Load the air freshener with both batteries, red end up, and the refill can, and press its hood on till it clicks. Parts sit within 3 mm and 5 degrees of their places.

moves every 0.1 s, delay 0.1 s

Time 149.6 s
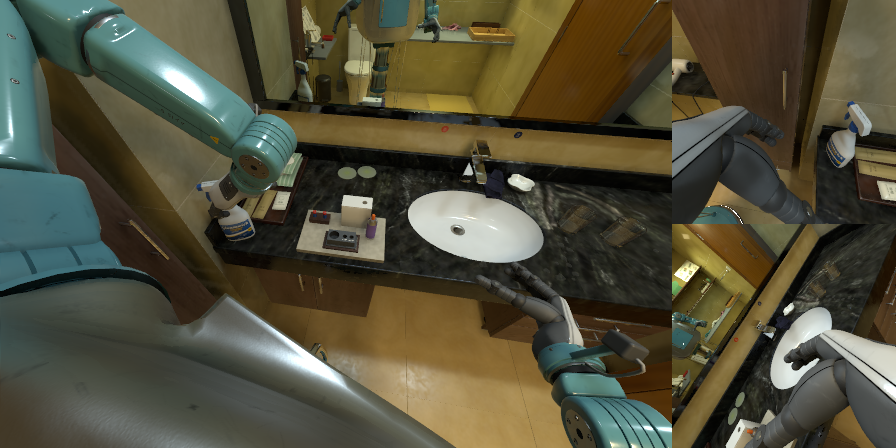C550 R573596303452516586584537540096t515488623i521606624m504606625e572608184 L453590345503579561589471534096t515512623i521394624m504394625e420506326

hold
B503498500
B512494500
B524488500
B535482500
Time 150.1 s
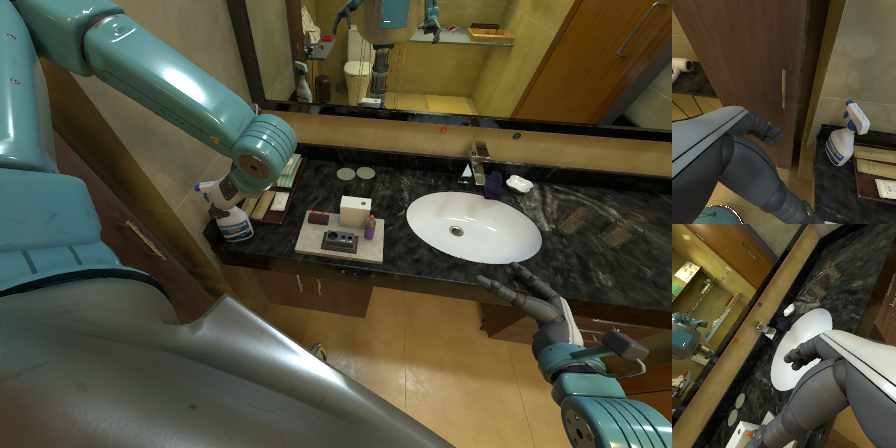C550 R573596303452516586584536540096t515488623i521606624m504606625e573608185 L454590345503579561589470534096t515512623i521394624m504394625e421506327

B544477500
B550474501
B554472501
B555471500
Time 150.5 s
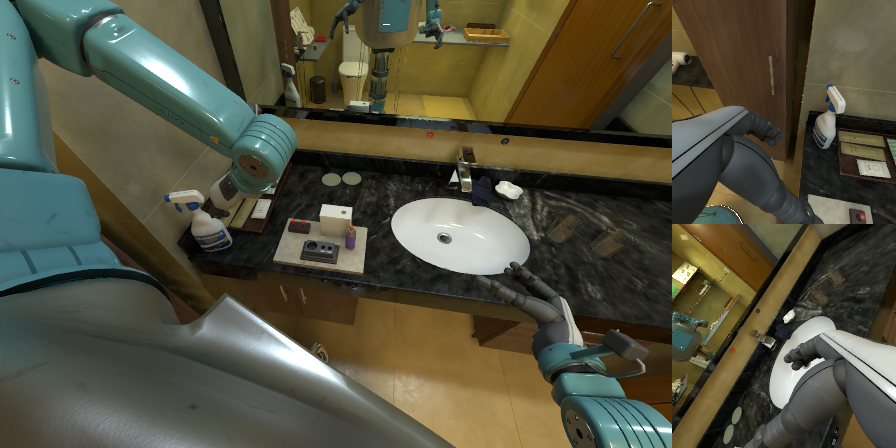C550 R573596303452516586584537540096t515488623i521606624m504606625e572608184 L453590345503579561589471534096t515512623i521394624m504394625e420506326

B553472500
B548475500
B541479500
B532483500
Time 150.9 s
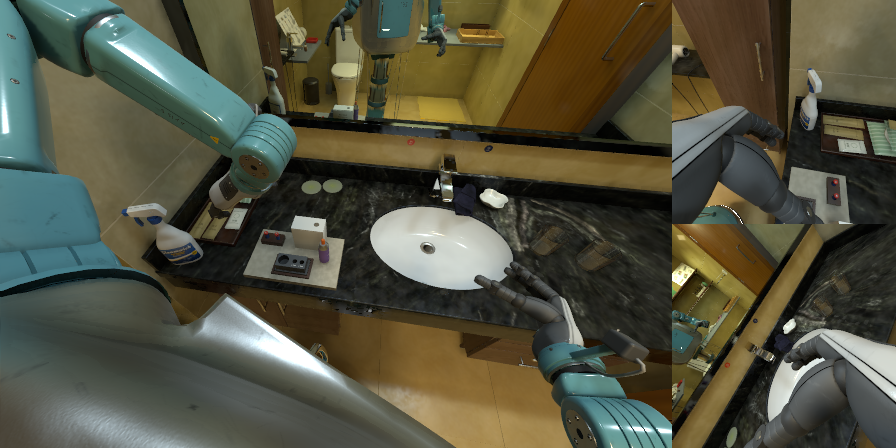C550 R572597302452516586584537540096t515488623i521606624m504606625e571608184 L453590345502579561589471534096t515512623i521394624m504394625e419506326

B522488501
B511495501
hold
hold
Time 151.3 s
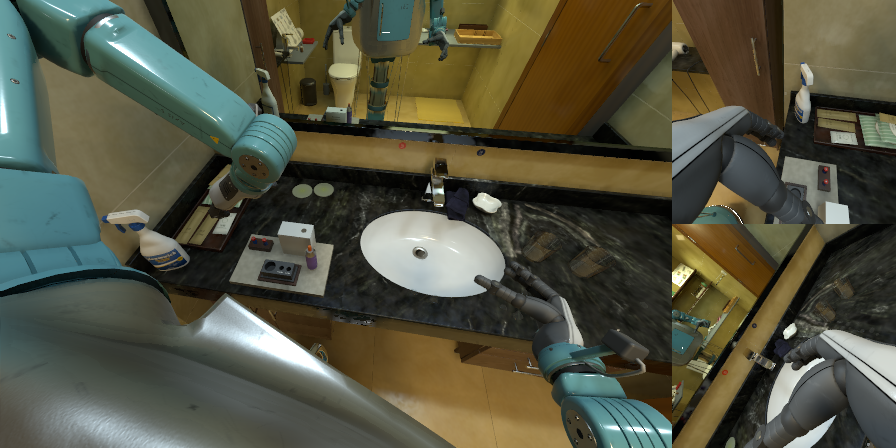C550 R572597303452516586584537540096t515488623i521606624m504606625e572608184 L453590345502579561589471534096t515512623i521394624m504394625e419506326

hold
hold
hold
hold
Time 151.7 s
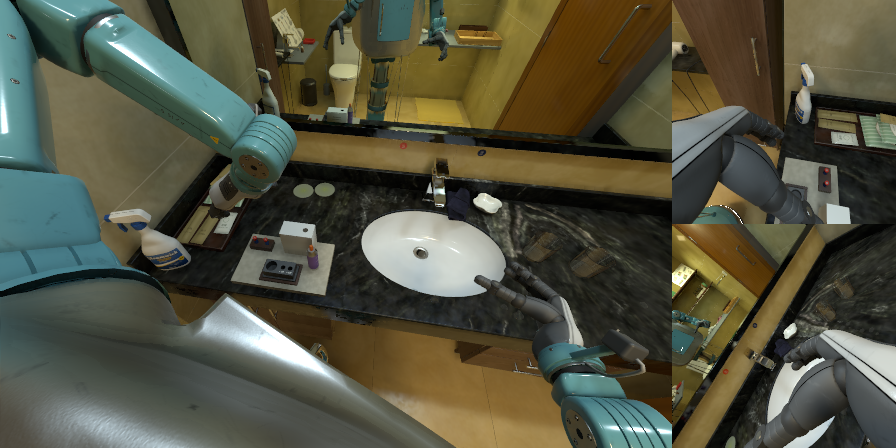C550 R573597303452516586584537540096t515488623i521606624m504606625e572608184 L453590345502579561589471534096t515512623i521394624m504394625e419506326

hold
hold
hold
hold
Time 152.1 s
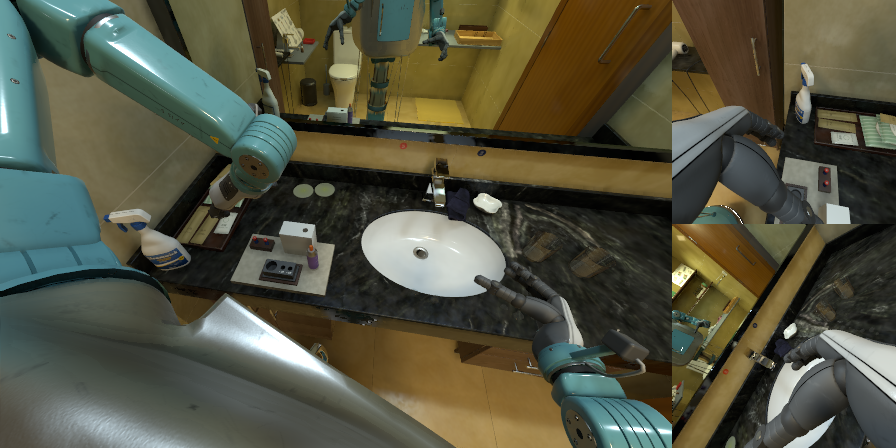C550 R573596303452516586584537540096t515488623i521606624m504606625e572608184 L453590345503579561589471534096t515512623i521394624m504394625e419506326

Lm500503500
Li498500500m500520498
Li496500500m500547483
Li495500500m502556459
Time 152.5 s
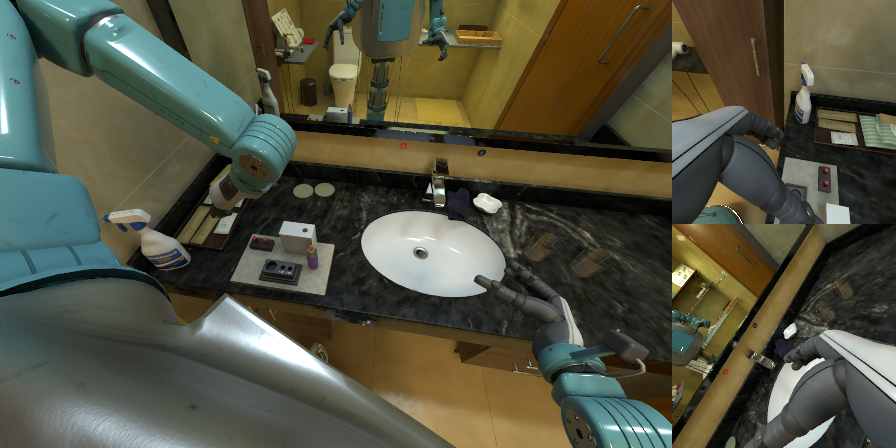C550 R573596303452516586584537540096t515488623i521606624m504606625e572608184 L453590345503579561589471534091t515512623i519394624m504417622e420506326

Lm502540454
Li498500500m502516467
hold
Lm500500495
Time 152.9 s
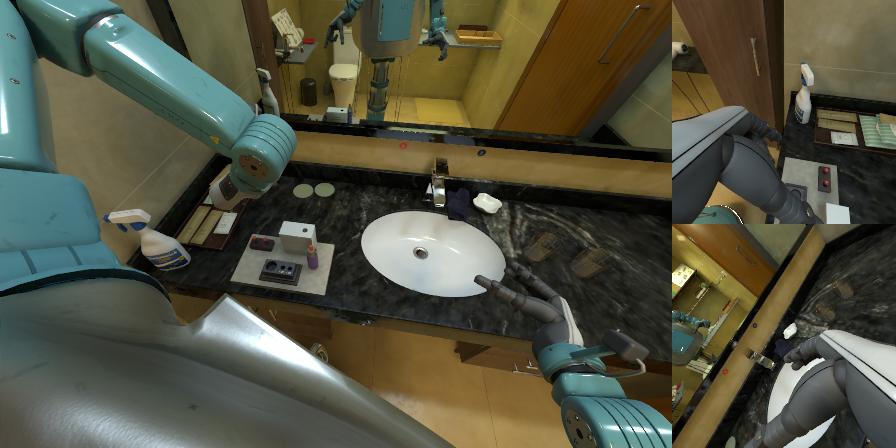C550 R573596303452516586584537540096t515488623i521606624m504606625e572608184 L453590345503579561589471534071t515512623i516395624m506456576e420506326

Lt500499500i499501500
L497499503t500494501i499507501
L493497506t500488501i500511501
L493498506t500485501i500514501
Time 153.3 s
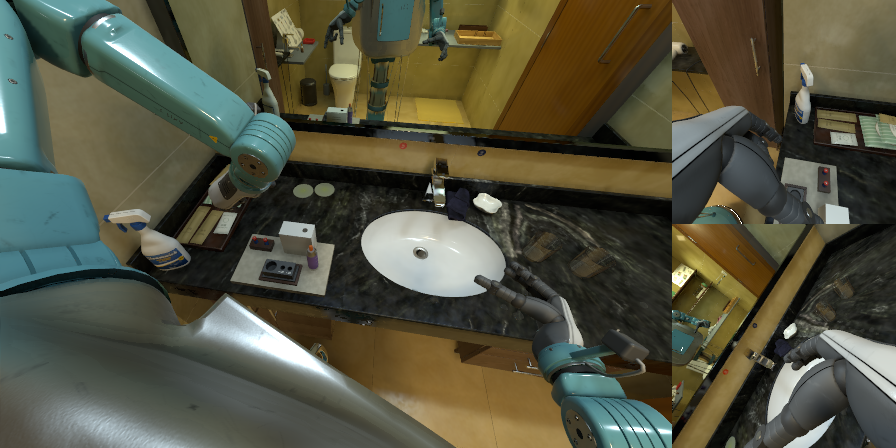C550 R573596303452516586584537540096t515488623i521606624m504606625e572608184 L452590346503579561589471534062t515506624i515402625m506456574e417507325

Lt500487500i500513500
Lt500488500i500513500
Lt500487500i500512500
Lt500486500i500513500
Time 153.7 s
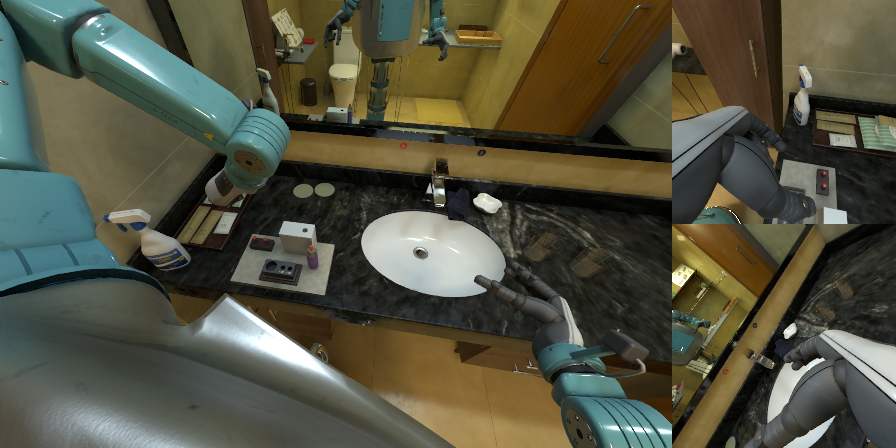C550 R573596303452516586584537540096t515488623i521606624m504606625e572608184 L451589347503579561589471534037t515490624i515418625m506456574e416507325

Lt500489500i500512500
L499500500t500491500i500505500
L499501500500497498500t500493500i500505500
L498504501499491494500t500498499i500505499
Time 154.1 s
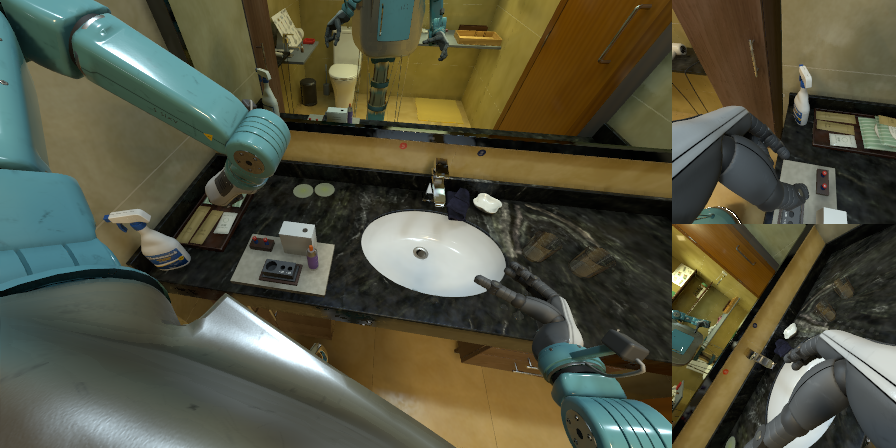C550 R573596303452516586584537540096t515488623i521606624m504606625e572608184 L451590347502579561588470536020t515477624i515428625m506456574e416507324

L497508502498484490500t501483495i502522494m500500498
L496512502497478486500t500498500i500502500m500500501e483511495
L496515503496471482500t501486497i502511497m500500499e478515492
L497518504496464478500t500507502i499490503m500500501e474521490
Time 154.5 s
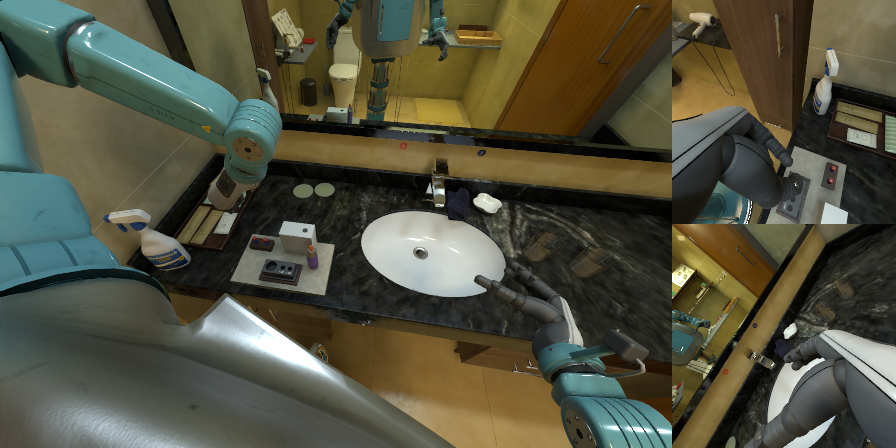C550 R573597303452516586584537540096t515488623i521606624m504606625e572608184 L450594348500581559571459557006t515469623i516439623m506456574e411510323

L500519505495458474500e471525487
L503520508493452471500m500500501e470530485
L505520512491447468500e468538481
L507519518490442466500e470541478
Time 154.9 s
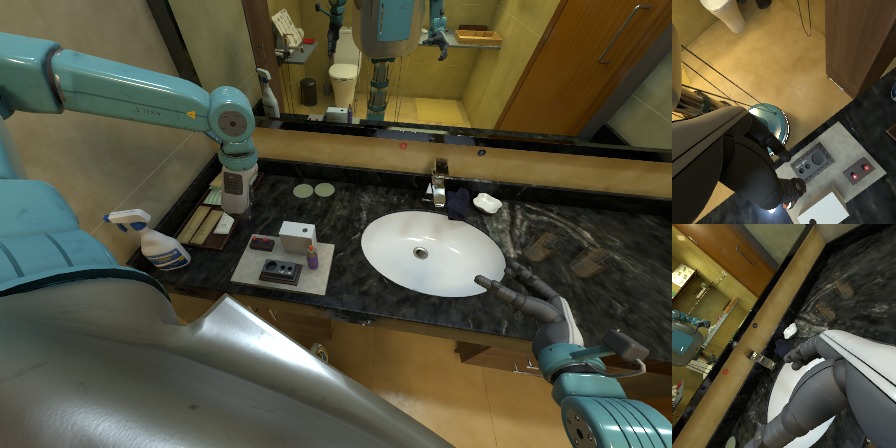C550 R573596303452516586584537540096t515488623i521606624m504606625e572608184 L450603351497588548492452587015t516474624i515432625m506456574e397525316

L506517524488438465500e473545476
L503516530485436464500
L497516536482435463500
L490520540479434462500
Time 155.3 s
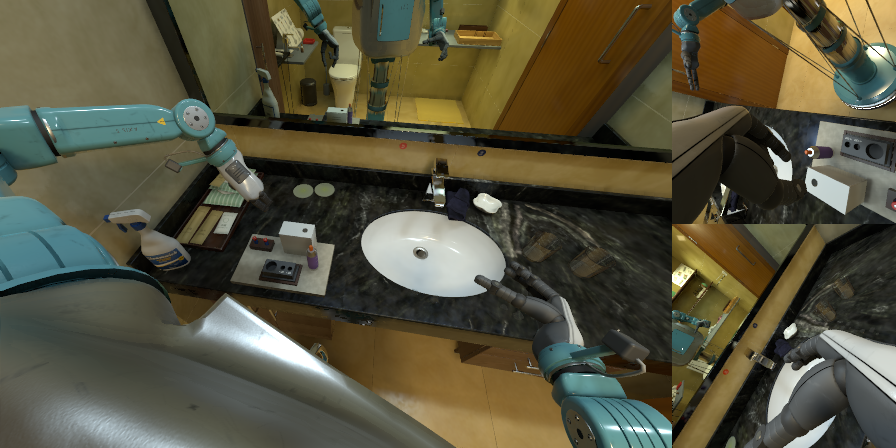C550 R573596303452516586584537540096t515488623i521606624m504606625e572608184 L452610362509595529410496543016t516475624i515432626m506456574e387544306

L481524542477435462500
L472531540476436463500
L464539534475439464500
L460548525474442465500
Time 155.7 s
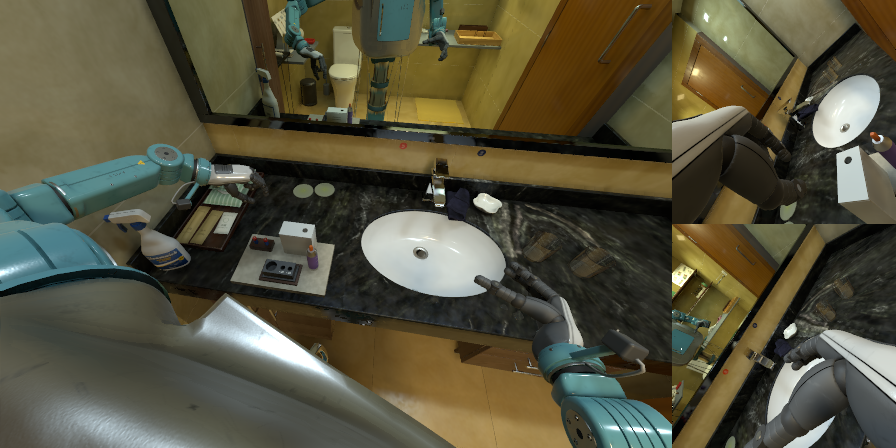C550 R573597303452516586584537540096t515488623i521606624m504606625e572608184 L442622378540590518426543449016t516475624i515432626m506456574e387566295

L459555516474447467500
L461560506475451470500
L466561496477456473500
L472560489479462477500
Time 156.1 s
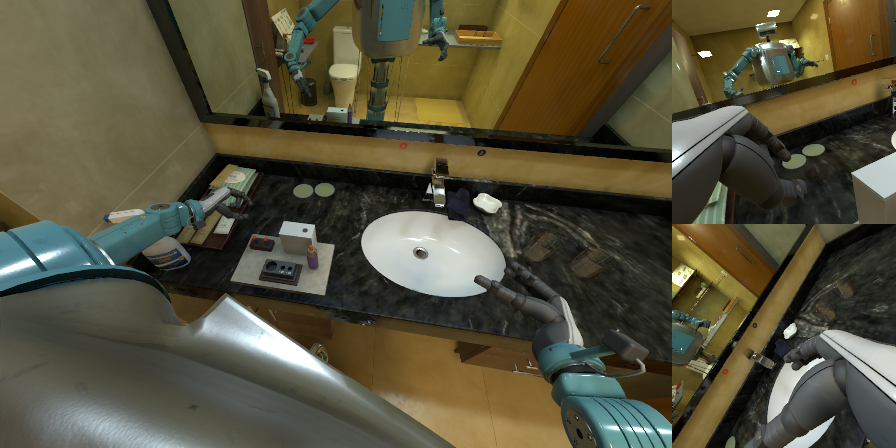C550 R573596303452516586584537540096t515488623i521606624m504606625e572608184 L428642382562575523492535407016t516475624i515432626m506456574e393581288

L479554485482468481500
L485546484485474485500
L490537484488480489500
L494525488492487493500
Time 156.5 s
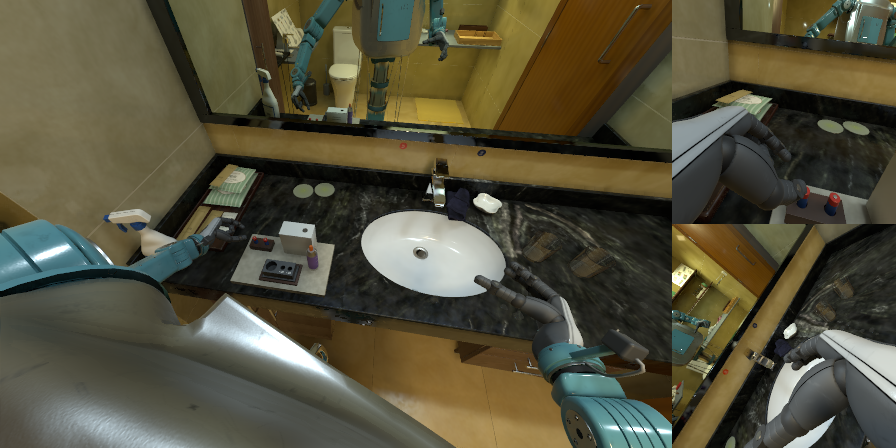C550 R573596303452516586584537540096t515488623i521606624m504606625e572608184 L420665376568564535543504410016t516475624i515432626m506456574e402594280

L497513494496493497500
hold
hold
hold
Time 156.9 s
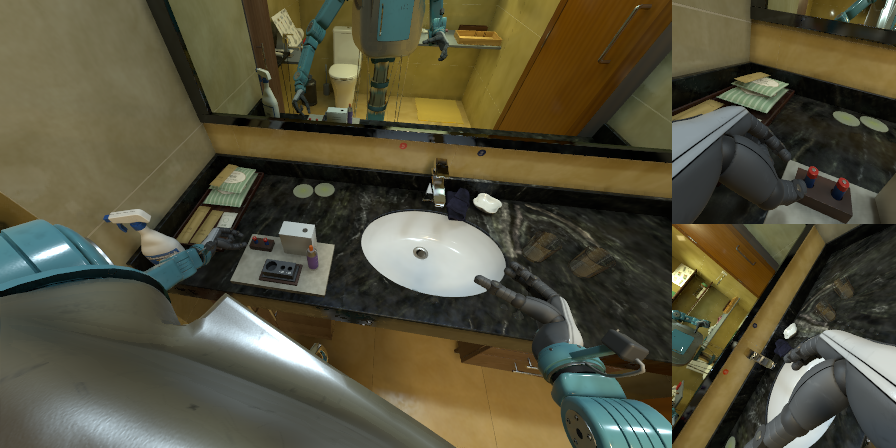C550 R573596303452516586584537540096t515488623i521606624m504606625e572608184 L419668374568563538549500413016t516475624i515432626m506456574e403595279

hold
L506504504
L511508508
L514510509
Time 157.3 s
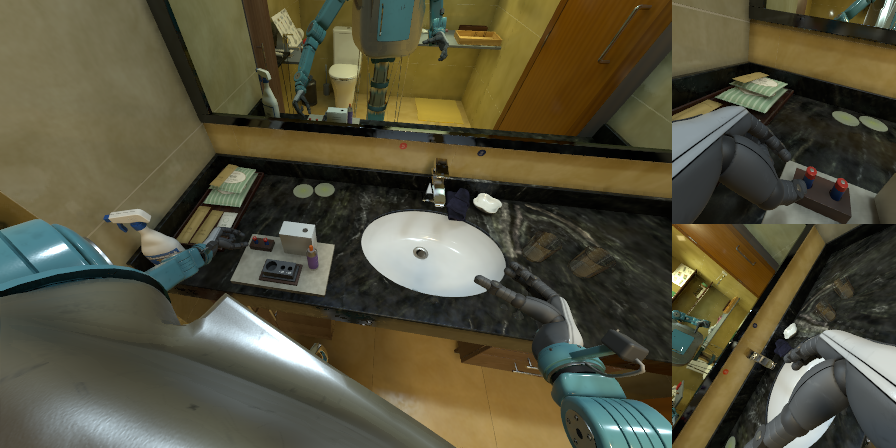C550 R573596303452516586584537540096t515488623i521606624m504606625e572608184 L421670376568563538548500412016t516475624i515432626m506456574e406596281

L514510508t500498500i500503500
L512510507t500496500i500505500
L510508506i500505500
L507505503t499496500i500506500
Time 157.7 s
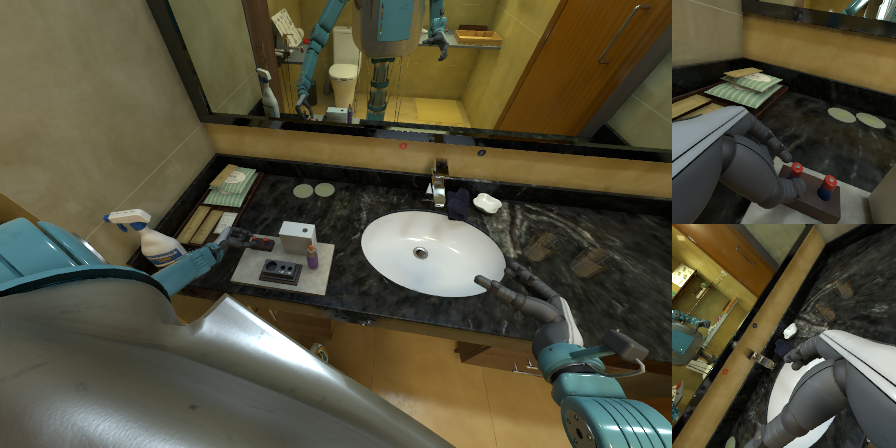C550 R573596303452516586584537540096t515488623i521606624m504606625e572608184 L426674379568563537548500412011t516472624i516436626m506456574e411599286

Lt499497500i500506500
Lt499497500i500506500
Lt500497501i501506500
Lt500496501i501506500
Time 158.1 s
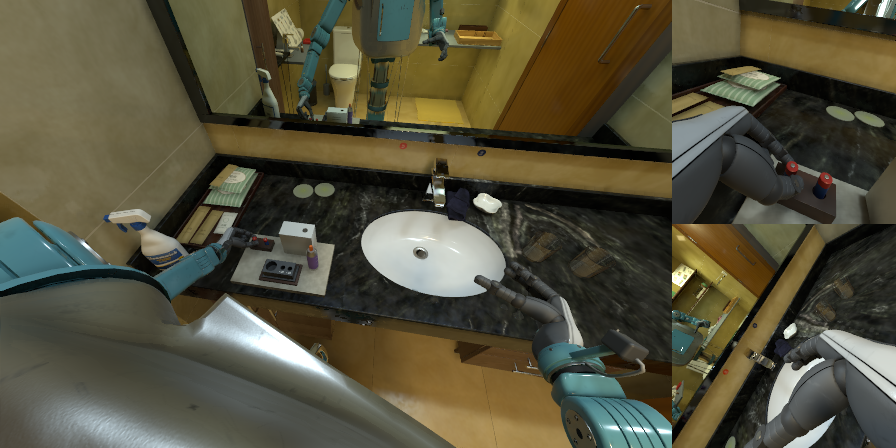C550 R573596303452516586584537540096t515488623i521606624m504606625e572608184 L427674379568563537548500412005t515469624i516442626m506456574e412599286

Lt501500500i500503499
Lt501496499i501506498m500500499
L500496500t501492497i502509496m500500497
L499487500t501488496i502511496
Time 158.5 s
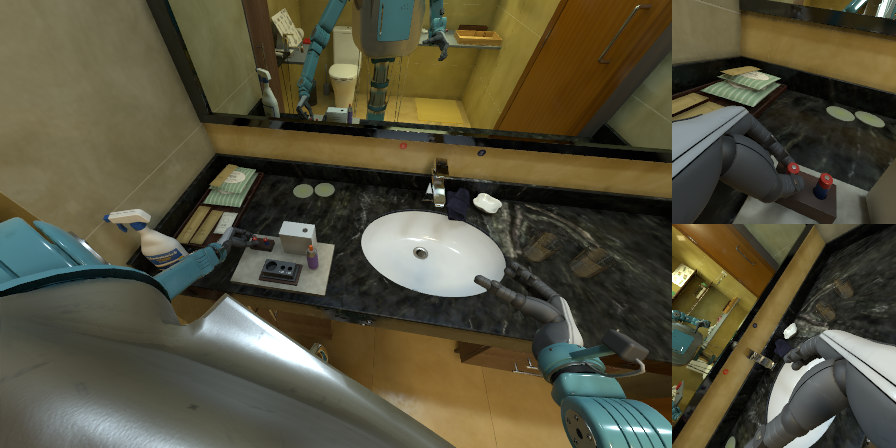C550 R573596303452516586584537540096t515488623i521606624m504606625e572608184 L427674379568563537548500412003t515469625i516444626m506456573e411599285

L500477499500501499500m500500497
L503471496500503499500t501488497i501511497m500500497
L508471491500507500500t501489497m500500497
L516476483499513500500m500500497
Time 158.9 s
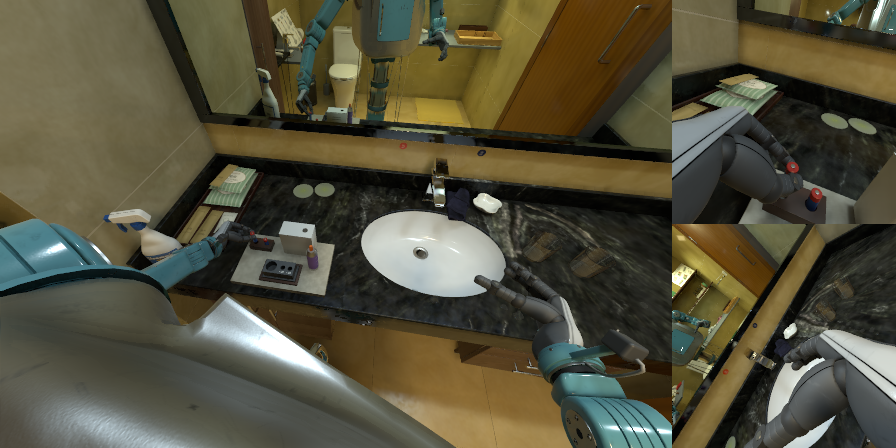C550 R573596303452516586584537540096t515488623i521606624m504606625e572608184 L429663377570563534544500410002t515467624i516444626m506456569e401592281

L522482477499517499500
L526488475499518499500i502512496m500500497
L528493476499518499500
L529497477499518499500
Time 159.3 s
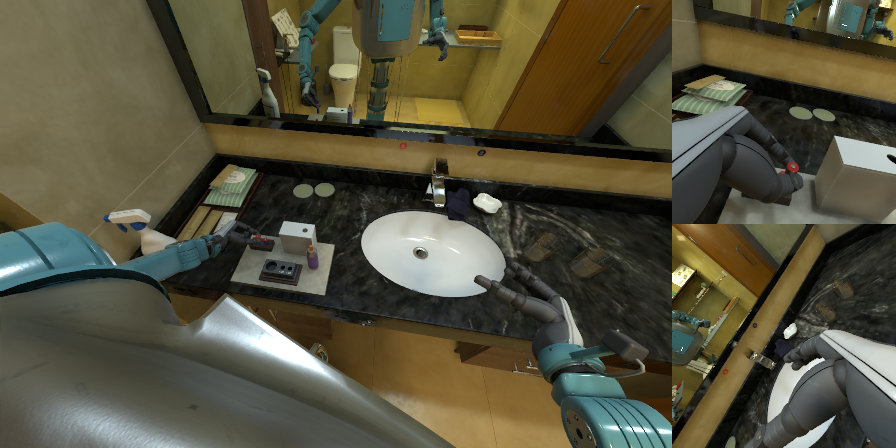C550 R573596303452516586584537540096t515488623i521606624m504606625e572608184 L439657367576563515521498402002t515467624i516444626m506456566e393585281

L530500477498519499500m500500497
L531502478498519499500
L531505480499518500500
L532508481499517500500
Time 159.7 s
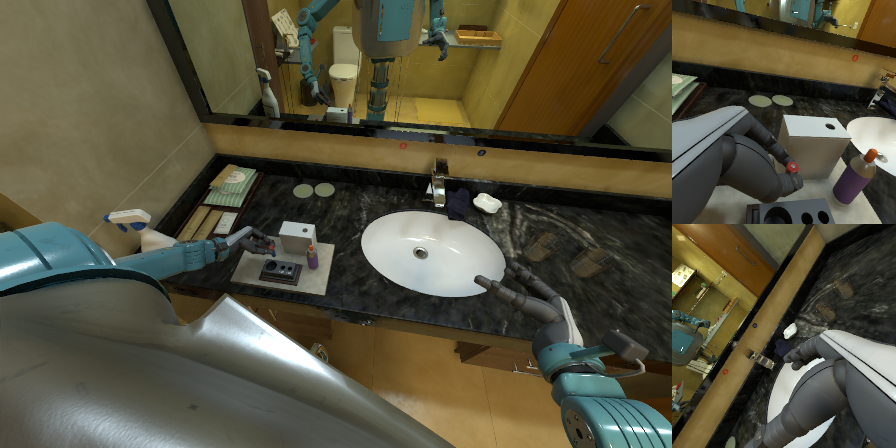C550 R573596303452516586584537540096t515488623i521606624m504606625e572608184 L452658356578562493494496400002t515467624i516444626m506456563e393583285

L529509485499513500500
L522510489499508500500
L513508493499504500500
L505504497
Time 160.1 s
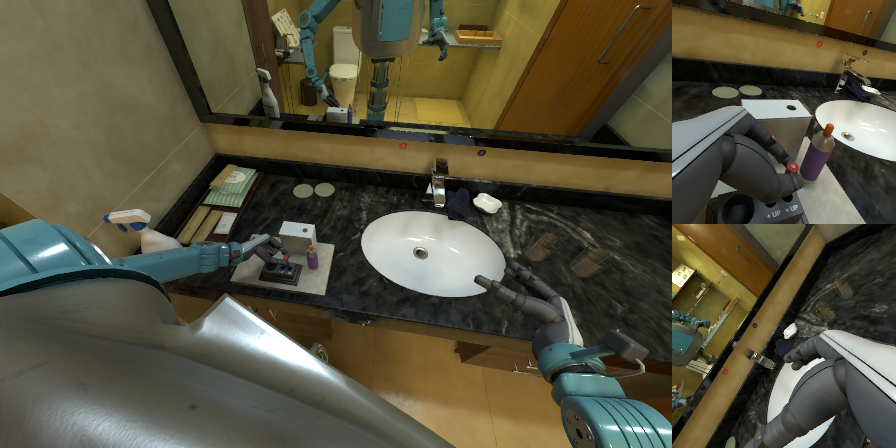C550 R573596303452516586584537540096t515488623i521606624m504606625e572608184 L462662351576562482481495402002t515467624i516444626m506456563e396585289

L501501500
hold
hold
L500501500501500500500
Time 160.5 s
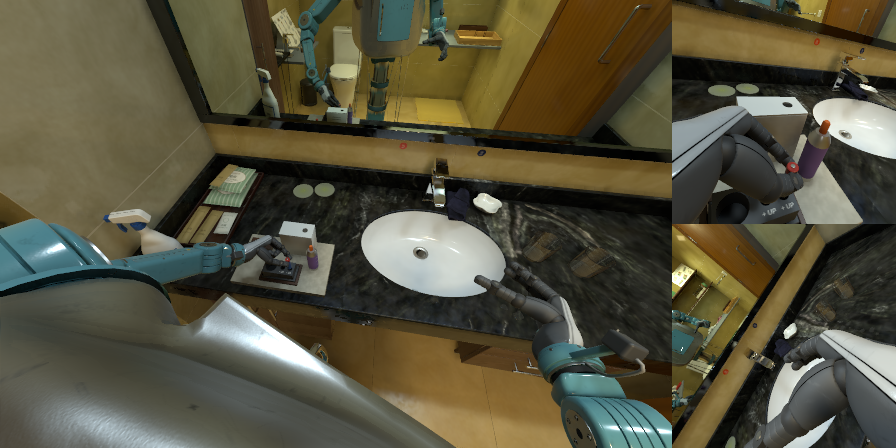C550 R573596303452516586584537540096t515488623i521606624m504606625e572608184 L462662351576562482481495402002t515467624i516444626m506456563e397585289

L500502499502500499500
L499504499502500499500e504508493
L500505500e505508495
L500506500
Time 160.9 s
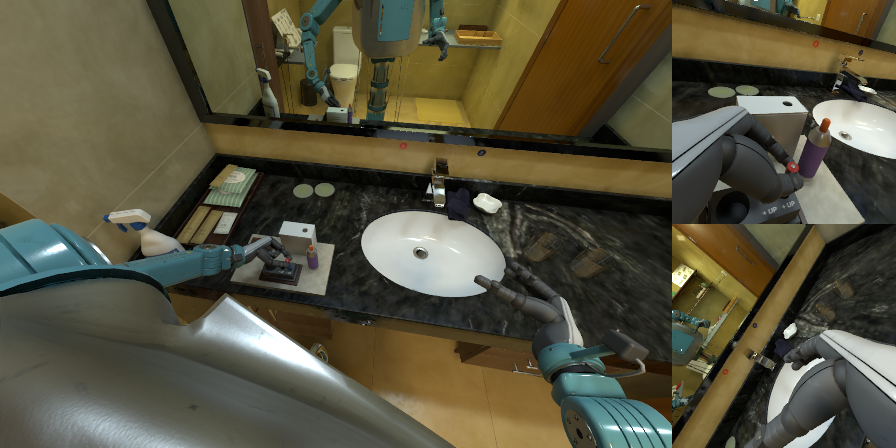C550 R573596303452516586584537540096t515488623i521606624m504606625e572608184 L462664351576562483481497402002t515467624i516444626m506456563e398588287

L500505501
L500503500
L500501500
hold
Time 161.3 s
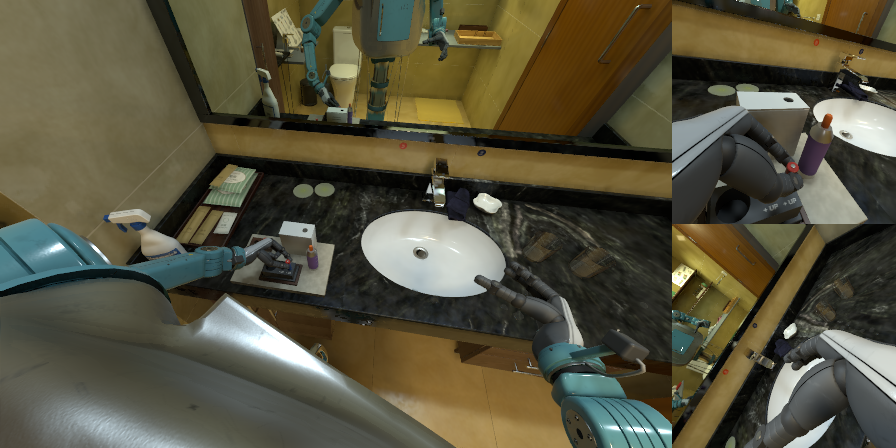C550 R573596303452516586584537540096t515488623i521606624m504606625e572608184 L462665351577562483481497402002t515467624i516444626m506456563e399589287

hold
L500505500501500501500
L500511500
L501514500501500500500
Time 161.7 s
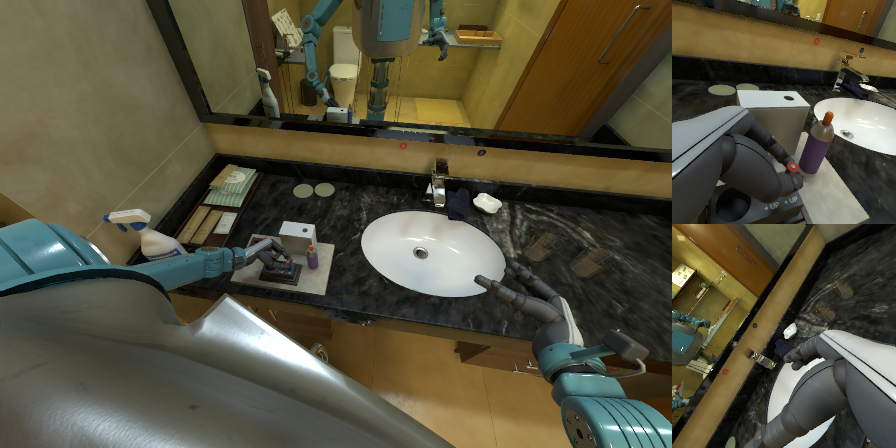C550 R573596303452516586584537540096t515488623i521606624m504606625e572608184 L462668351576563483481498402002t515467624i516444626m506456563e401590287

L500513500t501492498i501509497m500499499
L500510500t500497499i500503499m500499500
L500505500t500501500i500499500m500501500
Lt500501500i500499500m500501500
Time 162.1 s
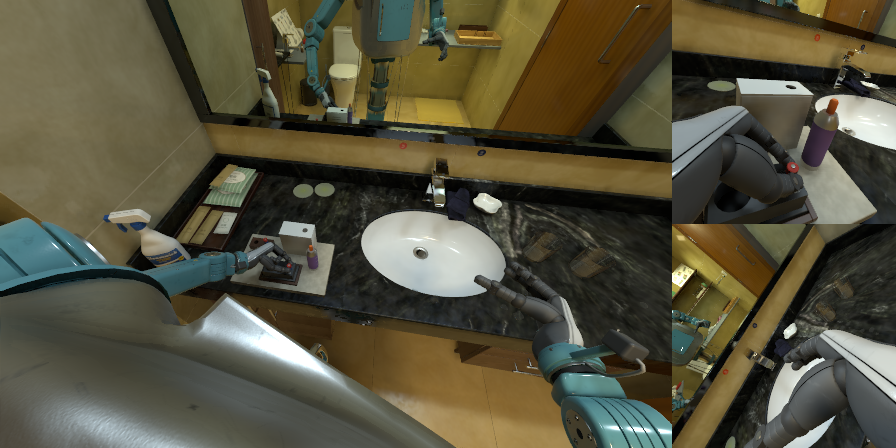C550 R573596303452516586584537540096t515488623i521606624m504606625e572608184 L462671351576563484481498402004t515468624i516444626m506455563e404593287

Lt500502500i500498500
Lt500502500i500498500
Lt500506500i499493499m500500502
Lt500507500i499490499m500501505
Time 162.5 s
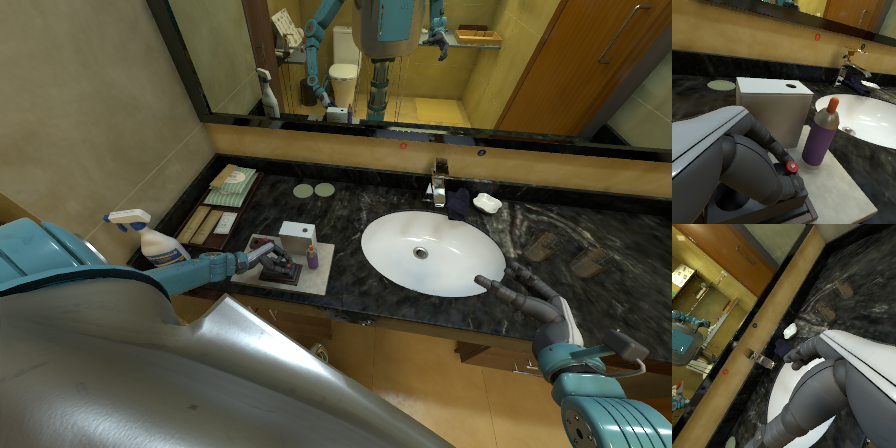C550 R573596303452516586584537540096t515488623i521606624m504606625e572608184 L462672351576563484481498402008t515471624i516441626m506456563e404593287

Lt500504500m500500504
Lt501500500i500495500m500500507
L495496501i500498500m500500505
L485490503m500500505
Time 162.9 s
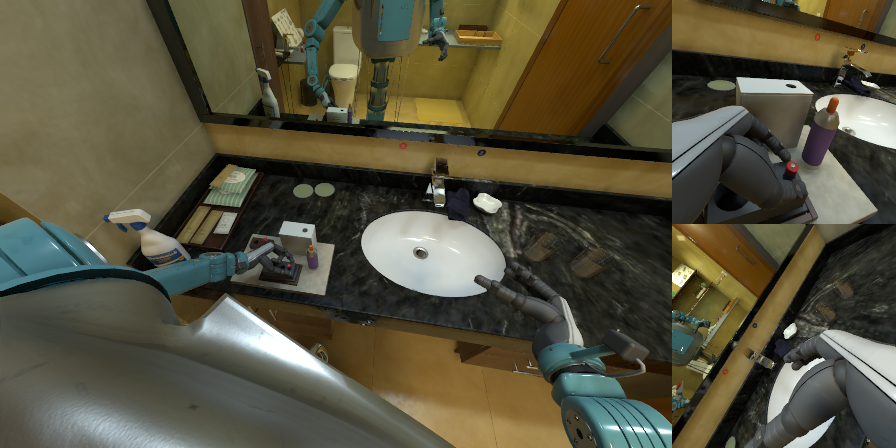C550 R573596303452516586584537540096t515488623i521606624m504606625e572608184 L461671351576563484481498402015t515475624i515432625m506457571e404593287

L474485507500496500500
L466484512500490500500m500500502
L464488516501485500500m500500502
L465494521501483500500
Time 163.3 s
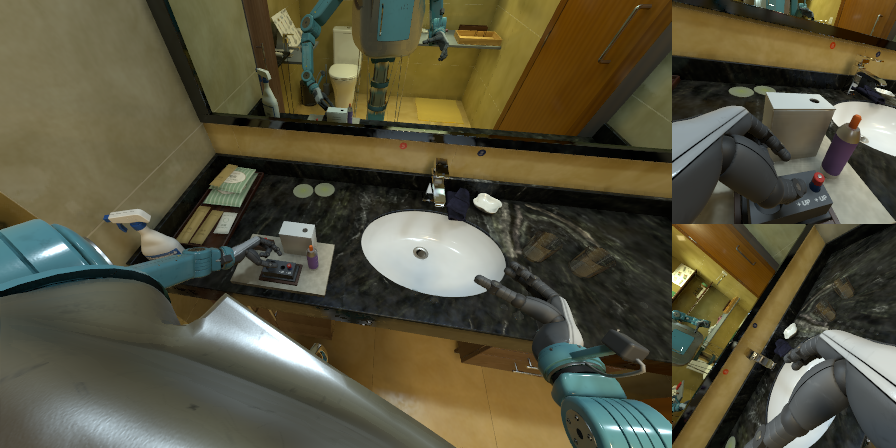C550 R573596303452516586584537540096t515488623i521606624m504606625e572608184 L449665356577563494493499400015t515474624i515431625m506457574e397588284

L467499523501481500500
L468502525500481500500
L469505526500482500500
L470505526501483500500
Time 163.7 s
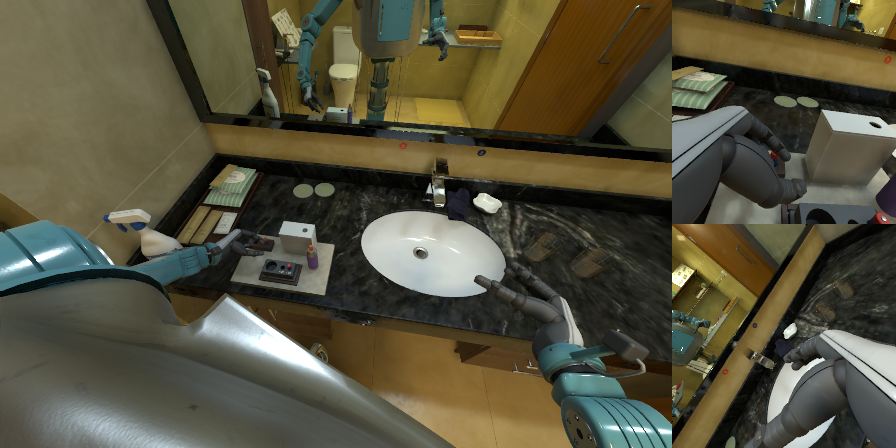C550 R573596303452516586584537540096t515488623i521606624m504606625e572608184 L435666367576563514519499402015t515474624i515431625m506457574e399590283

L477506521501486500500
L488506515500492501500
L496505510500497501500
hold
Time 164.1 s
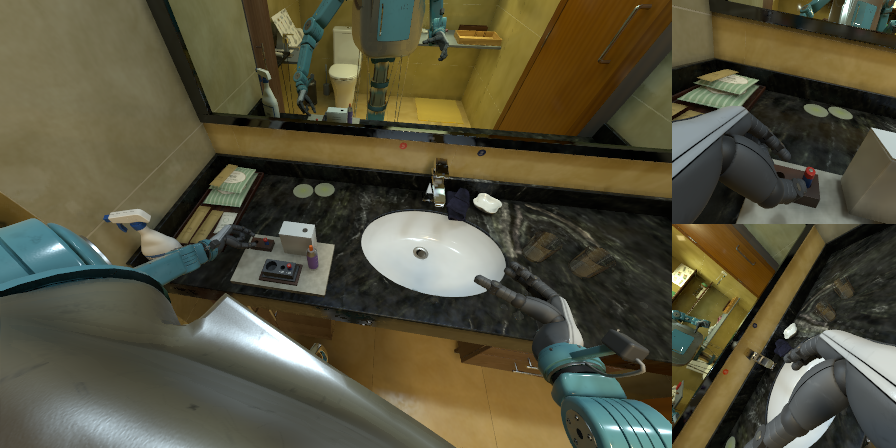C550 R573596303452516586584537540096t515488623i521606624m504606625e572608184 L428668375574563525532500405015t515474624i515431625m506457574e403592286

hold
hold
L506505502
L513510504
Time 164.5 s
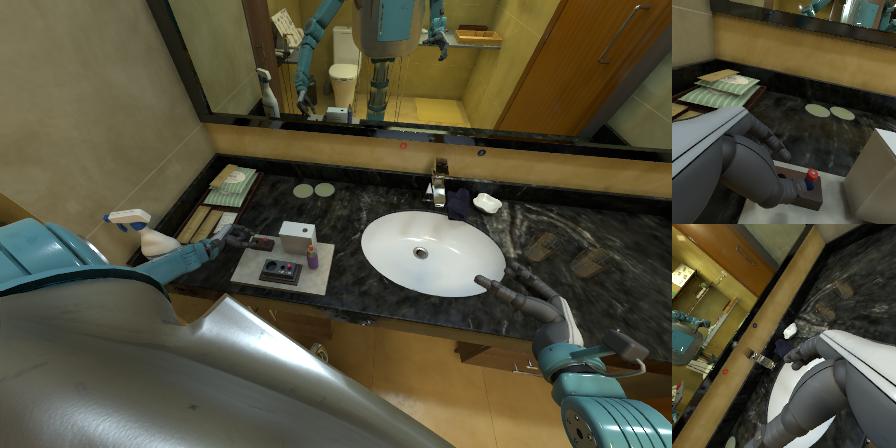C550 R573596303452516586584537540096t515488623i521606624m504606625e572608184 L429669375574563525532500405015t515474624i515431625m506457574e404593287

L516512504
L514511504t500497500i500503500
L513510504t500495500i500505500
L511508504
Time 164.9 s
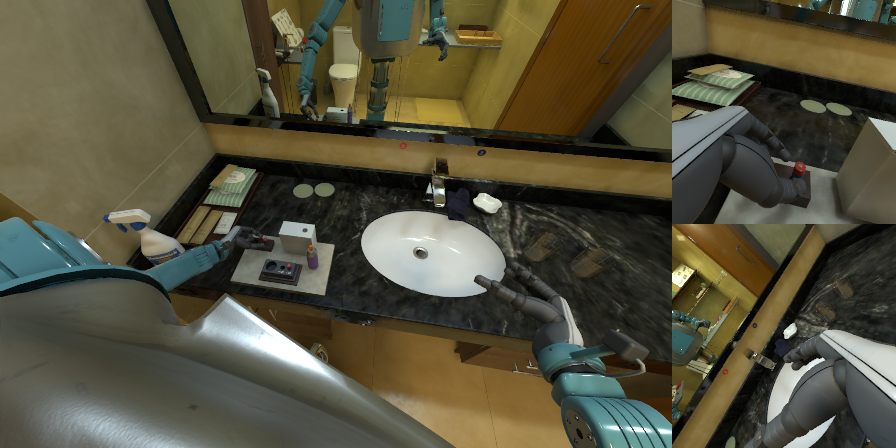C550 R573596303452516586584537540096t515488623i521606624m504606625e572608184 L435673377574563525532500405012t516472624i515434625m506457574e410597290

L507505502t500496500i500505500
Lt499496500i500505500
Lt499496500i500505500
Lt500496500i501505500
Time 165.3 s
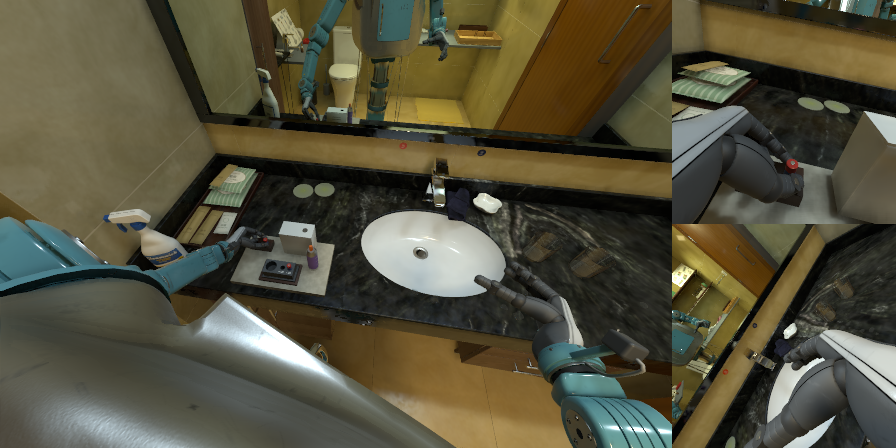C550 R573596303452516586584537540096t515488623i521606624m504606625e572608184 L437675377574563525532500405004t515467624i515439626m506457574e412597291

Lt500495500i500502500
Lt500498499i500503499
Lt501494498i501507498m500500498
L499495500t501491497i502511496m500500497
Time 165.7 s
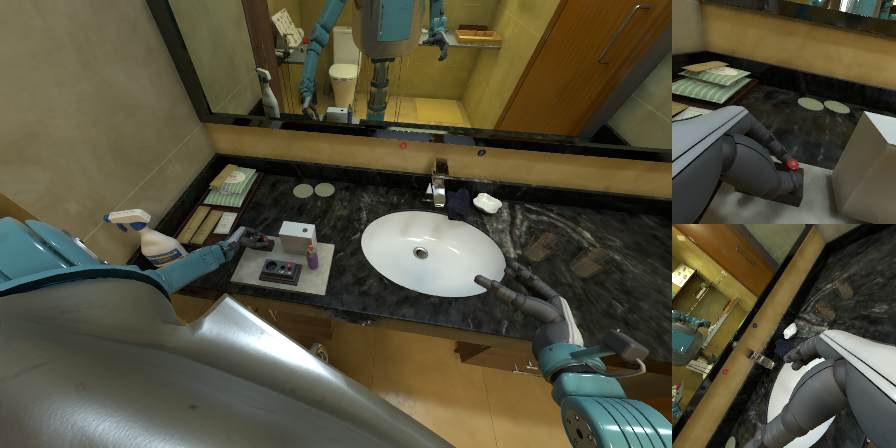C550 R573596303452516586584537540096t515488623i521606624m504606625e572608184 L437675377574563525532500405002t515466624i516440626m506457574e412597290

L499487501t501490497i502511496m500500497
L500481499t501489497i502511497m500500497
L503478497500501500500m500500497
L508478490500504499500m500500497
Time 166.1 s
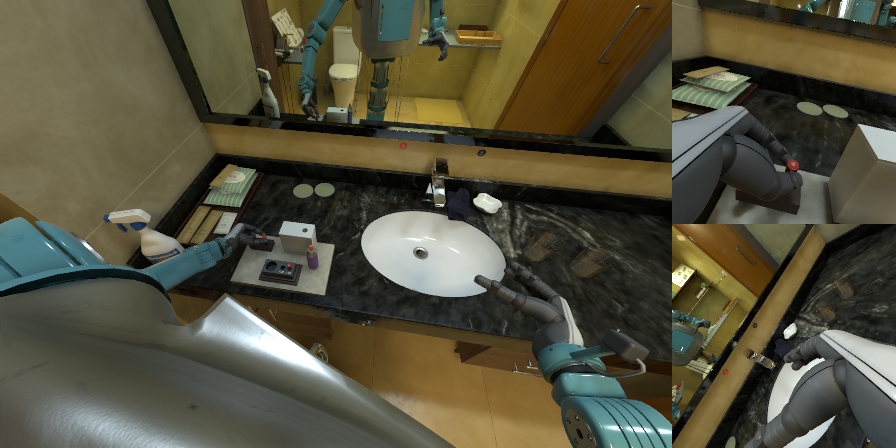C550 R573596303452516586584537540096t515488623i521606624m504606625e572608184 L437668377573563524532500405001t515465624i516441626m507456570e405594287

L516481479500509499500i501511496m500500497
L522486469499513499500
L526490464499516499500m500500497e484489488
L527494464499516499500e489492491
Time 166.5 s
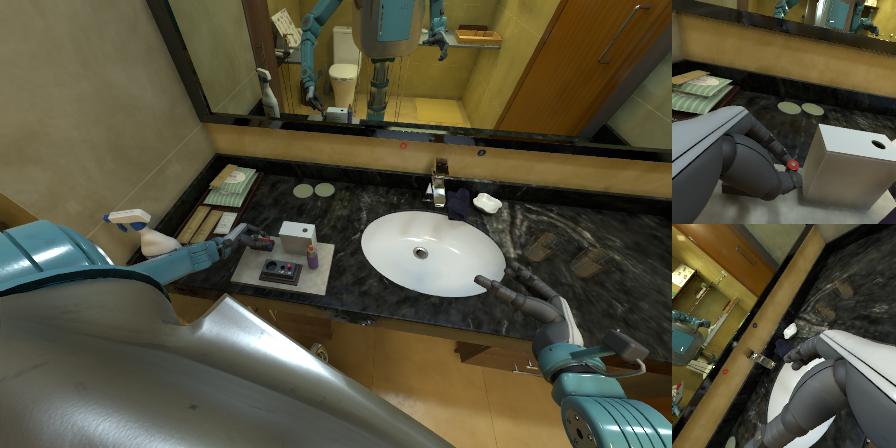C550 R573596303452516586584537540096t515488623i521606624m504606625e572608184 L446661365577563511515499401001t515465624i516442626m507456567e396588282

L526499465499515500500m500500497e493494494
L522503471499512500500
L515506479499507500500
L508506489500503499500m500499498
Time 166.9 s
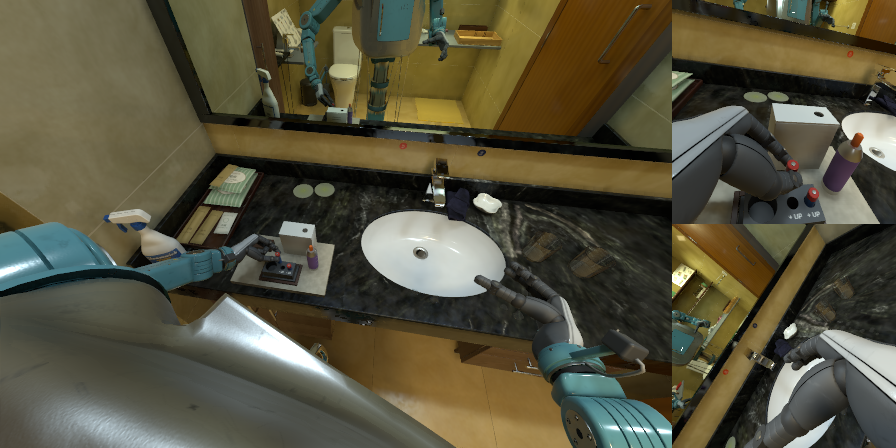C550 R573597303452516586584537540096t515488623i521606624m504606625e572608184 L455662352578563498499498400001t515465624i516442626m507456564e395587280

L503503496
L501501500500501500500
L500500500
hold
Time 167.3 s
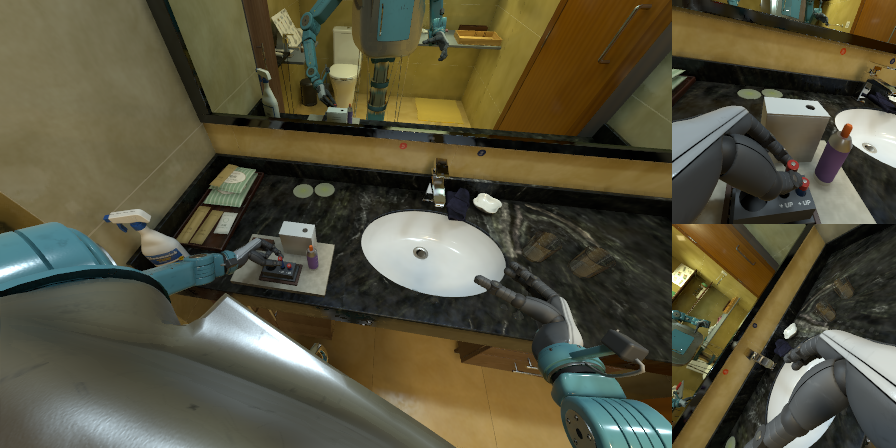C550 R573597303452516586584537540096t515488623i521606624m504606625e572608184 L456663351578563497497498400002t515465624i516442626m507455563e395587279

hold
L500501500
L500502500499500501500
L500503499
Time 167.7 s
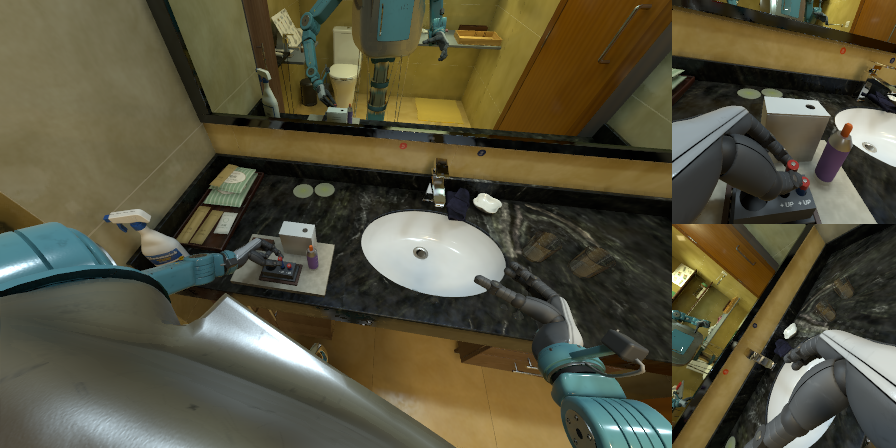C550 R573596303452516586584537540096t515488623i521606624m504606625e572608184 L456663351578563496498497400002t515465624i516442626m507455563e395587280

L500504500
L500506500
L500505500
hold
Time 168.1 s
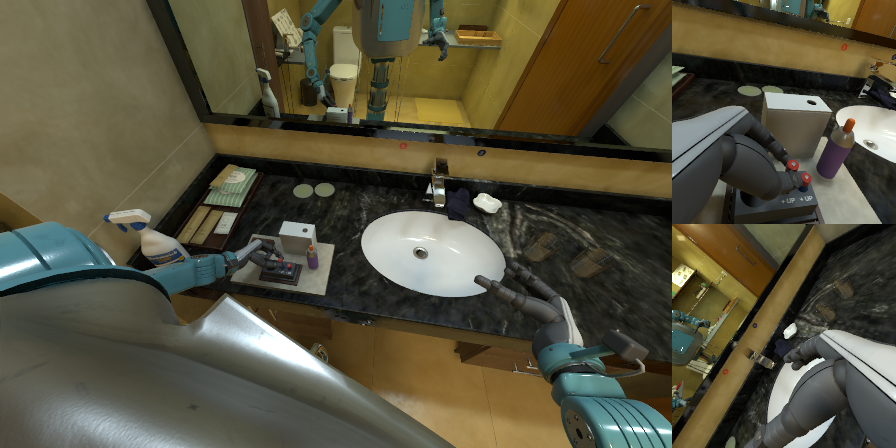C550 R573597303452516586584537540096t515488623i521606624m504606625e572608184 L456665351577563496497497400002t515465624i516442626m507455563e396588280

L500501500
hold
hold
hold
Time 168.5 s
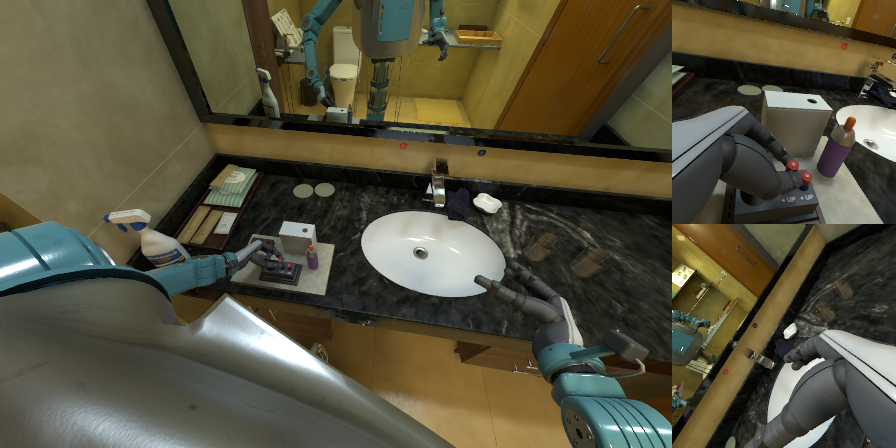C550 R573596303452516586584537540096t515488623i521606624m504606625e572608184 L456666351577563496497497400002t515465624i516442626m507455563e396589280

L500505500501499500500
L501511500
L501514500501500500500
L501514500t501492498i501508498
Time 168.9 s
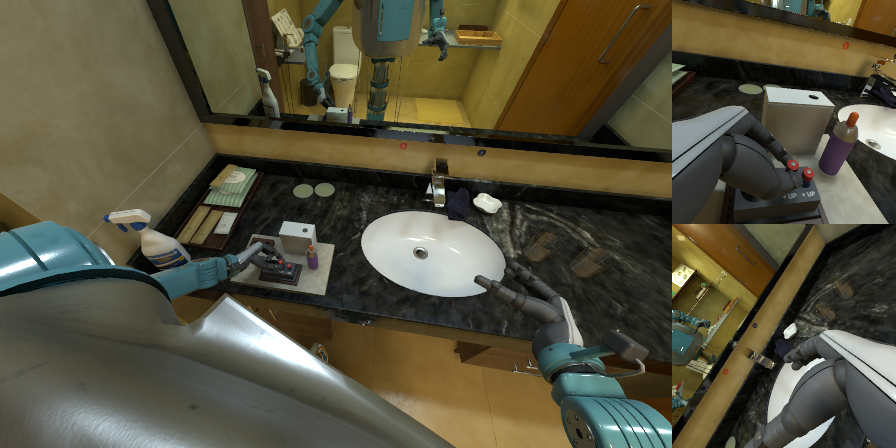C550 R573597303452516586584537540096t515488623i521606624m504606625e572608184 L456669351577563497498498400002t515465624i516442626m507455563e399592279

L500510500t500497499i500503499
L500505500t500501500i500499500
hold
Lt500502500i500498500
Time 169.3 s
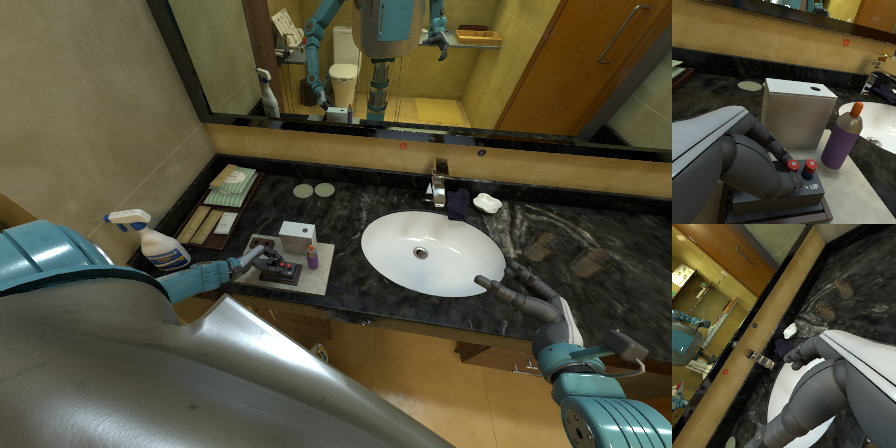C550 R573596303452516586584537540096t515488623i521606624m504606625e572608184 L456672351577563497498498400004t515467625i516440626m507455563e402593280

Lt500502500i500498500
Lt500506500i499494500m500500502
Lt500506500i499493500
Lm500501507
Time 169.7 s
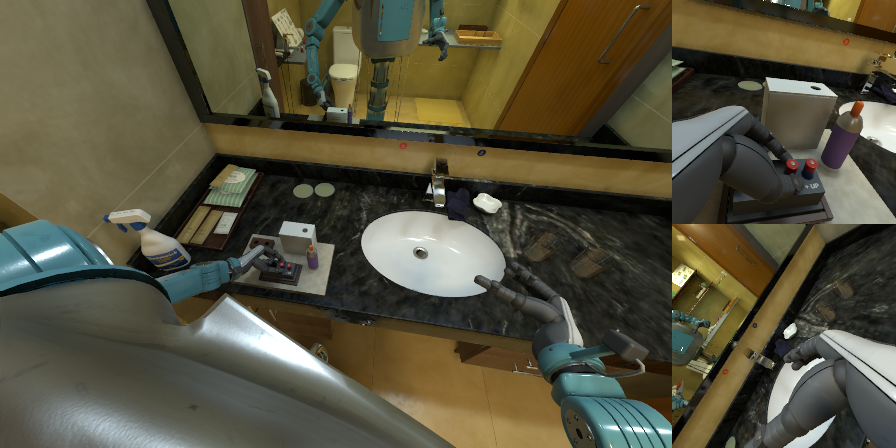C550 R573597303452516586584537540096t515488623i521606624m504606625e572608184 L456672351577563497498498400009t515470625i515437626m507455564e402593280

Lm500501504
L499500500t500499500i500499500m499501507
L491494500t500505500i500494500m499500505
L482487500500499500500t500511500i500487499m500500505
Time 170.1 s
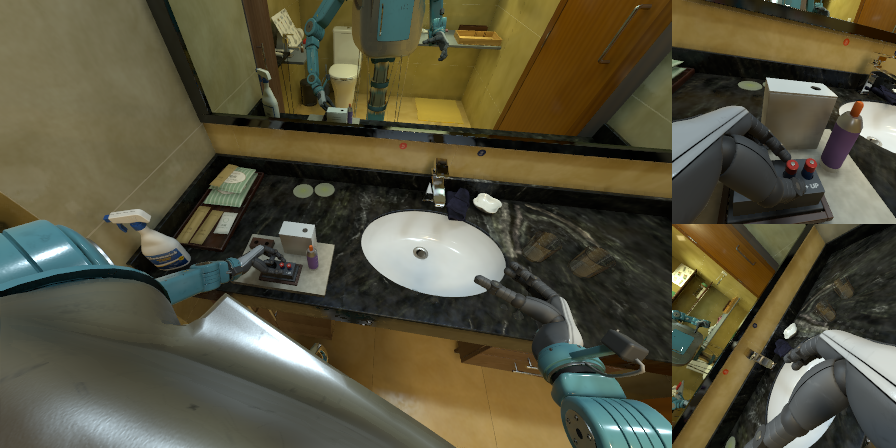C550 R573597303452516586584537540096t515488623i521606624m504606625e572608184 L455671351577563497498498400014t515474625i515431626m506457571e400593279

L478480499500494500500t500515500i500486500
L480477497500488500500i500491500
L491476494500484500500
L504477493501481500500
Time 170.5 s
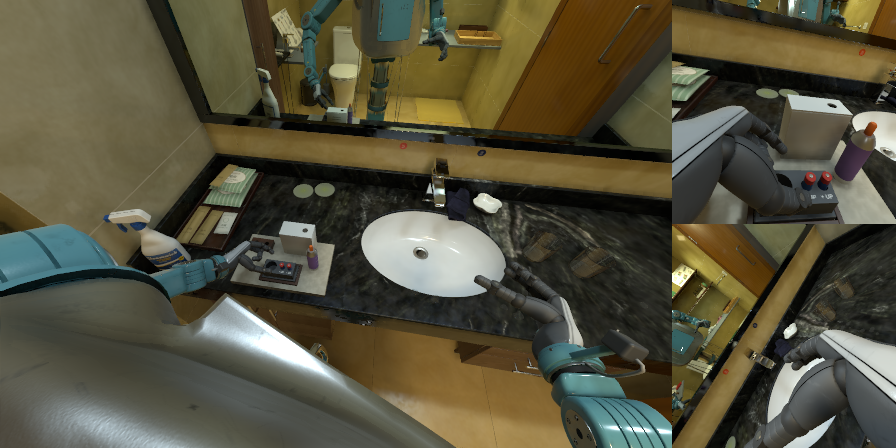C550 R573596303452516586584537540096t515488623i521606624m504606625e572608184 L447662350577564508513498401035t515488625i515418626m507457574e393587271

L515480492501480500500
L521484492501480500500
L525488493501481500500
L526491494501481500500e537526465
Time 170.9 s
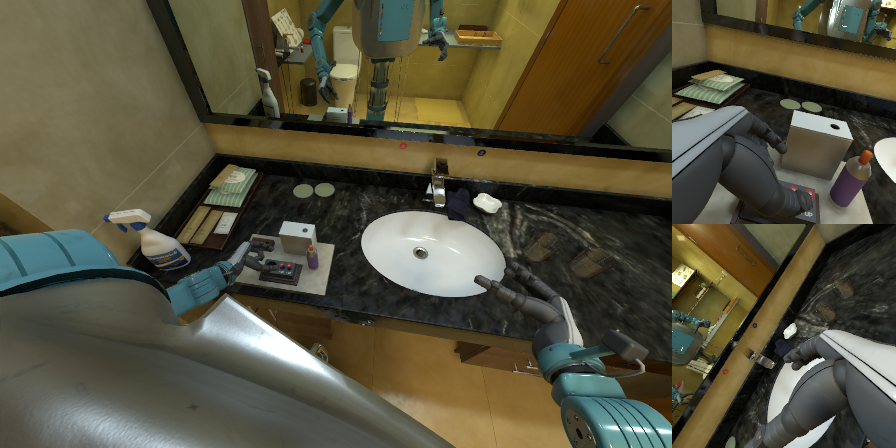C550 R573597303452516586584537540096t515488623i521606624m504606625e572608184 L455655348571564530540499408036t515488625i515418626m507457574e400593254

L527493495501480500500
L528497495500480500500e555527469
L528502495500481500500e559523475
L527508495501482500500e559518482
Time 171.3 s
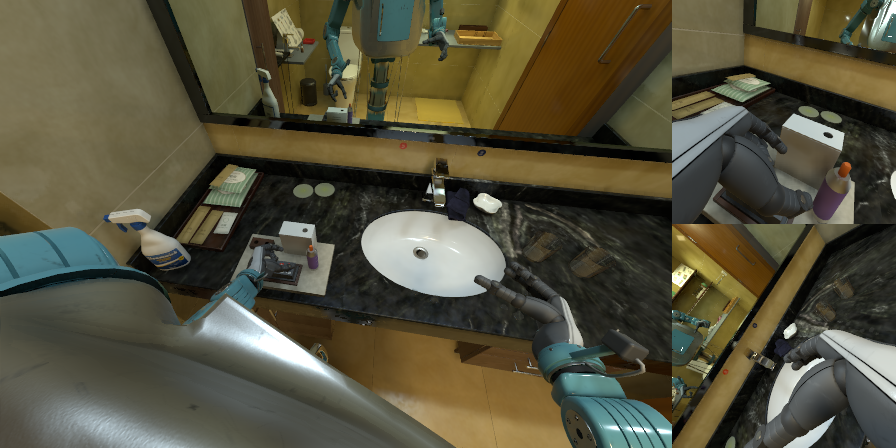C550 R573596303452516586584537540096t515488623i521606624m504606625e572608184 L466653347559564550564500424036t515488625i515418626m507457574e421604242

L520515497501486500500e548512490
L513520498500491500500e532508498
L506515499500496500500e515504501
L502507500
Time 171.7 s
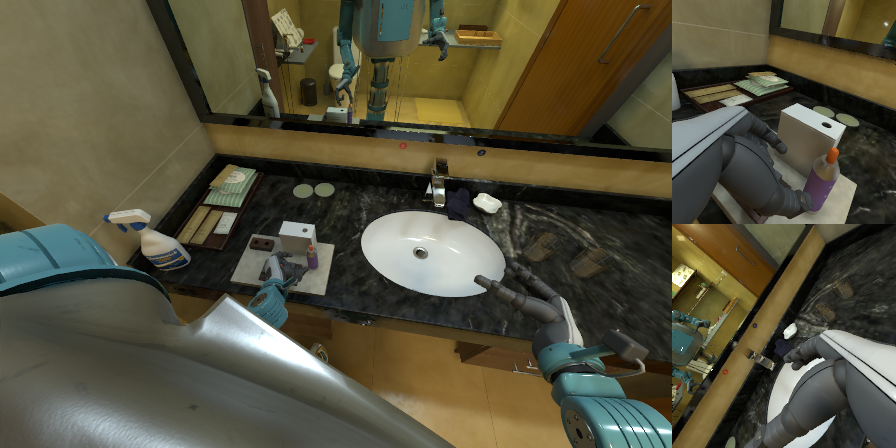C550 R573596303452516586584537540096t515488623i521606624m504606625e572608184 L471660346551563558575500434036t515488625i515418626m507457574e436608239

hold
hold
hold
L506505508e501504511
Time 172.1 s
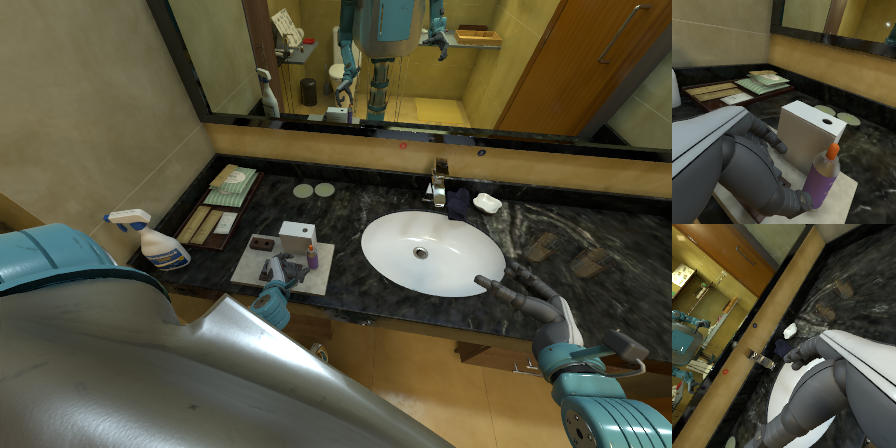C550 R573596303452516586584537540096t515488623i521606624m504606625e572608184 L471660346551563558575500434036t515488625i515418626m507457574e436608240

L513510516e502507523
L516512520e502508529
L515511518t500496500i500503500e501506528
L513509515t500494500i500505500e500505525
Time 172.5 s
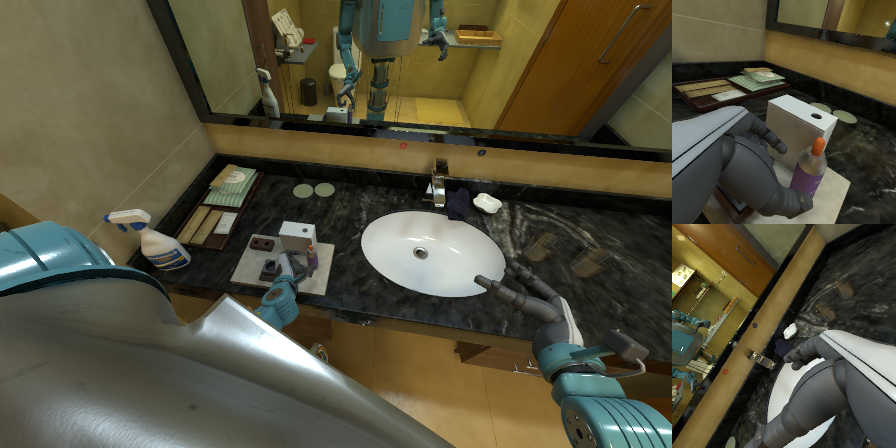C550 R573596303452516586584537540096t515488623i521606624m504606625e572608184 L476664352551563558575500434036t515488625i515418626m507457574e437610247

L511508512e499504522
L506505507t500495500i500505500e499502514
Lt500496500i500506500
Lt500496500i500506500
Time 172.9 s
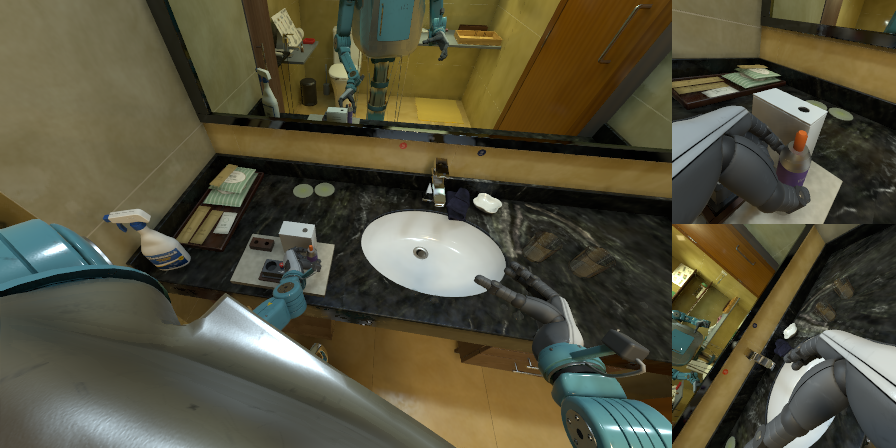C550 R573596303452516586584537540096t515488623i521606624m504606625e572608184 L480667357551563558575500434025t515481625i515425626m507457574e437611256

L500500500t500496500i500506500
Lt500495500i500506500
Lt500495500i500506500
Lt500499500i500502500
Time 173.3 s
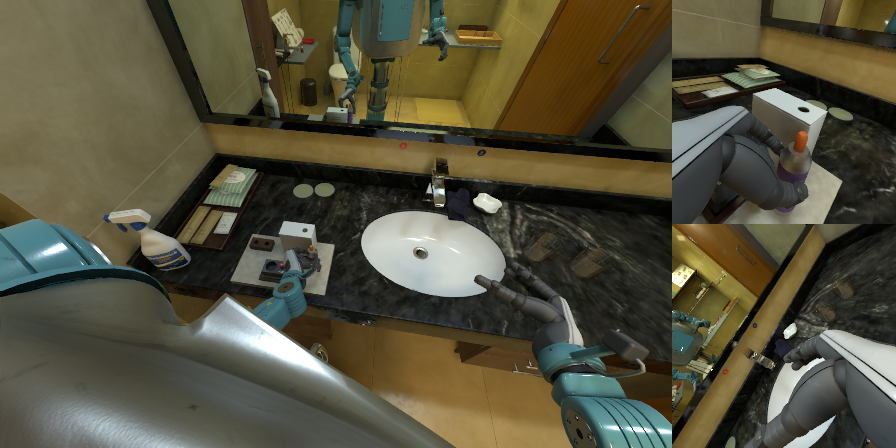C550 R573596303452516586584537540096t515488623i521606624m504606625e572608184 L480667357551563558575500434019t515478625i515431626m507457574e437612256

Lt500495499i500505499m500500499
Lt500491498i501509498m500500497
L499493500t501489497i502511497e493499501
L497481499m500500497e485497500
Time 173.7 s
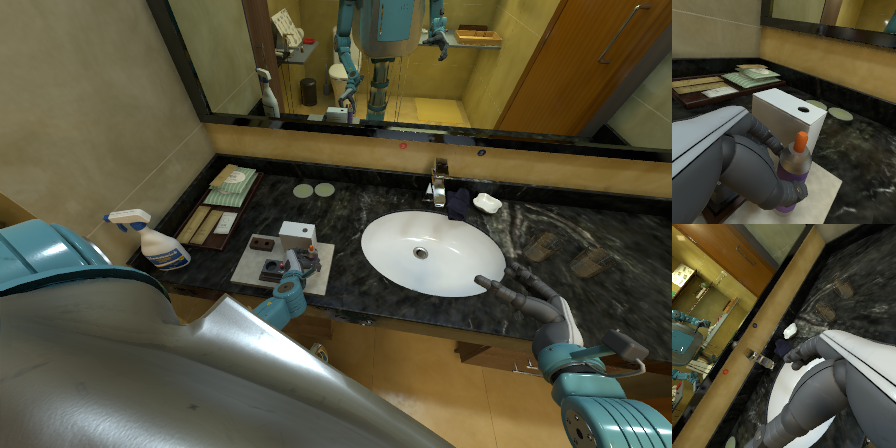C550 R573596303452516586584537540096t515488623i521606624m504606625e572608184 L480666357551563558575500434017t515477624i515432626m507457572e436611256

L487469499500503500500t501488498i501513497m500500497e471493498
L475461498500508500500t501487498i501512497m500500497e451485499
L463459497500513500500m500500497e432473505
L457462497500518500500e422459510
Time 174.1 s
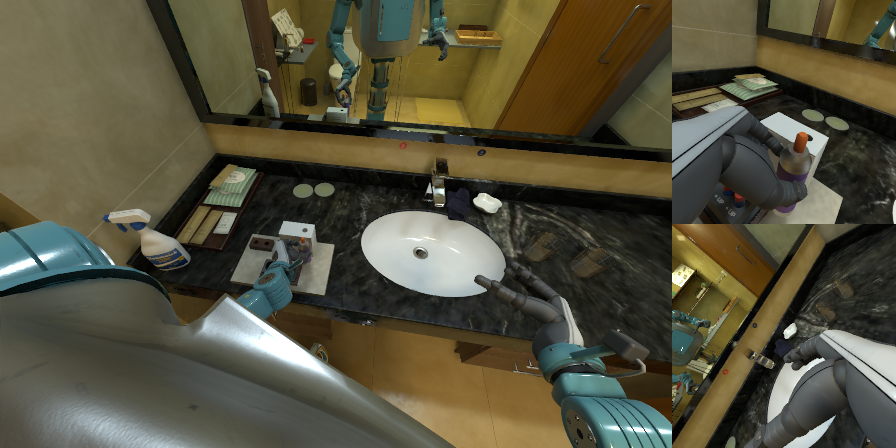C550 R573596303452516586584537540096t515488623i521606624m504606625e572608184 L471651356557563553568500427017t515477625i515432626m507456568e417605256

L453470497500519500500m500500497e426449512
L451479496500519499500e437446511
L456495496500518499500m500500497e458457507
L466515498501516500500e482480504
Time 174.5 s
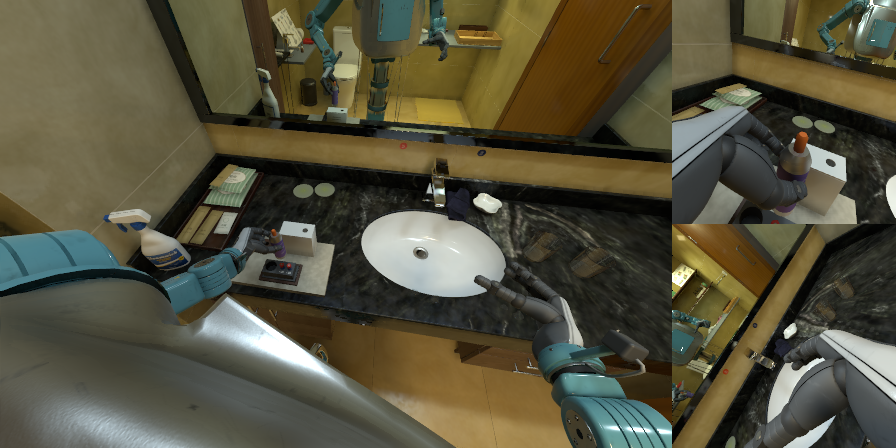C550 R573596303452516586584537540096t515488623i521606624m504606625e572608184 L454642353568563537548500412017t515477625i515432626m507456565e395589260

L477528499501513500500e501501502
L488532499500509500500m500499499
L496524499
L500512499500502500500
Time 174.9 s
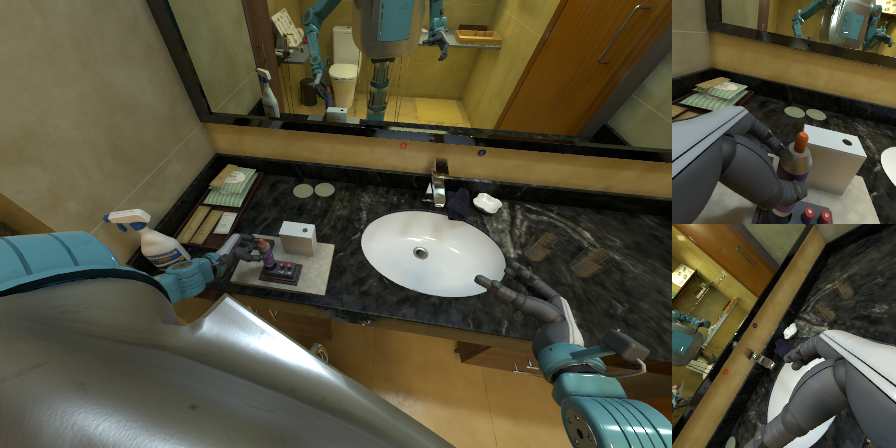C550 R573596303452516586584537540096t515488623i521606624m504606625e572608184 L446654352574563526533500406018t515477625i515432626m507456563e393587261

L501503500
hold
hold
L500501500499499501500
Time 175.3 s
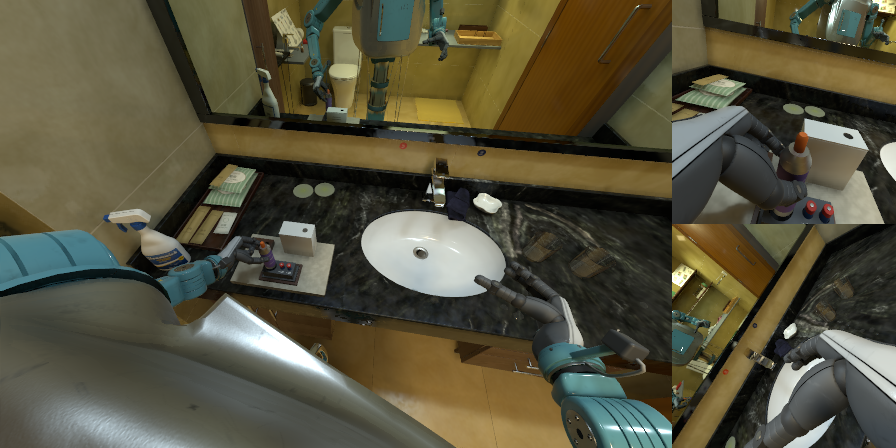C550 R573596303452516586584537540096t515488623i521606624m504606625e572608184 L446655352574563525532500405018t515477625i515432626m507455563e394588261

L500502500
L500504500
L500505500
L500506500
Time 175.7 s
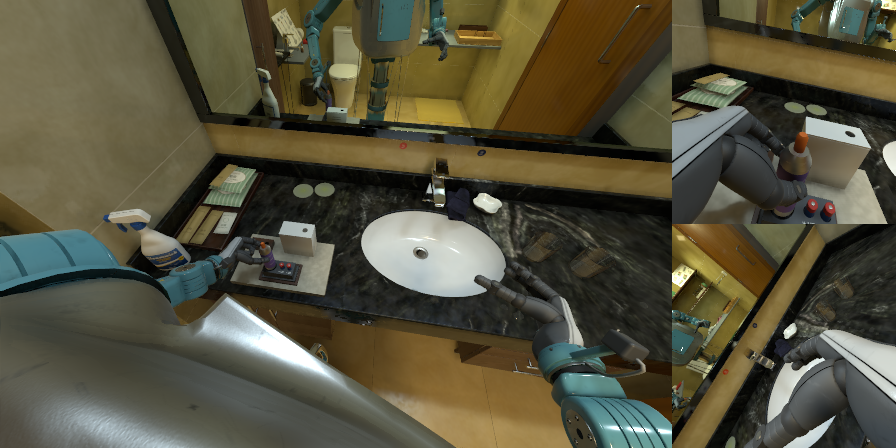C550 R573596303452516586584537540096t515488623i521606624m504606625e572608184 L446656352573564525533500405018t515477625i515432626m507455563e394588262

L500506500
hold
hold
hold
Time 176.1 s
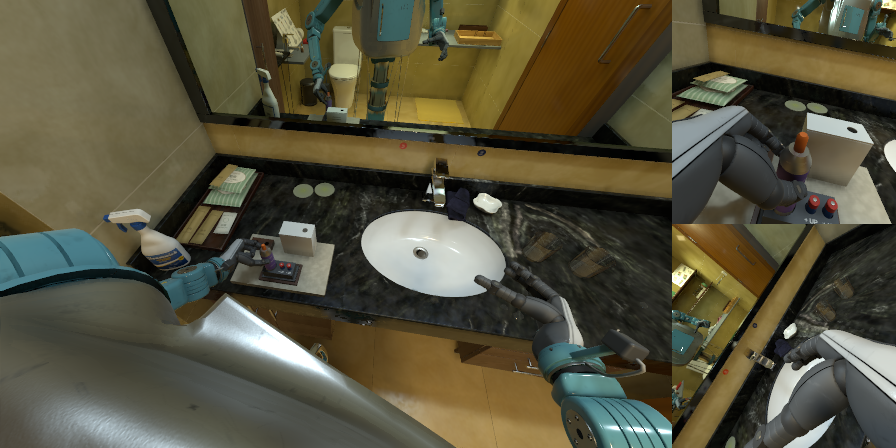C550 R573596303452516586584537540096t515488623i521606624m504606625e572608184 L446658352573564525533500405018t515477625i515432626m507455563e395590262

L499505500
L499510500500500499500
L500513500
L501513500t501491498i501509498
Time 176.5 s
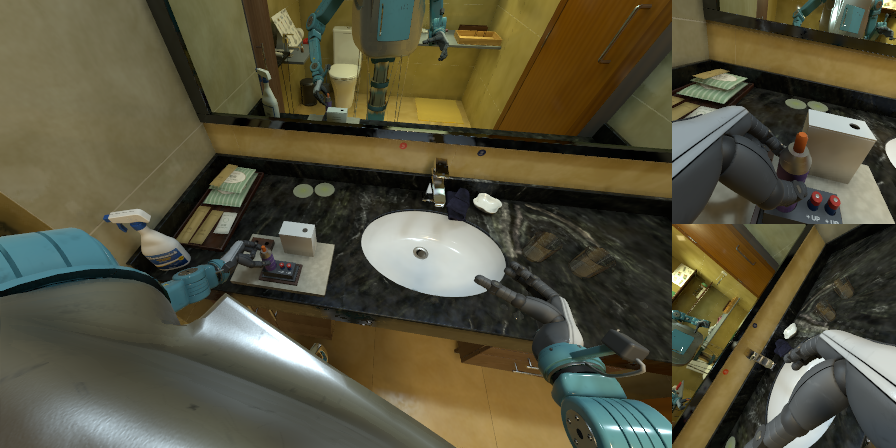C550 R573596303452516586584537540096t515488623i521606624m504606625e572608184 L446661352574563525533499405018t515477625i515432626m507455563e398592261

L500510500t500497499i500503499
L500505500t500501500i500499500
Lt500501500i500499500
Lt500502500i500498500
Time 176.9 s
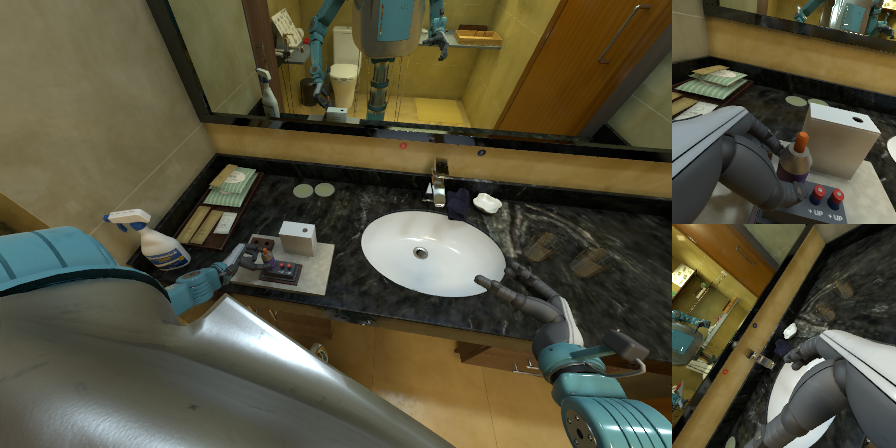C550 R573596303452516586584537540096t515488623i521606624m504606625e572608184 L446664353574563525533500405020t515479625i515431626m507455563e400594261

Lt500502500i500498500
Lt500505500i500494500m500500502
Lt500508500i500490500m500501506
Lt500506500i500492500m500502507
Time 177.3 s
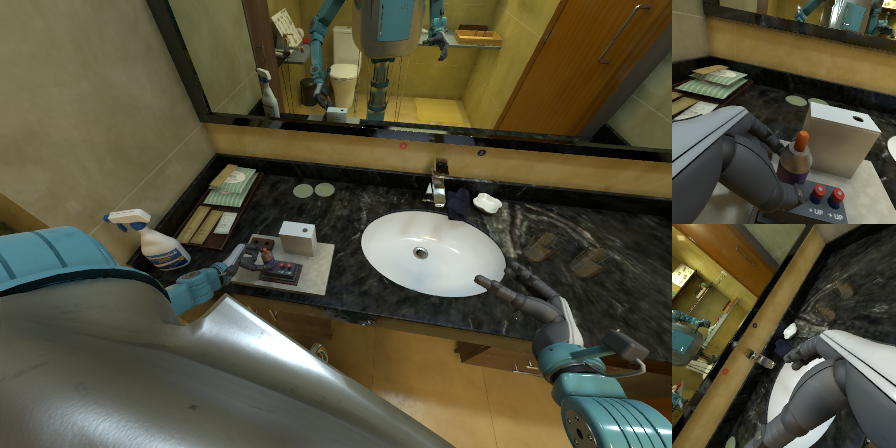C550 R573596303452516586584537540096t515488623i521606624m504606625e572608184 L446664352574563525533499405028t515483625i515425626m507456565e400594261

Lt500503500m499501507
L499500500m499500505
L491496497
L480490493499499500500m500499502
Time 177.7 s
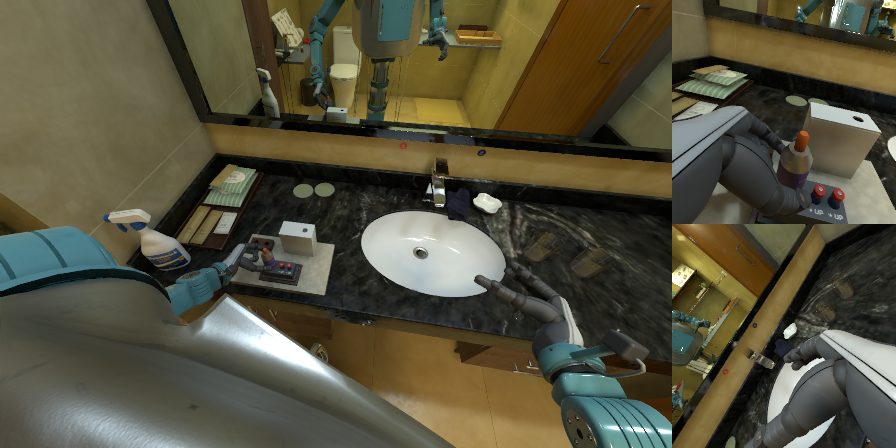C550 R573596303452516586584537540096t515488623i521606624m504606625e572608184 L444663352574563525533499405032t515486625i515421626m506457573e399593261

L472483491498495502500
L469478492496489504500
L476475496495485505500
L488473501494483505500
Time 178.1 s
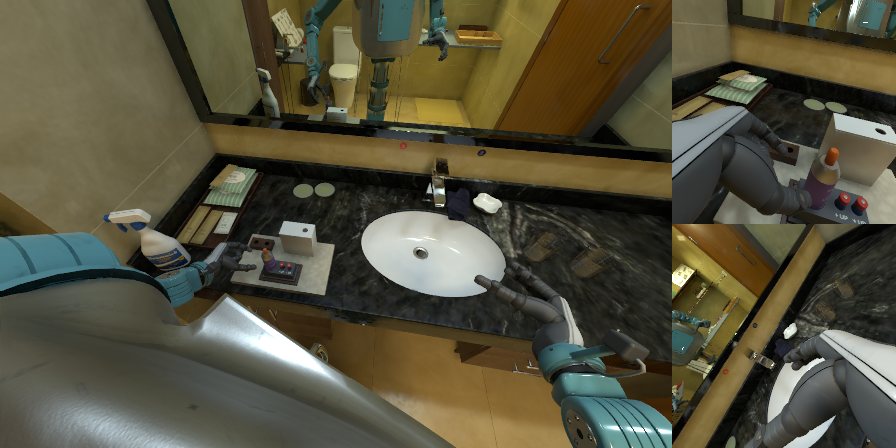C550 R573596303452516586584537540096t515488623i521606624m504606625e572608184 L433655349567568531545497411033t515486625i515420626m506456574e390583257

L503475507494483505500
L515479511494482505500e493492523
L523484514493482506500e503506528
L526487514493482506500e514519528
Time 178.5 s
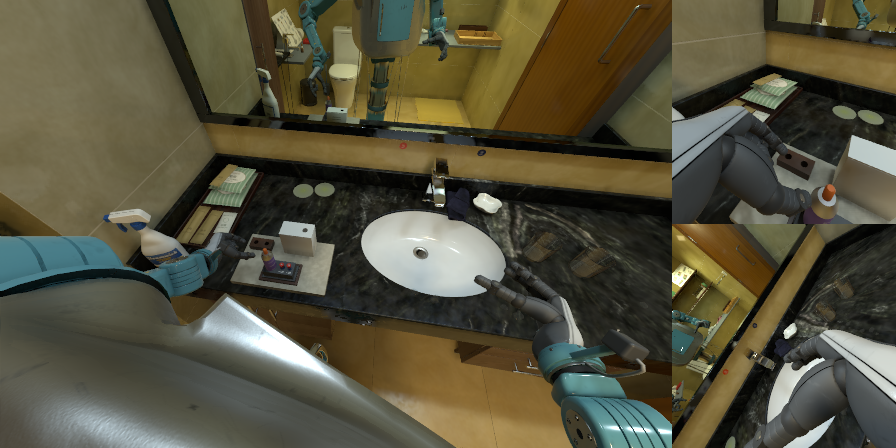C550 R573596303452516586584537540096t515488623i521606624m504606625e572608184 L437646354552575540567493426033t515486625i515420626m506456574e387579265

L528490513493482506500e524529526
L528493513494482506500e533535526
L529495513493482506500
L529496513493482506500
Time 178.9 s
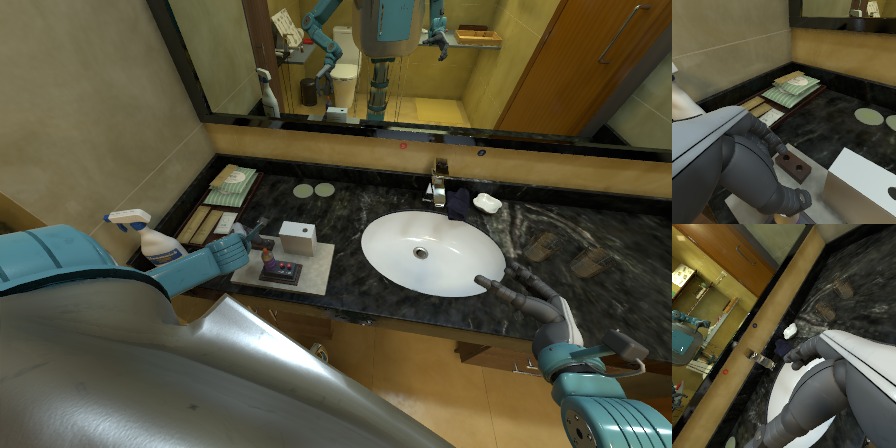C550 R573596303452516586584537540096t515488623i521606624m504606625e572608184 L448643359535583544584493446033t515486625i515420626m506456574e400593275

L530497513493482506500
L531498513493482506500
L532501513493483506500
L533503514494483506500
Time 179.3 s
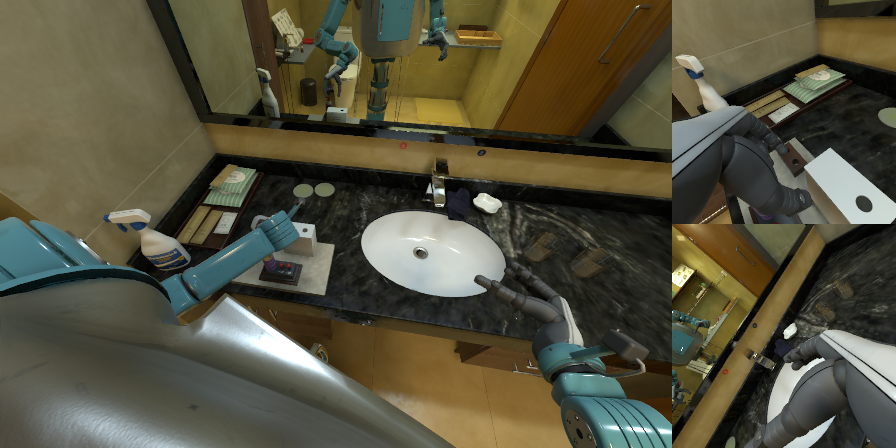C550 R573596303452516586584537540096t515488623i521606624m504606625e572608184 L460643364516590541595496470033t515486625i515420626m506456574e424605287

L528508514495487505500
L521512513497492503500e535500519
L511511508499496501500
L504505503
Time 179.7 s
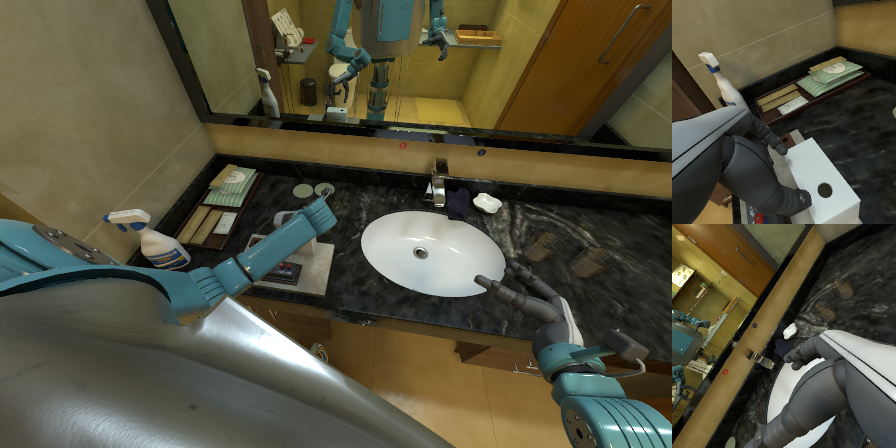C550 R573596303452516586584537540096t515488623i521606624m504606625e572608184 L469647369506592538599500484033t515486625i515420626m506456574e440606295

hold
hold
Li500499500m500500501
Lt500510500i501487498m500498509
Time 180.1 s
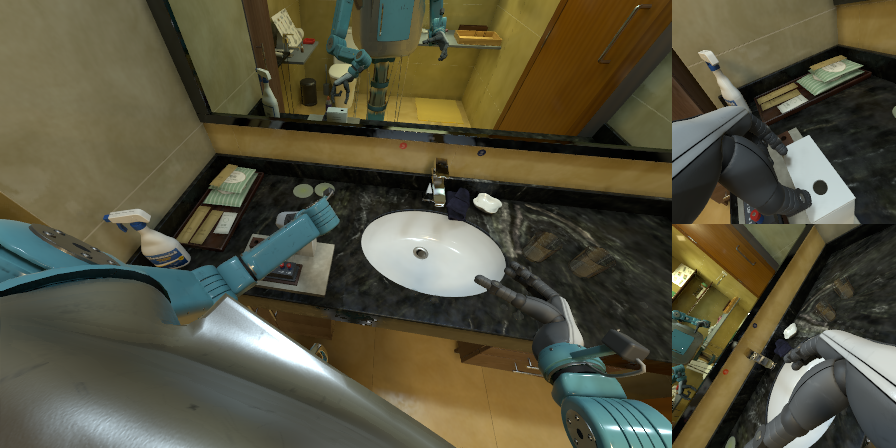C550 R573596303452516586584537540096t515488623i521606624m504606625e572608184 L469647369506592539599500484033t515486625i515420626m506456574e440606295

Lt498528497i503469493m498480531
Lt498540490i505460487m498443540
Lt499538484i506463484m498420524
Lt502526484i504478487m500437505
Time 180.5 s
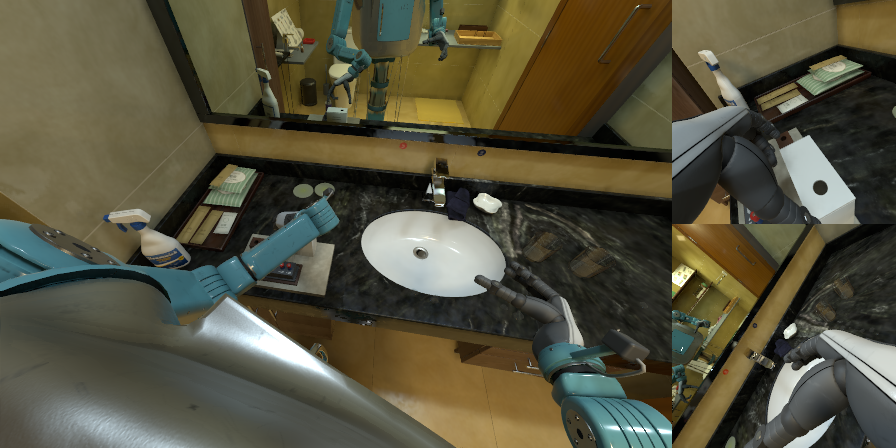C550 R573596303452516586584537540096t515488623i521606624m504606625e572608184 L469647369506592539599500484096t513524617i519380614m504406617e440606295

Lm501467493
Lm500487494
hold
L500503502t500499500m500499500
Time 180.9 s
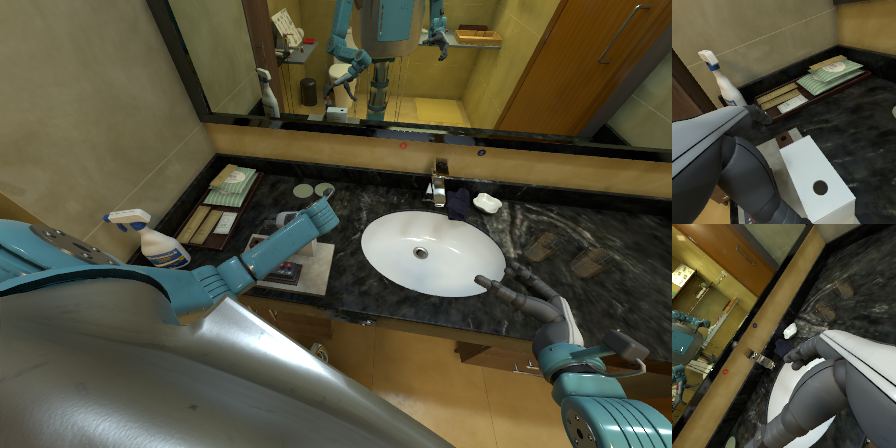C550 R573596303452516586584537540096t515488623i521606624m504606625e572608184 L469647369506592539599500484096t515537607i521371607m504371609e440606295

L500512506t500495503i500503502m500503502
L501519510t500499500i500500501m501500500
L501520510t500495504i500504503m500501501
L502519509500499500500t500498502i500502502m500503503
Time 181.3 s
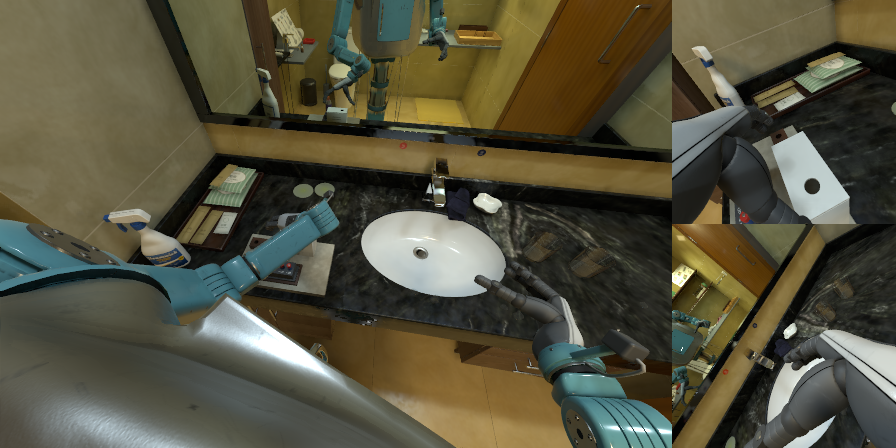C550 R573596303452516586584537540096t515488623i521606624m504606625e572608184 L469653372506592539599500484096t515534608i521371608m504372610e442605296

L501517508t500497503i500505504m500504504
L501513506t500497503i500504504m500504504
Lt500497503i500504504m500505504
L500502501t500497502i500505504m500505504
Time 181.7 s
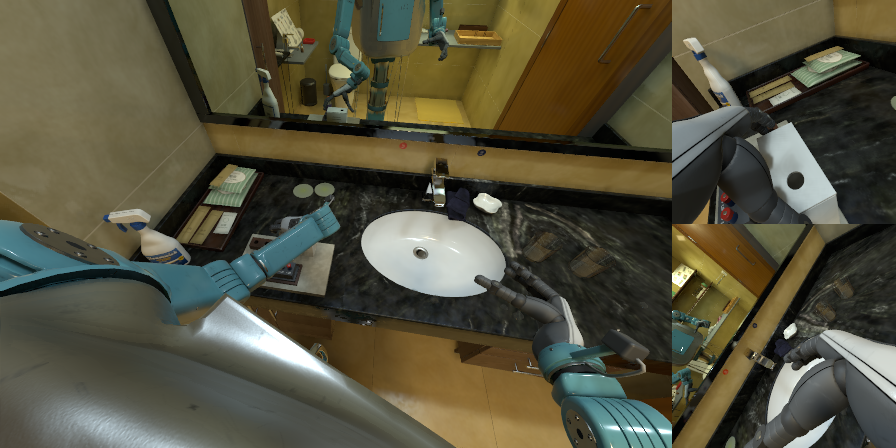C550 R573596303452516586584537540096t515488623i521606624m504606625e572608184 L470659375506592539599500485096t515530612i521377613m504377615e446605298

Lt500498502i500506504m500505504
L500500500t500498501i500506504m500505503
Lt500498501i500505503m500505503
Lt500497501i500505503m500505503
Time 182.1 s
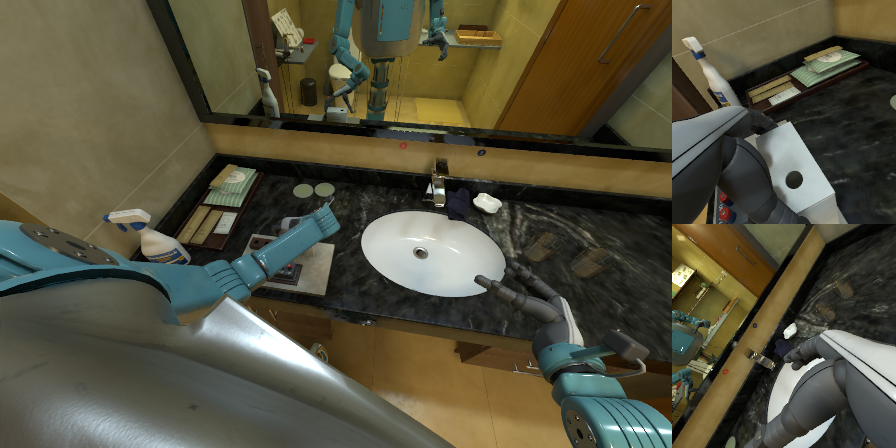C550 R573596303452516586584537540096t515488623i521606624m504606625e572608184 L470659375506592539599500485096t515527614i521384618m504383619e446605298

Lt500496503i500504503m500505503
Lt500496503i500499500m500505503
Lt500496503i500498499m500505503
Lt500495503m500504503
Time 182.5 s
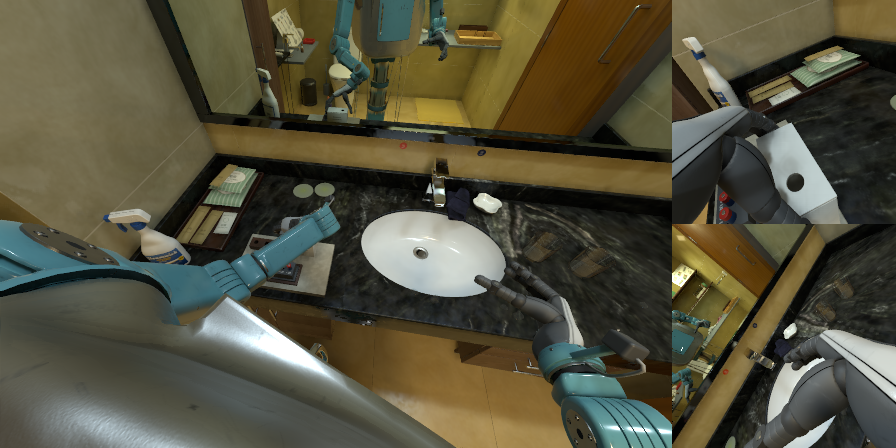C550 R573596303452516586584537540096t515488623i521606624m504606625e572608184 L470659375506592539599500485096t515522618i521385619m504389623e446605298

Lm500502501
Lt500496501m500499499
Lt500494503
hold
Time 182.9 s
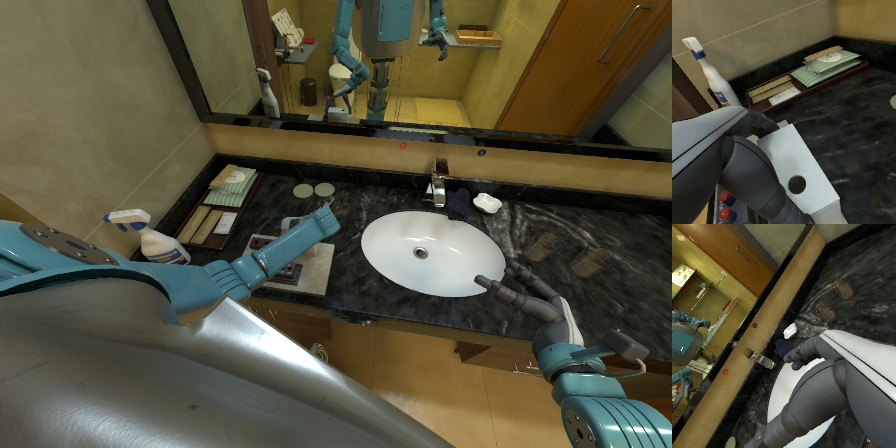C550 R573596303452516586584537540096t515488623i521606624m504606625e572608184 L470659375506592539599500485096t515517620i521384618m504390623e446605298

hold
Li500503501m500501500
Lt500493502i500507503m500503501
Lt500486503i500511504m500506501
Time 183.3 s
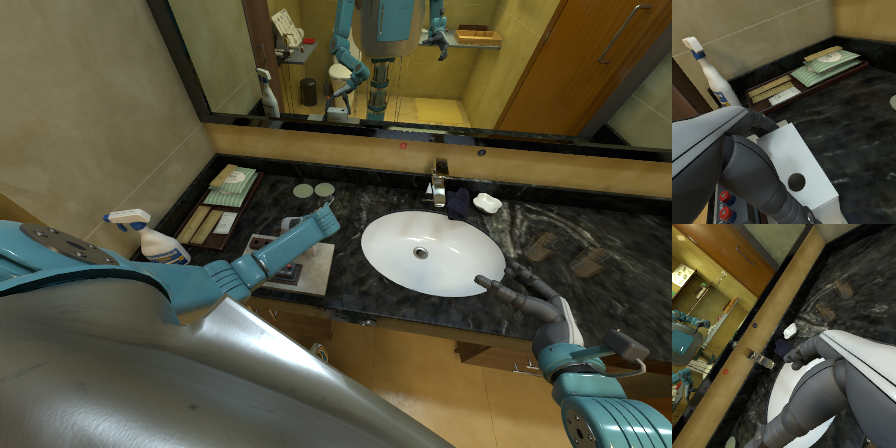C550 R573596303452516586584537540096t515488623i521606624m504606625e572608184 L470659375506592539599500485096t515514622i521387619m504389623e446605298

Lt500482503i500511504m500508502
hold
Li499509503m500508501
Lm500508501
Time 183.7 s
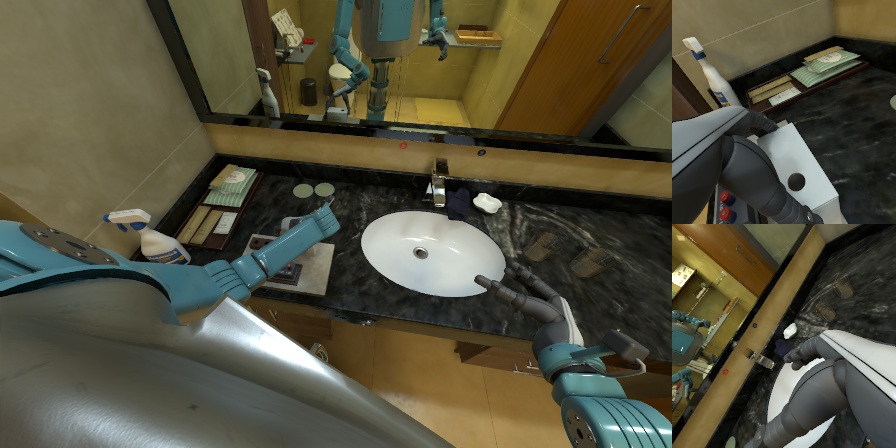C550 R573596303452516586584537540096t515488623i521606624m504606625e572608184 L470659375506592539599500485096t515510623i521390621m504390623e446605298

L500500500
L500493500500503500500
L499484500500507500500
L498480500500512499500
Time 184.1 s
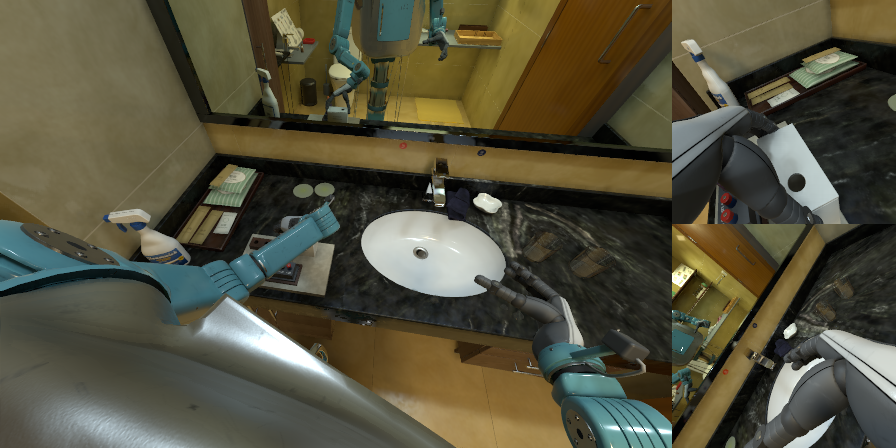C550 R573596303452516586584537540096t515488623i521606624m504606625e572608184 L470656375507592538598500480096t515510623i521390621m504391623e443605297

L498481500500516499500e472496498
L499483500500518500500e470494499
L499486500500519500500
L498488500500520500500
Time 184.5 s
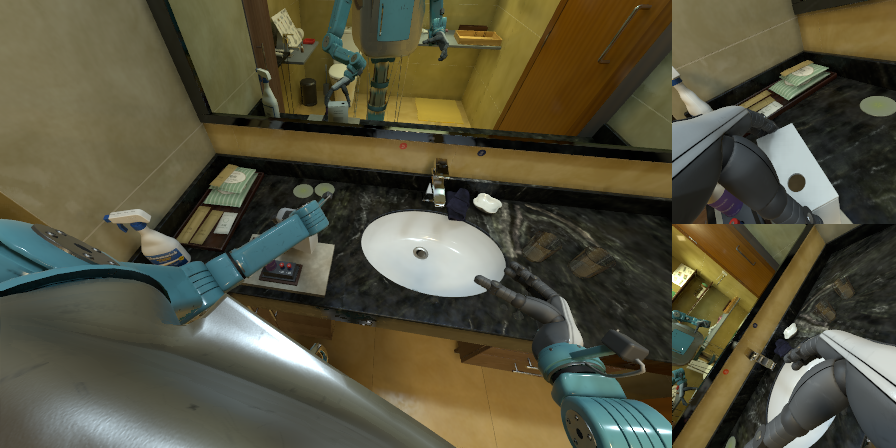C550 R573596303452516586584537540096t515488623i521606624m504606625e572608184 L470650375516592536592500460096t515510623i521390621m504391623e435604297

L498488500500520500500
L498489500500520500500
L498489500500520500500
L498489499500520500500
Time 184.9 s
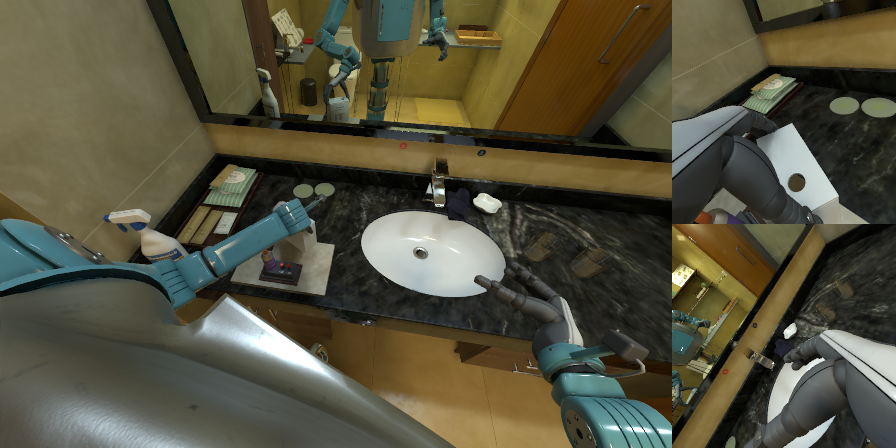C550 R573597303452516586584537540096t515488623i521606624m504606625e572608184 L469645375526592529574500432096t515510623i521390621m504391623e420599296

L498489499500519500500e471482503
L498490500500519500500
L498490500500520499500
L497489500500520499500
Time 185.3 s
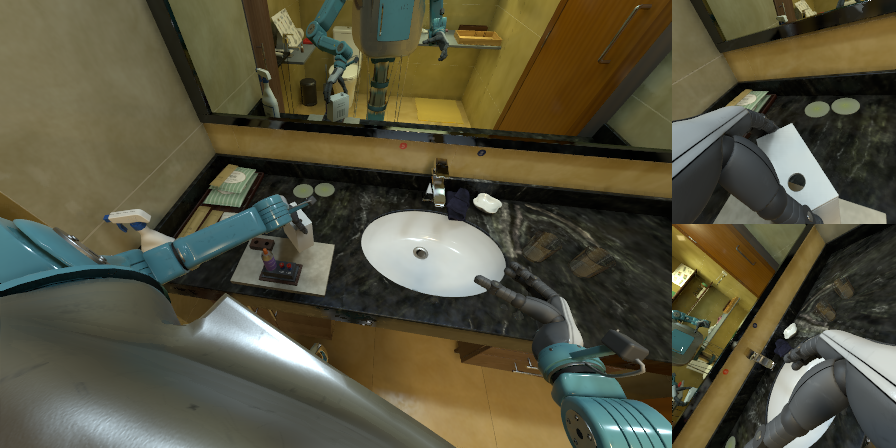C550 R573596303452516586584537540096t515488623i521606624m504606625e572608184 L469640374533592520551500414096t515510623i521390621m504390623e408591297

L497489499500519500500
L497490499500519500500
L498490499500520500500
L497490498500520500500t499487502i500509503m501509502
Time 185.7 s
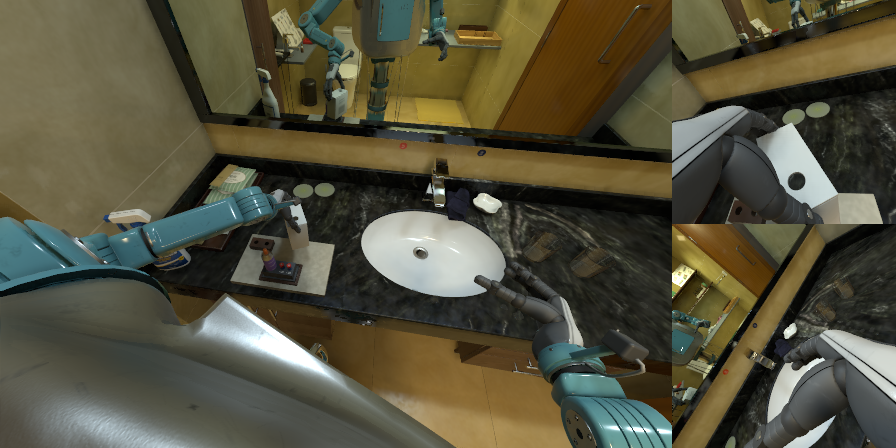C550 R573596303452516586584537540096t515488623i521606624m504606625e572608184 L468636373538592510525500403096t515509623i521389620m504390623e399581299

L497490498500519500500e483467511
L497490498500519499500
L497490498500520499500
L497491497500520500500
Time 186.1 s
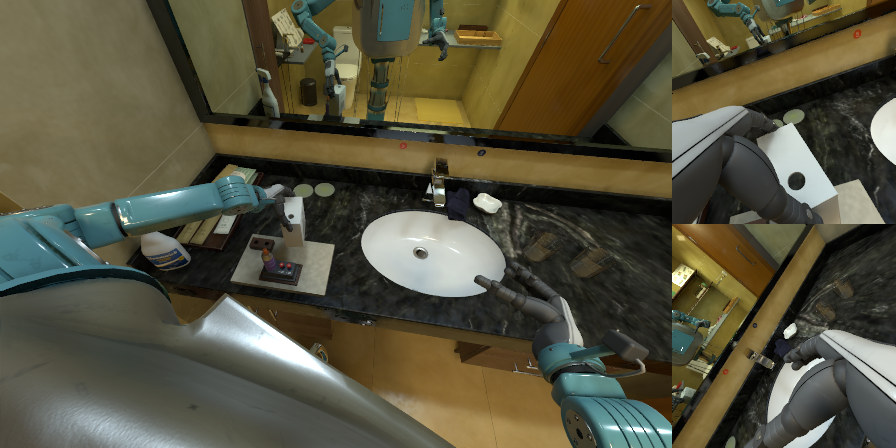C550 R573596303452516586584537540096t515488623i521606624m504606625e572608184 L467632372539592499496500400096t515509623i521389620m504389623e393567303

L497491498500520500500
L497491497500520500500
L496491497500519500500
L496491496500519500500
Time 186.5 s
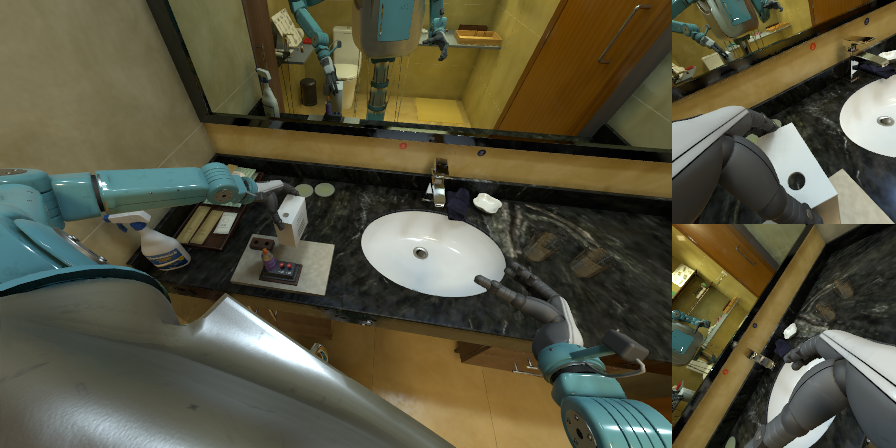C550 R573596303452516586584537540096t515488623i521606624m504606625e572608184 L465629370537592488468500405096t515509623i521389620m505389623e391555308

L496492496500519500500
L496492496500520500500
L497493495499520500500
L497493494500520500500
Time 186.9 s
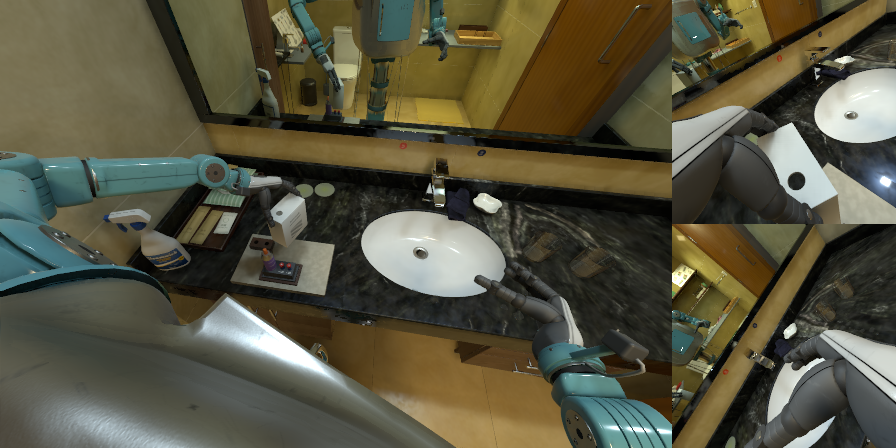C550 R573596303452516586584537540096t515488623i521606624m504606625e572608184 L463625368532592478443500418096t515509623i521389620m505389623e391553309

L497493493500520499500
L496494493500521499500
L496495493500521500500
L496496493500520500500
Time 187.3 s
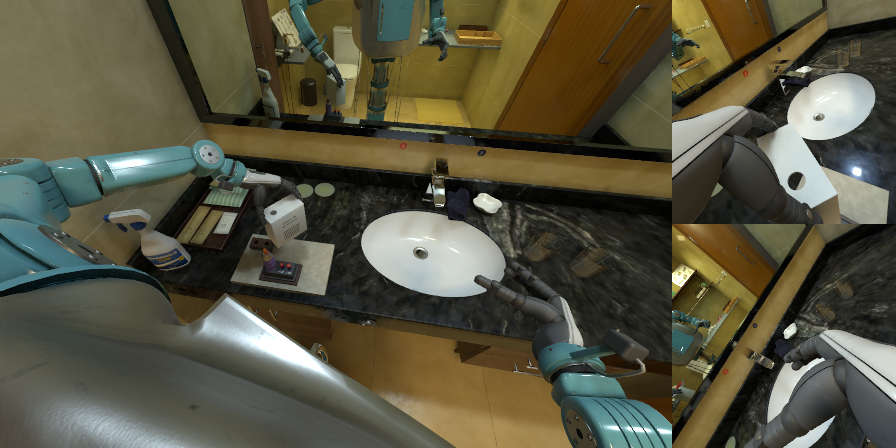C550 R573596303452516586584537540096t515488623i521606624m504606625e572608184 L461623365525592470421501438096t515509623i521388620m505389623e393557310

L496495493500519500500
L496496492500520500500
L496497492500520500500
L496497492500520500500t499488501i500510503m500510501
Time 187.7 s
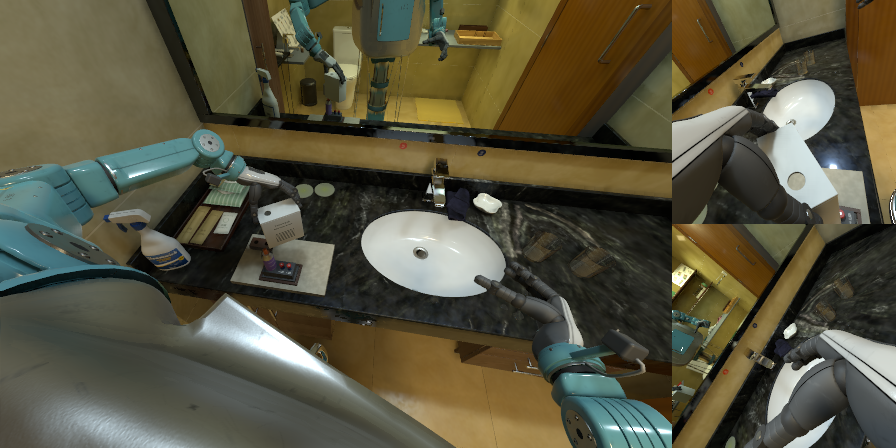C550 R573596303452516586584537540096t515488623i521606624m504606625e572608184 L459621362515592464407501463096t515509623i521388620m505389623e396562312

L496497492500519501500
L496498491500519501500
L495498490499520500500
L494499488499520500500t498491501i499512504m500512502
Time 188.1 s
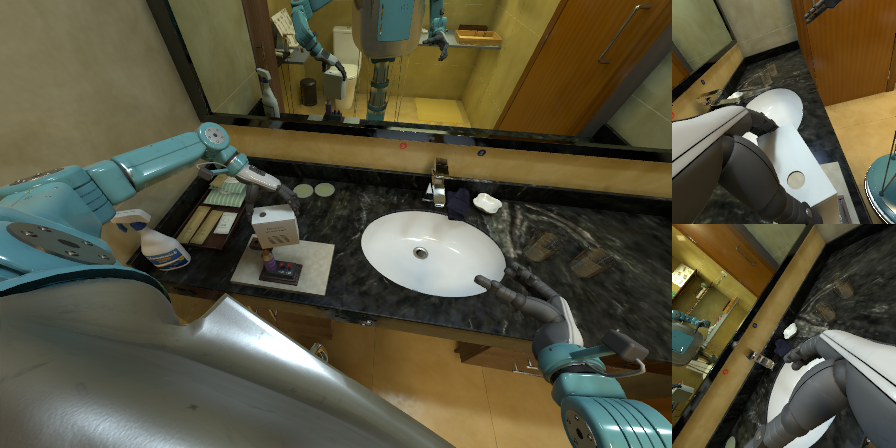C550 R573596303452516586584537540096t515488623i521606624m504606625e572608184 L457620358504592461400501491096t515507624i521387620m504388623e401565315

L493500486500518500500
L494502486500515500500
L495504489500511500500
L497504494500506500500
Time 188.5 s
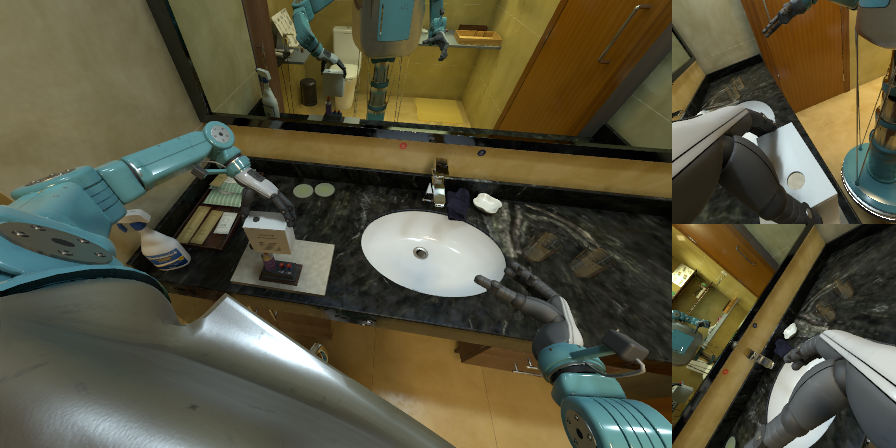C550 R573596303452516586584537540096t515488623i521606624m504606625e572608184 L454621352496592461401501513096t515508623i521388620m504389623e402566316

hold
L499501499
hold
hold
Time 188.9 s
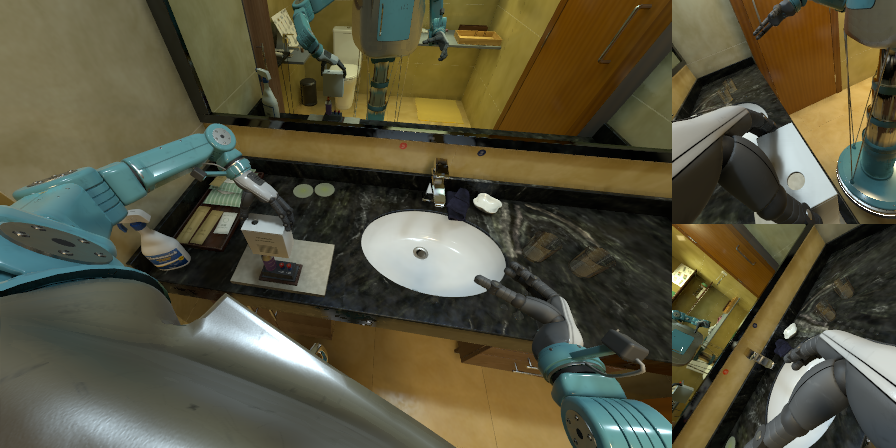C550 R573596303452516586584537540096t515488623i521606624m504606625e572608184 L454622352495592461401501515096t515508623i521388620m504389623e402566315

L498510501499500501500
L496521501
L498530501
L499535500
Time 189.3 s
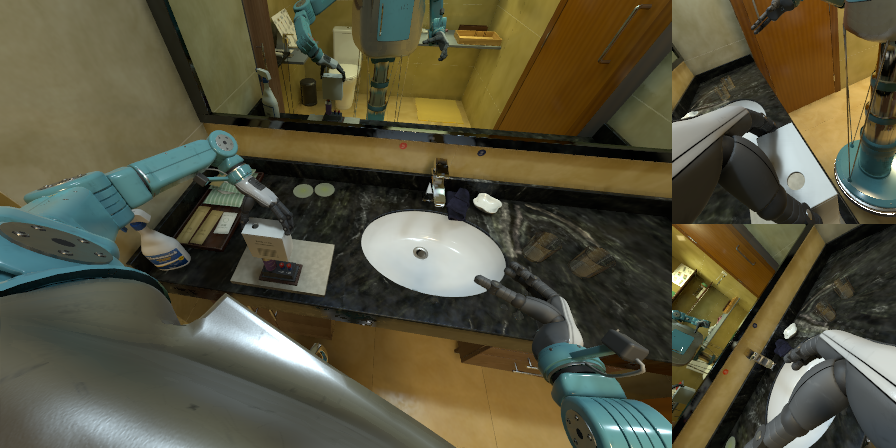C550 R573596303452516586584537540096t515488623i521606624m504606625e572608184 L453629352494592460401500515096t515508623i521388620m504389623e405569316

L500538500
L500537500
L501531500
L500523500
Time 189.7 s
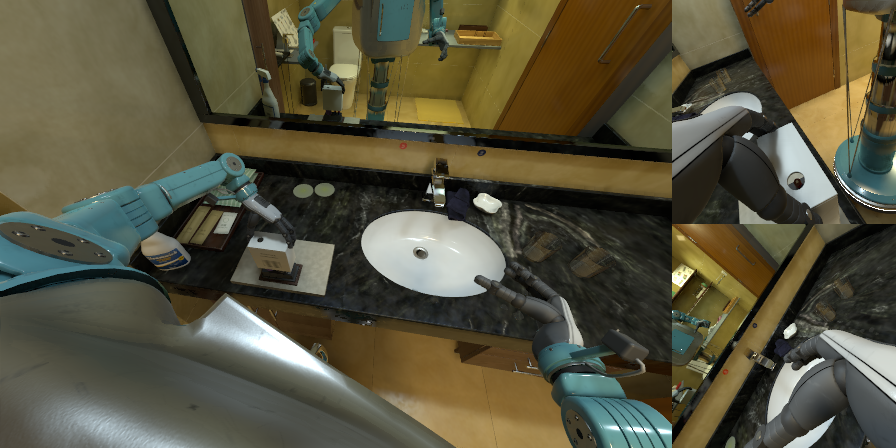C550 R573596303452516586584537540096t515488623i521606624m504606625e572608184 L453644352494591460401501515096t515508623i521388620m504389623e411577316

L500512500
L500504500
hold
hold
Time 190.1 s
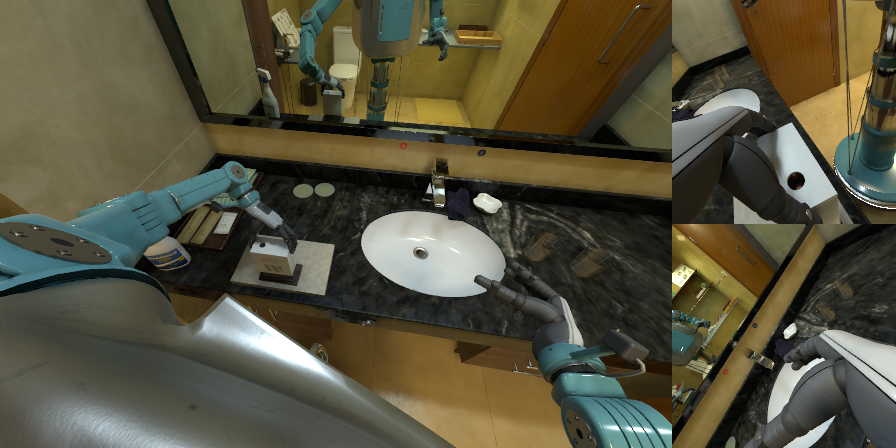C550 R573596303452516586584537540096t515488623i521606624m504606625e572608184 L453648352494592460401500515096t515508623i521388620m504389623e413578316

L500500500499500500500
L501502501
L501503501
L500504500
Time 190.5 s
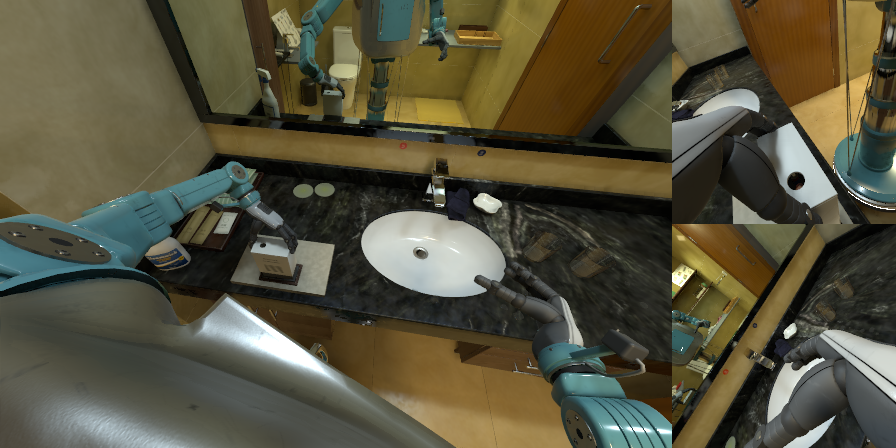C550 R573596303452516586584537540096t515488623i521606624m504606625e572608184 L453648352494591460401501515096t515508623i521388620m504389623e414579317

L500505500
L500505500
hold
hold
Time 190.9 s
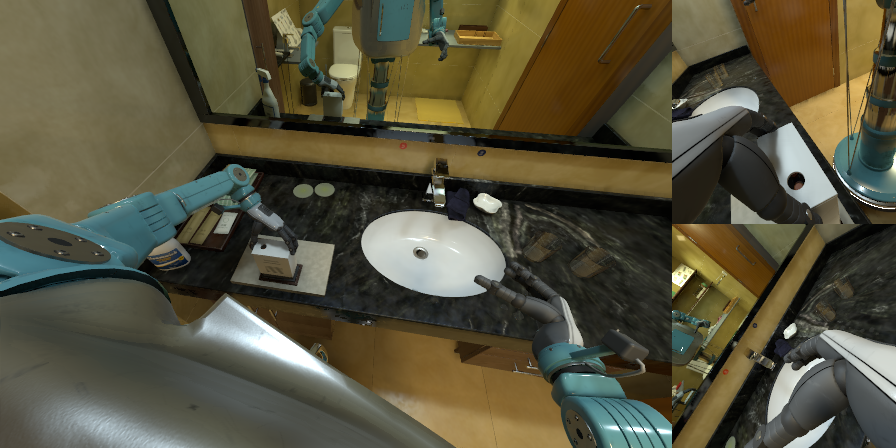C550 R573596303452516586584537540096t515488623i521606624m504606625e572608184 L453650352494591459401501515096t515508623i521388620m504389623e415579317

hold
L500504500t499478502i500519505m501516502
L500508500t500463500i499528505m501521502
L500511500t500462500i499529505
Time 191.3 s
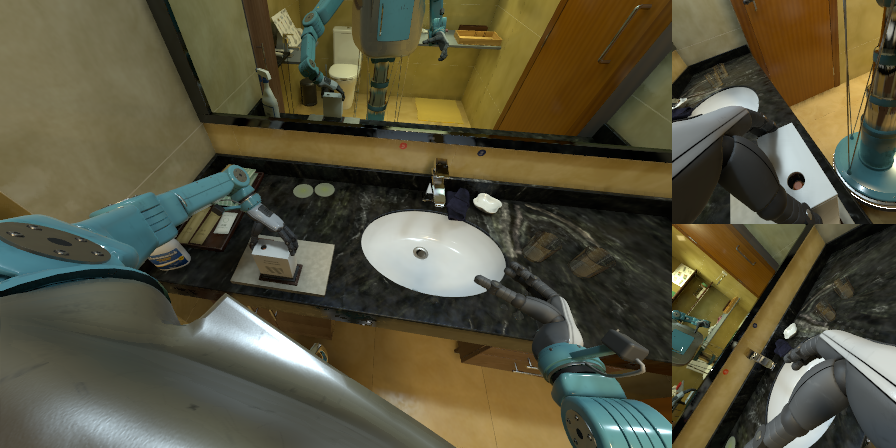C550 R573596303452516586584537540096t515488623i521606624m504606625e572608184 L453652352494591459401501515096t515508623i521389620m505390623e417580317

L500512500t501454501i499536507m500528502
L500513500
L500512500
L499511499t501450502i499533506m500525502
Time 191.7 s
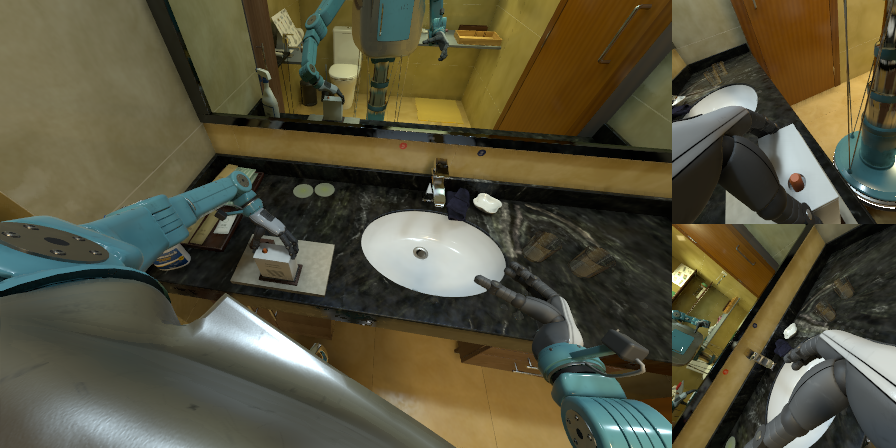C550 R573596303452516586584537540096t515488623i521606624m504606625e572608184 L453656353495591459401501515096t515512623i522391622m505392624e421582318

L498514499
L498515498t501446501m499522501
L498515497
hold
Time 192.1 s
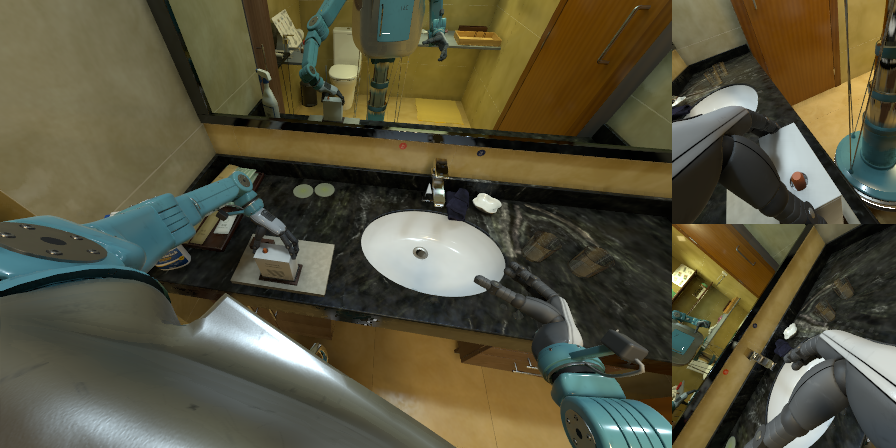C550 R573597303452516586584537540096t515488623i521606624m504606625e572608185 L453656354495591460401502515096t518512623i523391622m506392624e422582319

hold
L498509497
L498504497
L498498497
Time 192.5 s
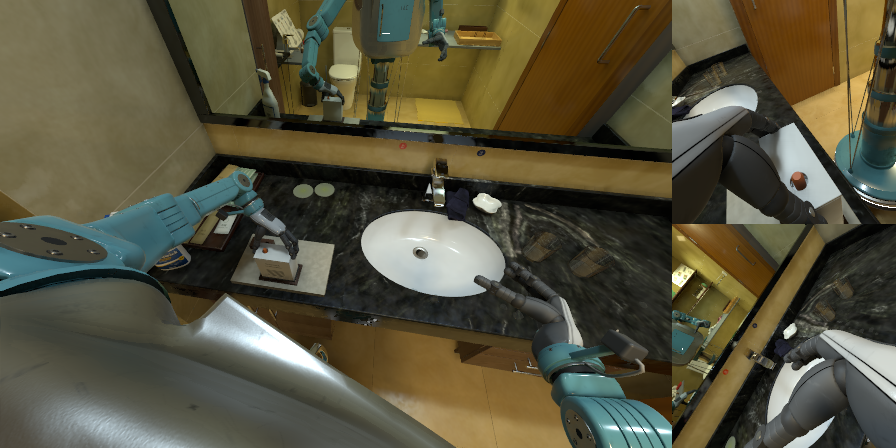C550 R573597303452516586584537540096t515488623i521606624m504606625e572608184 L453656353495591460401501515096t517512623i523390622m505392624e421582318

L498494498
L498494499
Lt502448501i499534506
hold
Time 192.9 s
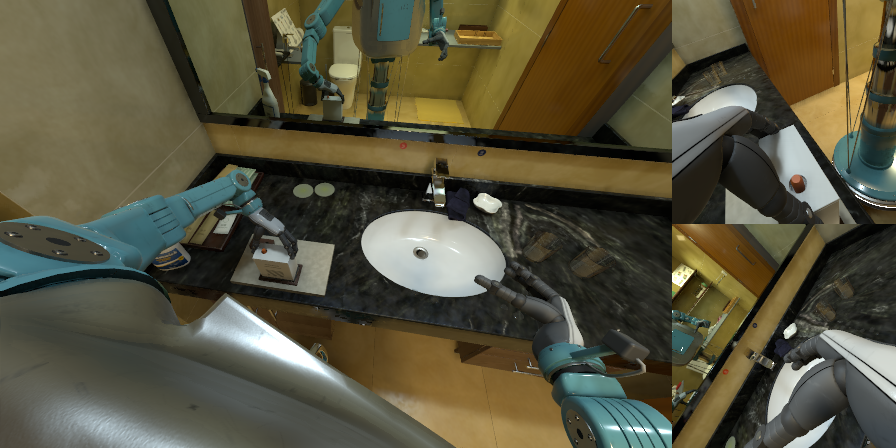C550 R573596303452516586584537540096t515488623i521606624m504606625e572608184 L453655352494591459401501515096t515511623i522391622m504392625e419581317

hold
L501497501t504447501
L501496500
hold
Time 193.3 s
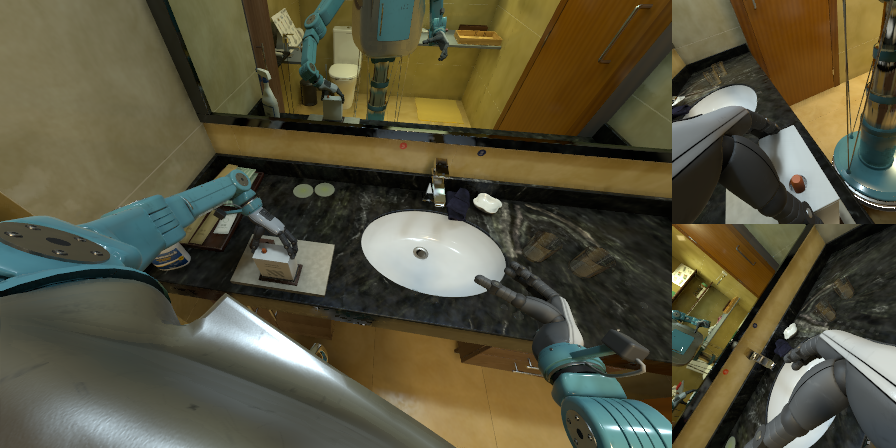C550 R573596303452516586584537540096t515488623i521606624m504606625e572608184 L453654352494591459401501515096t515511623i522390622m504392625e418581317

hold
L500498501
hold
hold
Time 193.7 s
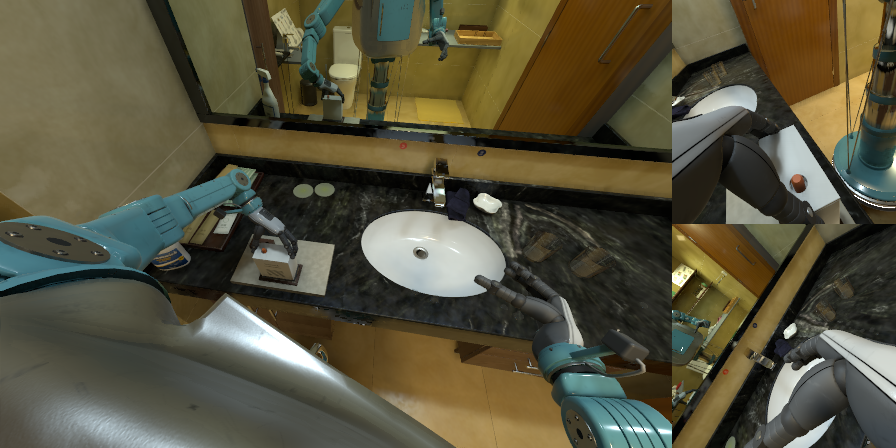C550 R573596303452516586584537540096t515488623i521606624m504606625e572608184 L453654352494591459401501515096t516511623i522390622m504392625e418581317

L501502502499500500500t502474504i499517504m500512501
L501504503497500500500t500501500i500501500m500501500
L501503502i500499500m500499500
L501500501499500501500t499500500i500498499m500498499
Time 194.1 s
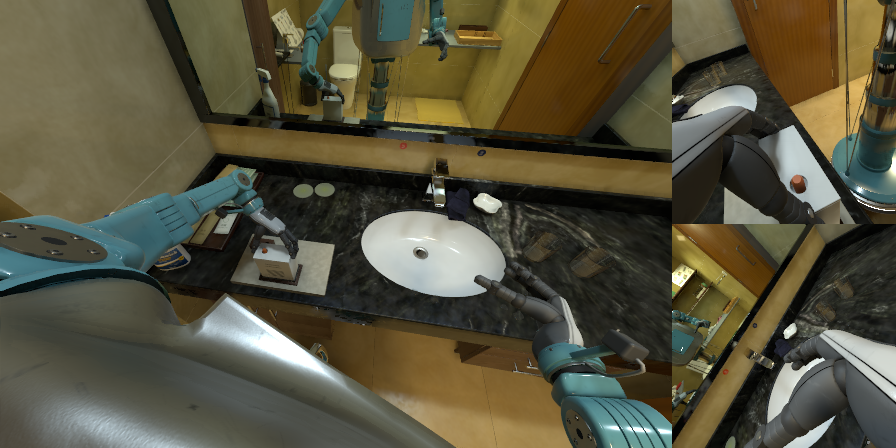C550 R573596303452516586584537540096t515488623i521606624m504606625e572608184 L453655352495590457401501515096t516515622i522389622m504391624e422582319

Lt500499500i500498499m500498498
Lt500501500i500498499m500498498
Lt500509495i500493494m500492494
L500501500t500512493i500489491m501488491
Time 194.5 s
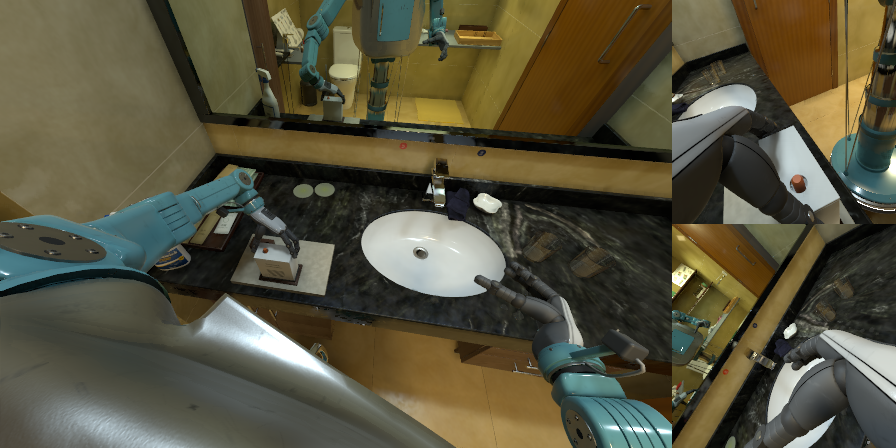C550 R573596303452516586584537540096t515488623i521606624m504606625e572608184 L453655353494590457401500515096t516515622i522386620m503388622e423582319

Lt500511493i500492493m501491493
L500499500t498506496i500497498m500497498
L500491504t499502498i499502502m500501501
L501483508
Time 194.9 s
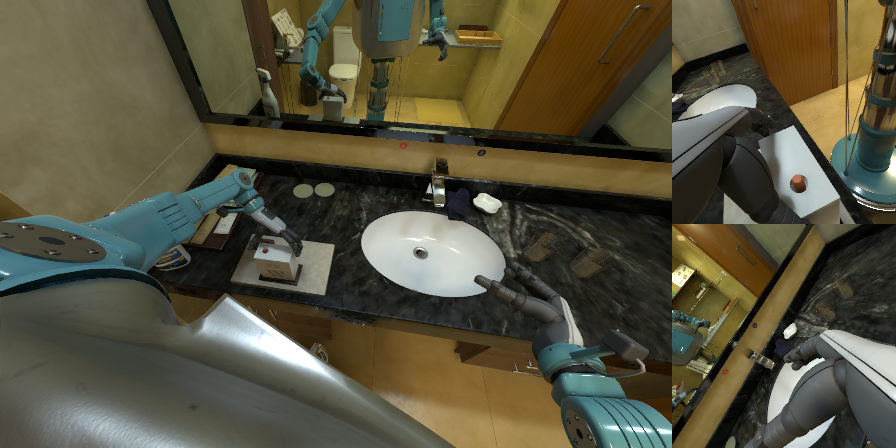C550 R573596303452516586584537540096t515488623i521606624m504606625e572608184 L453654353494590457401500515096t515527615i522378614m504379616e422581319

L500479510
L496478510
L489473511e490485506
L482469511e486482505
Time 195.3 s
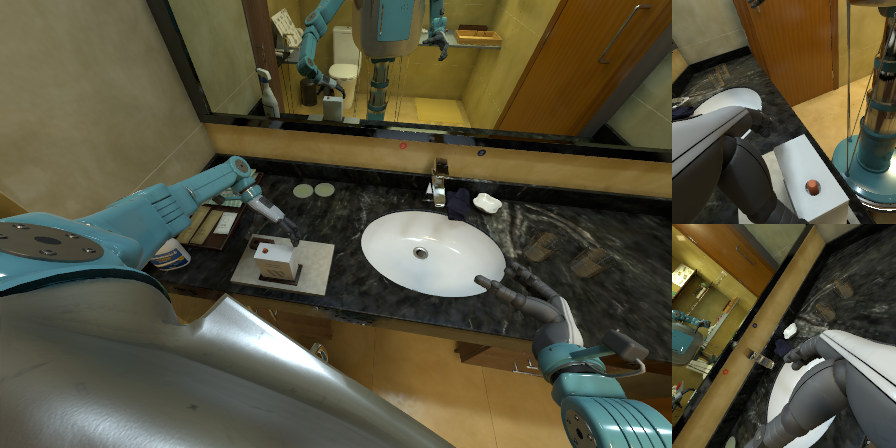C550 R573596303452516586584537540096t515488623i521606624m504606625e572608184 L452645357494590457401500515096t515527615i521380615m504380616e421578321

L476466509e484482502
L476466506e483483499
L481471503
L486479501
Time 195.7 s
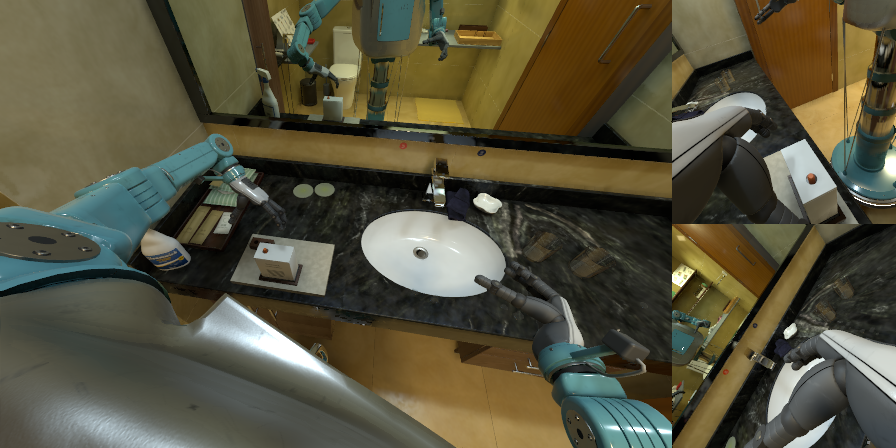C550 R573596303452516586584537540096t515488623i521606624m504606625e572608184 L442630360494590457401500515096t515527615i521380615m504380616e413569322

L493489500
hold
hold
hold
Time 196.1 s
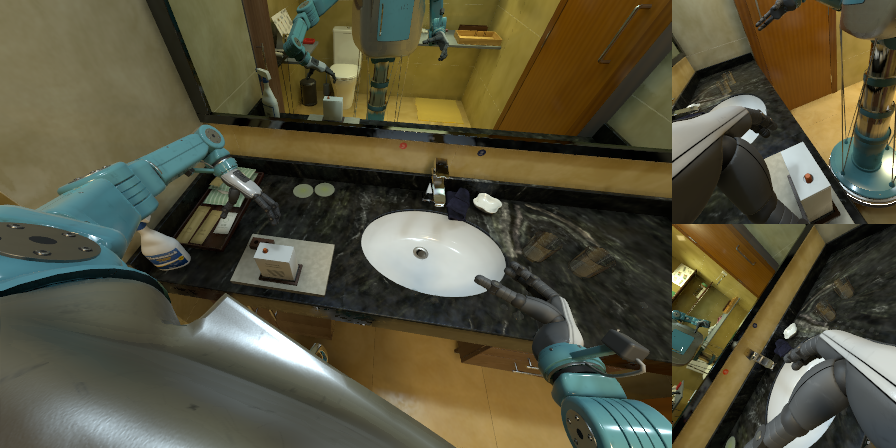C550 R573596303452516586584537540096t515488623i521606624m504606625e572608184 L440627360494590457401500515096t515527615i521380615m504380616e411568321

hold
hold
hold
hold
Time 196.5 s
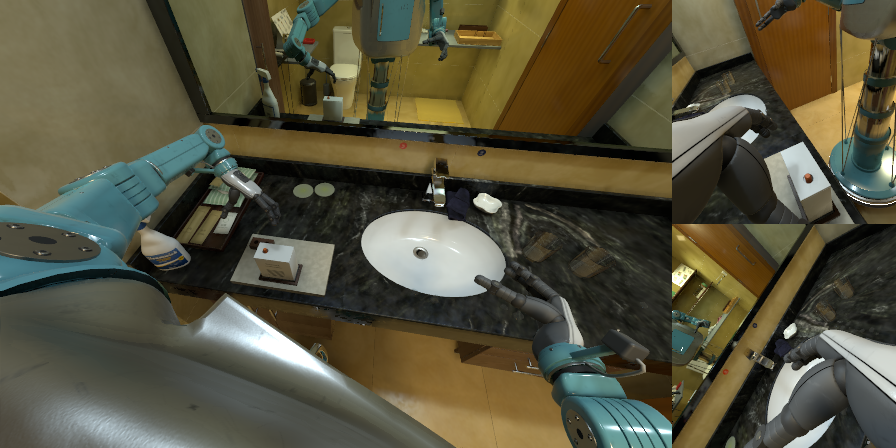C550 R573596303452516586584537540096t515488623i521606624m504606625e572608184 L440627360494590457401500515096t515527615i521380615m504380616e411568321

hold
hold
hold
hold
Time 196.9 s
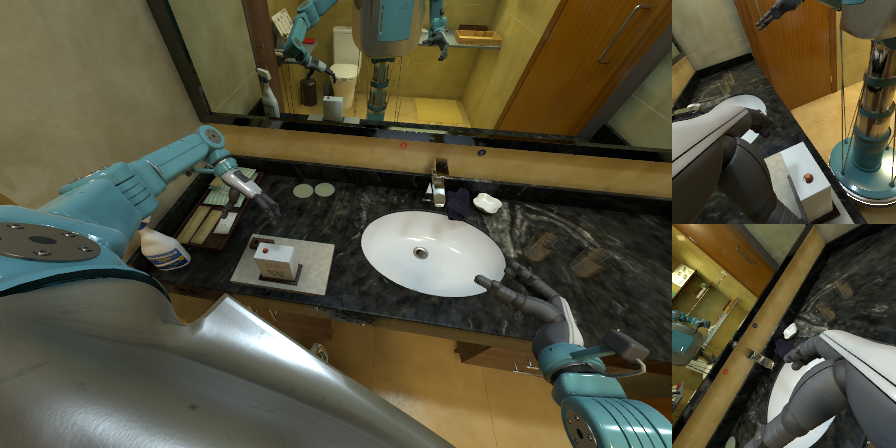C550 R573596303452516586584537540096t515488623i521606624m504606625e572608184 L440627360494590457401500515096t515527615i521380615m504380616e411568321

hold
hold
hold
hold
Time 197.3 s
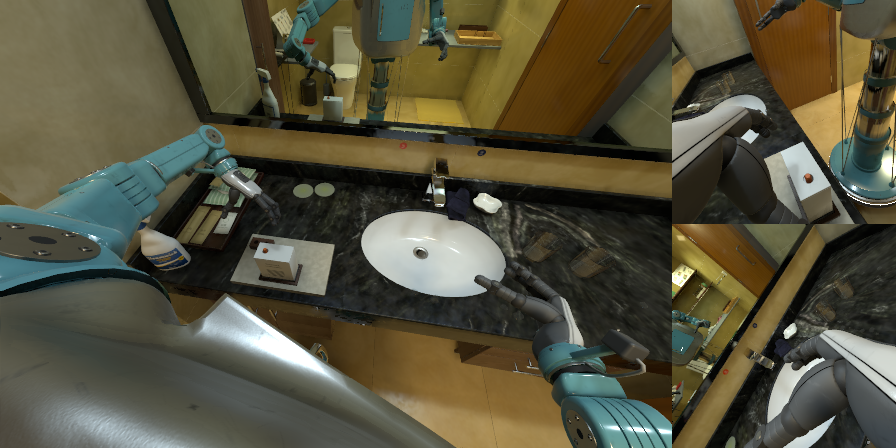C550 R573596303452516586584537540096t515488623i521606624m504606625e572608184 L440627360494590457401500515096t515527615i521380615m504380616e411568321

done
